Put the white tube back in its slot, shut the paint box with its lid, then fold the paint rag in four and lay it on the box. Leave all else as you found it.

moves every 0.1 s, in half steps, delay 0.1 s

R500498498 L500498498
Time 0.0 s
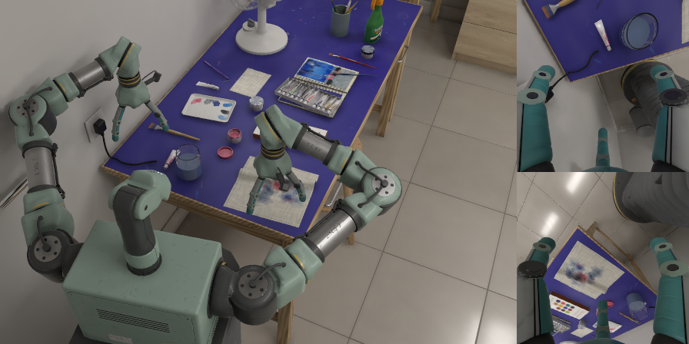C548 R511783493500600500402500521142t500418647i571541647m429541647e569744458 L415780555500600500598500479142t500582647i571459647m429459647e365732506

B500499501
B499496504
B497492509
B495488514
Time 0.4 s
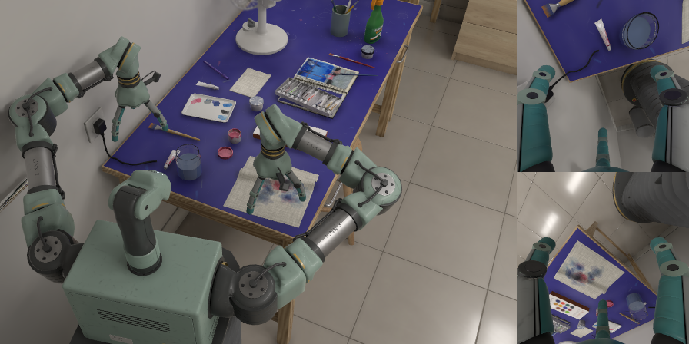C548 R511784493500600500402500520142t500418647i571541647m429541647e569744459 L414780554500600500598500480142t500582647i571459647m429459647e365732504

B494484519
B493480524
B492476529
B491472533
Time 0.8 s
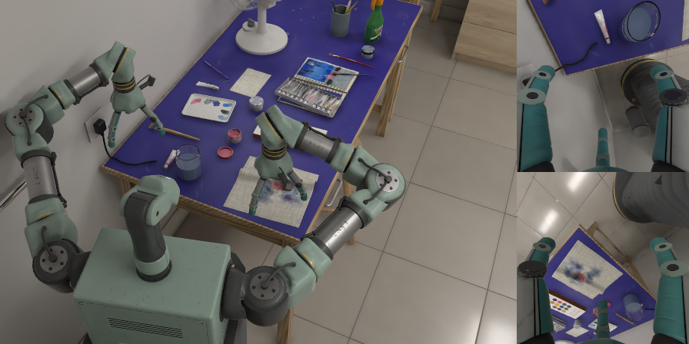C548 R512783493500600500401500514142t500418647i571541647m429541647e572744463 L412780547500600500599500486142t500582647i571459647m429459647e366732495

B490468538
B489464542
B487460546
B486457550
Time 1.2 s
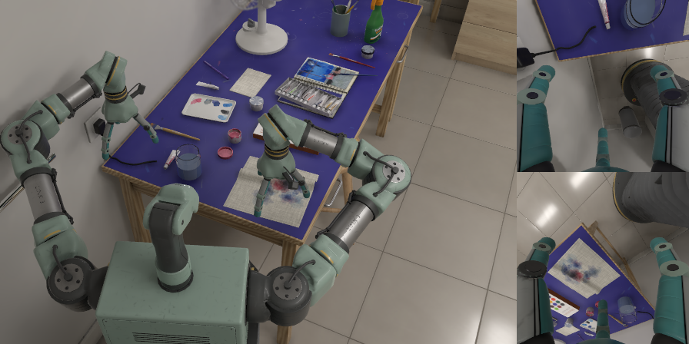C548 R514783493500600500400500502142t500418647i571541647m429541647e577744470 L408780536500600500600500498142t500582647i571459647m429459647e369732478

B485454555
B485450559
B484447562
B484443566
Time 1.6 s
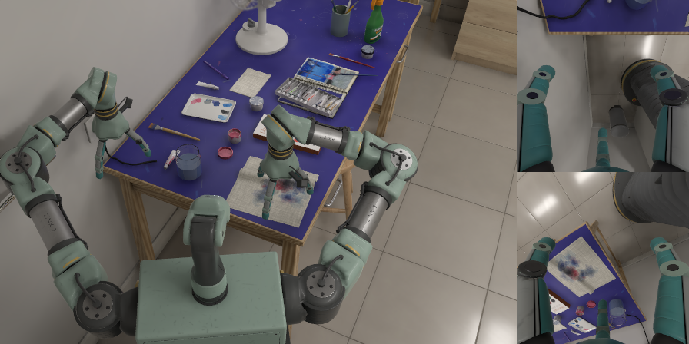C548 R516783493500600500401500486142t500418647i571541647m429541647e583744480 L405780518500600500599500514142t500582647i571459647m429459647e375732455

L504496498 B483441569
B482438573
B481436575
B481433578
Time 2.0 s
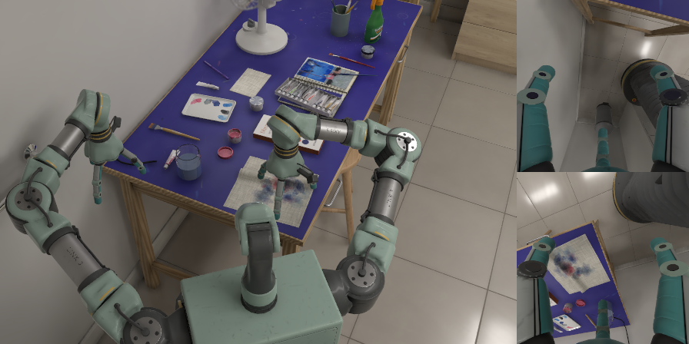C548 R519783494500600500406500467142t500418647i571541647m429541647e587744495 L405780496500600500594500533142t500582647i571459647m429459647e389732429

B480431580
B480429583
B479427585
B479425587
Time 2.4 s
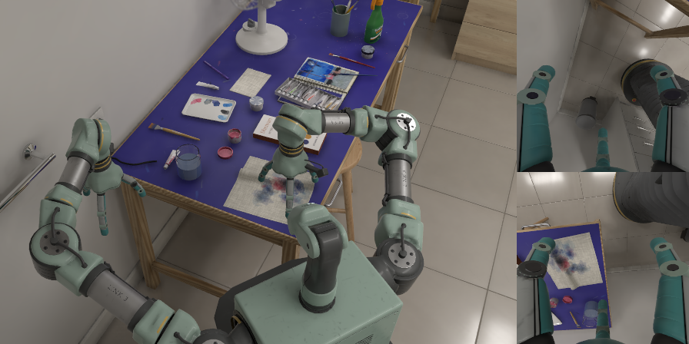C548 R523783496500600500416500446142t500418647i571541647m429541647e588744512 L411780472500600500584500554142t500582647i571459647m429459647e411732402

B479424588
B479423590
B479422591
B479421591
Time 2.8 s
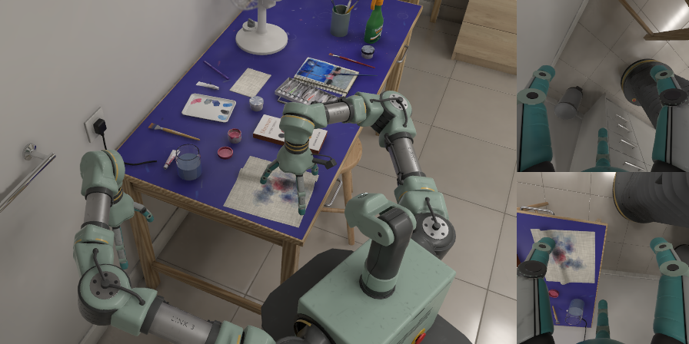C548 R526783498500600500432500427142t500418647i571541647m429541647e585744531 L424780448500600500568500573142t500582647i571459647m429459647e440732380

B478421591
B478421592
B478420593
B479420592
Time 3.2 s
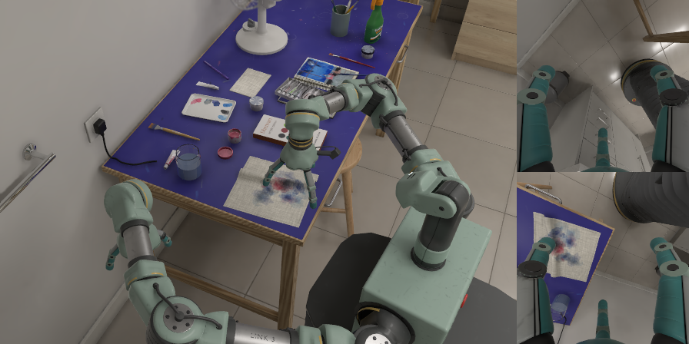C548 R528783502500600500453500412142t500418647i571541647m429541647e577744548 L442780427500600500547500588142t500582647i571459647m429459647e476732366

B479421592
B479422591
B479423590
B479424588
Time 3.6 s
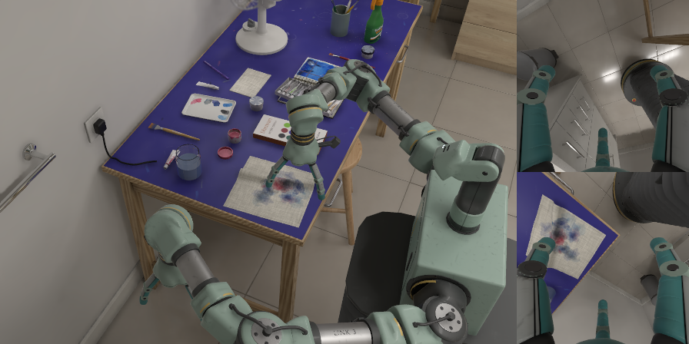C548 R529784506500600500477500403142t500418647i571541647m429541647e565744563 L465780412500600500523500597142t500582647i571459647m429459647e513732361

B479425587
B479427585
B480429583
B481431581
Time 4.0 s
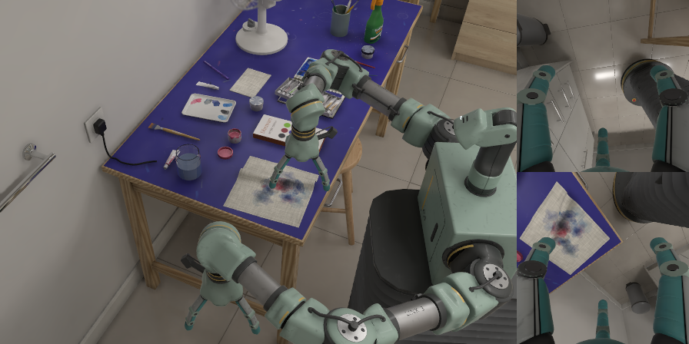C548 R530783510500600500500500400142t500418647i571541647m429541647e551744574 L490780403500600500500500600142t500582647i571459647m429459647e548732365

B481432579
B481435576
B482437573
B482440570
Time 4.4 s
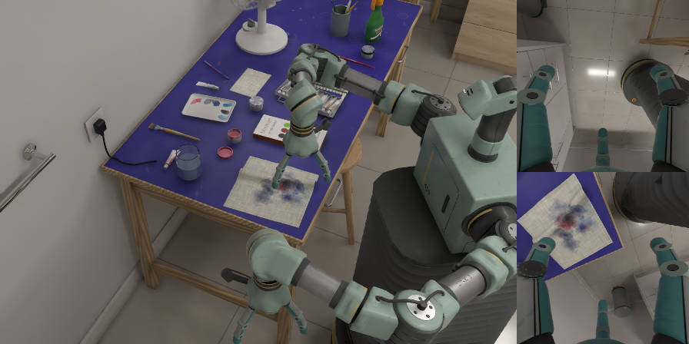C548 R529784514500600500522500402142t500418647i571541647m429541647e536744581 L513780401500600500478500598142t500582647i571459647m429459647e578732376

B483443566
B484447563
B485450559
B485453556
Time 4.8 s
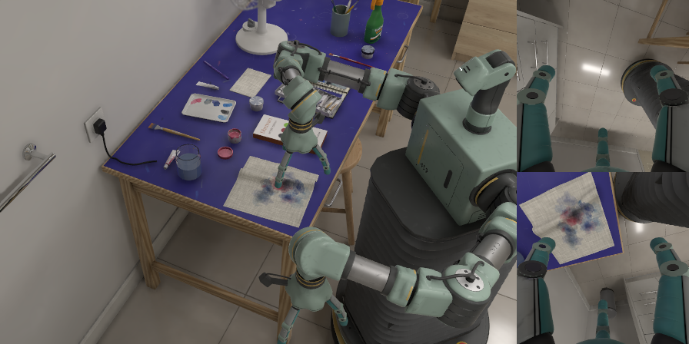C548 R528784516500600500539500408142t500418647i571541647m429541647e523744583 L532780403500600500461500592142t500582647i571459647m429459647e601732390

B486456551
B487459547
B489463543
B490467539
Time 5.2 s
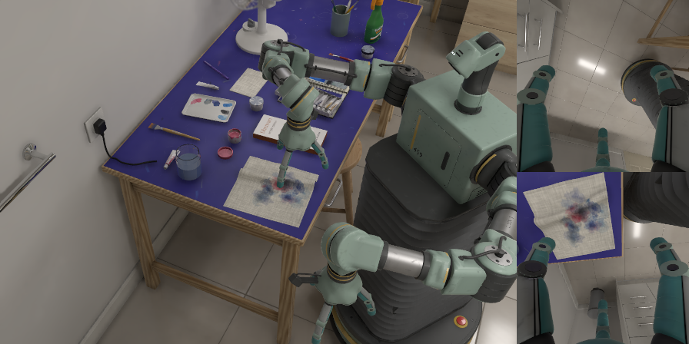C548 R527783519500600500551500414142t500418647i571541647m429541647e513744584 L547780406500600500449500586142t500582647i571459647m429459647e616732403

B491471534
B491475529
B493479525
B494484520
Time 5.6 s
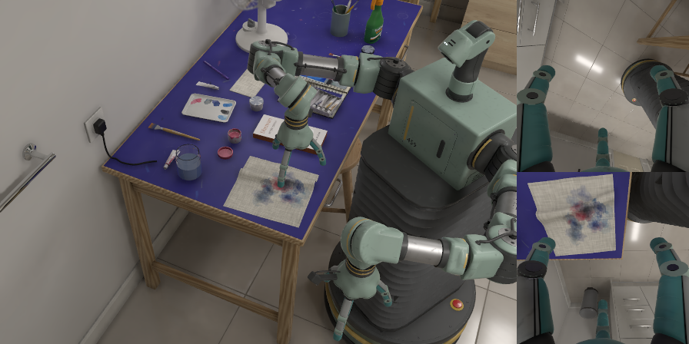C548 R526784520500600500558500419142t500418647i571541647m429541647e506744584 L555780410500600500442500581142t500582647i571459647m429459647e625732412

B496488515
B497492510
B498495506
hold
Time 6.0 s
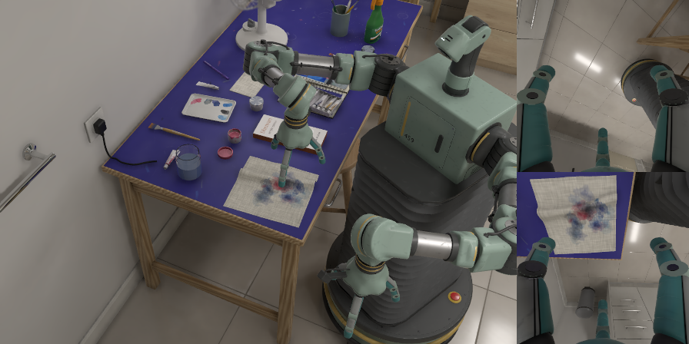C548 R525784520500600500561500421142t500418647i571541647m429541647e504744584 L559780411500600500439500579142t500582647i571459647m429459647e628732416

hold
hold
hold
hold
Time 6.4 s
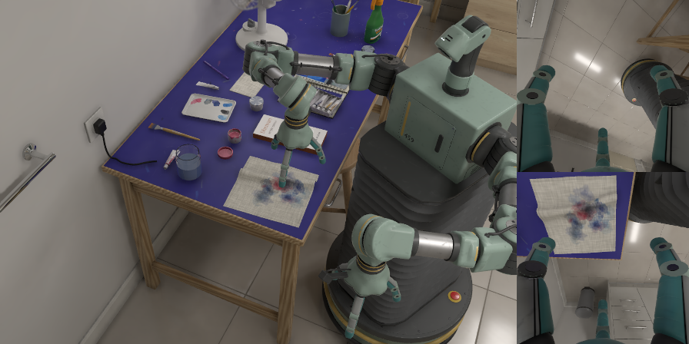C548 R526784520500600500561500421142t500418647i571541647m429541647e504744584 L559780411500600500439500579142t500582647i571459647m429459647e628732416

R500498504t500501500i499500500m501500500 L502498502500498500500t500499500i499501500m501501500
R497500512500496500500t500509500i492496500m508496500 L504498504500492500500t500491500i492505500m508505500
R490502527500490500500t500512500i490494500m510494500 L508500503500480500500t500488500i490506500m510506500
R478504552500480500500t500511500i491494500m509494500 L516504505500458500500t500489500i490505500m510505500
R467508577500472500500t500508499i491495499m509495499 L523508506500438500500t500492500i491505500m509505500
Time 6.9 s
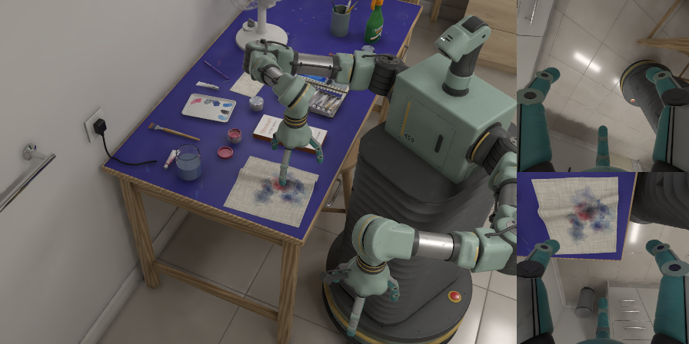C548 R524784522500600500564500423127t500428647i562536647m438536647e504744588 L559780411500600500434500575127t500572647i562464647m438464647e629733416

R455512601500462500500t500506500i491495500m509495500 L529510508500418500500t500494500i490505500m510505500
R450514616500458500500t500505500i491495500m509495500 L531510510500406500500t500495500i490506500m510506500
R445516622500454500500t500506500i490494500m510494500 L535512510500398500500t500495500i491506500m509506500
R445516624500454500500t500507500i490494500m510494500 L535512510500396500500t500493500i490506500m510506500
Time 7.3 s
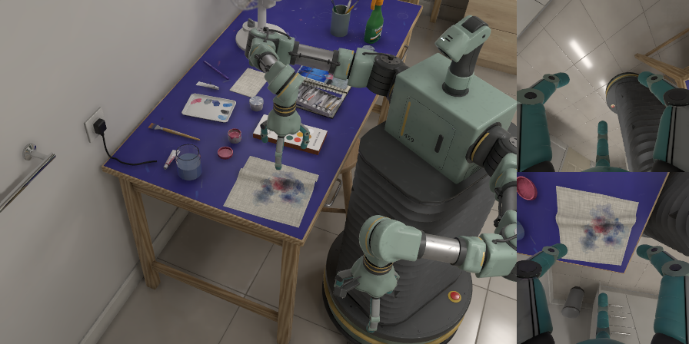C548 R516786540500600500579500439106t500436647i551530647m449530647e507745610 L564782412500600500406500534105t500564647i551471647m449471647e634737413

R445516622500452500500t500508500i490494500m510494500 L535512508500396500500t500492500i490506500m510506500
R445514622500452502500t500508500i490494500m510494500 L535514510500396500500t500492500i490506500m510506500e519534489
R445516622502452502500t500508500i490494500m510494500 L535514510500396500500t500492500i490506500m510506500e519538489
R443516622502454502500t500508500i490494500m510494500 L535514510500396500500t500491500i489506500m511506500e519542489
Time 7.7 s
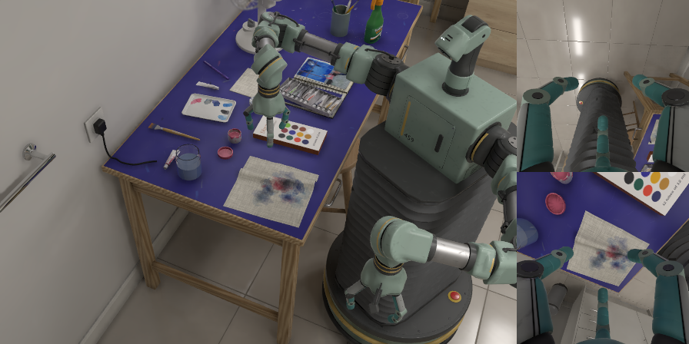C548 R506790562500600499593499464080t500446647i539523647m461523647e517748632 L570785414500600500404500471080t500554647i539478647m461478647e639743410

R445514622502452502500t500509500i489494500m511494500 L535512508500396500500t500492500i489506500m511506500
R445514622500452502500t500512500i489494500m511494500 L535514508500396500500t500489500i489506500m511506500
R445516624500452502500t500512500i494496500m506496500 L535514508500396500500t500488500i495503500m505503500
R445516622502452500500t500512500i495497500m505497500 L535512508500396500500t500487500i495503500m505503500
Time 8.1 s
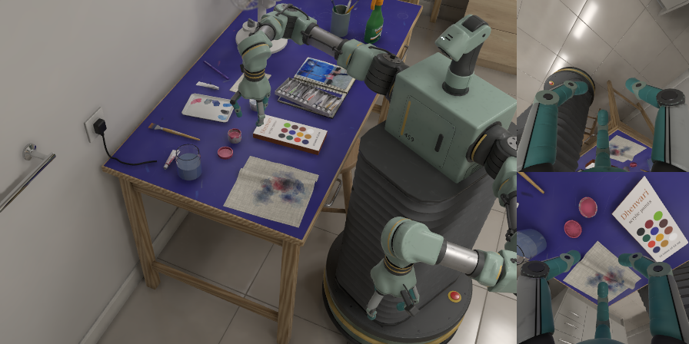C548 R496793584500600500600500493053t500459647i527516647m473516647e528752647 L576788415500600500440500420053t500542647i527485647m473485647e644749409

R445516622502452500500t500512500i496498500m504498500 L535512508502396500500t500487500i496502500m504502500e526524494
R445514622502452502500t500504499i493496498m507496498e537522535 L535514508502396500500t500496499i493504498m507504498e526514496
R445514622500452502500t500514495i480489491m520489491 L535514508500396500500t500486495i480512491m520512491e530514496
R447516622500452502500t500504499i496498498m504498498e517516513 L535516510500398500500t500495498i495503498m505503498e524518496
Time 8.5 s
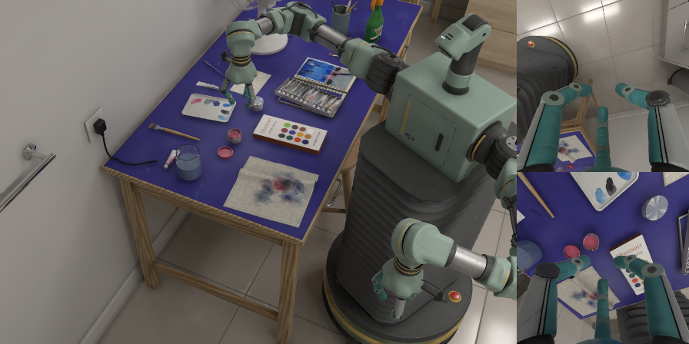C548 R486796605500600500598500521035t500470646i520512646m480512646e535756654 L581790416499600500500500400035t500530646i520488646m480488646e649752408

R445514622502452502500t500512496i489494494m511494494e517510515 L533510508500406500500t500487496i488507494m512507494e524514496
R445514622502452502500t500497503i511506505m489506505 L529510506502418500500t500503502i511494504m489494504e522512498
R445514622502452502500 L522508504502438500500t500504503i510494504m490494504
R444514620502452502500t500494503 L516506503502458500500
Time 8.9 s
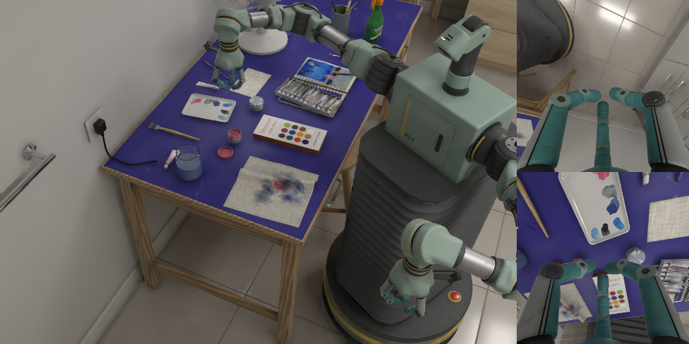C548 R476800627500600500588500548022t500478645i515509644m485509644e538757656 L587793418500600500553500415020t500522645i514492644m486492644e654755407

R446520618502452502500 L508500501500478500500
R448528614500452502500
R451544604500452502500 L502498500
R457558593502452502500 L502498500500500500500
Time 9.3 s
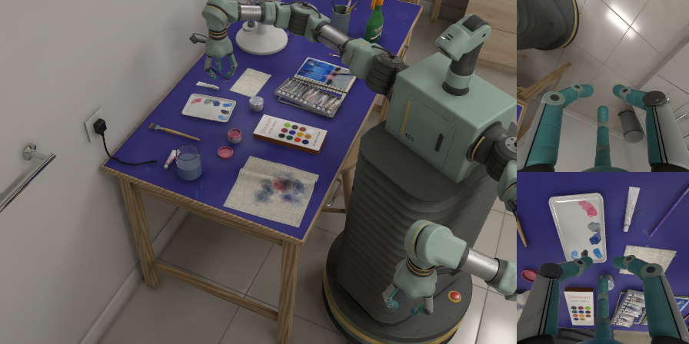C548 R466804649500600499570500571036t500474647i522513647m478513647e535756654 L588793418500600500564500423034t500526647i522488646m478488646e654755407

R463570575502456502500
R472572560502462502500
R481560541500472502500
R488540527500480504500
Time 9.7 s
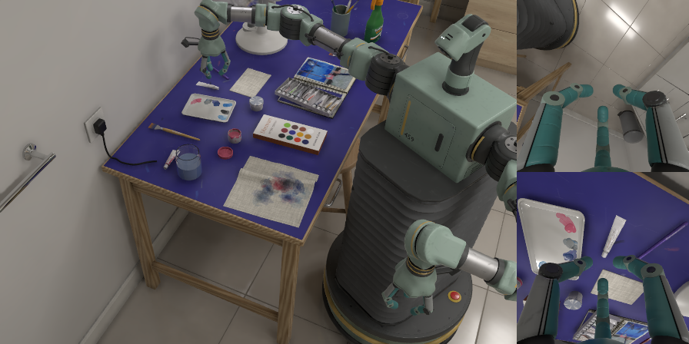C548 R460817662501600500550500587036t500474647i522513647m478513647e528757648 L588793418500600500564500423035t500526647i522487646m478488646e654756407

R495518512 L504498500
R498504504
hold
hold
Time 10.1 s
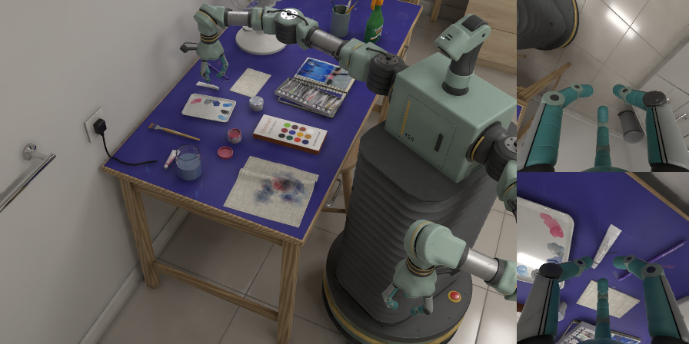C548 R459821665499600500544500590036t500474647i522513647m478513647e527757646 L588793418500600500564500423035t500526647i522487646m478488646e654755407

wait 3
R504496500
hold
L506498500
hold
hold
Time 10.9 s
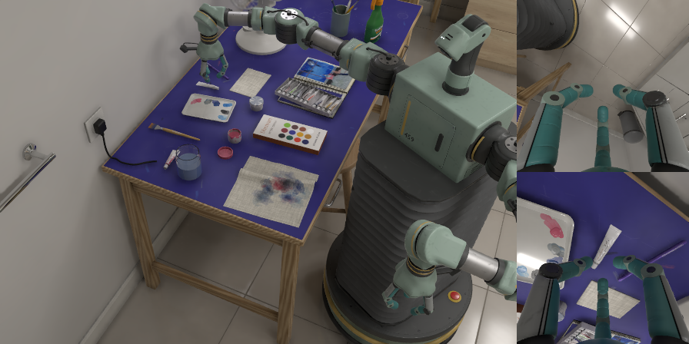C548 R459821665499600500544500590036t500474647i522513647m478513647e527757646 L588793418500600500564500423035t500526647i522487646m478488646e655755407

hold
R502504500
R502512500502498500500
R502528500
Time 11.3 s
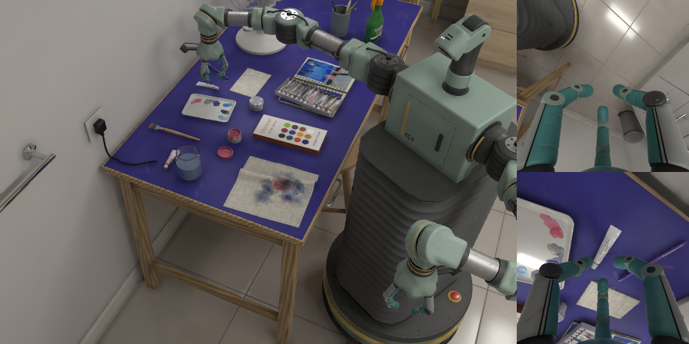C548 R458822665499600500544500590036t500474647i522513647m478513647e527758646 L588793418500600500564500423035t500526647i522487646m478488646e655756407

R504536498
R504540500500498500500
R504536500
R502526500
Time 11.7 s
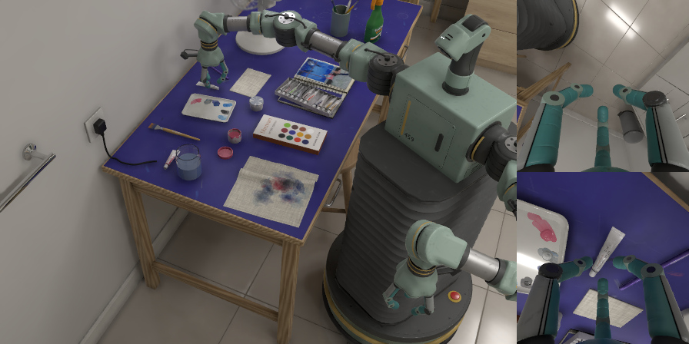C548 R459829665500600501543500590036t500474647i522513647m478513647e526760645 L588793418500600500564500423035t500526647i522487646m478488646e655756407

R502518500
hold
hold
hold
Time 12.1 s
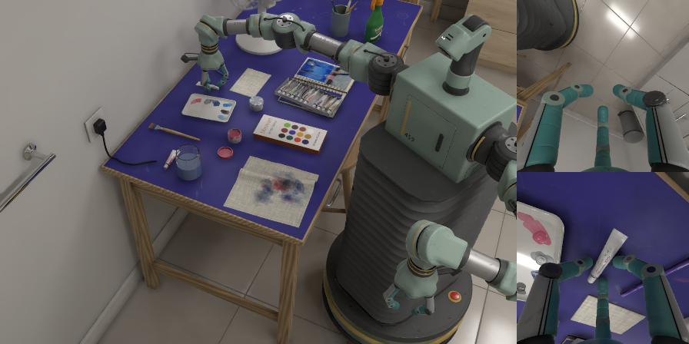C548 R459831665499600501543500590036t500474647i523513647m478513647e525761644 L588793418500600500564500423035t500526647i522487646m478488646e655755407

Rt500505500i496498500m504498500
Ri495497500
Rt500505500m505497500
Rt500505500i495497500m505497500
Rt500505500i495497500
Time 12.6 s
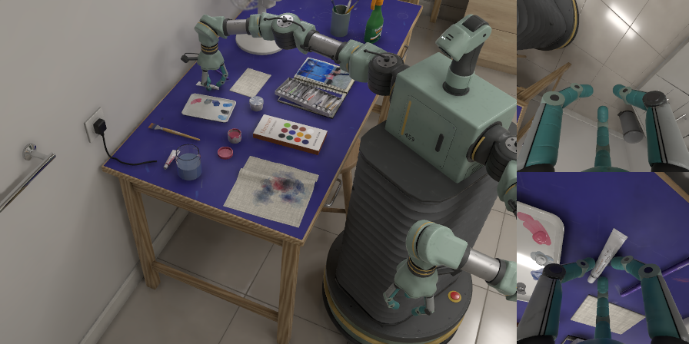C548 R458831665499600501543500590027t500479647i519511647m481511647e525761644 L588793418500600500564500423035t500526647i522487646m478488646e654755407

Rt500506500i495497500m504497500
Rt500501500i495497500m505497500
Rt500500499i494496499m500500499
Ri494496499m500500499
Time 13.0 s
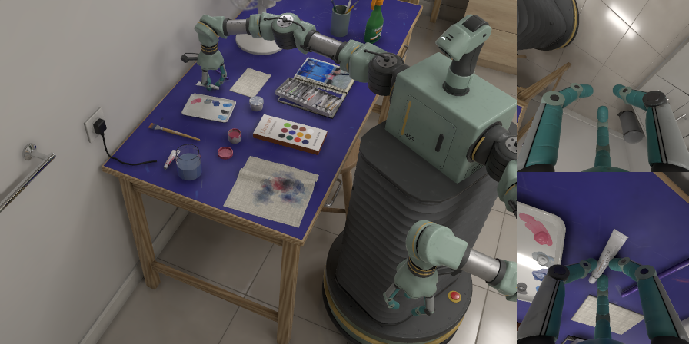C548 R458831665499600500543500590021t500481648i515509648m485509647e525761644 L588793418500600500564500423035t500526647i522487646m478488646e654755407

Ri494496499
Ri494497499
Ri494497499 L502496500
Ri494496499
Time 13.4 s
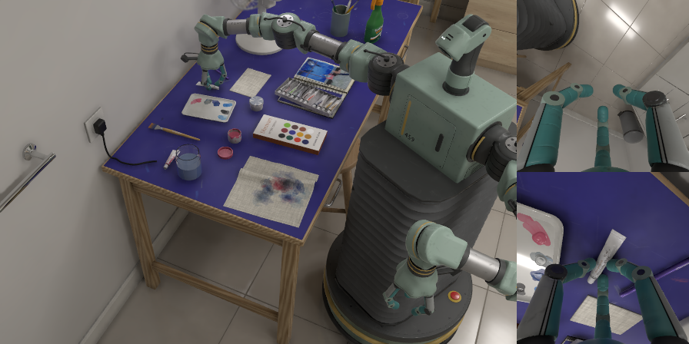C548 R458831665499600501543500590019t500479647i512507647m484509646e525761644 L588793418500600500564500423035t500526647i522487646m478488646e654755407

Ri494496499
Ri494496499
Rt500501500i494496499
Ri493496499
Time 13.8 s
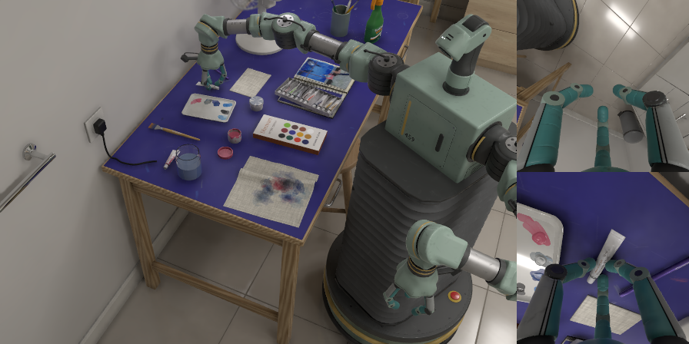C548 R458831665499600501543500590018t500479647i510507648m484509646e525760644 L588793418500600500564500423035t500526647i522487646m478488646e654755407

Rt500502499i496497498
Rt500507497i493495495m505497497
Rt500511495i488492492m510494495
Rt500513494i486490490m513493493
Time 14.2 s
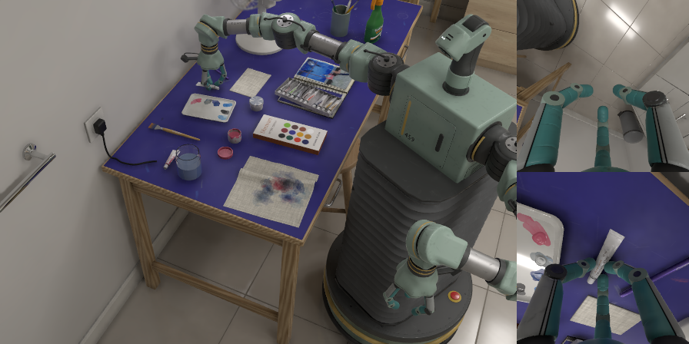C548 R458831665499600501543500590012t500480646i506507646m488507644e525761644 L588793418500600500564500423035t500526647i522487646m478488646e654755407

Rt500512495i488490492m509494495
hold
hold
R504494500
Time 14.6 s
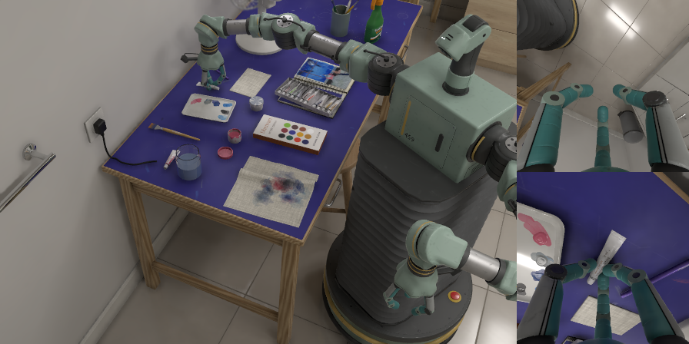C548 R458832665499600500543500590009t500481646i503506645m491506643e525761644 L588793418500600500564500423035t500526647i522487646m478488646e654755407

R504486500
R504472500
R504460500
R504460500
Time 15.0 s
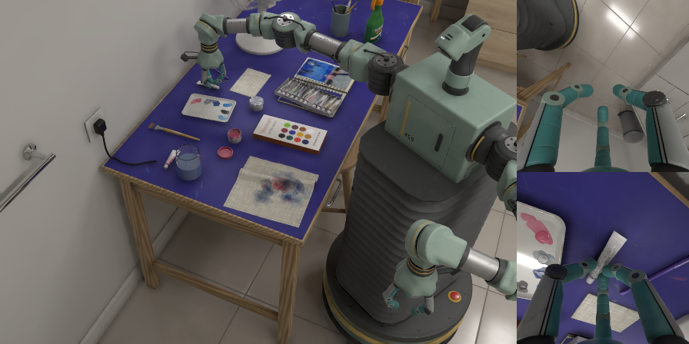C548 R458828665500600501543500590008t500481646i502506645m491506643e526759645 L588793418500600500564500423035t500526647i522487646m478488646e655755407

R504468500
R502480500
hold
hold
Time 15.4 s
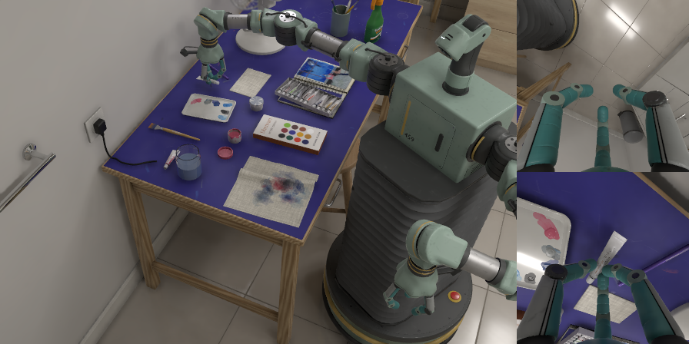C548 R458824665500600501543500590008t500481646i502506645m491506643e526758646 L588793418500600500564500423035t500526647i522487646m478488646e655755407

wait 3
R504496498
R506494498
hold
hold
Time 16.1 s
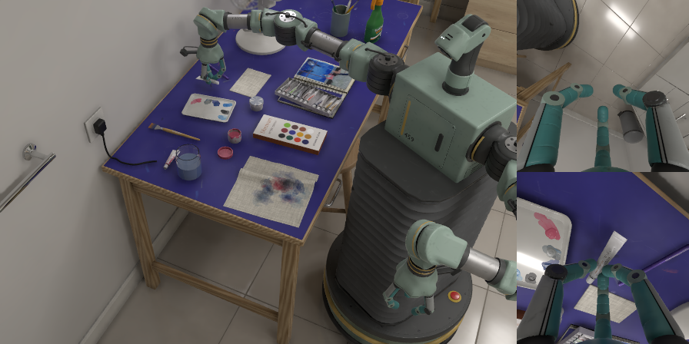C548 R459824665500600501543500590008t500481646i502506645m491506643e527758646 L588793418500600500564500423035t500526647i522487646m478488646e655755407

R504494498
hold
hold
R508488499500504500500
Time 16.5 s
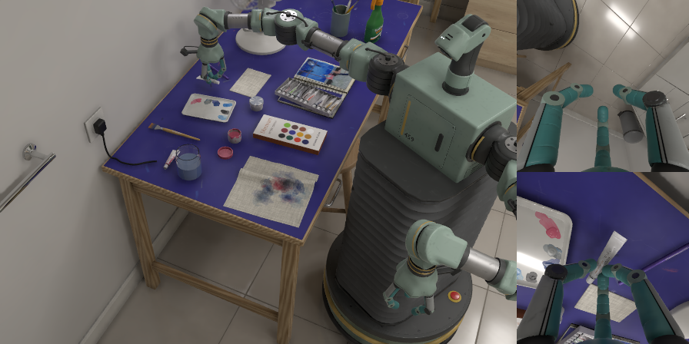C548 R459824665500600501543500590008t500481646i502506645m491506643e527758646 L588793418500600500564500423035t500526647i522487646m478488646e655755407

R514478497500510498500
R526462494498522498500
R541452489498532498500
R563446485498544496500
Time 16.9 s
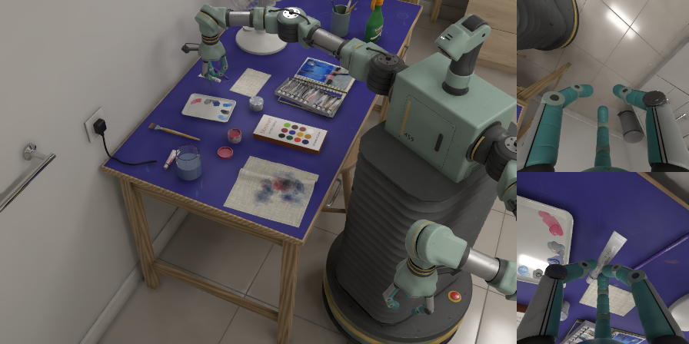C548 R462819664501600500553500585008t500481646i502506645m491506643e531757651 L588793418500600500564500423035t500526647i522487646m478488646e655755407

R585448478498554494500e575510561
R604462474495562492500e587522566 Le496504498
R620476469495564492500e597532563
R630488467497566490500
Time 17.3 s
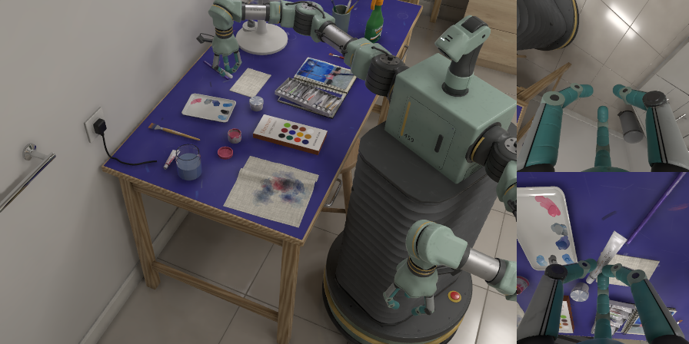C548 R479812659503600497579499562008t500481646i502506645m491506643e547760663 L588793418500600500564500423035t500526647i522487646m478488646e654756407

R634494464497566490500
R636500464497566488500
R636500464497566488500 L502500500
R636500464499566488500
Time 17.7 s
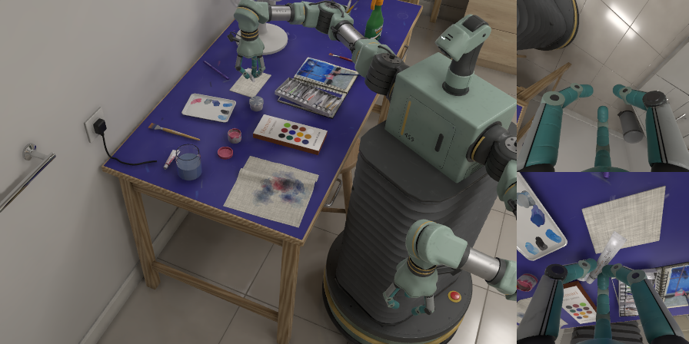C548 R502812653507600494596495526008t500481646i502506645m491506643e566765671 L588793418500600500564500423035t500526647i522487646m478488646e654755407

R634498466499566488500e600514525
R634498466499566488500e600514519
R636498466499566486500i492490493e601506515
R634498464501564486500e599512509
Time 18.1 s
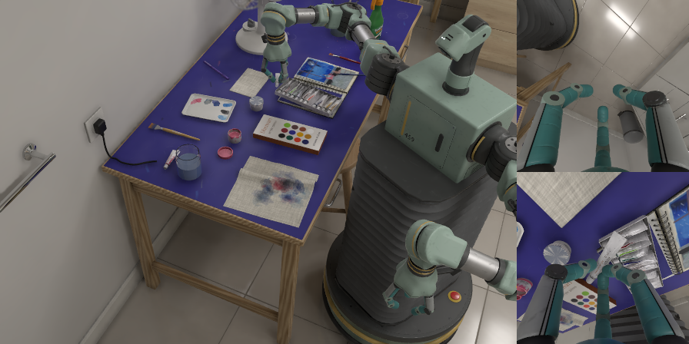C548 R525812647510599491598489486008t500481646i502506645m491506643e584769675 L588793418500600500564500423035t500526647i522487646m478488646e654755407

R628500467501562486500e599502505
R614498470501554486500e586510500
R594498475501546488500
R569498483501532490500
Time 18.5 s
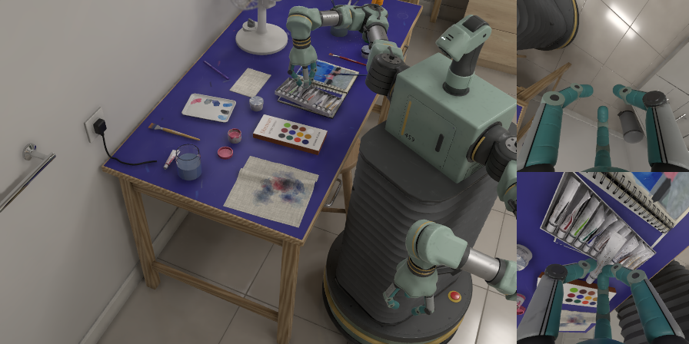C548 R546812641514598488587482453008t500481646i502506645m491506643e601770675 L588793418500600500564500423035t500526647i522487646m478488646e654755407

R545500489502522494500
hold
R510498497
hold
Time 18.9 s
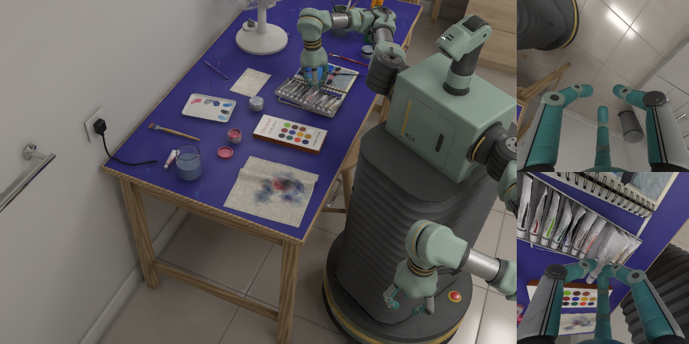C548 R552812639515598488581480445008t500481646i502506645m491506643e605772674 L588793418500600500564500423035t500526647i522487646m478488646e654756407

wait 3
R502498502
R500500502
hold
hold
R502498502
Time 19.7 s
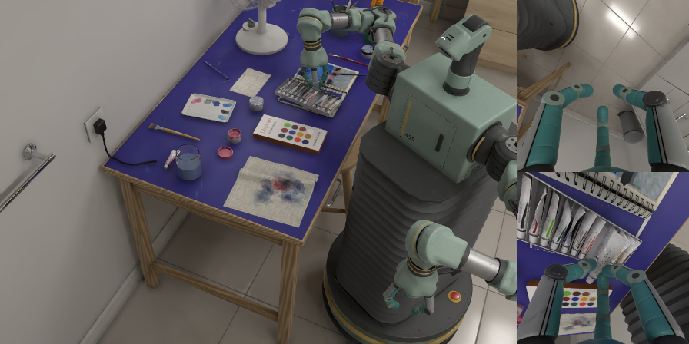C548 R551813640515598488581480445008t500481646i502506645m491506643e605772674 L588793418500600500564500423035t500526647i522487646m478488646e654756407

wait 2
R500498500
B500500499
R498498498 B500500498
R498498496 B500500497
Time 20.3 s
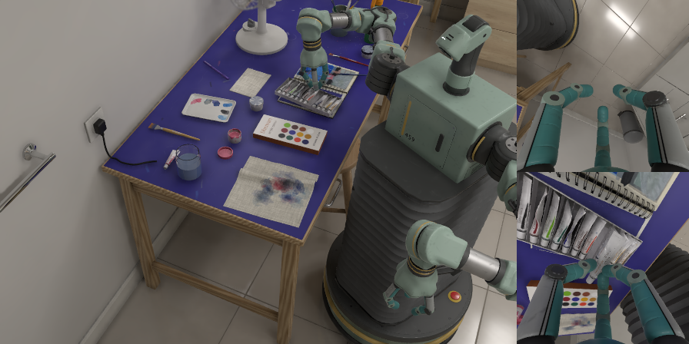C548 R551813640515598488581480445008t500481646i502506645m491506643e605772674 L588793418500600500564500423035t500526647i522487646m478488646e654756407

R496496494500498500500 B500500496
R496496494 B500500495
R493498492500496500500 B500500494
R491498491 B500500493
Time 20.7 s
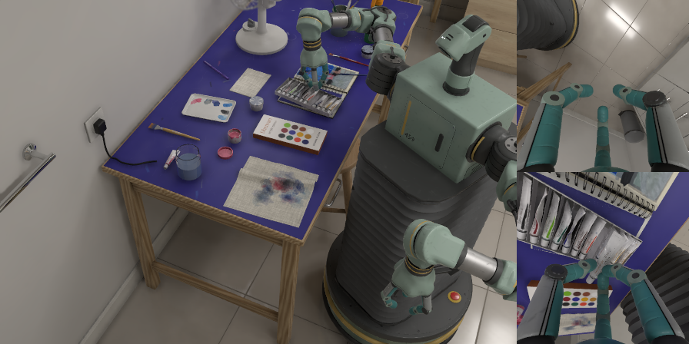C548 R551812640515598488581480445008t500481646i502506645m491506643e605771675 L586793418500600500563500423035t500526647i522487646m478488646e652756407

R489498489500496500500 B500500492
R487498489500496500500 B499501491
R487498489500496500500 B499501491
R487498487498494500500 B500500490
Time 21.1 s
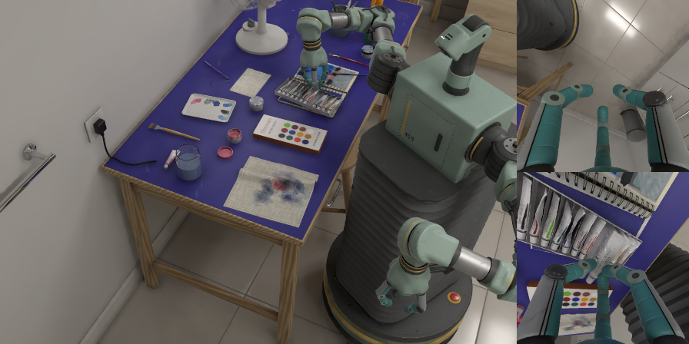C548 R551813640516598488581480445008t500481646i502506645m491506643e604771676 L584793420500600500562500421035t500526647i522487646m478488646e649756406

R485496485 B500500488
R481498483500494500500 B500500487
R481498481500494500500 B500501486
R483498481500492500500 B500501486
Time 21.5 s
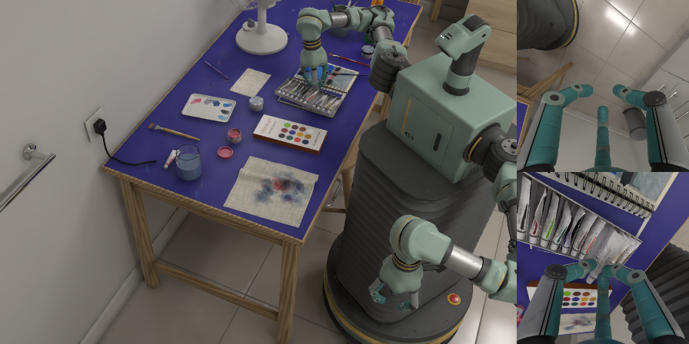C548 R551813640516598487581480445008t500481646i502506645m491506643e603771677 L580793421500600500559500419035t500526647i522487646m478488646e644756406

R478498479500492502500e462506501 B499501485
R476496478500492502500e456510499 B499500484
R476498478500494502500 B500500483
R474498478500492500500 B500500482
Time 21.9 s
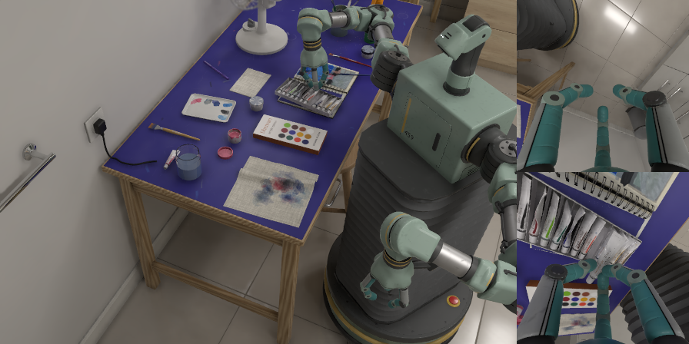C548 R552812640515598487581480445008t500481646i502506645m491506643e603773679 L575793424500600500555500417035t500526647i522487646m478488646e638756406

R472498476500492500500 B500501482
R472496474500492500500 B499501481
R474496474500492500500 B500501480
R472498472500490500500 B499500479
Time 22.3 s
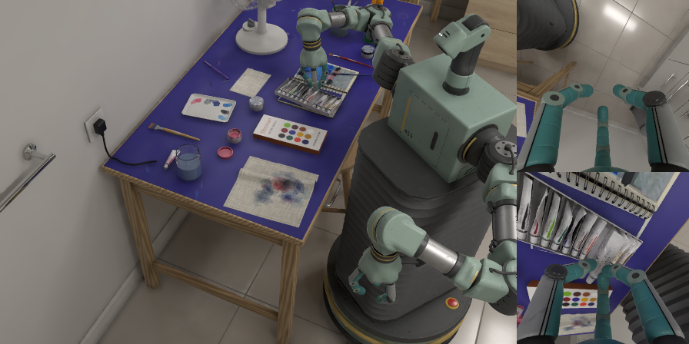C548 R551813640516598488581480445008t500481646i502506645m491506643e602772681 L568793427500600500551500414035t500526647i522487646m478488646e631756405

R470498472500490500500 B500501479
R468498470498490500500 B499501478
R470496470498490500500e446502496 B500501478
R468496468500490502500 B499500477
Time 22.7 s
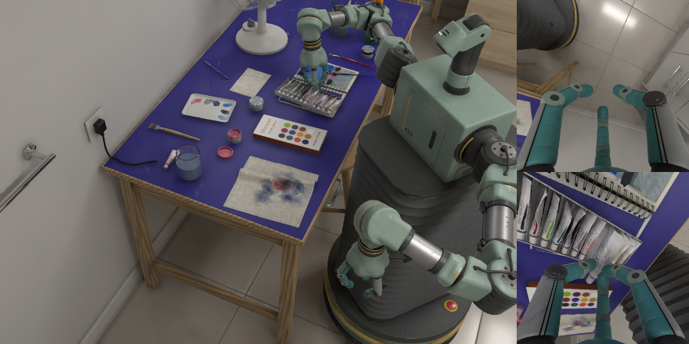C548 R552813640516598487581479445008t500481646i502506645m491506643e601772683 L562793431500600500546500411035t500526647i522487646m478488646e623756406

R466498468500490502500i493489493 B500501477
R464498467500490502500 B499501476
R466498466500488500500 B500501475
R465496464500488500500 B499500475
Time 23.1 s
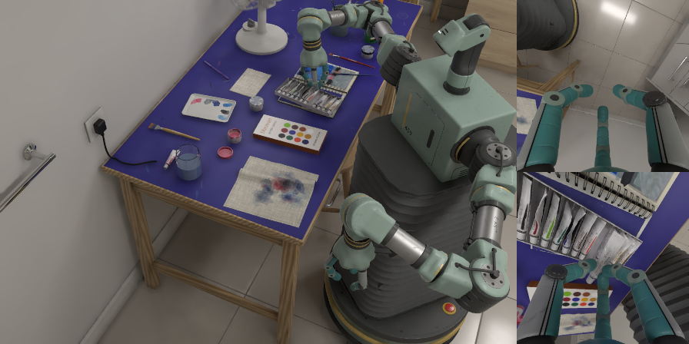C548 R551813640515598487581480445008t500481646i503506645m491506643e600770684 L554793436500600500540500408035t500526647i522487646m478488646e614756407

R464498467500488500500 B500501474
R461496465498488500500e437486492 B499501474
R463498465500488500500e435482491 B500501474
R463496463500488502500e435482489 B499501474
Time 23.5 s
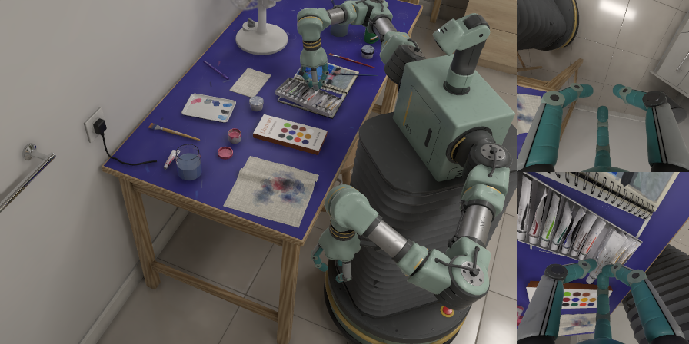C548 R551813640516598487581479445008t500481646i503506645m491506643e600767686 L547793442500600500533500406035t500526647i522487646m478488646e604756409

R463496465500488502500 B500501473
R461496465498488502500 B499501473
R461496463498488500500 B500501473
R461498463500488500500 B499501473
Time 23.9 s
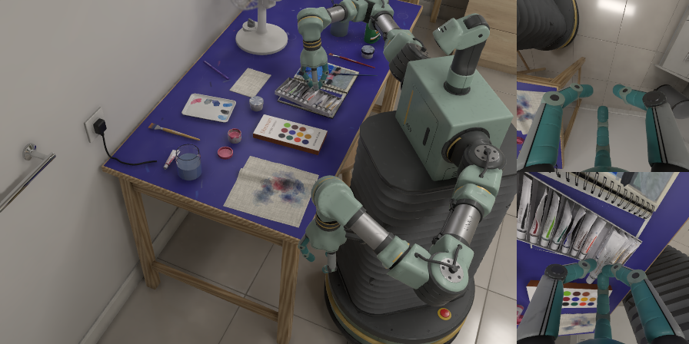C548 R551813640516598487581480445008t500481646i503506645m491506643e600763687 L540793449500600500526500403035t500526647i522487646m478488646e594756411

R461498463500488500500 B499501473
R461498463500488502500 B499500473
R461496463500488502500 B500501472
R461496463500488502500 B500501472
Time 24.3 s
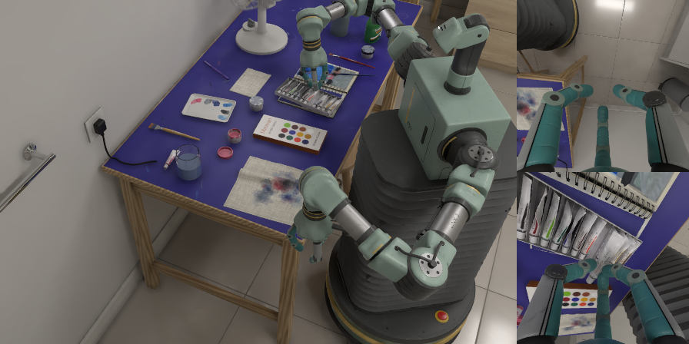C548 R551813640516598487581480445008t500481646i503506645m491506643e600756688 L533793456500600500518500402035t500526647i522487646m478488646e584756415

R461496461500488500500 B499501473
R461496461500488500500e436460478 B499500473
R461496463500488500500 B499501473
R461498465498488502500 B500501473
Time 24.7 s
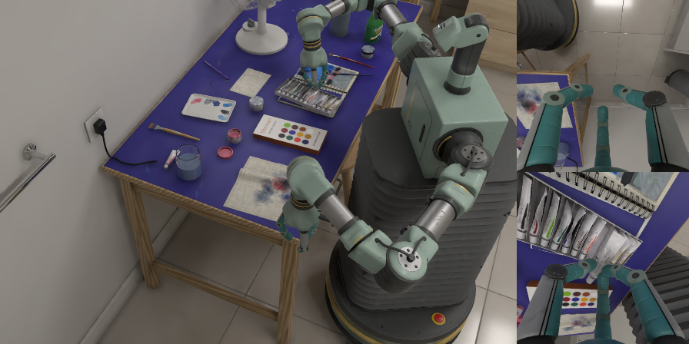C548 R551813640516598488581480445008t500481646i503506645m491506643e600749687 L527793464500600500511500401035t500526647i522487646m478488646e574755419

R461498463498488500500 B500501473
R461498463500488502500 B500501473
R461496463500488500500 B499501473
R463496463500488500500 B499501474
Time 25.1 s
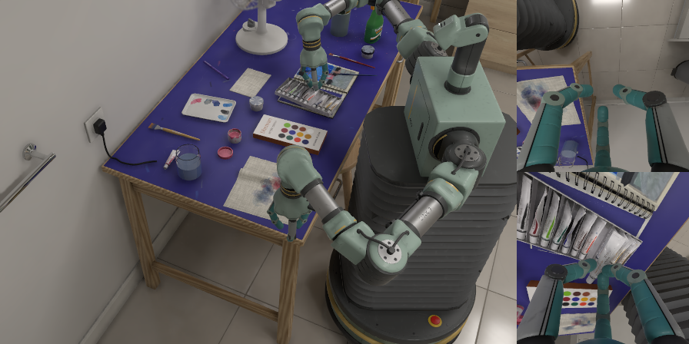C548 R551813640516598487581480445008t500481646i503506645m491506643e601745686 L521793472500600500503500400035t500526647i522487646m478488646e565755424

R463496465500488500500 B499501474
R463498465500488502500 B500501475
R463498465500488502500 B500501475
R464498467500490502500 B500501476
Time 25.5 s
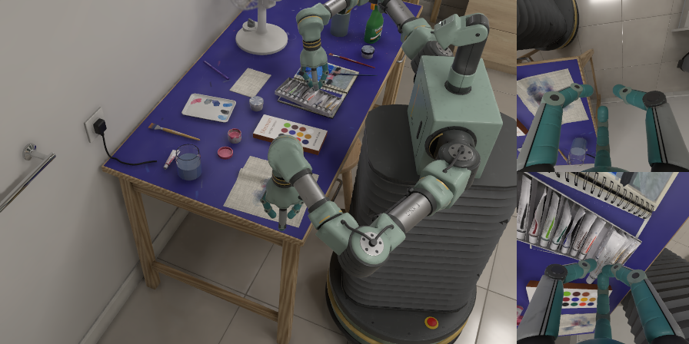C548 R551813640516598488581480445008t500481646i503506645m491506643e601742684 L516793481500600500496500400035t500526647i522487646m478488646e557755429

R466496466500490500500 B499501476
R468496468500490500500 B499500476
R470498468500490500500e450484474 B499500477
R470498470500490502500 B500501478
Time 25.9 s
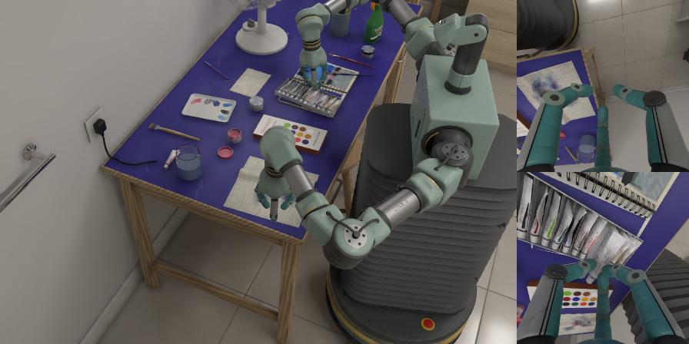C548 R551812640516598488581480445008t500481646i503506645m491506643e602741682 L512793489500600500489500401035t500526647i522487646m478488646e550755434

R468498470500490502500 B500501478
R468496468500490500500 B500501479
R470496470498490500500 B499500480
R474496472498490500500 B499501480
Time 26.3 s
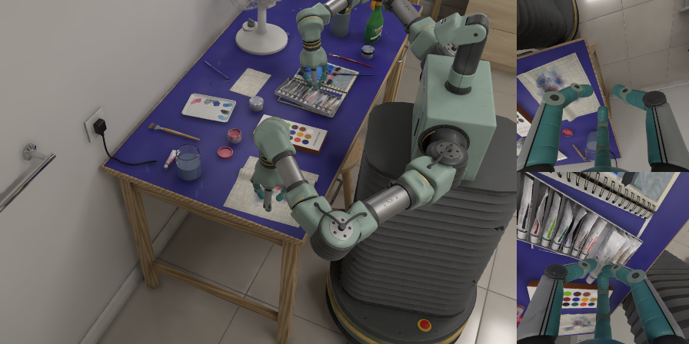C548 R551813640516598488581480445008t500481646i503506645m491506643e602739680 L509793496500600500483500401035t500526647i522487646m478488646e543756439

R474498474500492502500 B499501480
R474498476500492500500 B500501481
R474498476500492500500 B500500483
R474498478500492500500 B500500484
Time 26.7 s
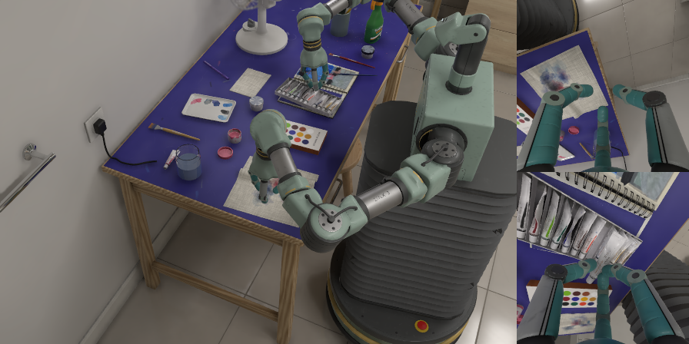C548 R551812640516598487581480445008t500481646i503506645m491506643e603738679 L507793503500600500478500402035t500526647i522487646m478488646e538755444

R478498477500492500500 B500500484
R480496477500494502500 B500501485
R480496479500494500500 B499501486
R481498481500494500500 B499501487
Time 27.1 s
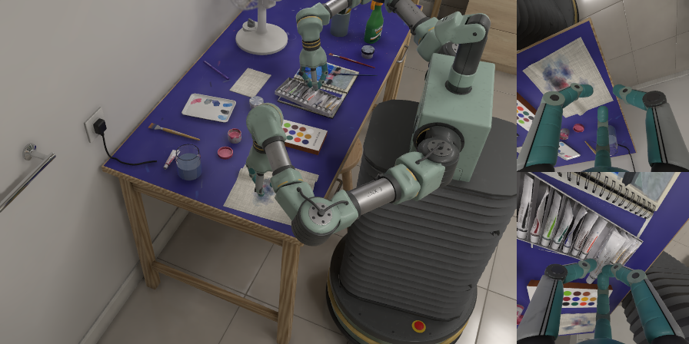C548 R551813640516598487581480445008t500481646i503506645m491506643e604738677 L505793509500600500474500404035t500526647i522487646m478488646e534756448

R483498481500494500500 B500500487
R485498485500494502500 B500500488
R485498487 B500500489
R487498487500496500500 B500500490
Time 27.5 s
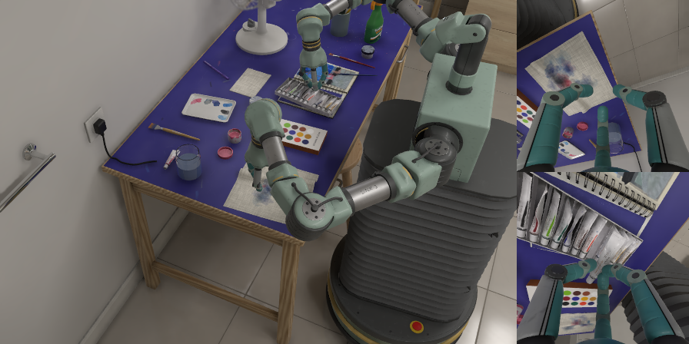C548 R551813640516598487581480446008t500481646i503506645m491506643e604738676 L504793513500600500470500404035t500526647i522487646m478488646e531756452

R489496487500496500500 B500500491
R489498489500496500500 B500500493
R491498491500496500500 B500501494
R493498492 B500501494
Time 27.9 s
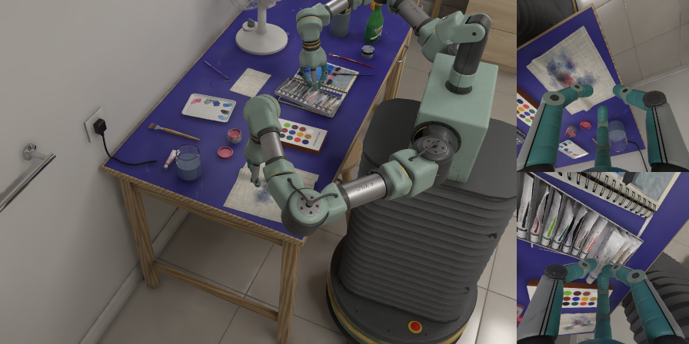C548 R551813640516598487581480446008t500481646i503506645m491506643e604738675 L504793516500600500468500405035t500526647i522487646m478488646e529756454

R495498492500498500500 B499500495
R498496494 B500500496
R500498496
R500498498 B500500498
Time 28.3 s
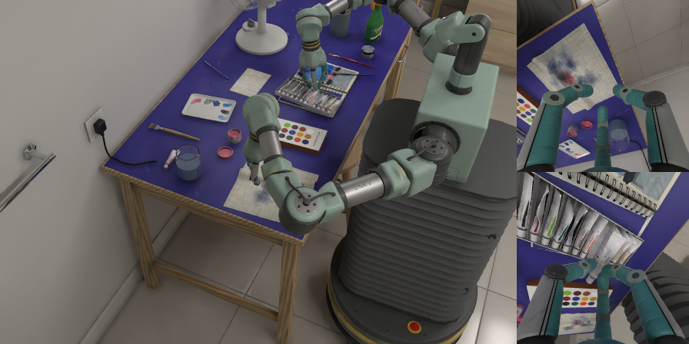C548 R551813639516598487581480446008t500481646i503506645m491506643e604738674 L503793518500600500467500406035t500526647i522487646m478488646e528756455

hold
R502496498
hold
hold
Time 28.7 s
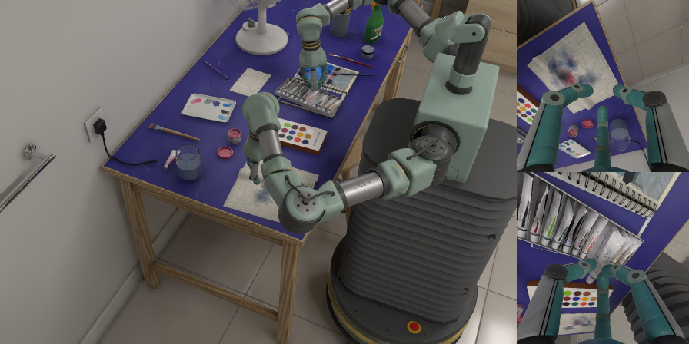C548 R551813639516598487581480445008t500481646i503506645m491506643e605738674 L503793518500600500467500406035t500526647i522487646m478488646e528756455

hold
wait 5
R504506500
R504514500
R506530500
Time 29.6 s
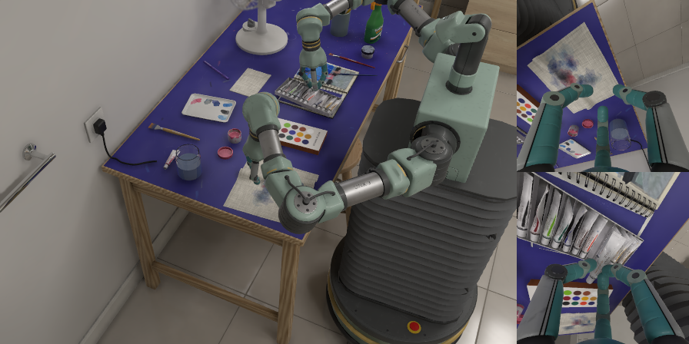C548 R551813639516598487581480445008t500481646i503506645m491506643e604738675 L503793518500600500467500406035t500526647i522487646m478488646e528756455

R506540502
R506546502
R504542502500502502500
R504532500
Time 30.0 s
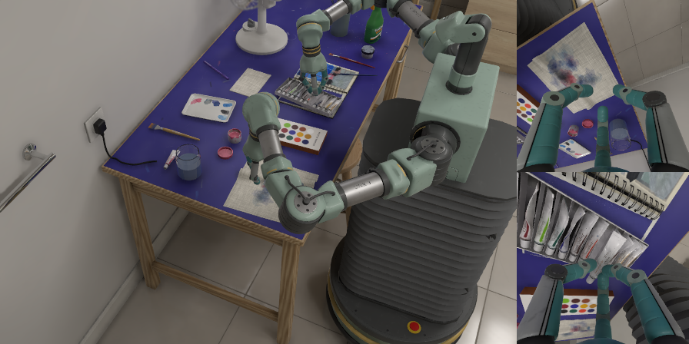C548 R551820639516598487581480445008t500481646i503506645m491506643e604743675 L503793518500600500467500406035t500526647i522487646m478488646e528756455

R504524500
R502516500
R502510500
hold
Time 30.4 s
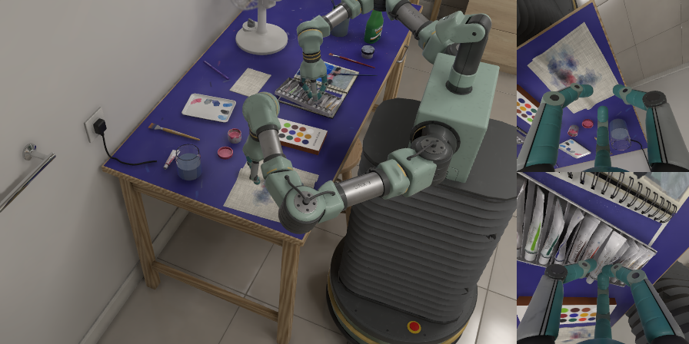C548 R552825640515598487581480445008t500481646i503506645m491506643e604745676 L503793518500600500467500406035t500526647i522487646m478488646e528756455

Rt500508496i494493495m505497497
Rt500503499i498497499m502499499
Rt500499500i501500500m499500500
Rt500497500i502500500m498501500
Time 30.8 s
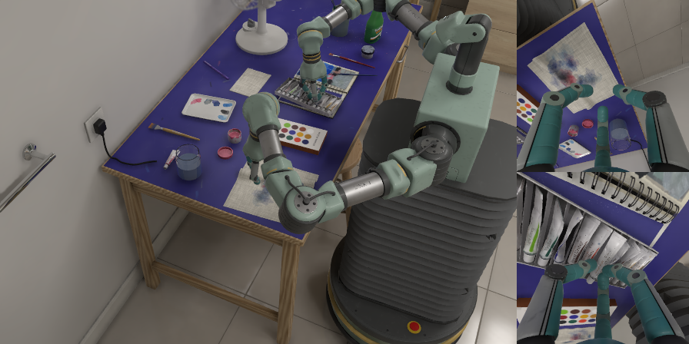C548 R552825639515598487581481445009t500481646i503507645m490507643e604745676 L503793518500600500467500406035t500526647i522487646m478488646e528756455

Ri502500500m499500500
Rt500497501
Rt500497501
hold
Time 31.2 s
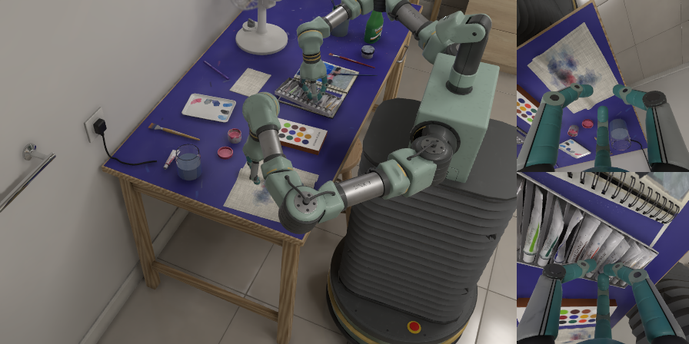C548 R552825639515598487581481445012t500480645i505507645m489507644e604745676 L503793518500600500467500406035t500526647i522487646m478488646e528756455

Rt500496502
Rt500495502
hold
hold
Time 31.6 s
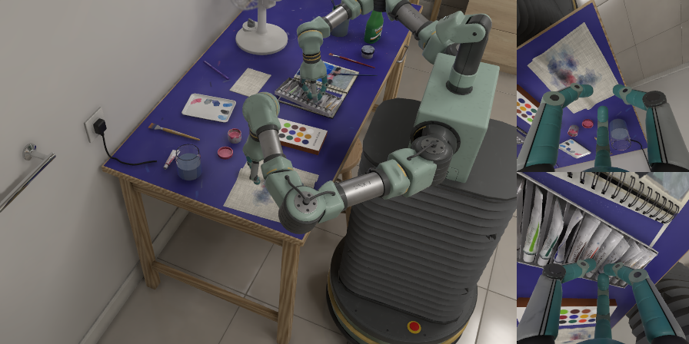C548 R552825639515598487581481445012t500479646i505507646m489507644e604745676 L503793518500600500467500406035t500526647i522487646m478488646e528756455

R502494500t500495502
R502488500
R500474496500502500500t500495501
R495462490502506500500
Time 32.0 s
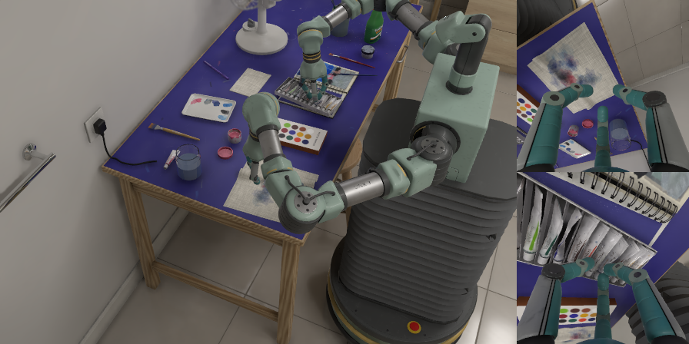C548 R552824639515598487581481444015t500475647i505507646m489507644e604744675 L503793518500600500467500406035t500526647i522487646m478488646e528756455

R488454475506520500500t500501500i504502500m499500501
R479456455510536499500t500501500i513505501m493503502
R465466428512558499500t500492499i521509501m485508502
R453476407516574501500t500483499i525512501m479512502
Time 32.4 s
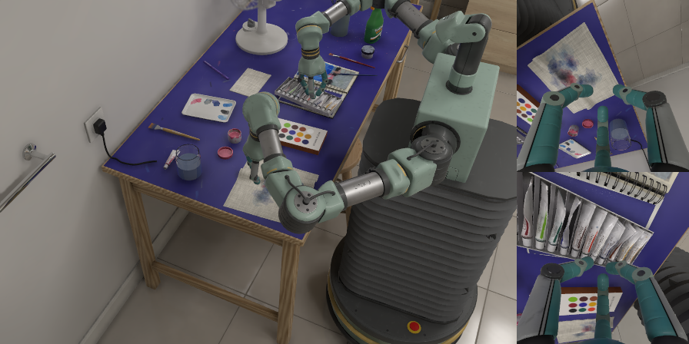C548 R548816633513599489569483429028t500473647i516511646m483510645e600740672 L503793518500600500467500406035t500526647i522487646m478488646e528755455

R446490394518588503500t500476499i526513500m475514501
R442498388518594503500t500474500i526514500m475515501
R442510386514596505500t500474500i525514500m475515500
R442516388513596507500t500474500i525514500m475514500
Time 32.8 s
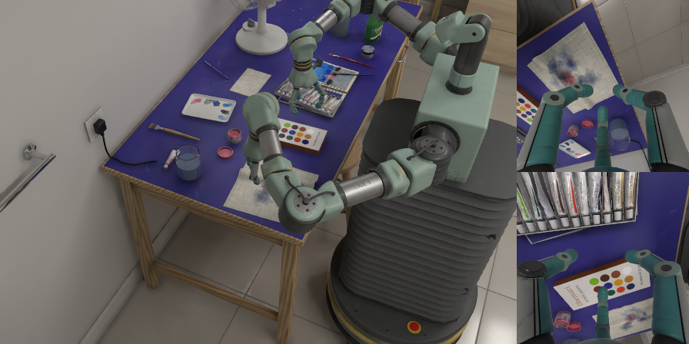C548 R537816614507600495521493403095t500442647i547527647m453527647e586741661 L503793518500600500467500406035t500526647i522487646m478488646e528755455

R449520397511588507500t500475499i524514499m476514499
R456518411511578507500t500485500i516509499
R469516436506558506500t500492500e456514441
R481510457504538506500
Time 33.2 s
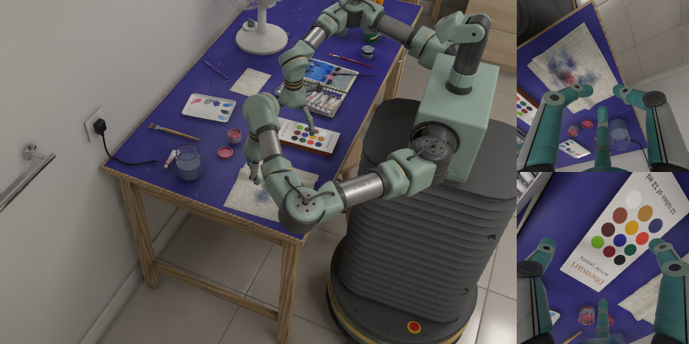C548 R528820597502600500473500404142t500418647i571541646m430541646e574744647 L503793518500600500467500406035t500526647i522487646m478488646e528755455

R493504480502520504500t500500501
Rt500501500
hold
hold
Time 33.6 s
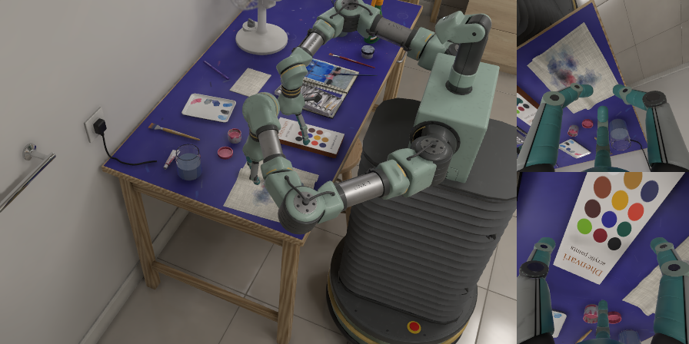C548 R527821595501600501465501406142t500418647i571541646m429541646e573744645 L503793518500600500467500406035t500526647i522487646m478488646e528755455

hold
R502498500
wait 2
R510498499
R520496497
R536496493
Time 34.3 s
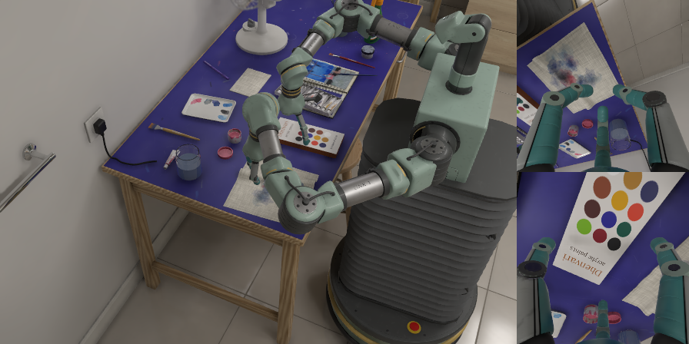C548 R528821594501600500465501406142t500418647i571541646m429541646e573745645 L503793518500600500467500406035t500526647i522487646m478488646e528755455

R547494491
R557496488
R557496488
R547496491
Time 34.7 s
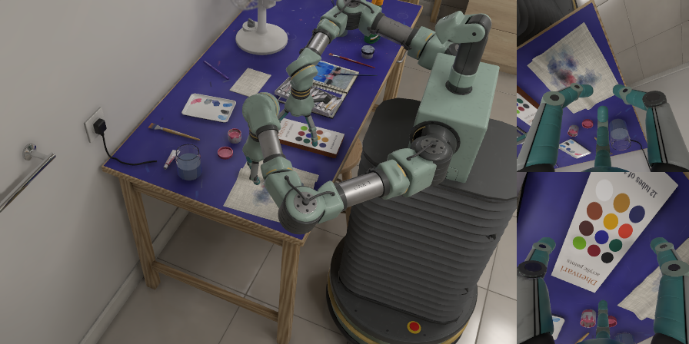C548 R536820592500600501465501406142t500418647i571541646m429541646e575744648 L503793518500600500467500406035t500526647i522487646m478488646e528755455

R534496494
R520496497
hold
hold
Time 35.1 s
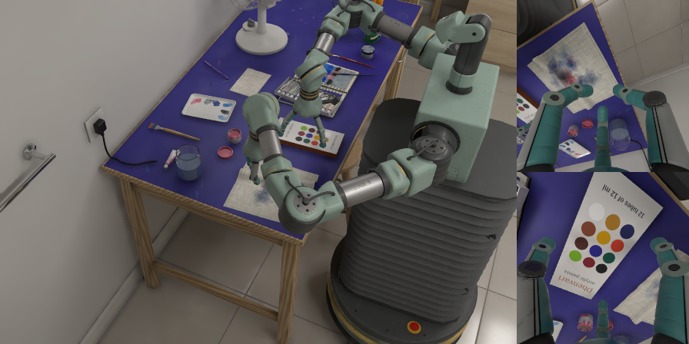C548 R541820591500600501465501406142t500418647i571541646m429541646e576744649 L503793518500600500467500406035t500526647i522487646m478488646e528755455

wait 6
R504498502
hold
hold
R502498502
hold
hold
R502504500498502500500
R502514500
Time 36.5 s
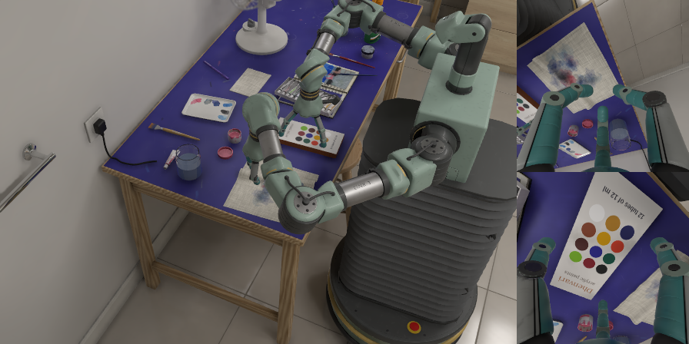C548 R541820591501600500465501406142t500418647i571541646m429541646e576744650 L503793518500600500467500406035t500526647i522487646m478488646e528755455

R502528500
R502538502
R502542502500500502500
R502540502
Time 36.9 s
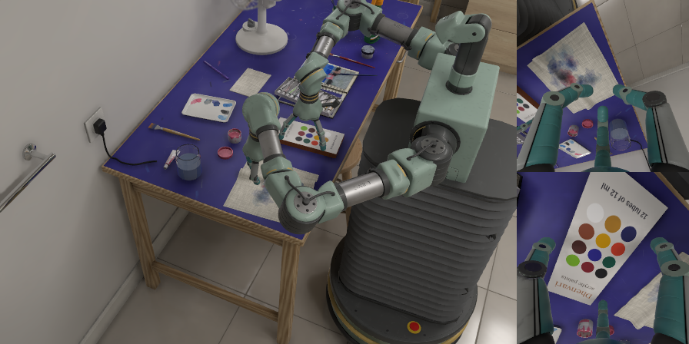C548 R541825591501600500464500407142t500418647i571541646m429541646e575748650 L503793518500600500467500406035t500526647i522487646m478488646e528755455

R504530500
R504520500
hold
hold
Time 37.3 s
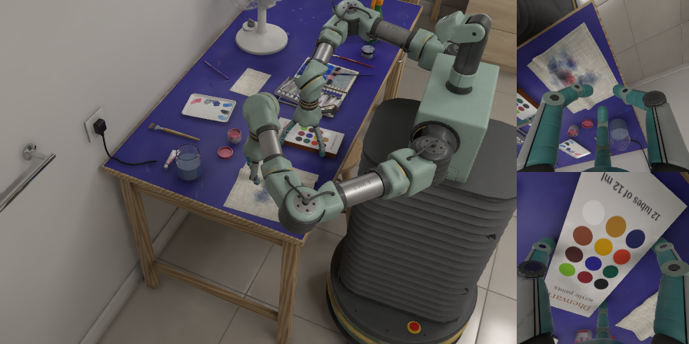C548 R541831591500600500464500407142t500418647i571541646m429541646e575752650 L503793518500600500467500406035t500526647i522487646m478488646e528755455

hold
Rt500504500i496498500m504497500
R502498502t500512500i489494500m511493500
Rt500512500i490494500m511494500
Rt500505501i500499501m500499501
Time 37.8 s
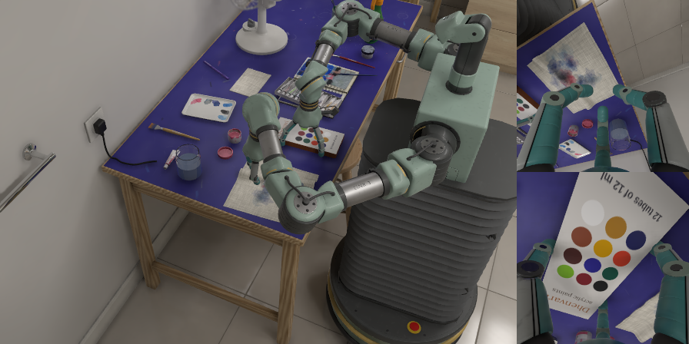C548 R541831591500600500464500407133t500424646i563538646m438538646e575752650 L503793518500600500467500406035t500526647i522487646m478488646e528755455

Rt500503503i499496503m501497503
Rt500507504i494492504m505493504
Rt500508503i490491503m509491503
Rt500511502i491491502m509491502
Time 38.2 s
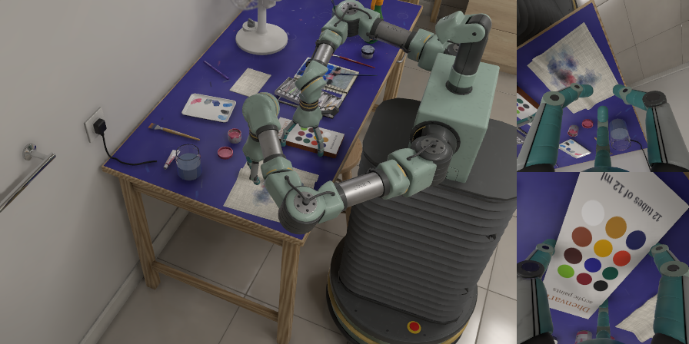C548 R541831591500600500464500407132t500423647i562538648m438538648e575752650 L503793518500600500467500406035t500526647i522487646m478488646e528755455

Ri493492501
Ri495492501m505492501
Ri496492501m504492501
hold
Ri497491501m503491501
R502492500
R502486502500502500500
R501470508
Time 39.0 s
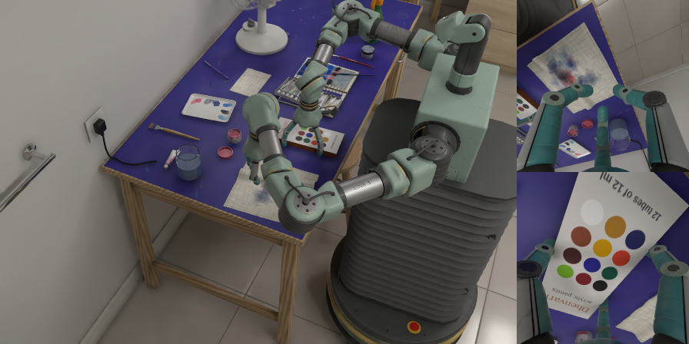C548 R541831591500600500464500407129t500422647i560536648m440536648e575751650 L503793518500600500467500406035t500526647i522487646m478488646e528755455

R499456518500504500500i498492501m502491501
R496442534498506502500
R492438553498510502500
R487442575498514504500t500512503i499491501m501491501
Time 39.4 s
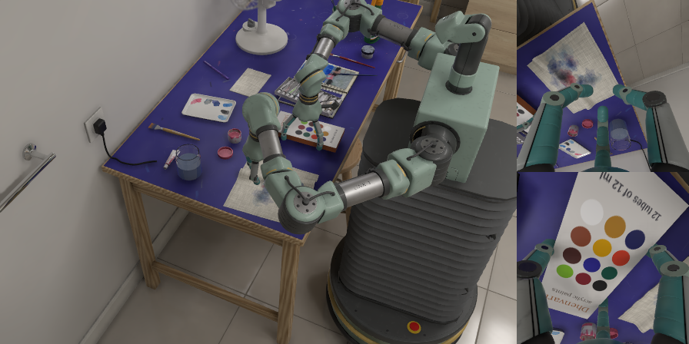C548 R540824595499600499462499408130t500422646i560536648m440536648e579746654 L503793518500600500467500406035t500526647i522487646m478488646e528755455

R485454593498518504500
R482470608496518504500
R482484612496518504500
R482494606498516502500
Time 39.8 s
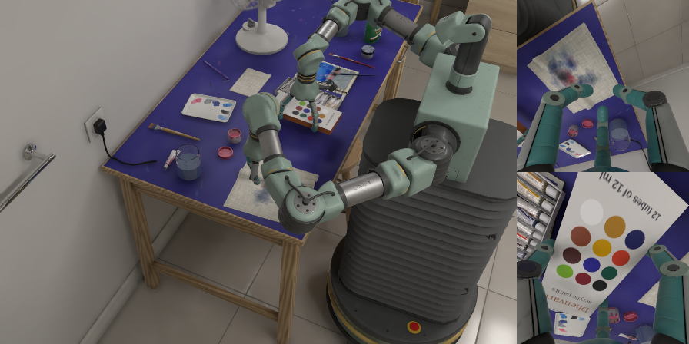C548 R537816611497600498452496412130t500422646i560536648m439536648e588743664 L503793518500600500467500406035t500526647i522487646m478488646e528755455

R484498591498514502500
R489498567498510502500
R495498544
R500498522
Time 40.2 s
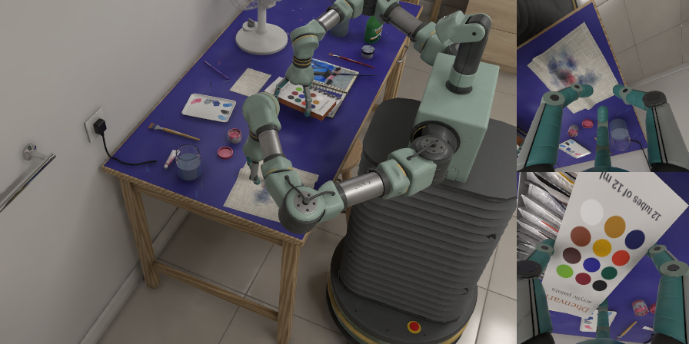C548 R534816627495600496446494416130t500422646i560536648m439535648e594744669 L503793518500600500467500406035t500526647i522487646m478488646e528755455

hold
hold
hold
hold
hold
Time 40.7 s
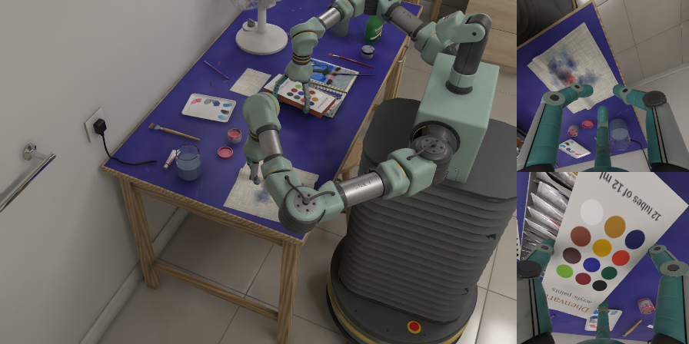C548 R534816628495600496445494417130t500422646i560536648m439535648e595744669 L503793518500600500467500406035t500526647i522487646m478488646e528755455

hold
R511496513500502502500
R522494528498502504500e530500522
R542494555495500508500e563500544
R557496572493500511500
R559508572493500511500
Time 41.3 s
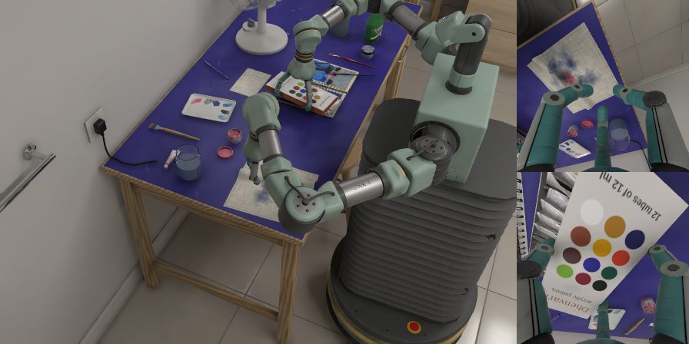C548 R538816634492600495445491417130t500422646i560536648m439535648e604744676 L503793518500600500467500406035t500526647i522487646m478488646e528756455

R548520557495500508500
R528532530
R511534511
R498528500
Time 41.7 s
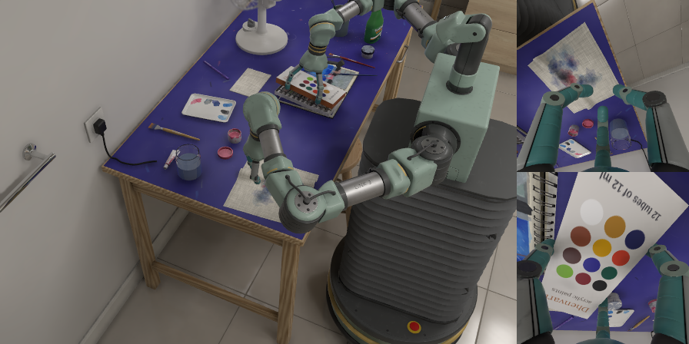C548 R545820643487599492446486417130t500422646i560536648m439535648e614748681 L503793518500600500467500406035t500526647i522487646m478488646e528756455

R490518497
R488510495502500498500
R488508495504500494500
R492510495505500490500
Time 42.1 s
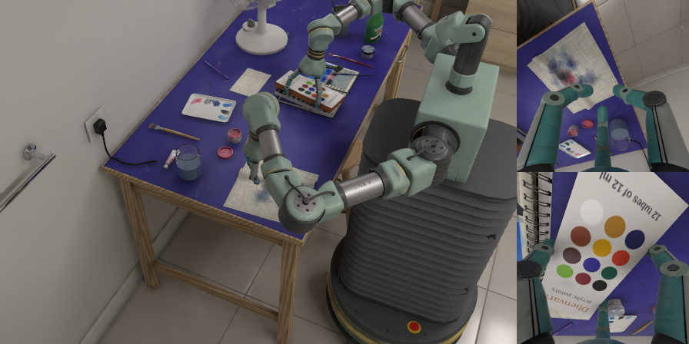C548 R544823643488599492446487417130t500422646i560536648m439535648e611750680 L503793518500600500467500406035t500526647i522487646m478488646e528756455

R494516496507500487500
R498518496509500489500
R498520498507500489500t500511503i492495502m509494502
R500514498505500492500
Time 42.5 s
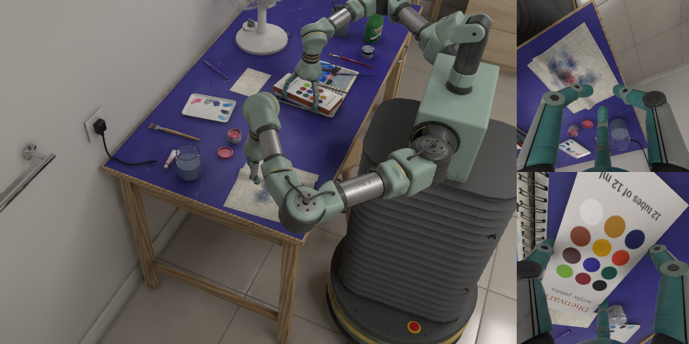C548 R542827643495600497445495417130t500422646i560535648m440535648e605750677 L503793518500600500467500406035t500526647i522487646m478488646e528756455

R500510498504500494500
R502504498
Rt500508502i497495501m503495501
R502502500t500503501i499498500m500498500
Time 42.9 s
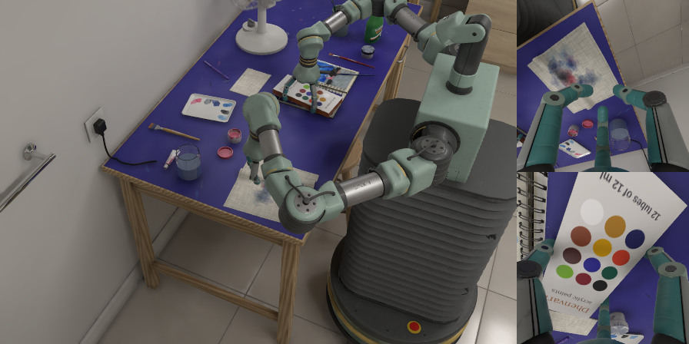C548 R542828642499600499445499417125t500422646i556536649m444536649e603750675 L503793518500600500467500406035t500526647i522487646m478488646e528756455

Rt500499500i501500500m499500500
Rt500498500i502501500m497501500
Rt500498500i504502500m496502500
Rt500498501i504502501m496502501
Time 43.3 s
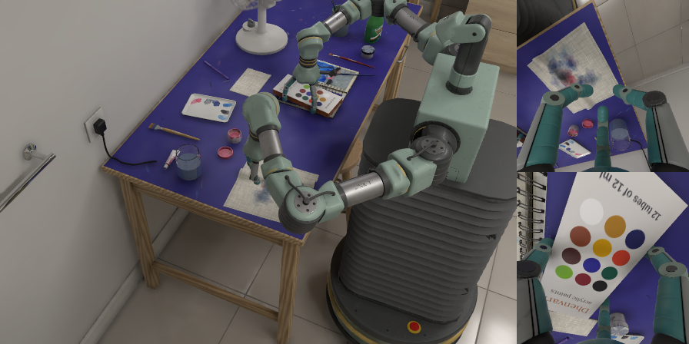C548 R542829642499600499445499417131t500418646i558538649m442537649e603750675 L503793518500600500467500406035t500526647i522487646m478488646e528756455

Rt500498500i508503499m492503499
Rt500499501i508502499m492502499
Rt500501500i507501498m493501498
Rm495501498
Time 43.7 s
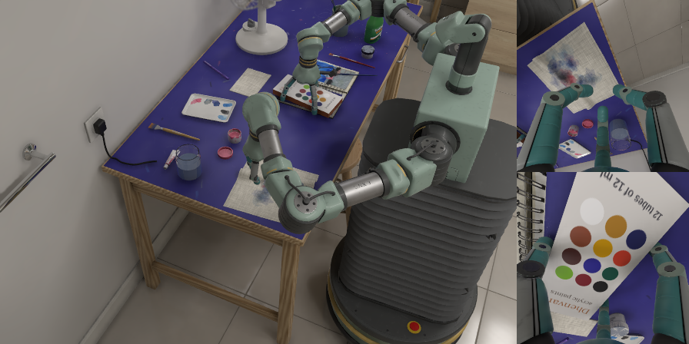C548 R542829642499600499445498417142t500416646i567541648m433540648e603750675 L503793518500600500467500406035t500526647i522487646m478488646e528756455

Rt500502500i503500499
hold
hold
hold
R502490500 L502508500
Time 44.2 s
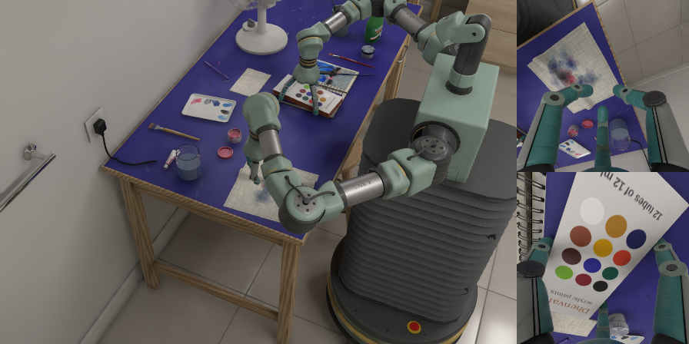C548 R542829642499600499445498417142t500418646i571541647m430541647e603750675 L503793518500600500467500406035t500526647i522487646m478488646e528756455

R502482500 L502520502
R502466496 L502544504
R499452488 L500566506
R492444469500498500500 L501590508
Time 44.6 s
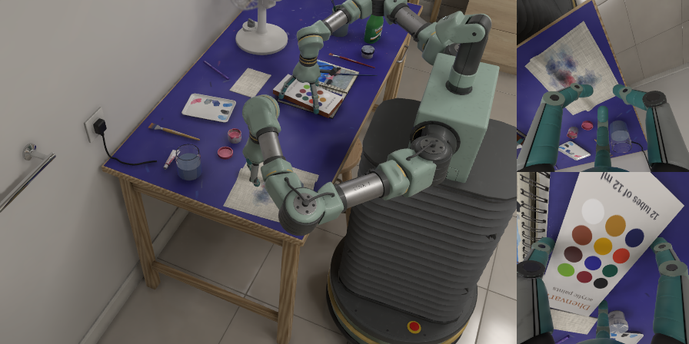C548 R542825642499600499445498417142t500418646i571541647m430541646e603747675 L503798518500600500467500406035t500526647i522487646m478487646e528760455

R486446447t500505500i497498499m504497500 L499604508
R478458423500496500500t500513500i490494499m510493500 L499604508
R475472404500494500500t500512500i490495500m510494500 L500596506
R470486392500492500500t500510500i490495500m510494500e428490441 L502580506500502500500
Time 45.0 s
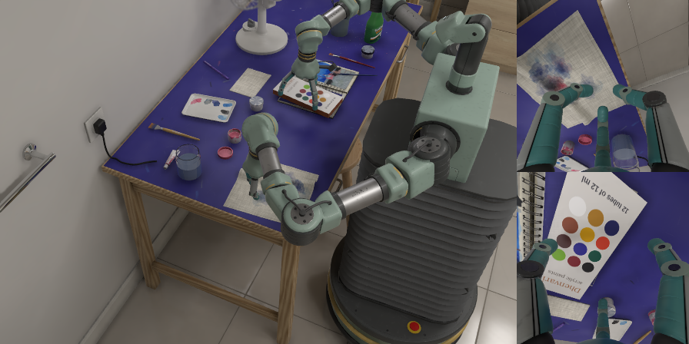C548 R539817633499600499446498416130t500427647i563536647m437536647e596743670 L503816520500600500467500406035t500526647i522487646m478487646e529771456

R470492388500490500500t500506500i490494500m510495500 L502564504
R468494388500490500500t500505500i490494500m510494500 L502548502
R468496388500490500500t500505500i490494500m510494500 L502536500
R468496388500490500500t500506500i490494500m510494500 L502522500
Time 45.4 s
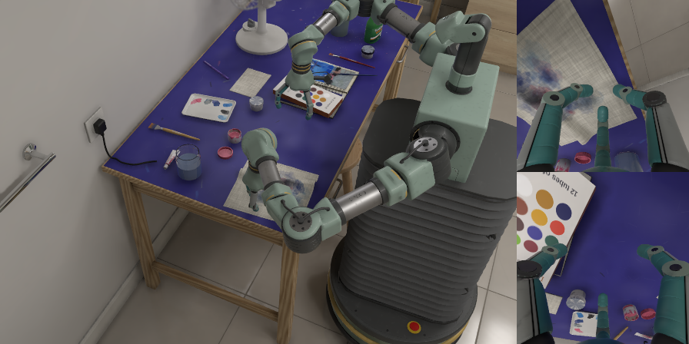C548 R533816613499600499451499413106t500436647i552530647m449530647e583742658 L503828520500600500466500406035t500526647i522487646m478487646e530777456

R470496388500492500500t500507500i490494500m510494500 L502512500
R470496388500490500500t500508500i490494500m510494500 L502504502
R470496388500490500500t500509500i490494500m510494500
R470496388500490500500t500509500i490494500m510494500
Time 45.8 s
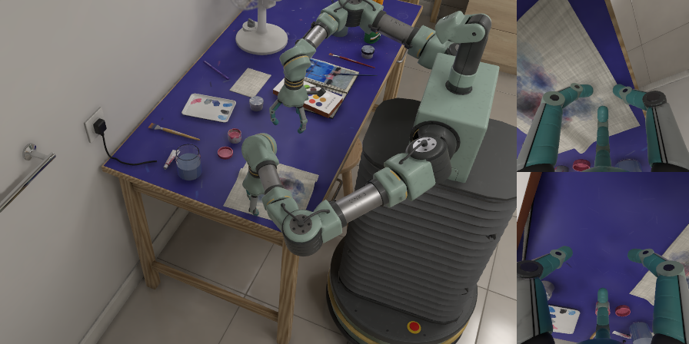C548 R527816593500600500456500410082t500445647i540523647m461523647e572743643 L503831520500600500466500406035t500526647i522487646m478487646e530778456

R470496390500492500500t500509500i489494500m511494500
R470502392500492502500t500511500i489494500m511494500
R471508398500490502500t500512500i490494500m510494500
R476522412500490502500t500512500i495497500m505497500
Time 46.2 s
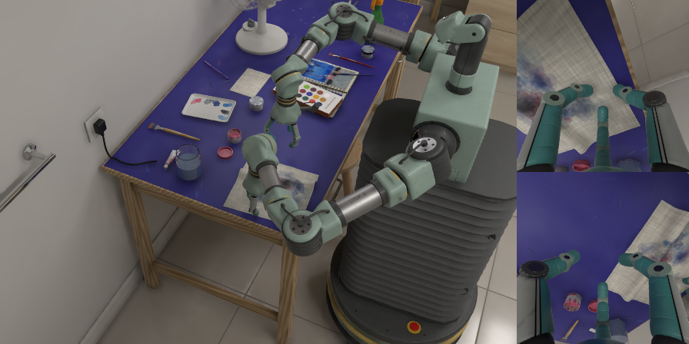C548 R521816573500600500461500408054t500458647i527516647m473516647e564744625 L503831520500600500466500406035t500526647i522487646m478487646e530778456

R481536429500492500500t500512500i496498500m504498500
R489548453t500503500i498499499m503499499
R494552470500496500500t500508497i487492495m513493495
R499548488t500504500i499499500m500499500
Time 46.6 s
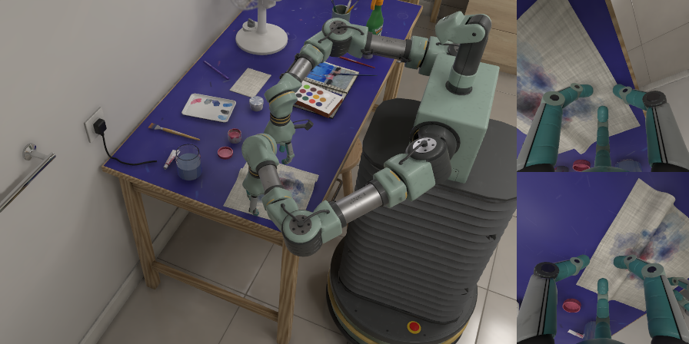C548 R517823561501600500465501406039t500469647i522513646m479513646e560750614 L503831520500600500466500406035t500526647i522487646m478487646e530778456

R502540496t500507498i493496497m506496497
R502526500498500502500t500515495i485492492m514491492
R502516500t500501500i501501500m499501500
R502506502t500496503i509505504m491506504
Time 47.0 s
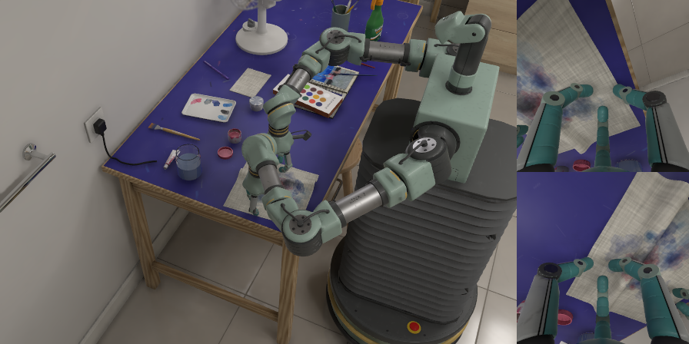C548 R517830560501600500466500406011t500482643i509506641m490505641e560754613 L503831520500600500466500406035t500526647i522487646m478487646e530778456

hold
R504498502m493504503
hold
hold
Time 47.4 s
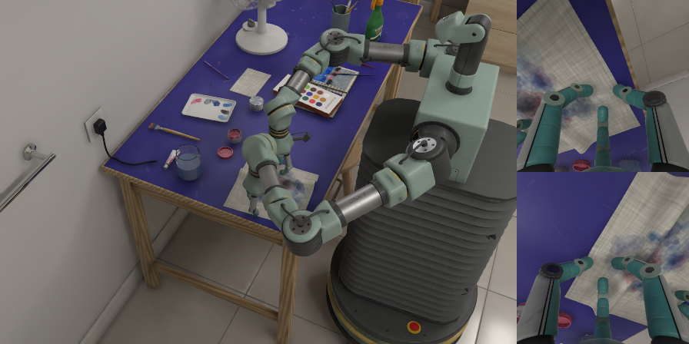C548 R517831560500600500466500406034t500475647i521512646m479513647e560755614 L503831520500600500466500406035t500526647i522487646m478487646e530778456

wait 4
L502496504
hold
hold
hold
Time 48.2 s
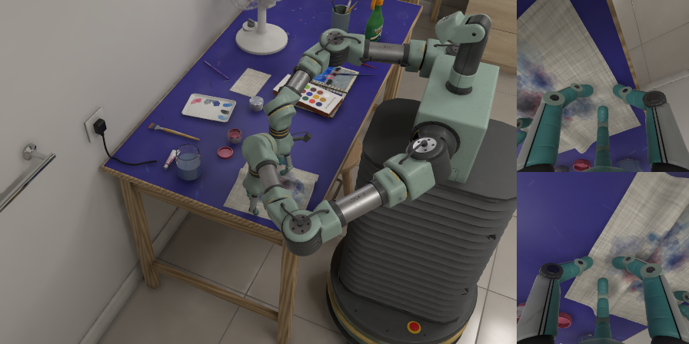C548 R517831560500600500466500406034t500474647i521512647m478513647e560755614 L503831521500600500466500406035t500526647i522487646m478487646e530778456

hold
R502500500 L502500502
R502502500t500505500i497498500m504498500 L502502502t500495500i497502500m503502500
Rt500506500i496498500m505497500 Lt500494500i496502500m504502500
R502500502t500506500i496498500 Lt500494500i496502500m504502500
R504502502t500506500i496498500m505497500 Lt500494500i496502500m504502500
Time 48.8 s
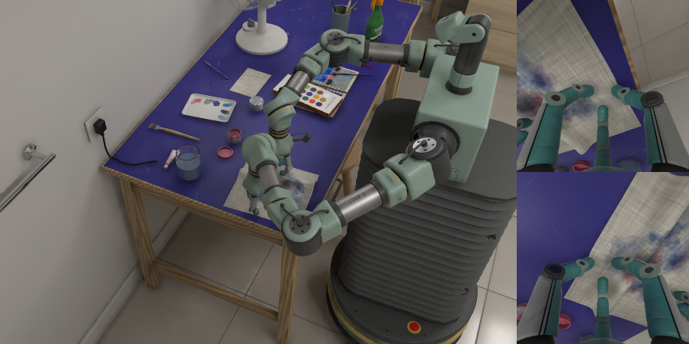C548 R517831560500600500466500406027t500479647i519511647m482511647e560755613 L503831521500600500466500406027t500521647i519489646m481489646e530778457

Rt500506500i496497500m505497500 Lt500494500i496502500m504502500
Rt500506500i496497500m505497500 Lt500494500i496502500m504502500
R502504500t500505500i495497500m505497500 Lt500494500i496503500m504502500
Rt500505500i495498500m505497500 L502498500t500494500i496503500m504503500
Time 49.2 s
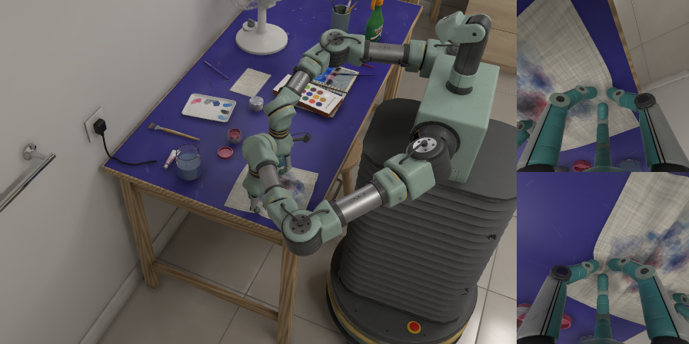C548 R517831560500600500466500406014t500487647i515508647m487508647e560755613 L503831521500600500466500406016t500514647i515491647m485491647e530778457

Rt500505500i495498500m505497500 L502500500t500494500i496503500m504503500
Rt500505500i495498500m505497500 L502502500t500494500i496502500m504503500
R504504502t500505500i495497500m505497500 L502506500t500494500i495502500m505503500
R504504502t500501499i495497499m501499499 Lt500494500i495503500m505503500
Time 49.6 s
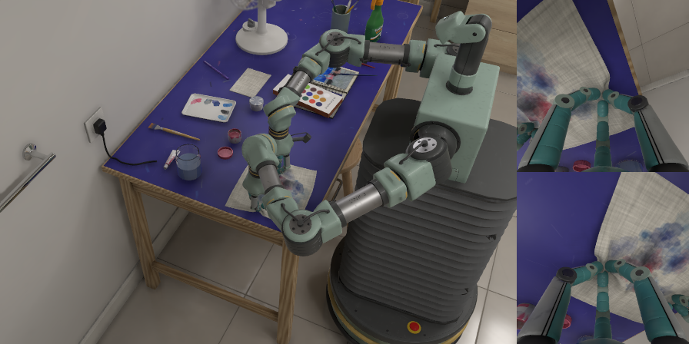C548 R517831560500600500466500406005t500491647i510506647m491505648e560755613 L503831521500600500466500406005t500507647i511493647m489494647e530778456

Ri494496499 Lt500499499i495504499m505503499
Ri493496499 L502506502i498502499m506504499
Rt500504498i496497497m505497497 L502506502m505503499
Rt500511495i489493492m513493493 L502504500t500490495i490506494m509506494
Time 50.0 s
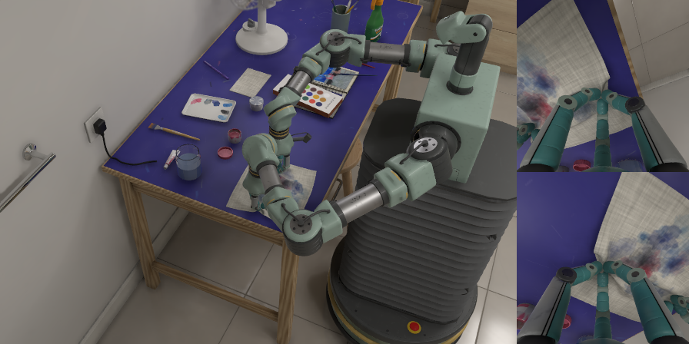C548 R517831559500600499466499406003t500490647i507504648m491505647e560755613 L503831521500600500466500406003t500507648i510494648m492495648e530778457

Rt500517491i482489486m520489487 Lt500484492i482510489m515509489
Rt500518490i479488485m522488485 Lt500480489i477513484m520512484
hold
hold
hold
hold
hold
hold
hold
hold
Ri480487485
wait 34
R502494504 L504494502
R502482506 L504482504
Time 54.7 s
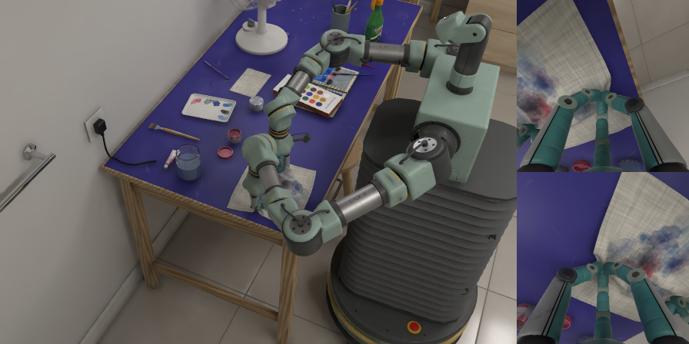C548 R517831560500600500466500406001t500492647i506505647m492505647e560755613 L503831521500600500466500406000t500505647i509494647m494495647e530778457

R505460512 L502460506
R505438516 L501438510
R508416526502502502500 L499416518500502502500
R508404533502504500500 L500404528500504500500
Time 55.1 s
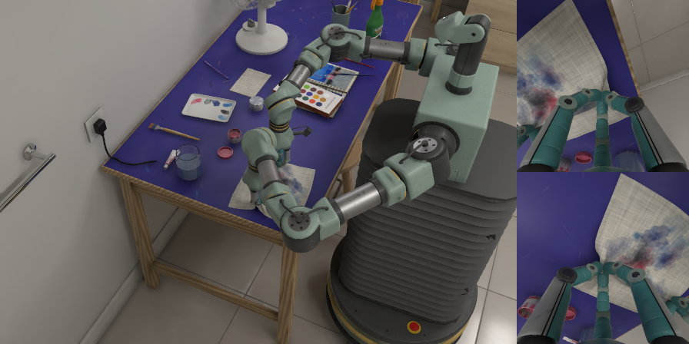C548 R517822562500600500466500406001t500492647i506505647m492505647e561749616 L502822522500600500466500406000t500504647i509494647m494495646e528773458

R511400543500508500500 L497398542500508500500
R512402551500514500500 L494402557500512500500
R517414563500522500500 L489412575500520500500
R521424571500528500500 L484424591500528500500
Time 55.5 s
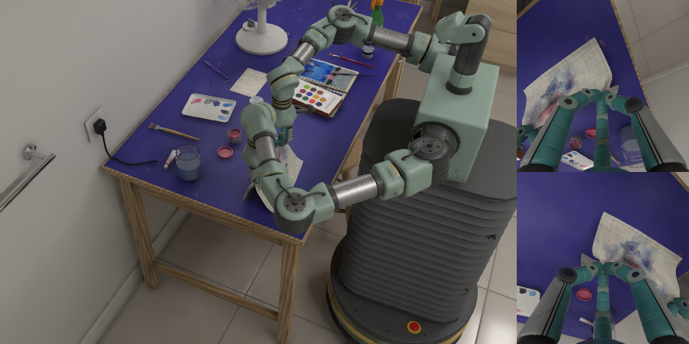C548 R519805570499600500459500409001t500492647i506505647m492505647e565737624 L501806531500600500459500409000t500504647i508494647m494495646e523763467

R528442580500536500500 L480440608500536500500
R530454584500540500500 L478454618500540500500
R530468586500542498500 L479468624500542500500
R526478586500540498500 L481478626500540502500
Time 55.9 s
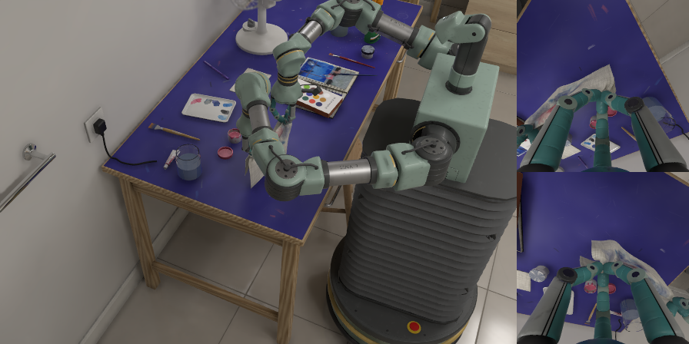C548 R524797585499600500439500421001t500492647i506505647m492505647e571731637 L497797551501600500439500421000t500504647i508494647m494495646e519754486

R524488586500538500500 L483490624500538502500
R524496582500534500500 L486496619500534502500
R525506570500530500500 L491506605500532502500
R526516552502526500500 L498514584500528502500
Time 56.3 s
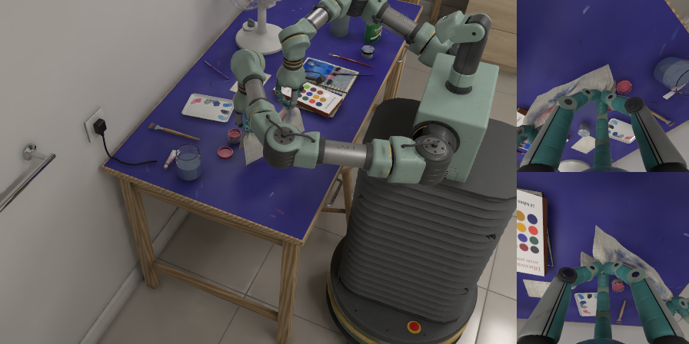C548 R528796600500600500423500436001t500492647i506505647m492505647e578731648 L494796572500600499423500436000t500504647i508494647m494495646e519750508

R530530524502520500500 L509530545502520502500i479514485
R534542494502514500500 L521542507502512500500
R538554465e488554505 L532554470502506500500
R540562447e476604500 L538560449
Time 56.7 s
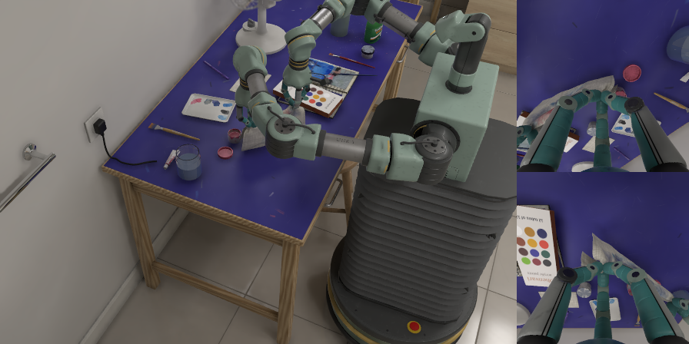C548 R533803601500600501417500444001t500492647i506505647m492505647e580736652 L497803577500600500417500444000t500504647i507494647m494495646e519754511

R542566439e471646494 L542564439e495568430
R542566439e473660484 L542564439e499566432
R540564441e480648471 L542564441
R540560441e485626465 L540560443
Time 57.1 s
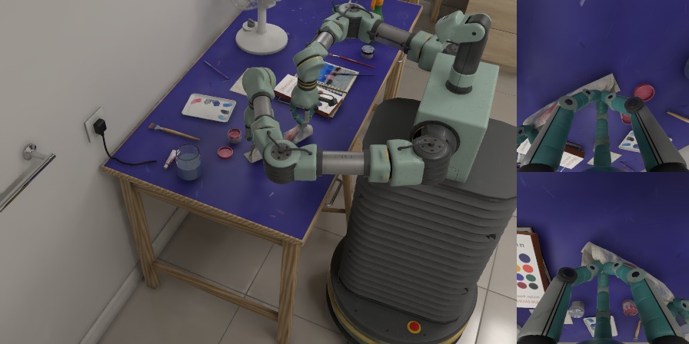C548 R540815591500600501417500444001t500492647i506505647m492505647e575761650 L504815566500600500417500444000t500504647i507494647m494495646e518766498

R538554443e489606461 L538556445
R536550449e495592464 L536550447
R533544456e498576466 L533544454
R527538462e500562470 L527536462
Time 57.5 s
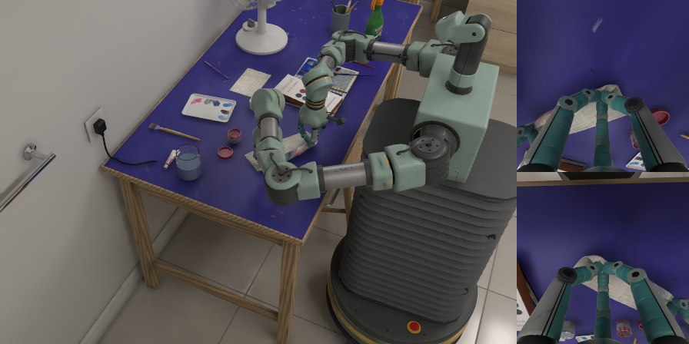C548 R546825581500600501417500444001t500492647i506505647m492505647e574779644 L510825557500600500417500444000t500504647i507494647m494495646e520773488

R520526472 L520526474
R515518483 L515516483
R509508491
hold
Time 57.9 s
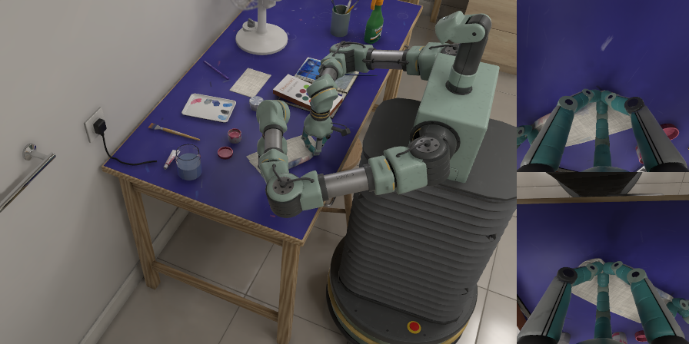C548 R549829577500600501417500444001t500492647i506505647m492505647e574784640 L512829553500600500417500444000t500504647i507494647m494495646e521776484

R502498500 L502498500
hold
hold
hold
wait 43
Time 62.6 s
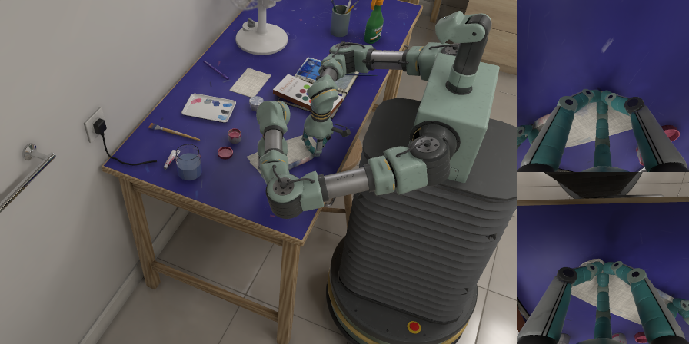C548 R549829577500600501417500444001t500492647i506505647m492505647e574784640 L512829553500600500417500444000t500504647i507494647m494496646e521776484

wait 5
Rt500514492i484489488m518489488 Lt500485491i483511488m516510488
Rt500500497i497497495m504497495 Lt500501496i497503494m502502495
Rt500485499i513506499m489506499 Lt500517499i513494499m486493499
Rt500480500i519510500m483509500 Lt500519499i518491500m481490501
Rt500481502i520511502m481511502 Lt500521502i518490503m481489503
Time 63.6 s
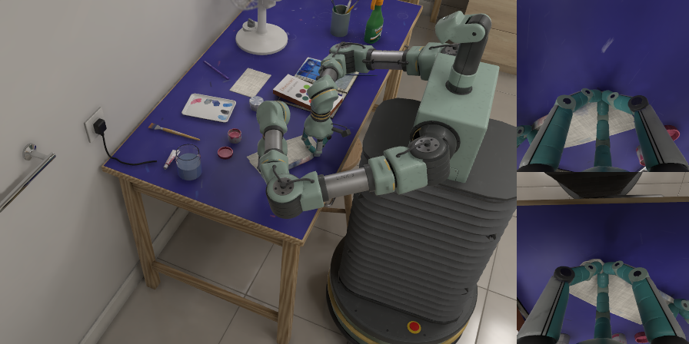C548 R549829577500600501417500444012t500484645i511507645m488507645e574784640 L512829553500600500417500444011t500514645i512493644m489494644e521776484

Rt500491501i511506501m489506501 Li510494502m490494502
Rm496502500 Lt500505501
Lt500501500i501500500
R502494502i499500500 L504492502
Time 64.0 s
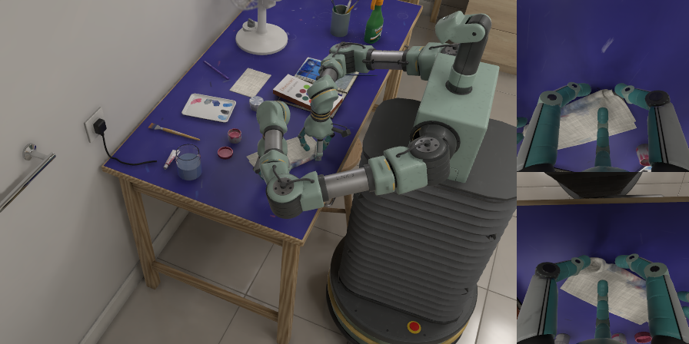C548 R549829577500600501417500444043t500471647i526515646m474515646e574784640 L512829553500600500417500444042t500529647i525485647m475486647e521776484

R502486504 L506482502
R503472512498498500500 L512468505500504502500
R503460520498492500500 L519456511500512502500
R500458532500476500500 L536456522500528500500
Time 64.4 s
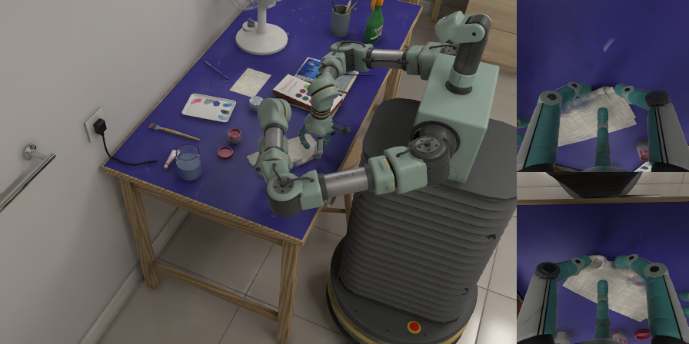C548 R549825579500600500418500443043t500471647i525515646m474515646e574782642 L514825554500600500416500446042t500529647i525486647m475486647e520774484

R493464543500454500500 L554470532500552500500
R486478553500432500500 L567490537500566500500
R480488560500416500500 L565510537498570500500
R480496560500406500500 L550524530500556500500
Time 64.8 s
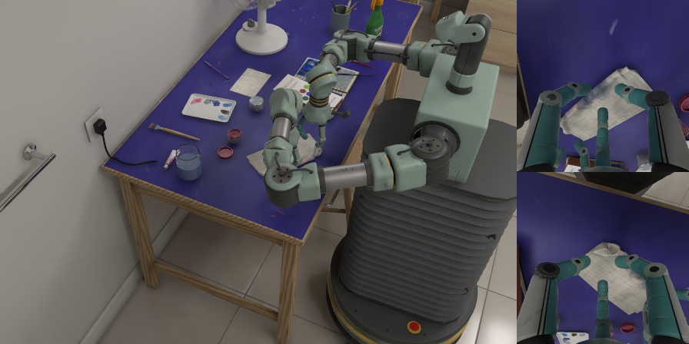C548 R547821587500600500443500418043t500471647i525515646m474514646e576774649 L524822559500600500402500478042t500529647i525486647m475486647e519770490

R480498554500402500500 L533538518500536500500
R481498541500402500500 L517540507500516500500
R482498527500402500500 L506534502
R483500517500404500500 L502520500
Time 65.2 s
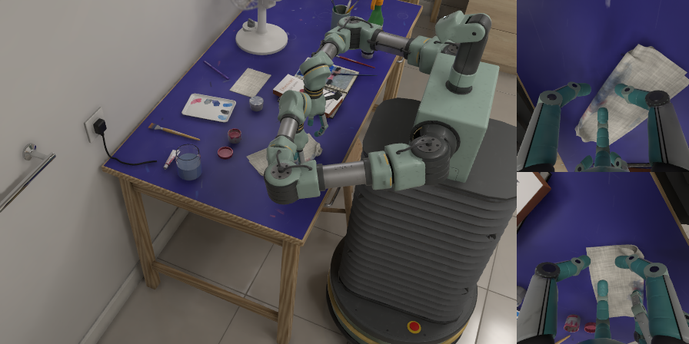C548 R543821595500600500500500400043t500471647i525515646m474514646e579767655 L528829562500600500400500494042t500529647i525486647m475486647e520774493

R485500513500406500500 L502510500
R487500511502420500500
R490500507502440500500
R494498502500464500500
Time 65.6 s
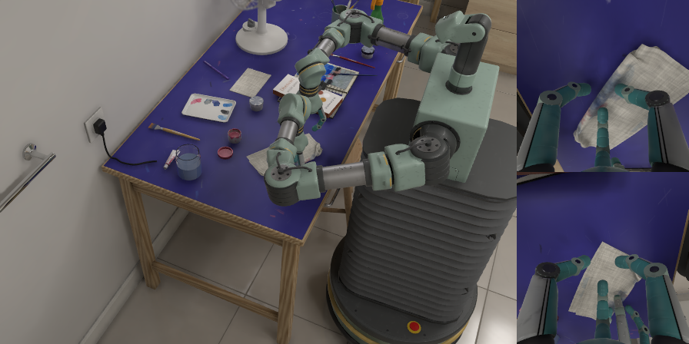C548 R540821597500600501548500412043t500471647i525515646m474514646e579762655 L528830562500600500400500494042t500529647i525486647m475486647e520775493

hold
R502498500500494502500
hold
hold
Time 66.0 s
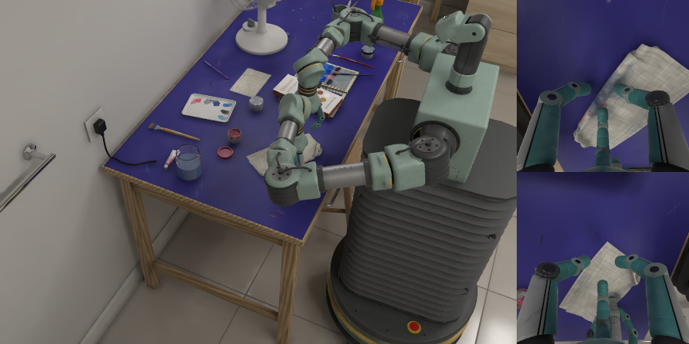C548 R540822597500600501555501416043t500471647i525515646m474514646e579761655 L528830562500600500400500494042t500529647i525486647m475486647e520775493

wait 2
L504500502
L506502504
L508506503
L506506502t500496500i496502500m504502500
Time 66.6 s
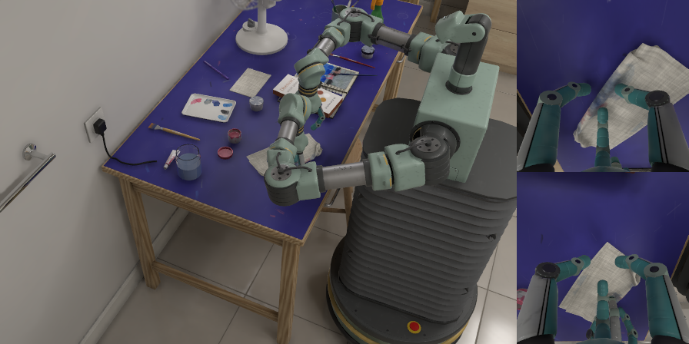C548 R540822597500600501555501416043t500471647i525515646m474514646e579761655 L528831562500600500400500494042t500529647i525486647m475486647e520775493

L502506502t500495500i495502500m505503500
L500506502t500495500i495502500
L500506502t500495500i495503500m504502500
L500506502t500495500i495503500m504503500
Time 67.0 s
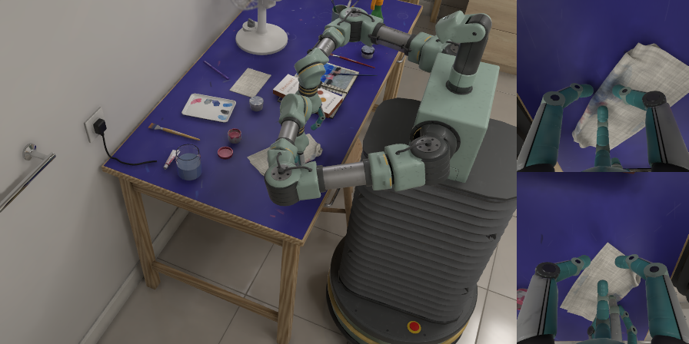C548 R540822597500600501555501416043t500471647i525515646m474514646e579761655 L528831563499600500400499494032t500524647i521488647m480488646e520776494

L500504502t500495500i495503500
Lt500496500i495503499m503502500
L500504502t500496501i495503500m503502501
Lt500496501i496503500m503502501
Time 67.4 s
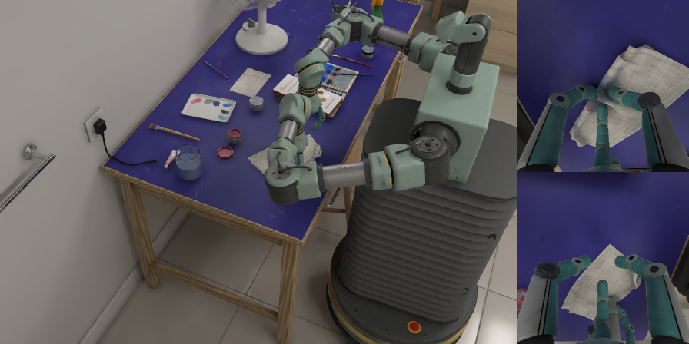C548 R540822597500600501555501416043t500471647i525515646m474514646e579761655 L528831564499600500400499494020t500518646i515491646m484490646e520776494

L500504502t500496500i496502500m503503500
Lt500495500i495503500m504503500
L500504502t500495500m504503500
L500504502i495503500
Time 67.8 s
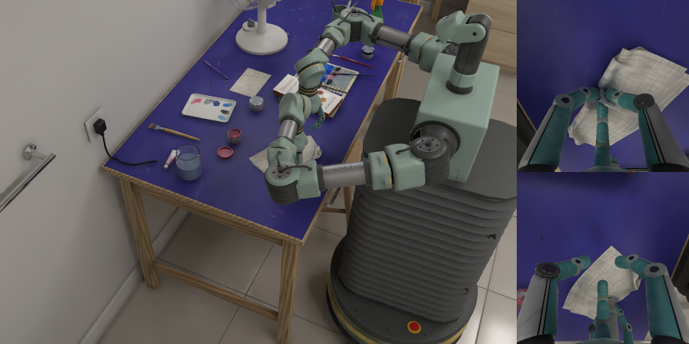C548 R540822597500600501555501416043t500471647i525515646m474514646e579761655 L527831564499600500400499494009t500512646i510494647m488493646e520776495

L500504504t500501500i495504499m503503500
Li494504499m504503500
Lt500501500i494504499m504503500
Li493503499m504503500
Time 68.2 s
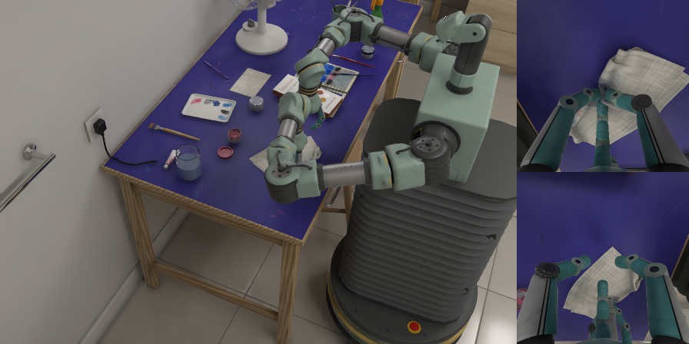C548 R540822597500600501555501416043t500471647i525515646m474514646e579761655 L527831565500600500400500494005t500513647i508496648m491495647e520775495

Li498501499m505503500
Lt500495498i492504496m506503497
Lt500488494i484508490m513508491
L500506498500500500500t500483491i476512484m519512486
Lt500482490i475513482m521512484
R500496498 L500506500502500500500
R492498495 L500504498508500505500m521512485
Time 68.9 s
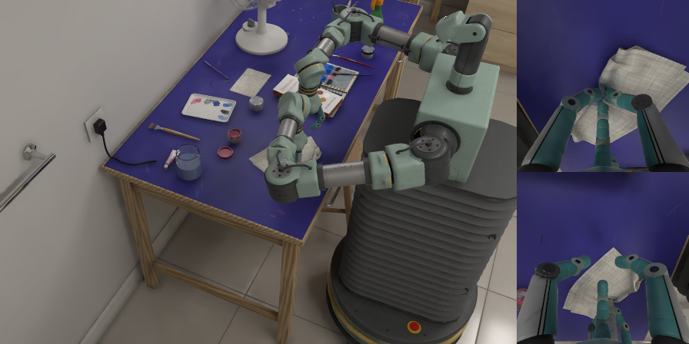C548 R540822597500600501555501416043t500471647i525515646m474514646e579761655 L527831565500600500400500494003t500512647i508497648m493496647e520776495

R479500487500502500500 L502504498519500511500
R458504475 L502502496536500522500
R437506464500504500500 L504500494550500530500
R423506457500506500500 L503500492563500536500
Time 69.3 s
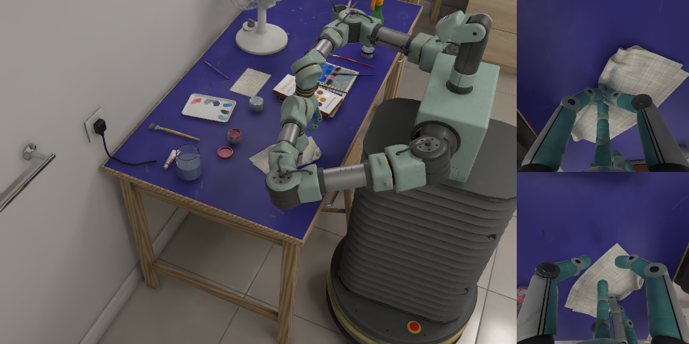C548 R535822595500600501554501416043t500471647i525515646m474514646e575761650 L527831565492599513400493494003t500512647i508497648m493496647e522780486

R418508454500506500500 L505498492565500537500
R425512455 L504498494552500530500
R437516458500504502500 L504496498538500521500e533532435
R460524469 L502496500521498513500
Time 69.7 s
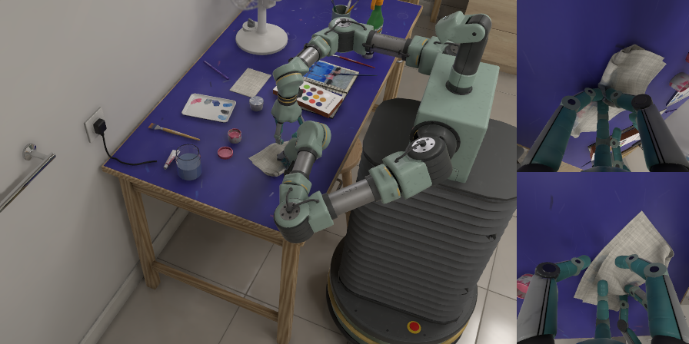C548 R521824587501600501552500414043t500471647i525515646m474514646e568762637 L527831564474585546404476488003t500512647i508497648m493496647e529791469

R482528477
R499528486 L504498502502500502500
R503520492
hold
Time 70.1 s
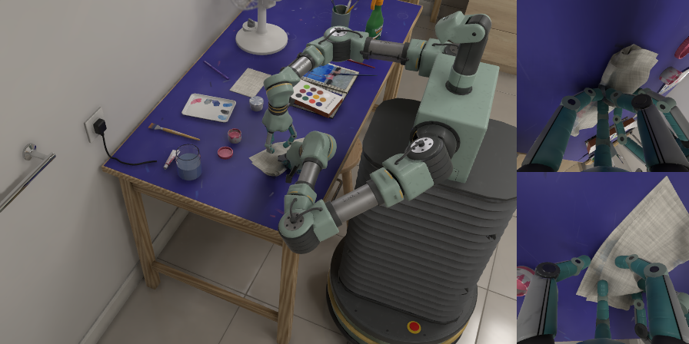C548 R517829583500600501550501414043t500471647i525515646m474514646e566766633 L527830565470581551404474486003t500512647i508497648m493496647e530791467

R504502498
hold
hold
hold
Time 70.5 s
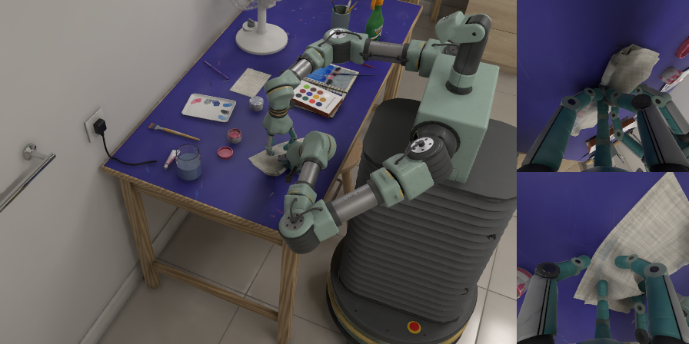C548 R517830582500600501550501414043t500471647i525515646m474514646e566766632 L527830565471581551404474487003t500512647i508497648m493496647e530791467

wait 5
R504498498
R506502494
R507504491
R508506493
R506504498t500505500i497498501m503498501
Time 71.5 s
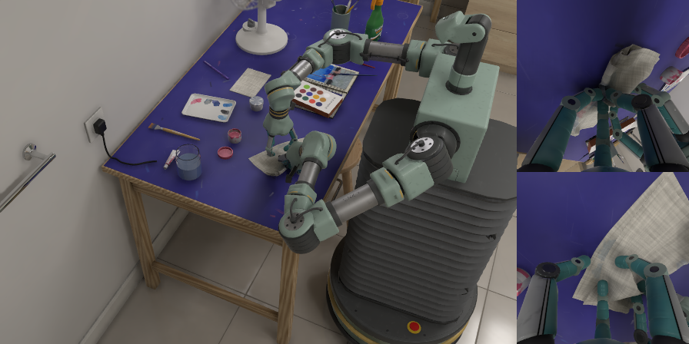C548 R517831581500600501551501414043t500471647i525515646m474514646e566767632 L527830565471581551404474487003t500512647i508497648m493496647e530791467

R504502498
R504502498t500505500i496498501m504499501
R504504498t500505500i495497500m505498500
R506504498t500505500i495497500m505498500
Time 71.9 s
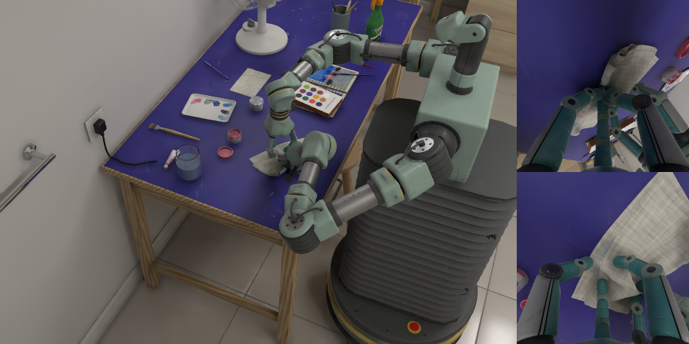C548 R518831581500600501551501414034t500476647i522512647m478512647e566767632 L527830565471581551404474487003t500512647i508497648m493496647e530791467

Rt500505500i495497500m505498500
Rt500505500i495498500m504498500
R504504498t500505500i495498500m504498500
R506504498t500505500i496498500m504498500
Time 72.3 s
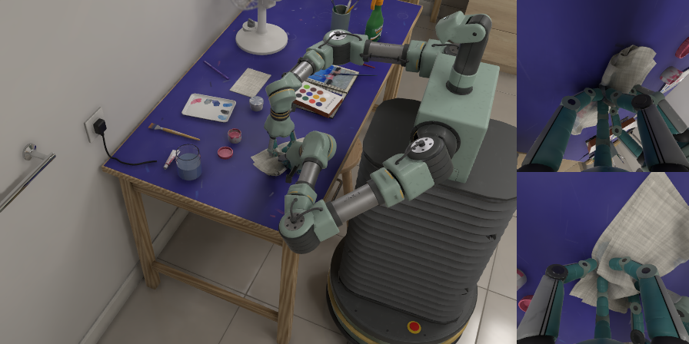C548 R518831580500600500550501414021t500482647i516509646m483509646e566767632 L527830565471581551404474487003t500512647i508497648m493496647e530791467

R506504498t500505500i496498500m504499500
R506504498t500505500i496498501m504499501
Rt500505500i496499501
R506504498t500505500i496498500m504499500
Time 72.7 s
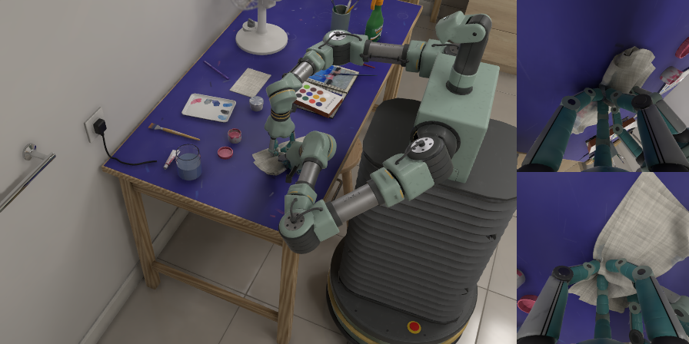C548 R518831579499600501550501414010t500489647i511506647m487507646e566767631 L527830565471581551404474487003t500512647i508497648m493496647e530791467

Rt500505500i495498500m504498500
R506504498t500506500i495498500m504498500
Rt500501499i499500500m504498500
Rm506497500
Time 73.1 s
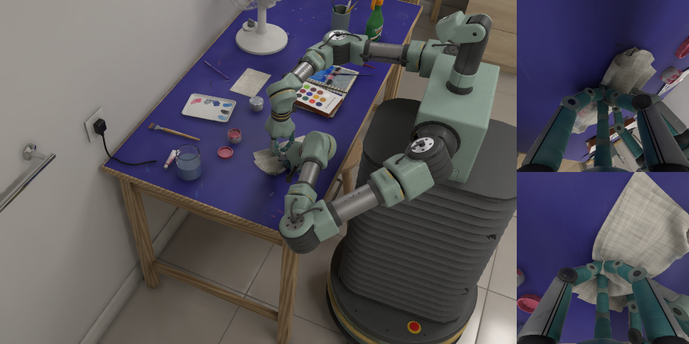C548 R518831579499600501550501414005t500491648i509505648m490505647e565767631 L527830565471581551404474487003t500512647i508497648m493496647e530791467

Rm506497499
Rt500508497i492496496m507497496
Rt500515493i484492491m514494491
Rt500520489i477489485m521490485
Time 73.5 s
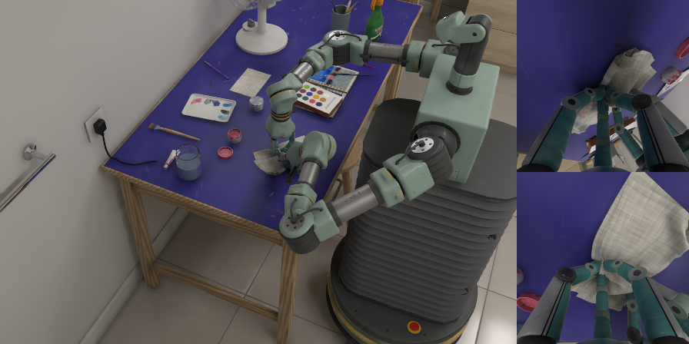C548 R518831579499600501551501414004t500490648i509504647m491504647e565767631 L527830565471581551404474487003t500512647i508497648m493496647e530791467

Ri477488484m521489485
Rt500519489
Ri478488485
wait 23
R504498504498500496500 L502490502498500500500
R504488506494500494500 L502480504496500498500
R503468512489500493500 L503462508492500497500
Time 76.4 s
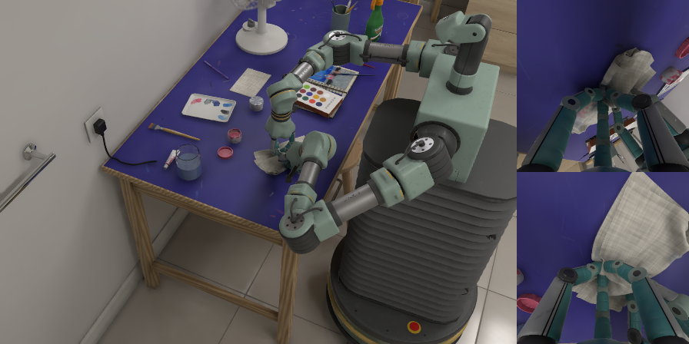C548 R519831579500600500551500414003t500492647i509504647m492504647e566767631 L527830565471581550404474487003t500512647i508497648m493496647e529790468

R499448518485502491500 L503446512490500495500
R500426528481504489500 L503430520486502495500
R503416536479508489500 L502418526484506495500
R505408548481512493500 L501410538486512497500
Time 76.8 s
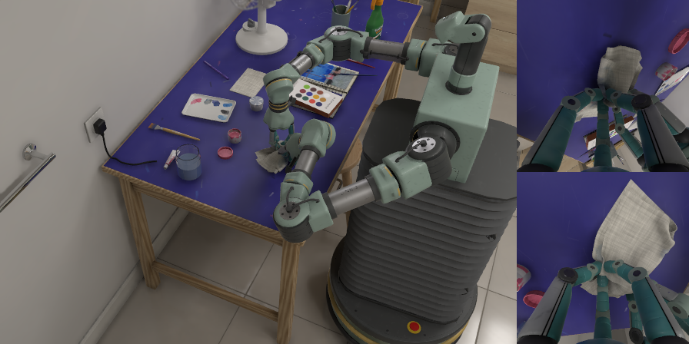C548 R519822582506599491549489413003t500492647i509505647m492505647e567762636 L527821567473585545404476489003t500512647i508497648m493496647e524781476

R508408558484518495500 L498406550488516497500
R509412572488526499500 L497412564492524501500
R514422583492532501500 L493420577494530502500
R517434599496540504500 L490434591496540506500
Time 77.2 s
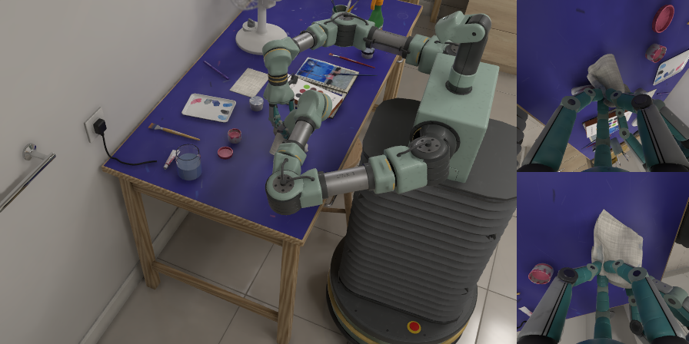C548 R519806592506598481538480410003t500492647i509505647m492505647e573755647 L527805576479589542403476501003t500512647i507497648m493496647e519768488

R520446609498546506500 L487446601499544508500
R520454617499552508500 L486456609501550510500
R523462619501554510500 L486462613503550510500
R523470619501552510500 L486468615505550510500
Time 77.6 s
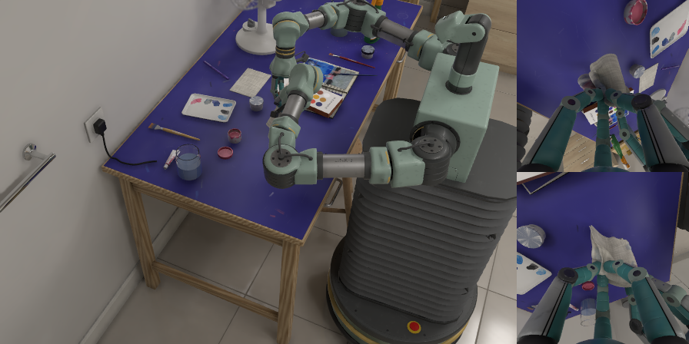C548 R522797611496598479512479403003t500492647i509504647m492505647e585752662 L524796594487588545408472528003t500512647i507497648m492496647e518762503

R520476617503550508500 L488476615505546510500
R518484613502546506500 L488484613505542508500i476513483
R516492609504542504500 L488490613505540508500
R516498605506540506500 L488496611506538506500
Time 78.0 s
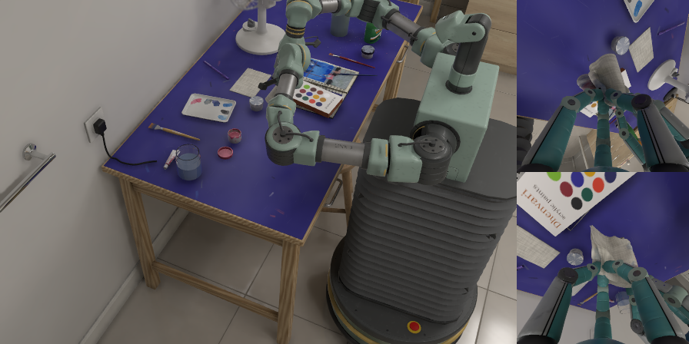C548 R525794633485597483483480403002t500492647i509504647m492505647e598752672 L522792615496587549421468552003t500512647i507497648m492497647e521759520

R516500605506538506500 L490498613506536506500
R516500605506538506500 L490500611506534506500
R515498603506538506500 L490498611507534508500
R513498593506534506500 L491500601509532507500
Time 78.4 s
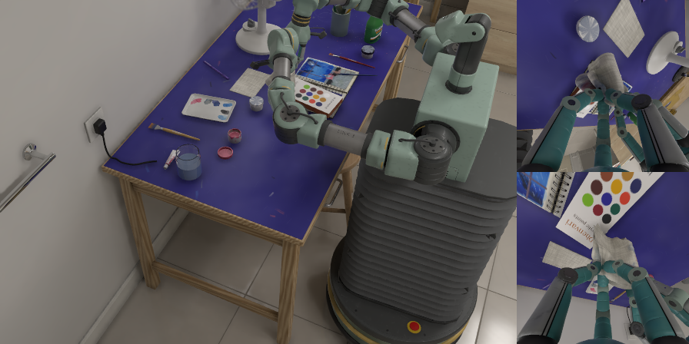C548 R528794652479597490461482409003t500492647i509504647m492505647e607753678 L521792635506586551435464567003t500512647i507497648m492497647e528757539

R512498579504530506500 L492500587508528505500
R510498557502522506500 L494500563506520504500
R507498538502516504500 L497496540504512504500
R503496520 L499496518
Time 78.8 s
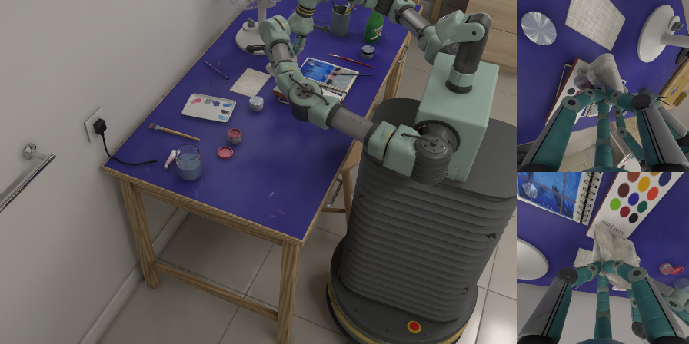C548 R530794666475597496447483417002t500492647i509504647m492505647e612753681 L519793651512584553448460575003t500512647i507497648m492497647e539754555

R500496506 L500496504502502502500
hold
hold
hold
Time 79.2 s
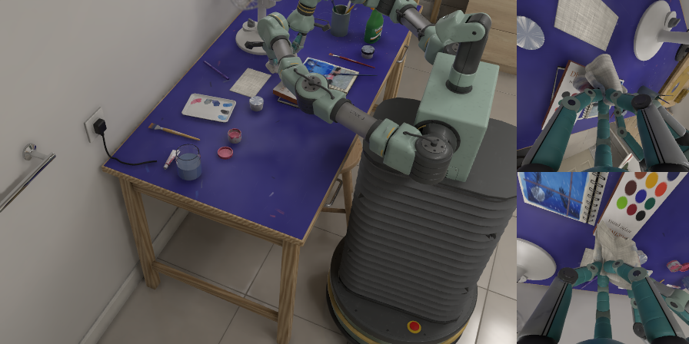C548 R530794668474597497445483418002t500492647i509504647m492505647e613753681 L519793653512584554450459576003t500512647i507497648m492497647e540754557

hold
hold
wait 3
R502496496 L503498492
R502496494 L503498490
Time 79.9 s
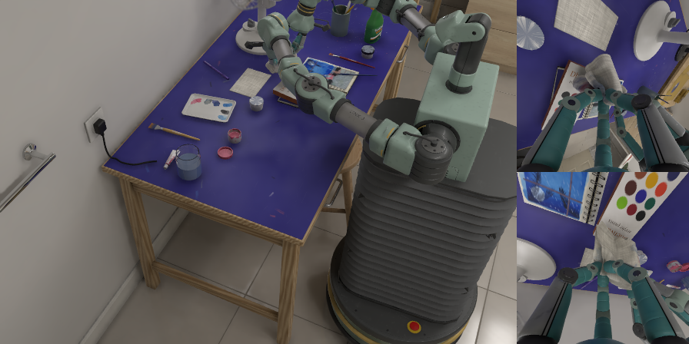C548 R530794668474597497445483418002t500492647i509504647m492505647e613753681 L519793653512584554450459576003t500512647i507497648m492497647e540754557

L503498488
hold
hold
hold
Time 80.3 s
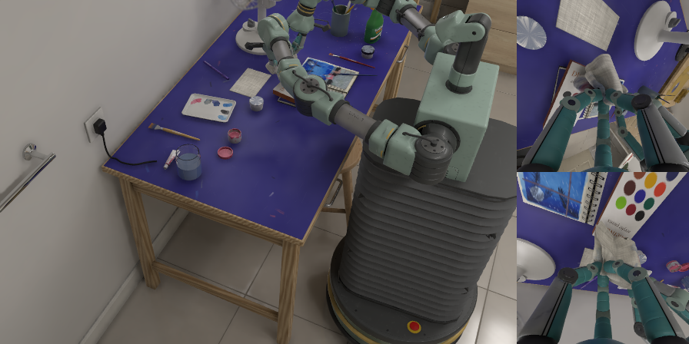C548 R530794667474597497445483418002t500492647i509504647m492505647e612753681 L519793652512584554450459576003t500512647i507497648m492497647e539754555

hold
hold
L504496496
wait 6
R506502494498500502500 L507504491
R511508489 L515512489498500502500
R525520482496498504500 L527526480496498502500
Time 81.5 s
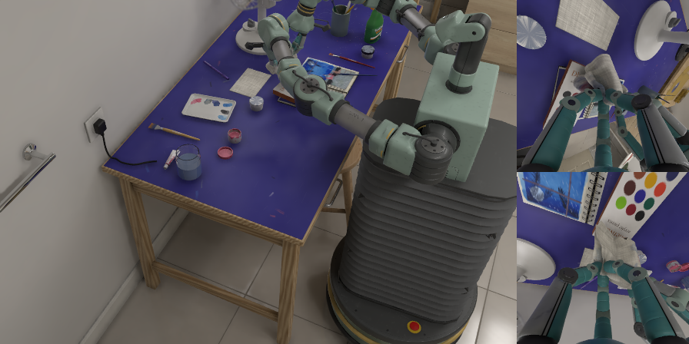C548 R530795667474596497445482418002t500492647i509504647m492505647e613754681 L520793652512584554450459576003t500512647i507497648m492497647e538755554

R534530473496498504500 L538536475494498502500
R548544467492498505500 L550548466492498501500
R555550460490498503500 L560556464492500501500
R561554460490498503500 L563556459490500501500
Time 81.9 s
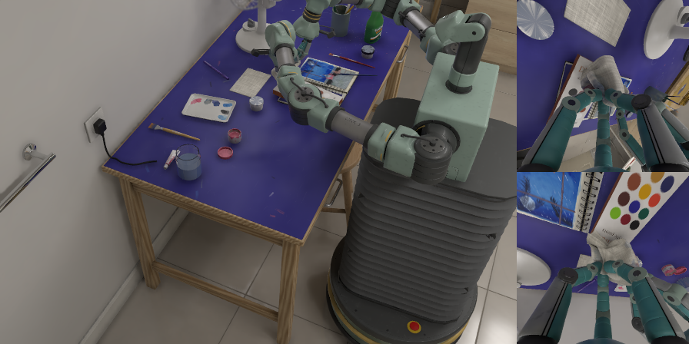C548 R536801663471596494446478418002t500492647i509504647m492505647e621760684 L526801648510586550449461577002t500512647i507497648m492497647e534761548

R563554457490498501500 L565556457490500501500
R563552457490498501500 L563550457490500501500
R561548460488498499500 L561548458490502499500
R557542462490498499500 L557542460490502499500
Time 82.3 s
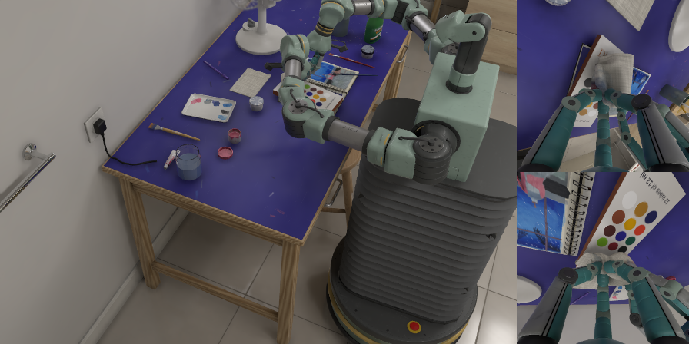C548 R547811655471595487448473419002t500492647i509504647m492505647e631767686 L537811640509589546449465579002t500512647i507497648m492497647e531767543

R554536464490498499500 L553538462492502499500
R550530466492498499500 L550532466494502498500e499530492
R542526471492498499500 L542524471494500498500
R530518478 L532518478
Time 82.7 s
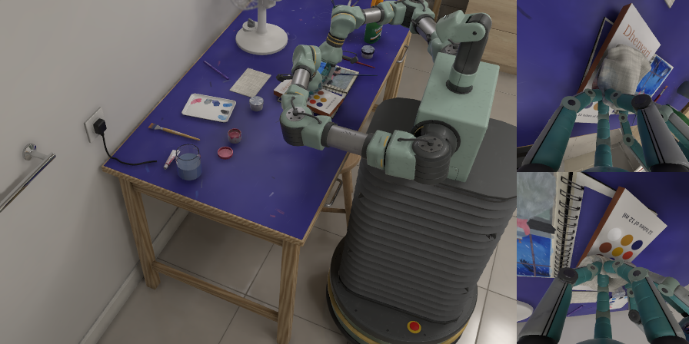C548 R556818649471594482448469420002t500492647i509504647m492505647e638770687 L546818634510591541450469581002t500511647i507497648m492497647e530771540

R521512484496500500500t500518490m520488486 L521510484496500498500
R511504491t500510493i485492490m513492490 Lt500490494i485508489m514507490
Rt500496498i500500497m499500497 L506500496t500502498i501499496m500498497
Rt500486500i510506500m489506500 Lt500510500i512493499m489493500
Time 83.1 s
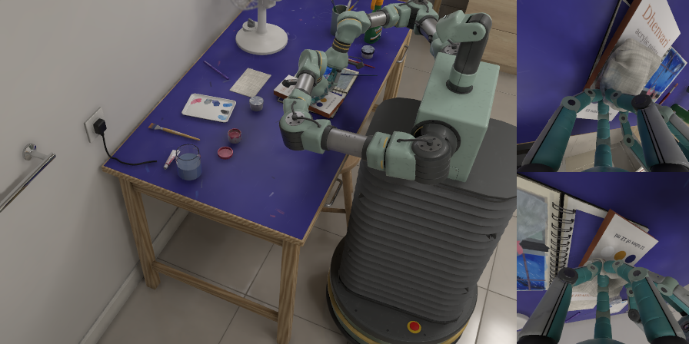C548 R559820647471594480448467421003t500491647i509504647m492505646e640771687 L550820632511591539449471581003t500512646i507496647m492496647e530772540

Rt500485500i512508500m488507501 Lt500512501i514492500m487492501
Rm489507502 Li513492501m488493501
Rt500496500i505503501m495503501 Li506496501m495497501
Rm499501500 Lt500501500i501499500m499499500
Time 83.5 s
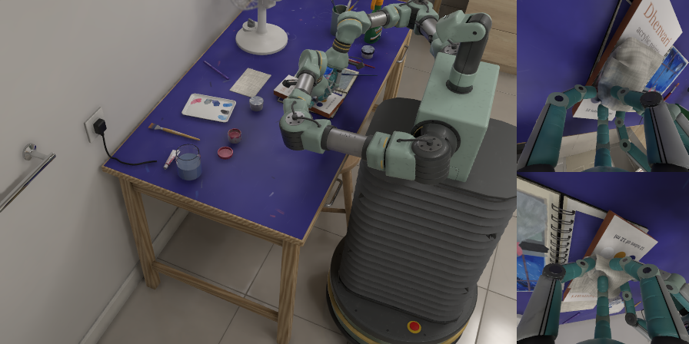C548 R559820647471594479448467421030t500477646i520511646m480511647e640771687 L550820632511591539449472582030t500523647i520489646m480489646e530772540

Lt500499500
Ri499500500
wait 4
L500498498
L500498500
hold
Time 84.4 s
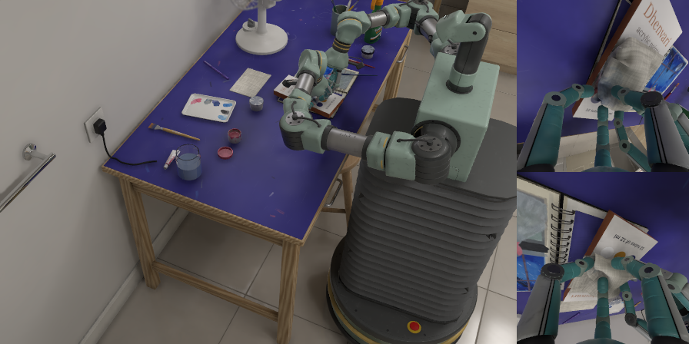C548 R559820647471594479448467421031t500476647i520512647m480512647e640771687 L550820632511591539450472582030t500523647i520488646m480488647e530772540

hold
hold
R504490500 L497488492
R504482502 L495478486
R504468504 L488462477
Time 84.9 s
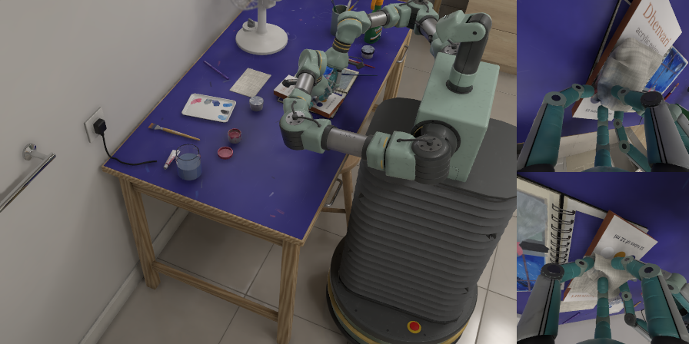C548 R560819647471594479448467421031t500476647i520512647m480512647e641771687 L549819632511591539450472582030t500523647i520488646m480488647e530771539

R504458504502506496500t500496500i504502500m496502500 L485450465498500500500
R496456500505518486500t500488500i511506500m489506500 L478440445494500502500
R483464491506534473500 L477438425488500503500
R469478480511550461500 L473440410484500505500
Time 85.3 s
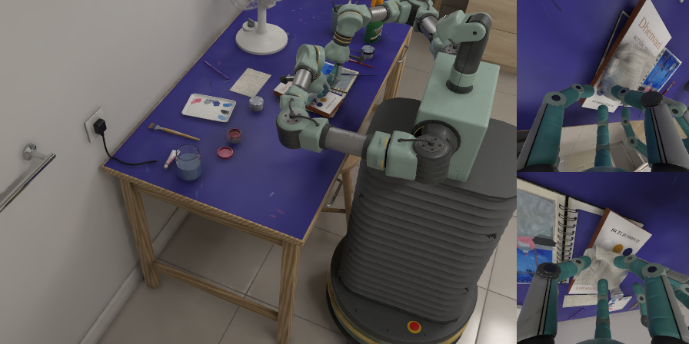C548 R559813648476596483439472426049t500467647i528516647m472516647e635768687 L546810623510593536450473582030t500523647i520488646m480488647e526764533

R462492473517562457500 L473442400480500505500
R462506471519558461500t500499500 L474444394478500506500
R470518472518548471500 L474444394478500506500
R480530479511528483500 L477446397478500506500
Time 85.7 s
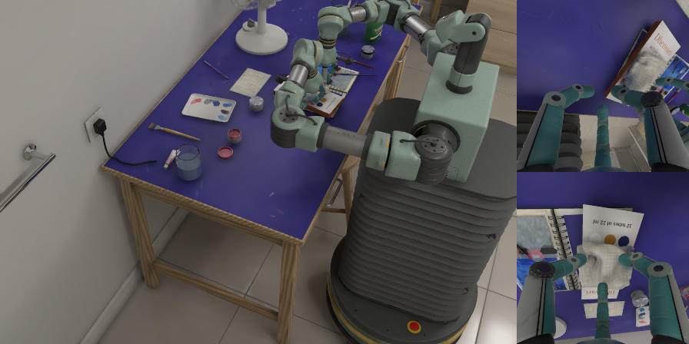C548 R553813644497600497414496450055t500464647i531518647m469518647e614765681 L540801605507597525450482585030t500523647i520488646m480488647e522752522

R489538485506514494500 L479450405480502505500
R495540492 L485460425482500505500
R500536494 L490472449488500503500
R500524496 L494484472
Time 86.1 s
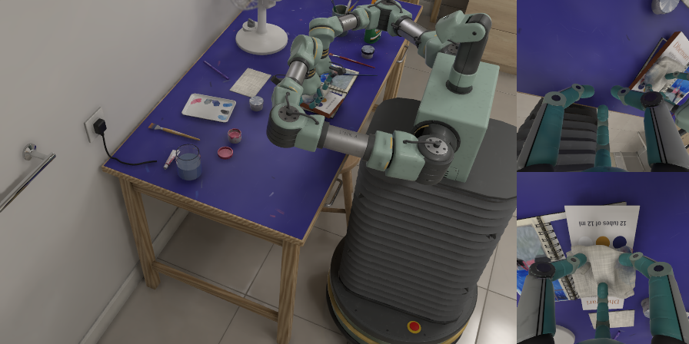C548 R552820642500600500410500456055t500464647i531518647m469518647e611768679 L537793591504599515451489586030t500523647i520488646m480488647e521743514

R500516498
hold
R502502498i501501500 L502498498
hold
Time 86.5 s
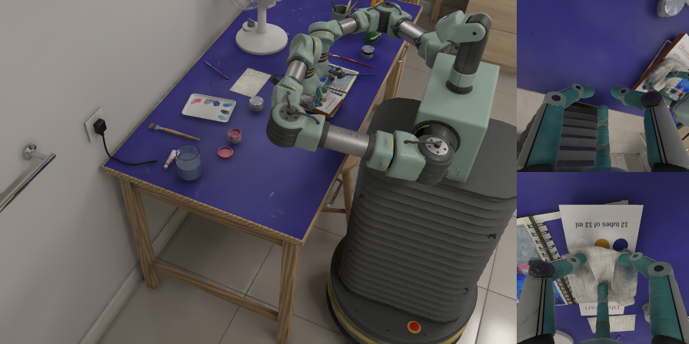C548 R551822642500600500411499455055t500464647i531518646m469518646e611769679 L537793590504599514451490586030t500523647i520488646m480488647e520742513

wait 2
R502492498i501501500m499501500
R502482498
R504464498
R510446497
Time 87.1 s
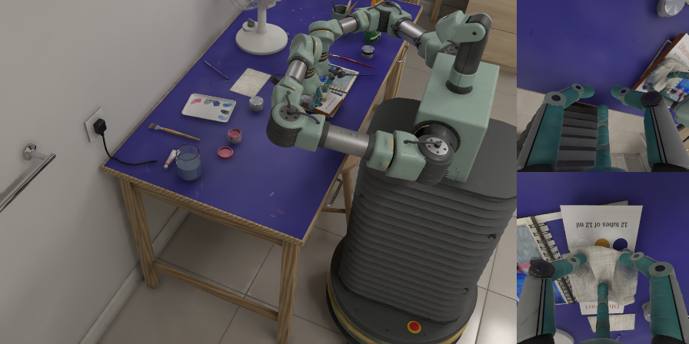C548 R552820642500600500411500455057t500464647i531518646m469518646e611768679 L536793590504599514451490587030t500523647i520488646m480488647e520742513

R522426496
R538416495
R558408494
R574410495i500499500
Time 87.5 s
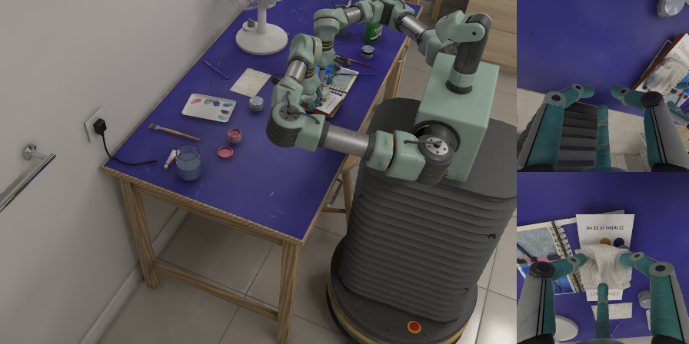C548 R557807642499600500411499455057t500464647i532519646m468518646e614760681 L536793590504599514451490587030t500523647i520488646m480488647e520742513

R578416492
R570428493
R552446494
R534464496
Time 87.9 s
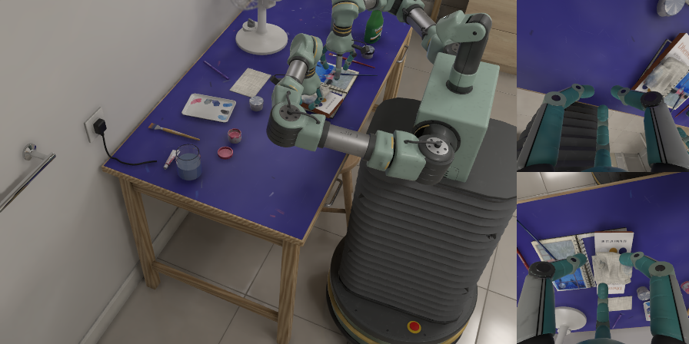C548 R569794641499600500411499455057t500464647i532518646m468518646e622753684 L537793590504599514451490587030t500523647i520488646m480488647e520742513

R518480497
hold
hold
hold
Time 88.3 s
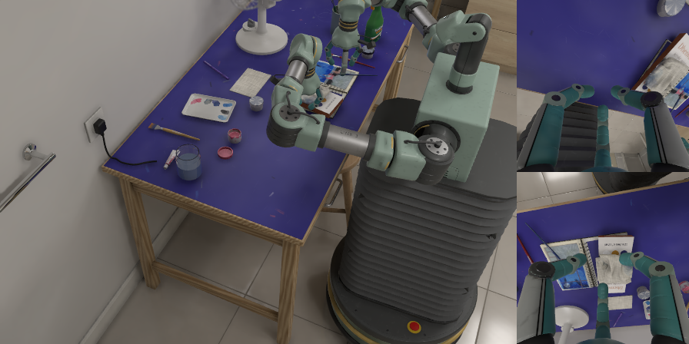C548 R572792641500600500411499455057t500464647i532518646m468518646e623752685 L536793590504599514451490586030t500523647i520488646m480488647e520742513

hold
hold
hold
hold
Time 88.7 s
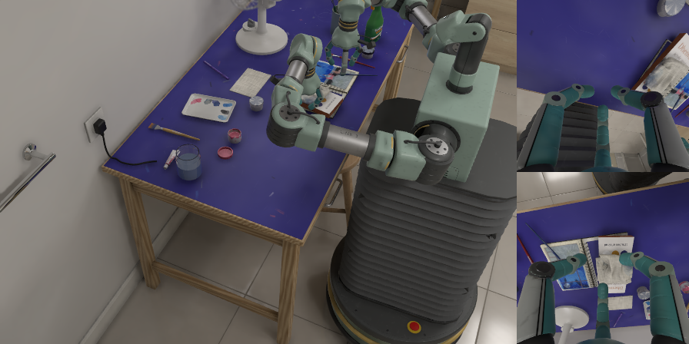C548 R572792641500600500411500455057t500464647i532518646m468518646e623752685 L536793590504599514451490587030t500523647i520488646m480488647e520742513

hold
hold
hold
hold
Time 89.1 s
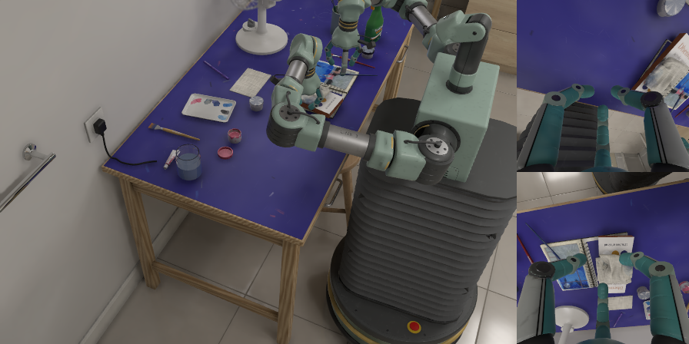C548 R571792641500600500411500455057t500464647i532518646m468518646e623752685 L536793590504599514451490587030t500523647i520488646m480488647e520742513

done
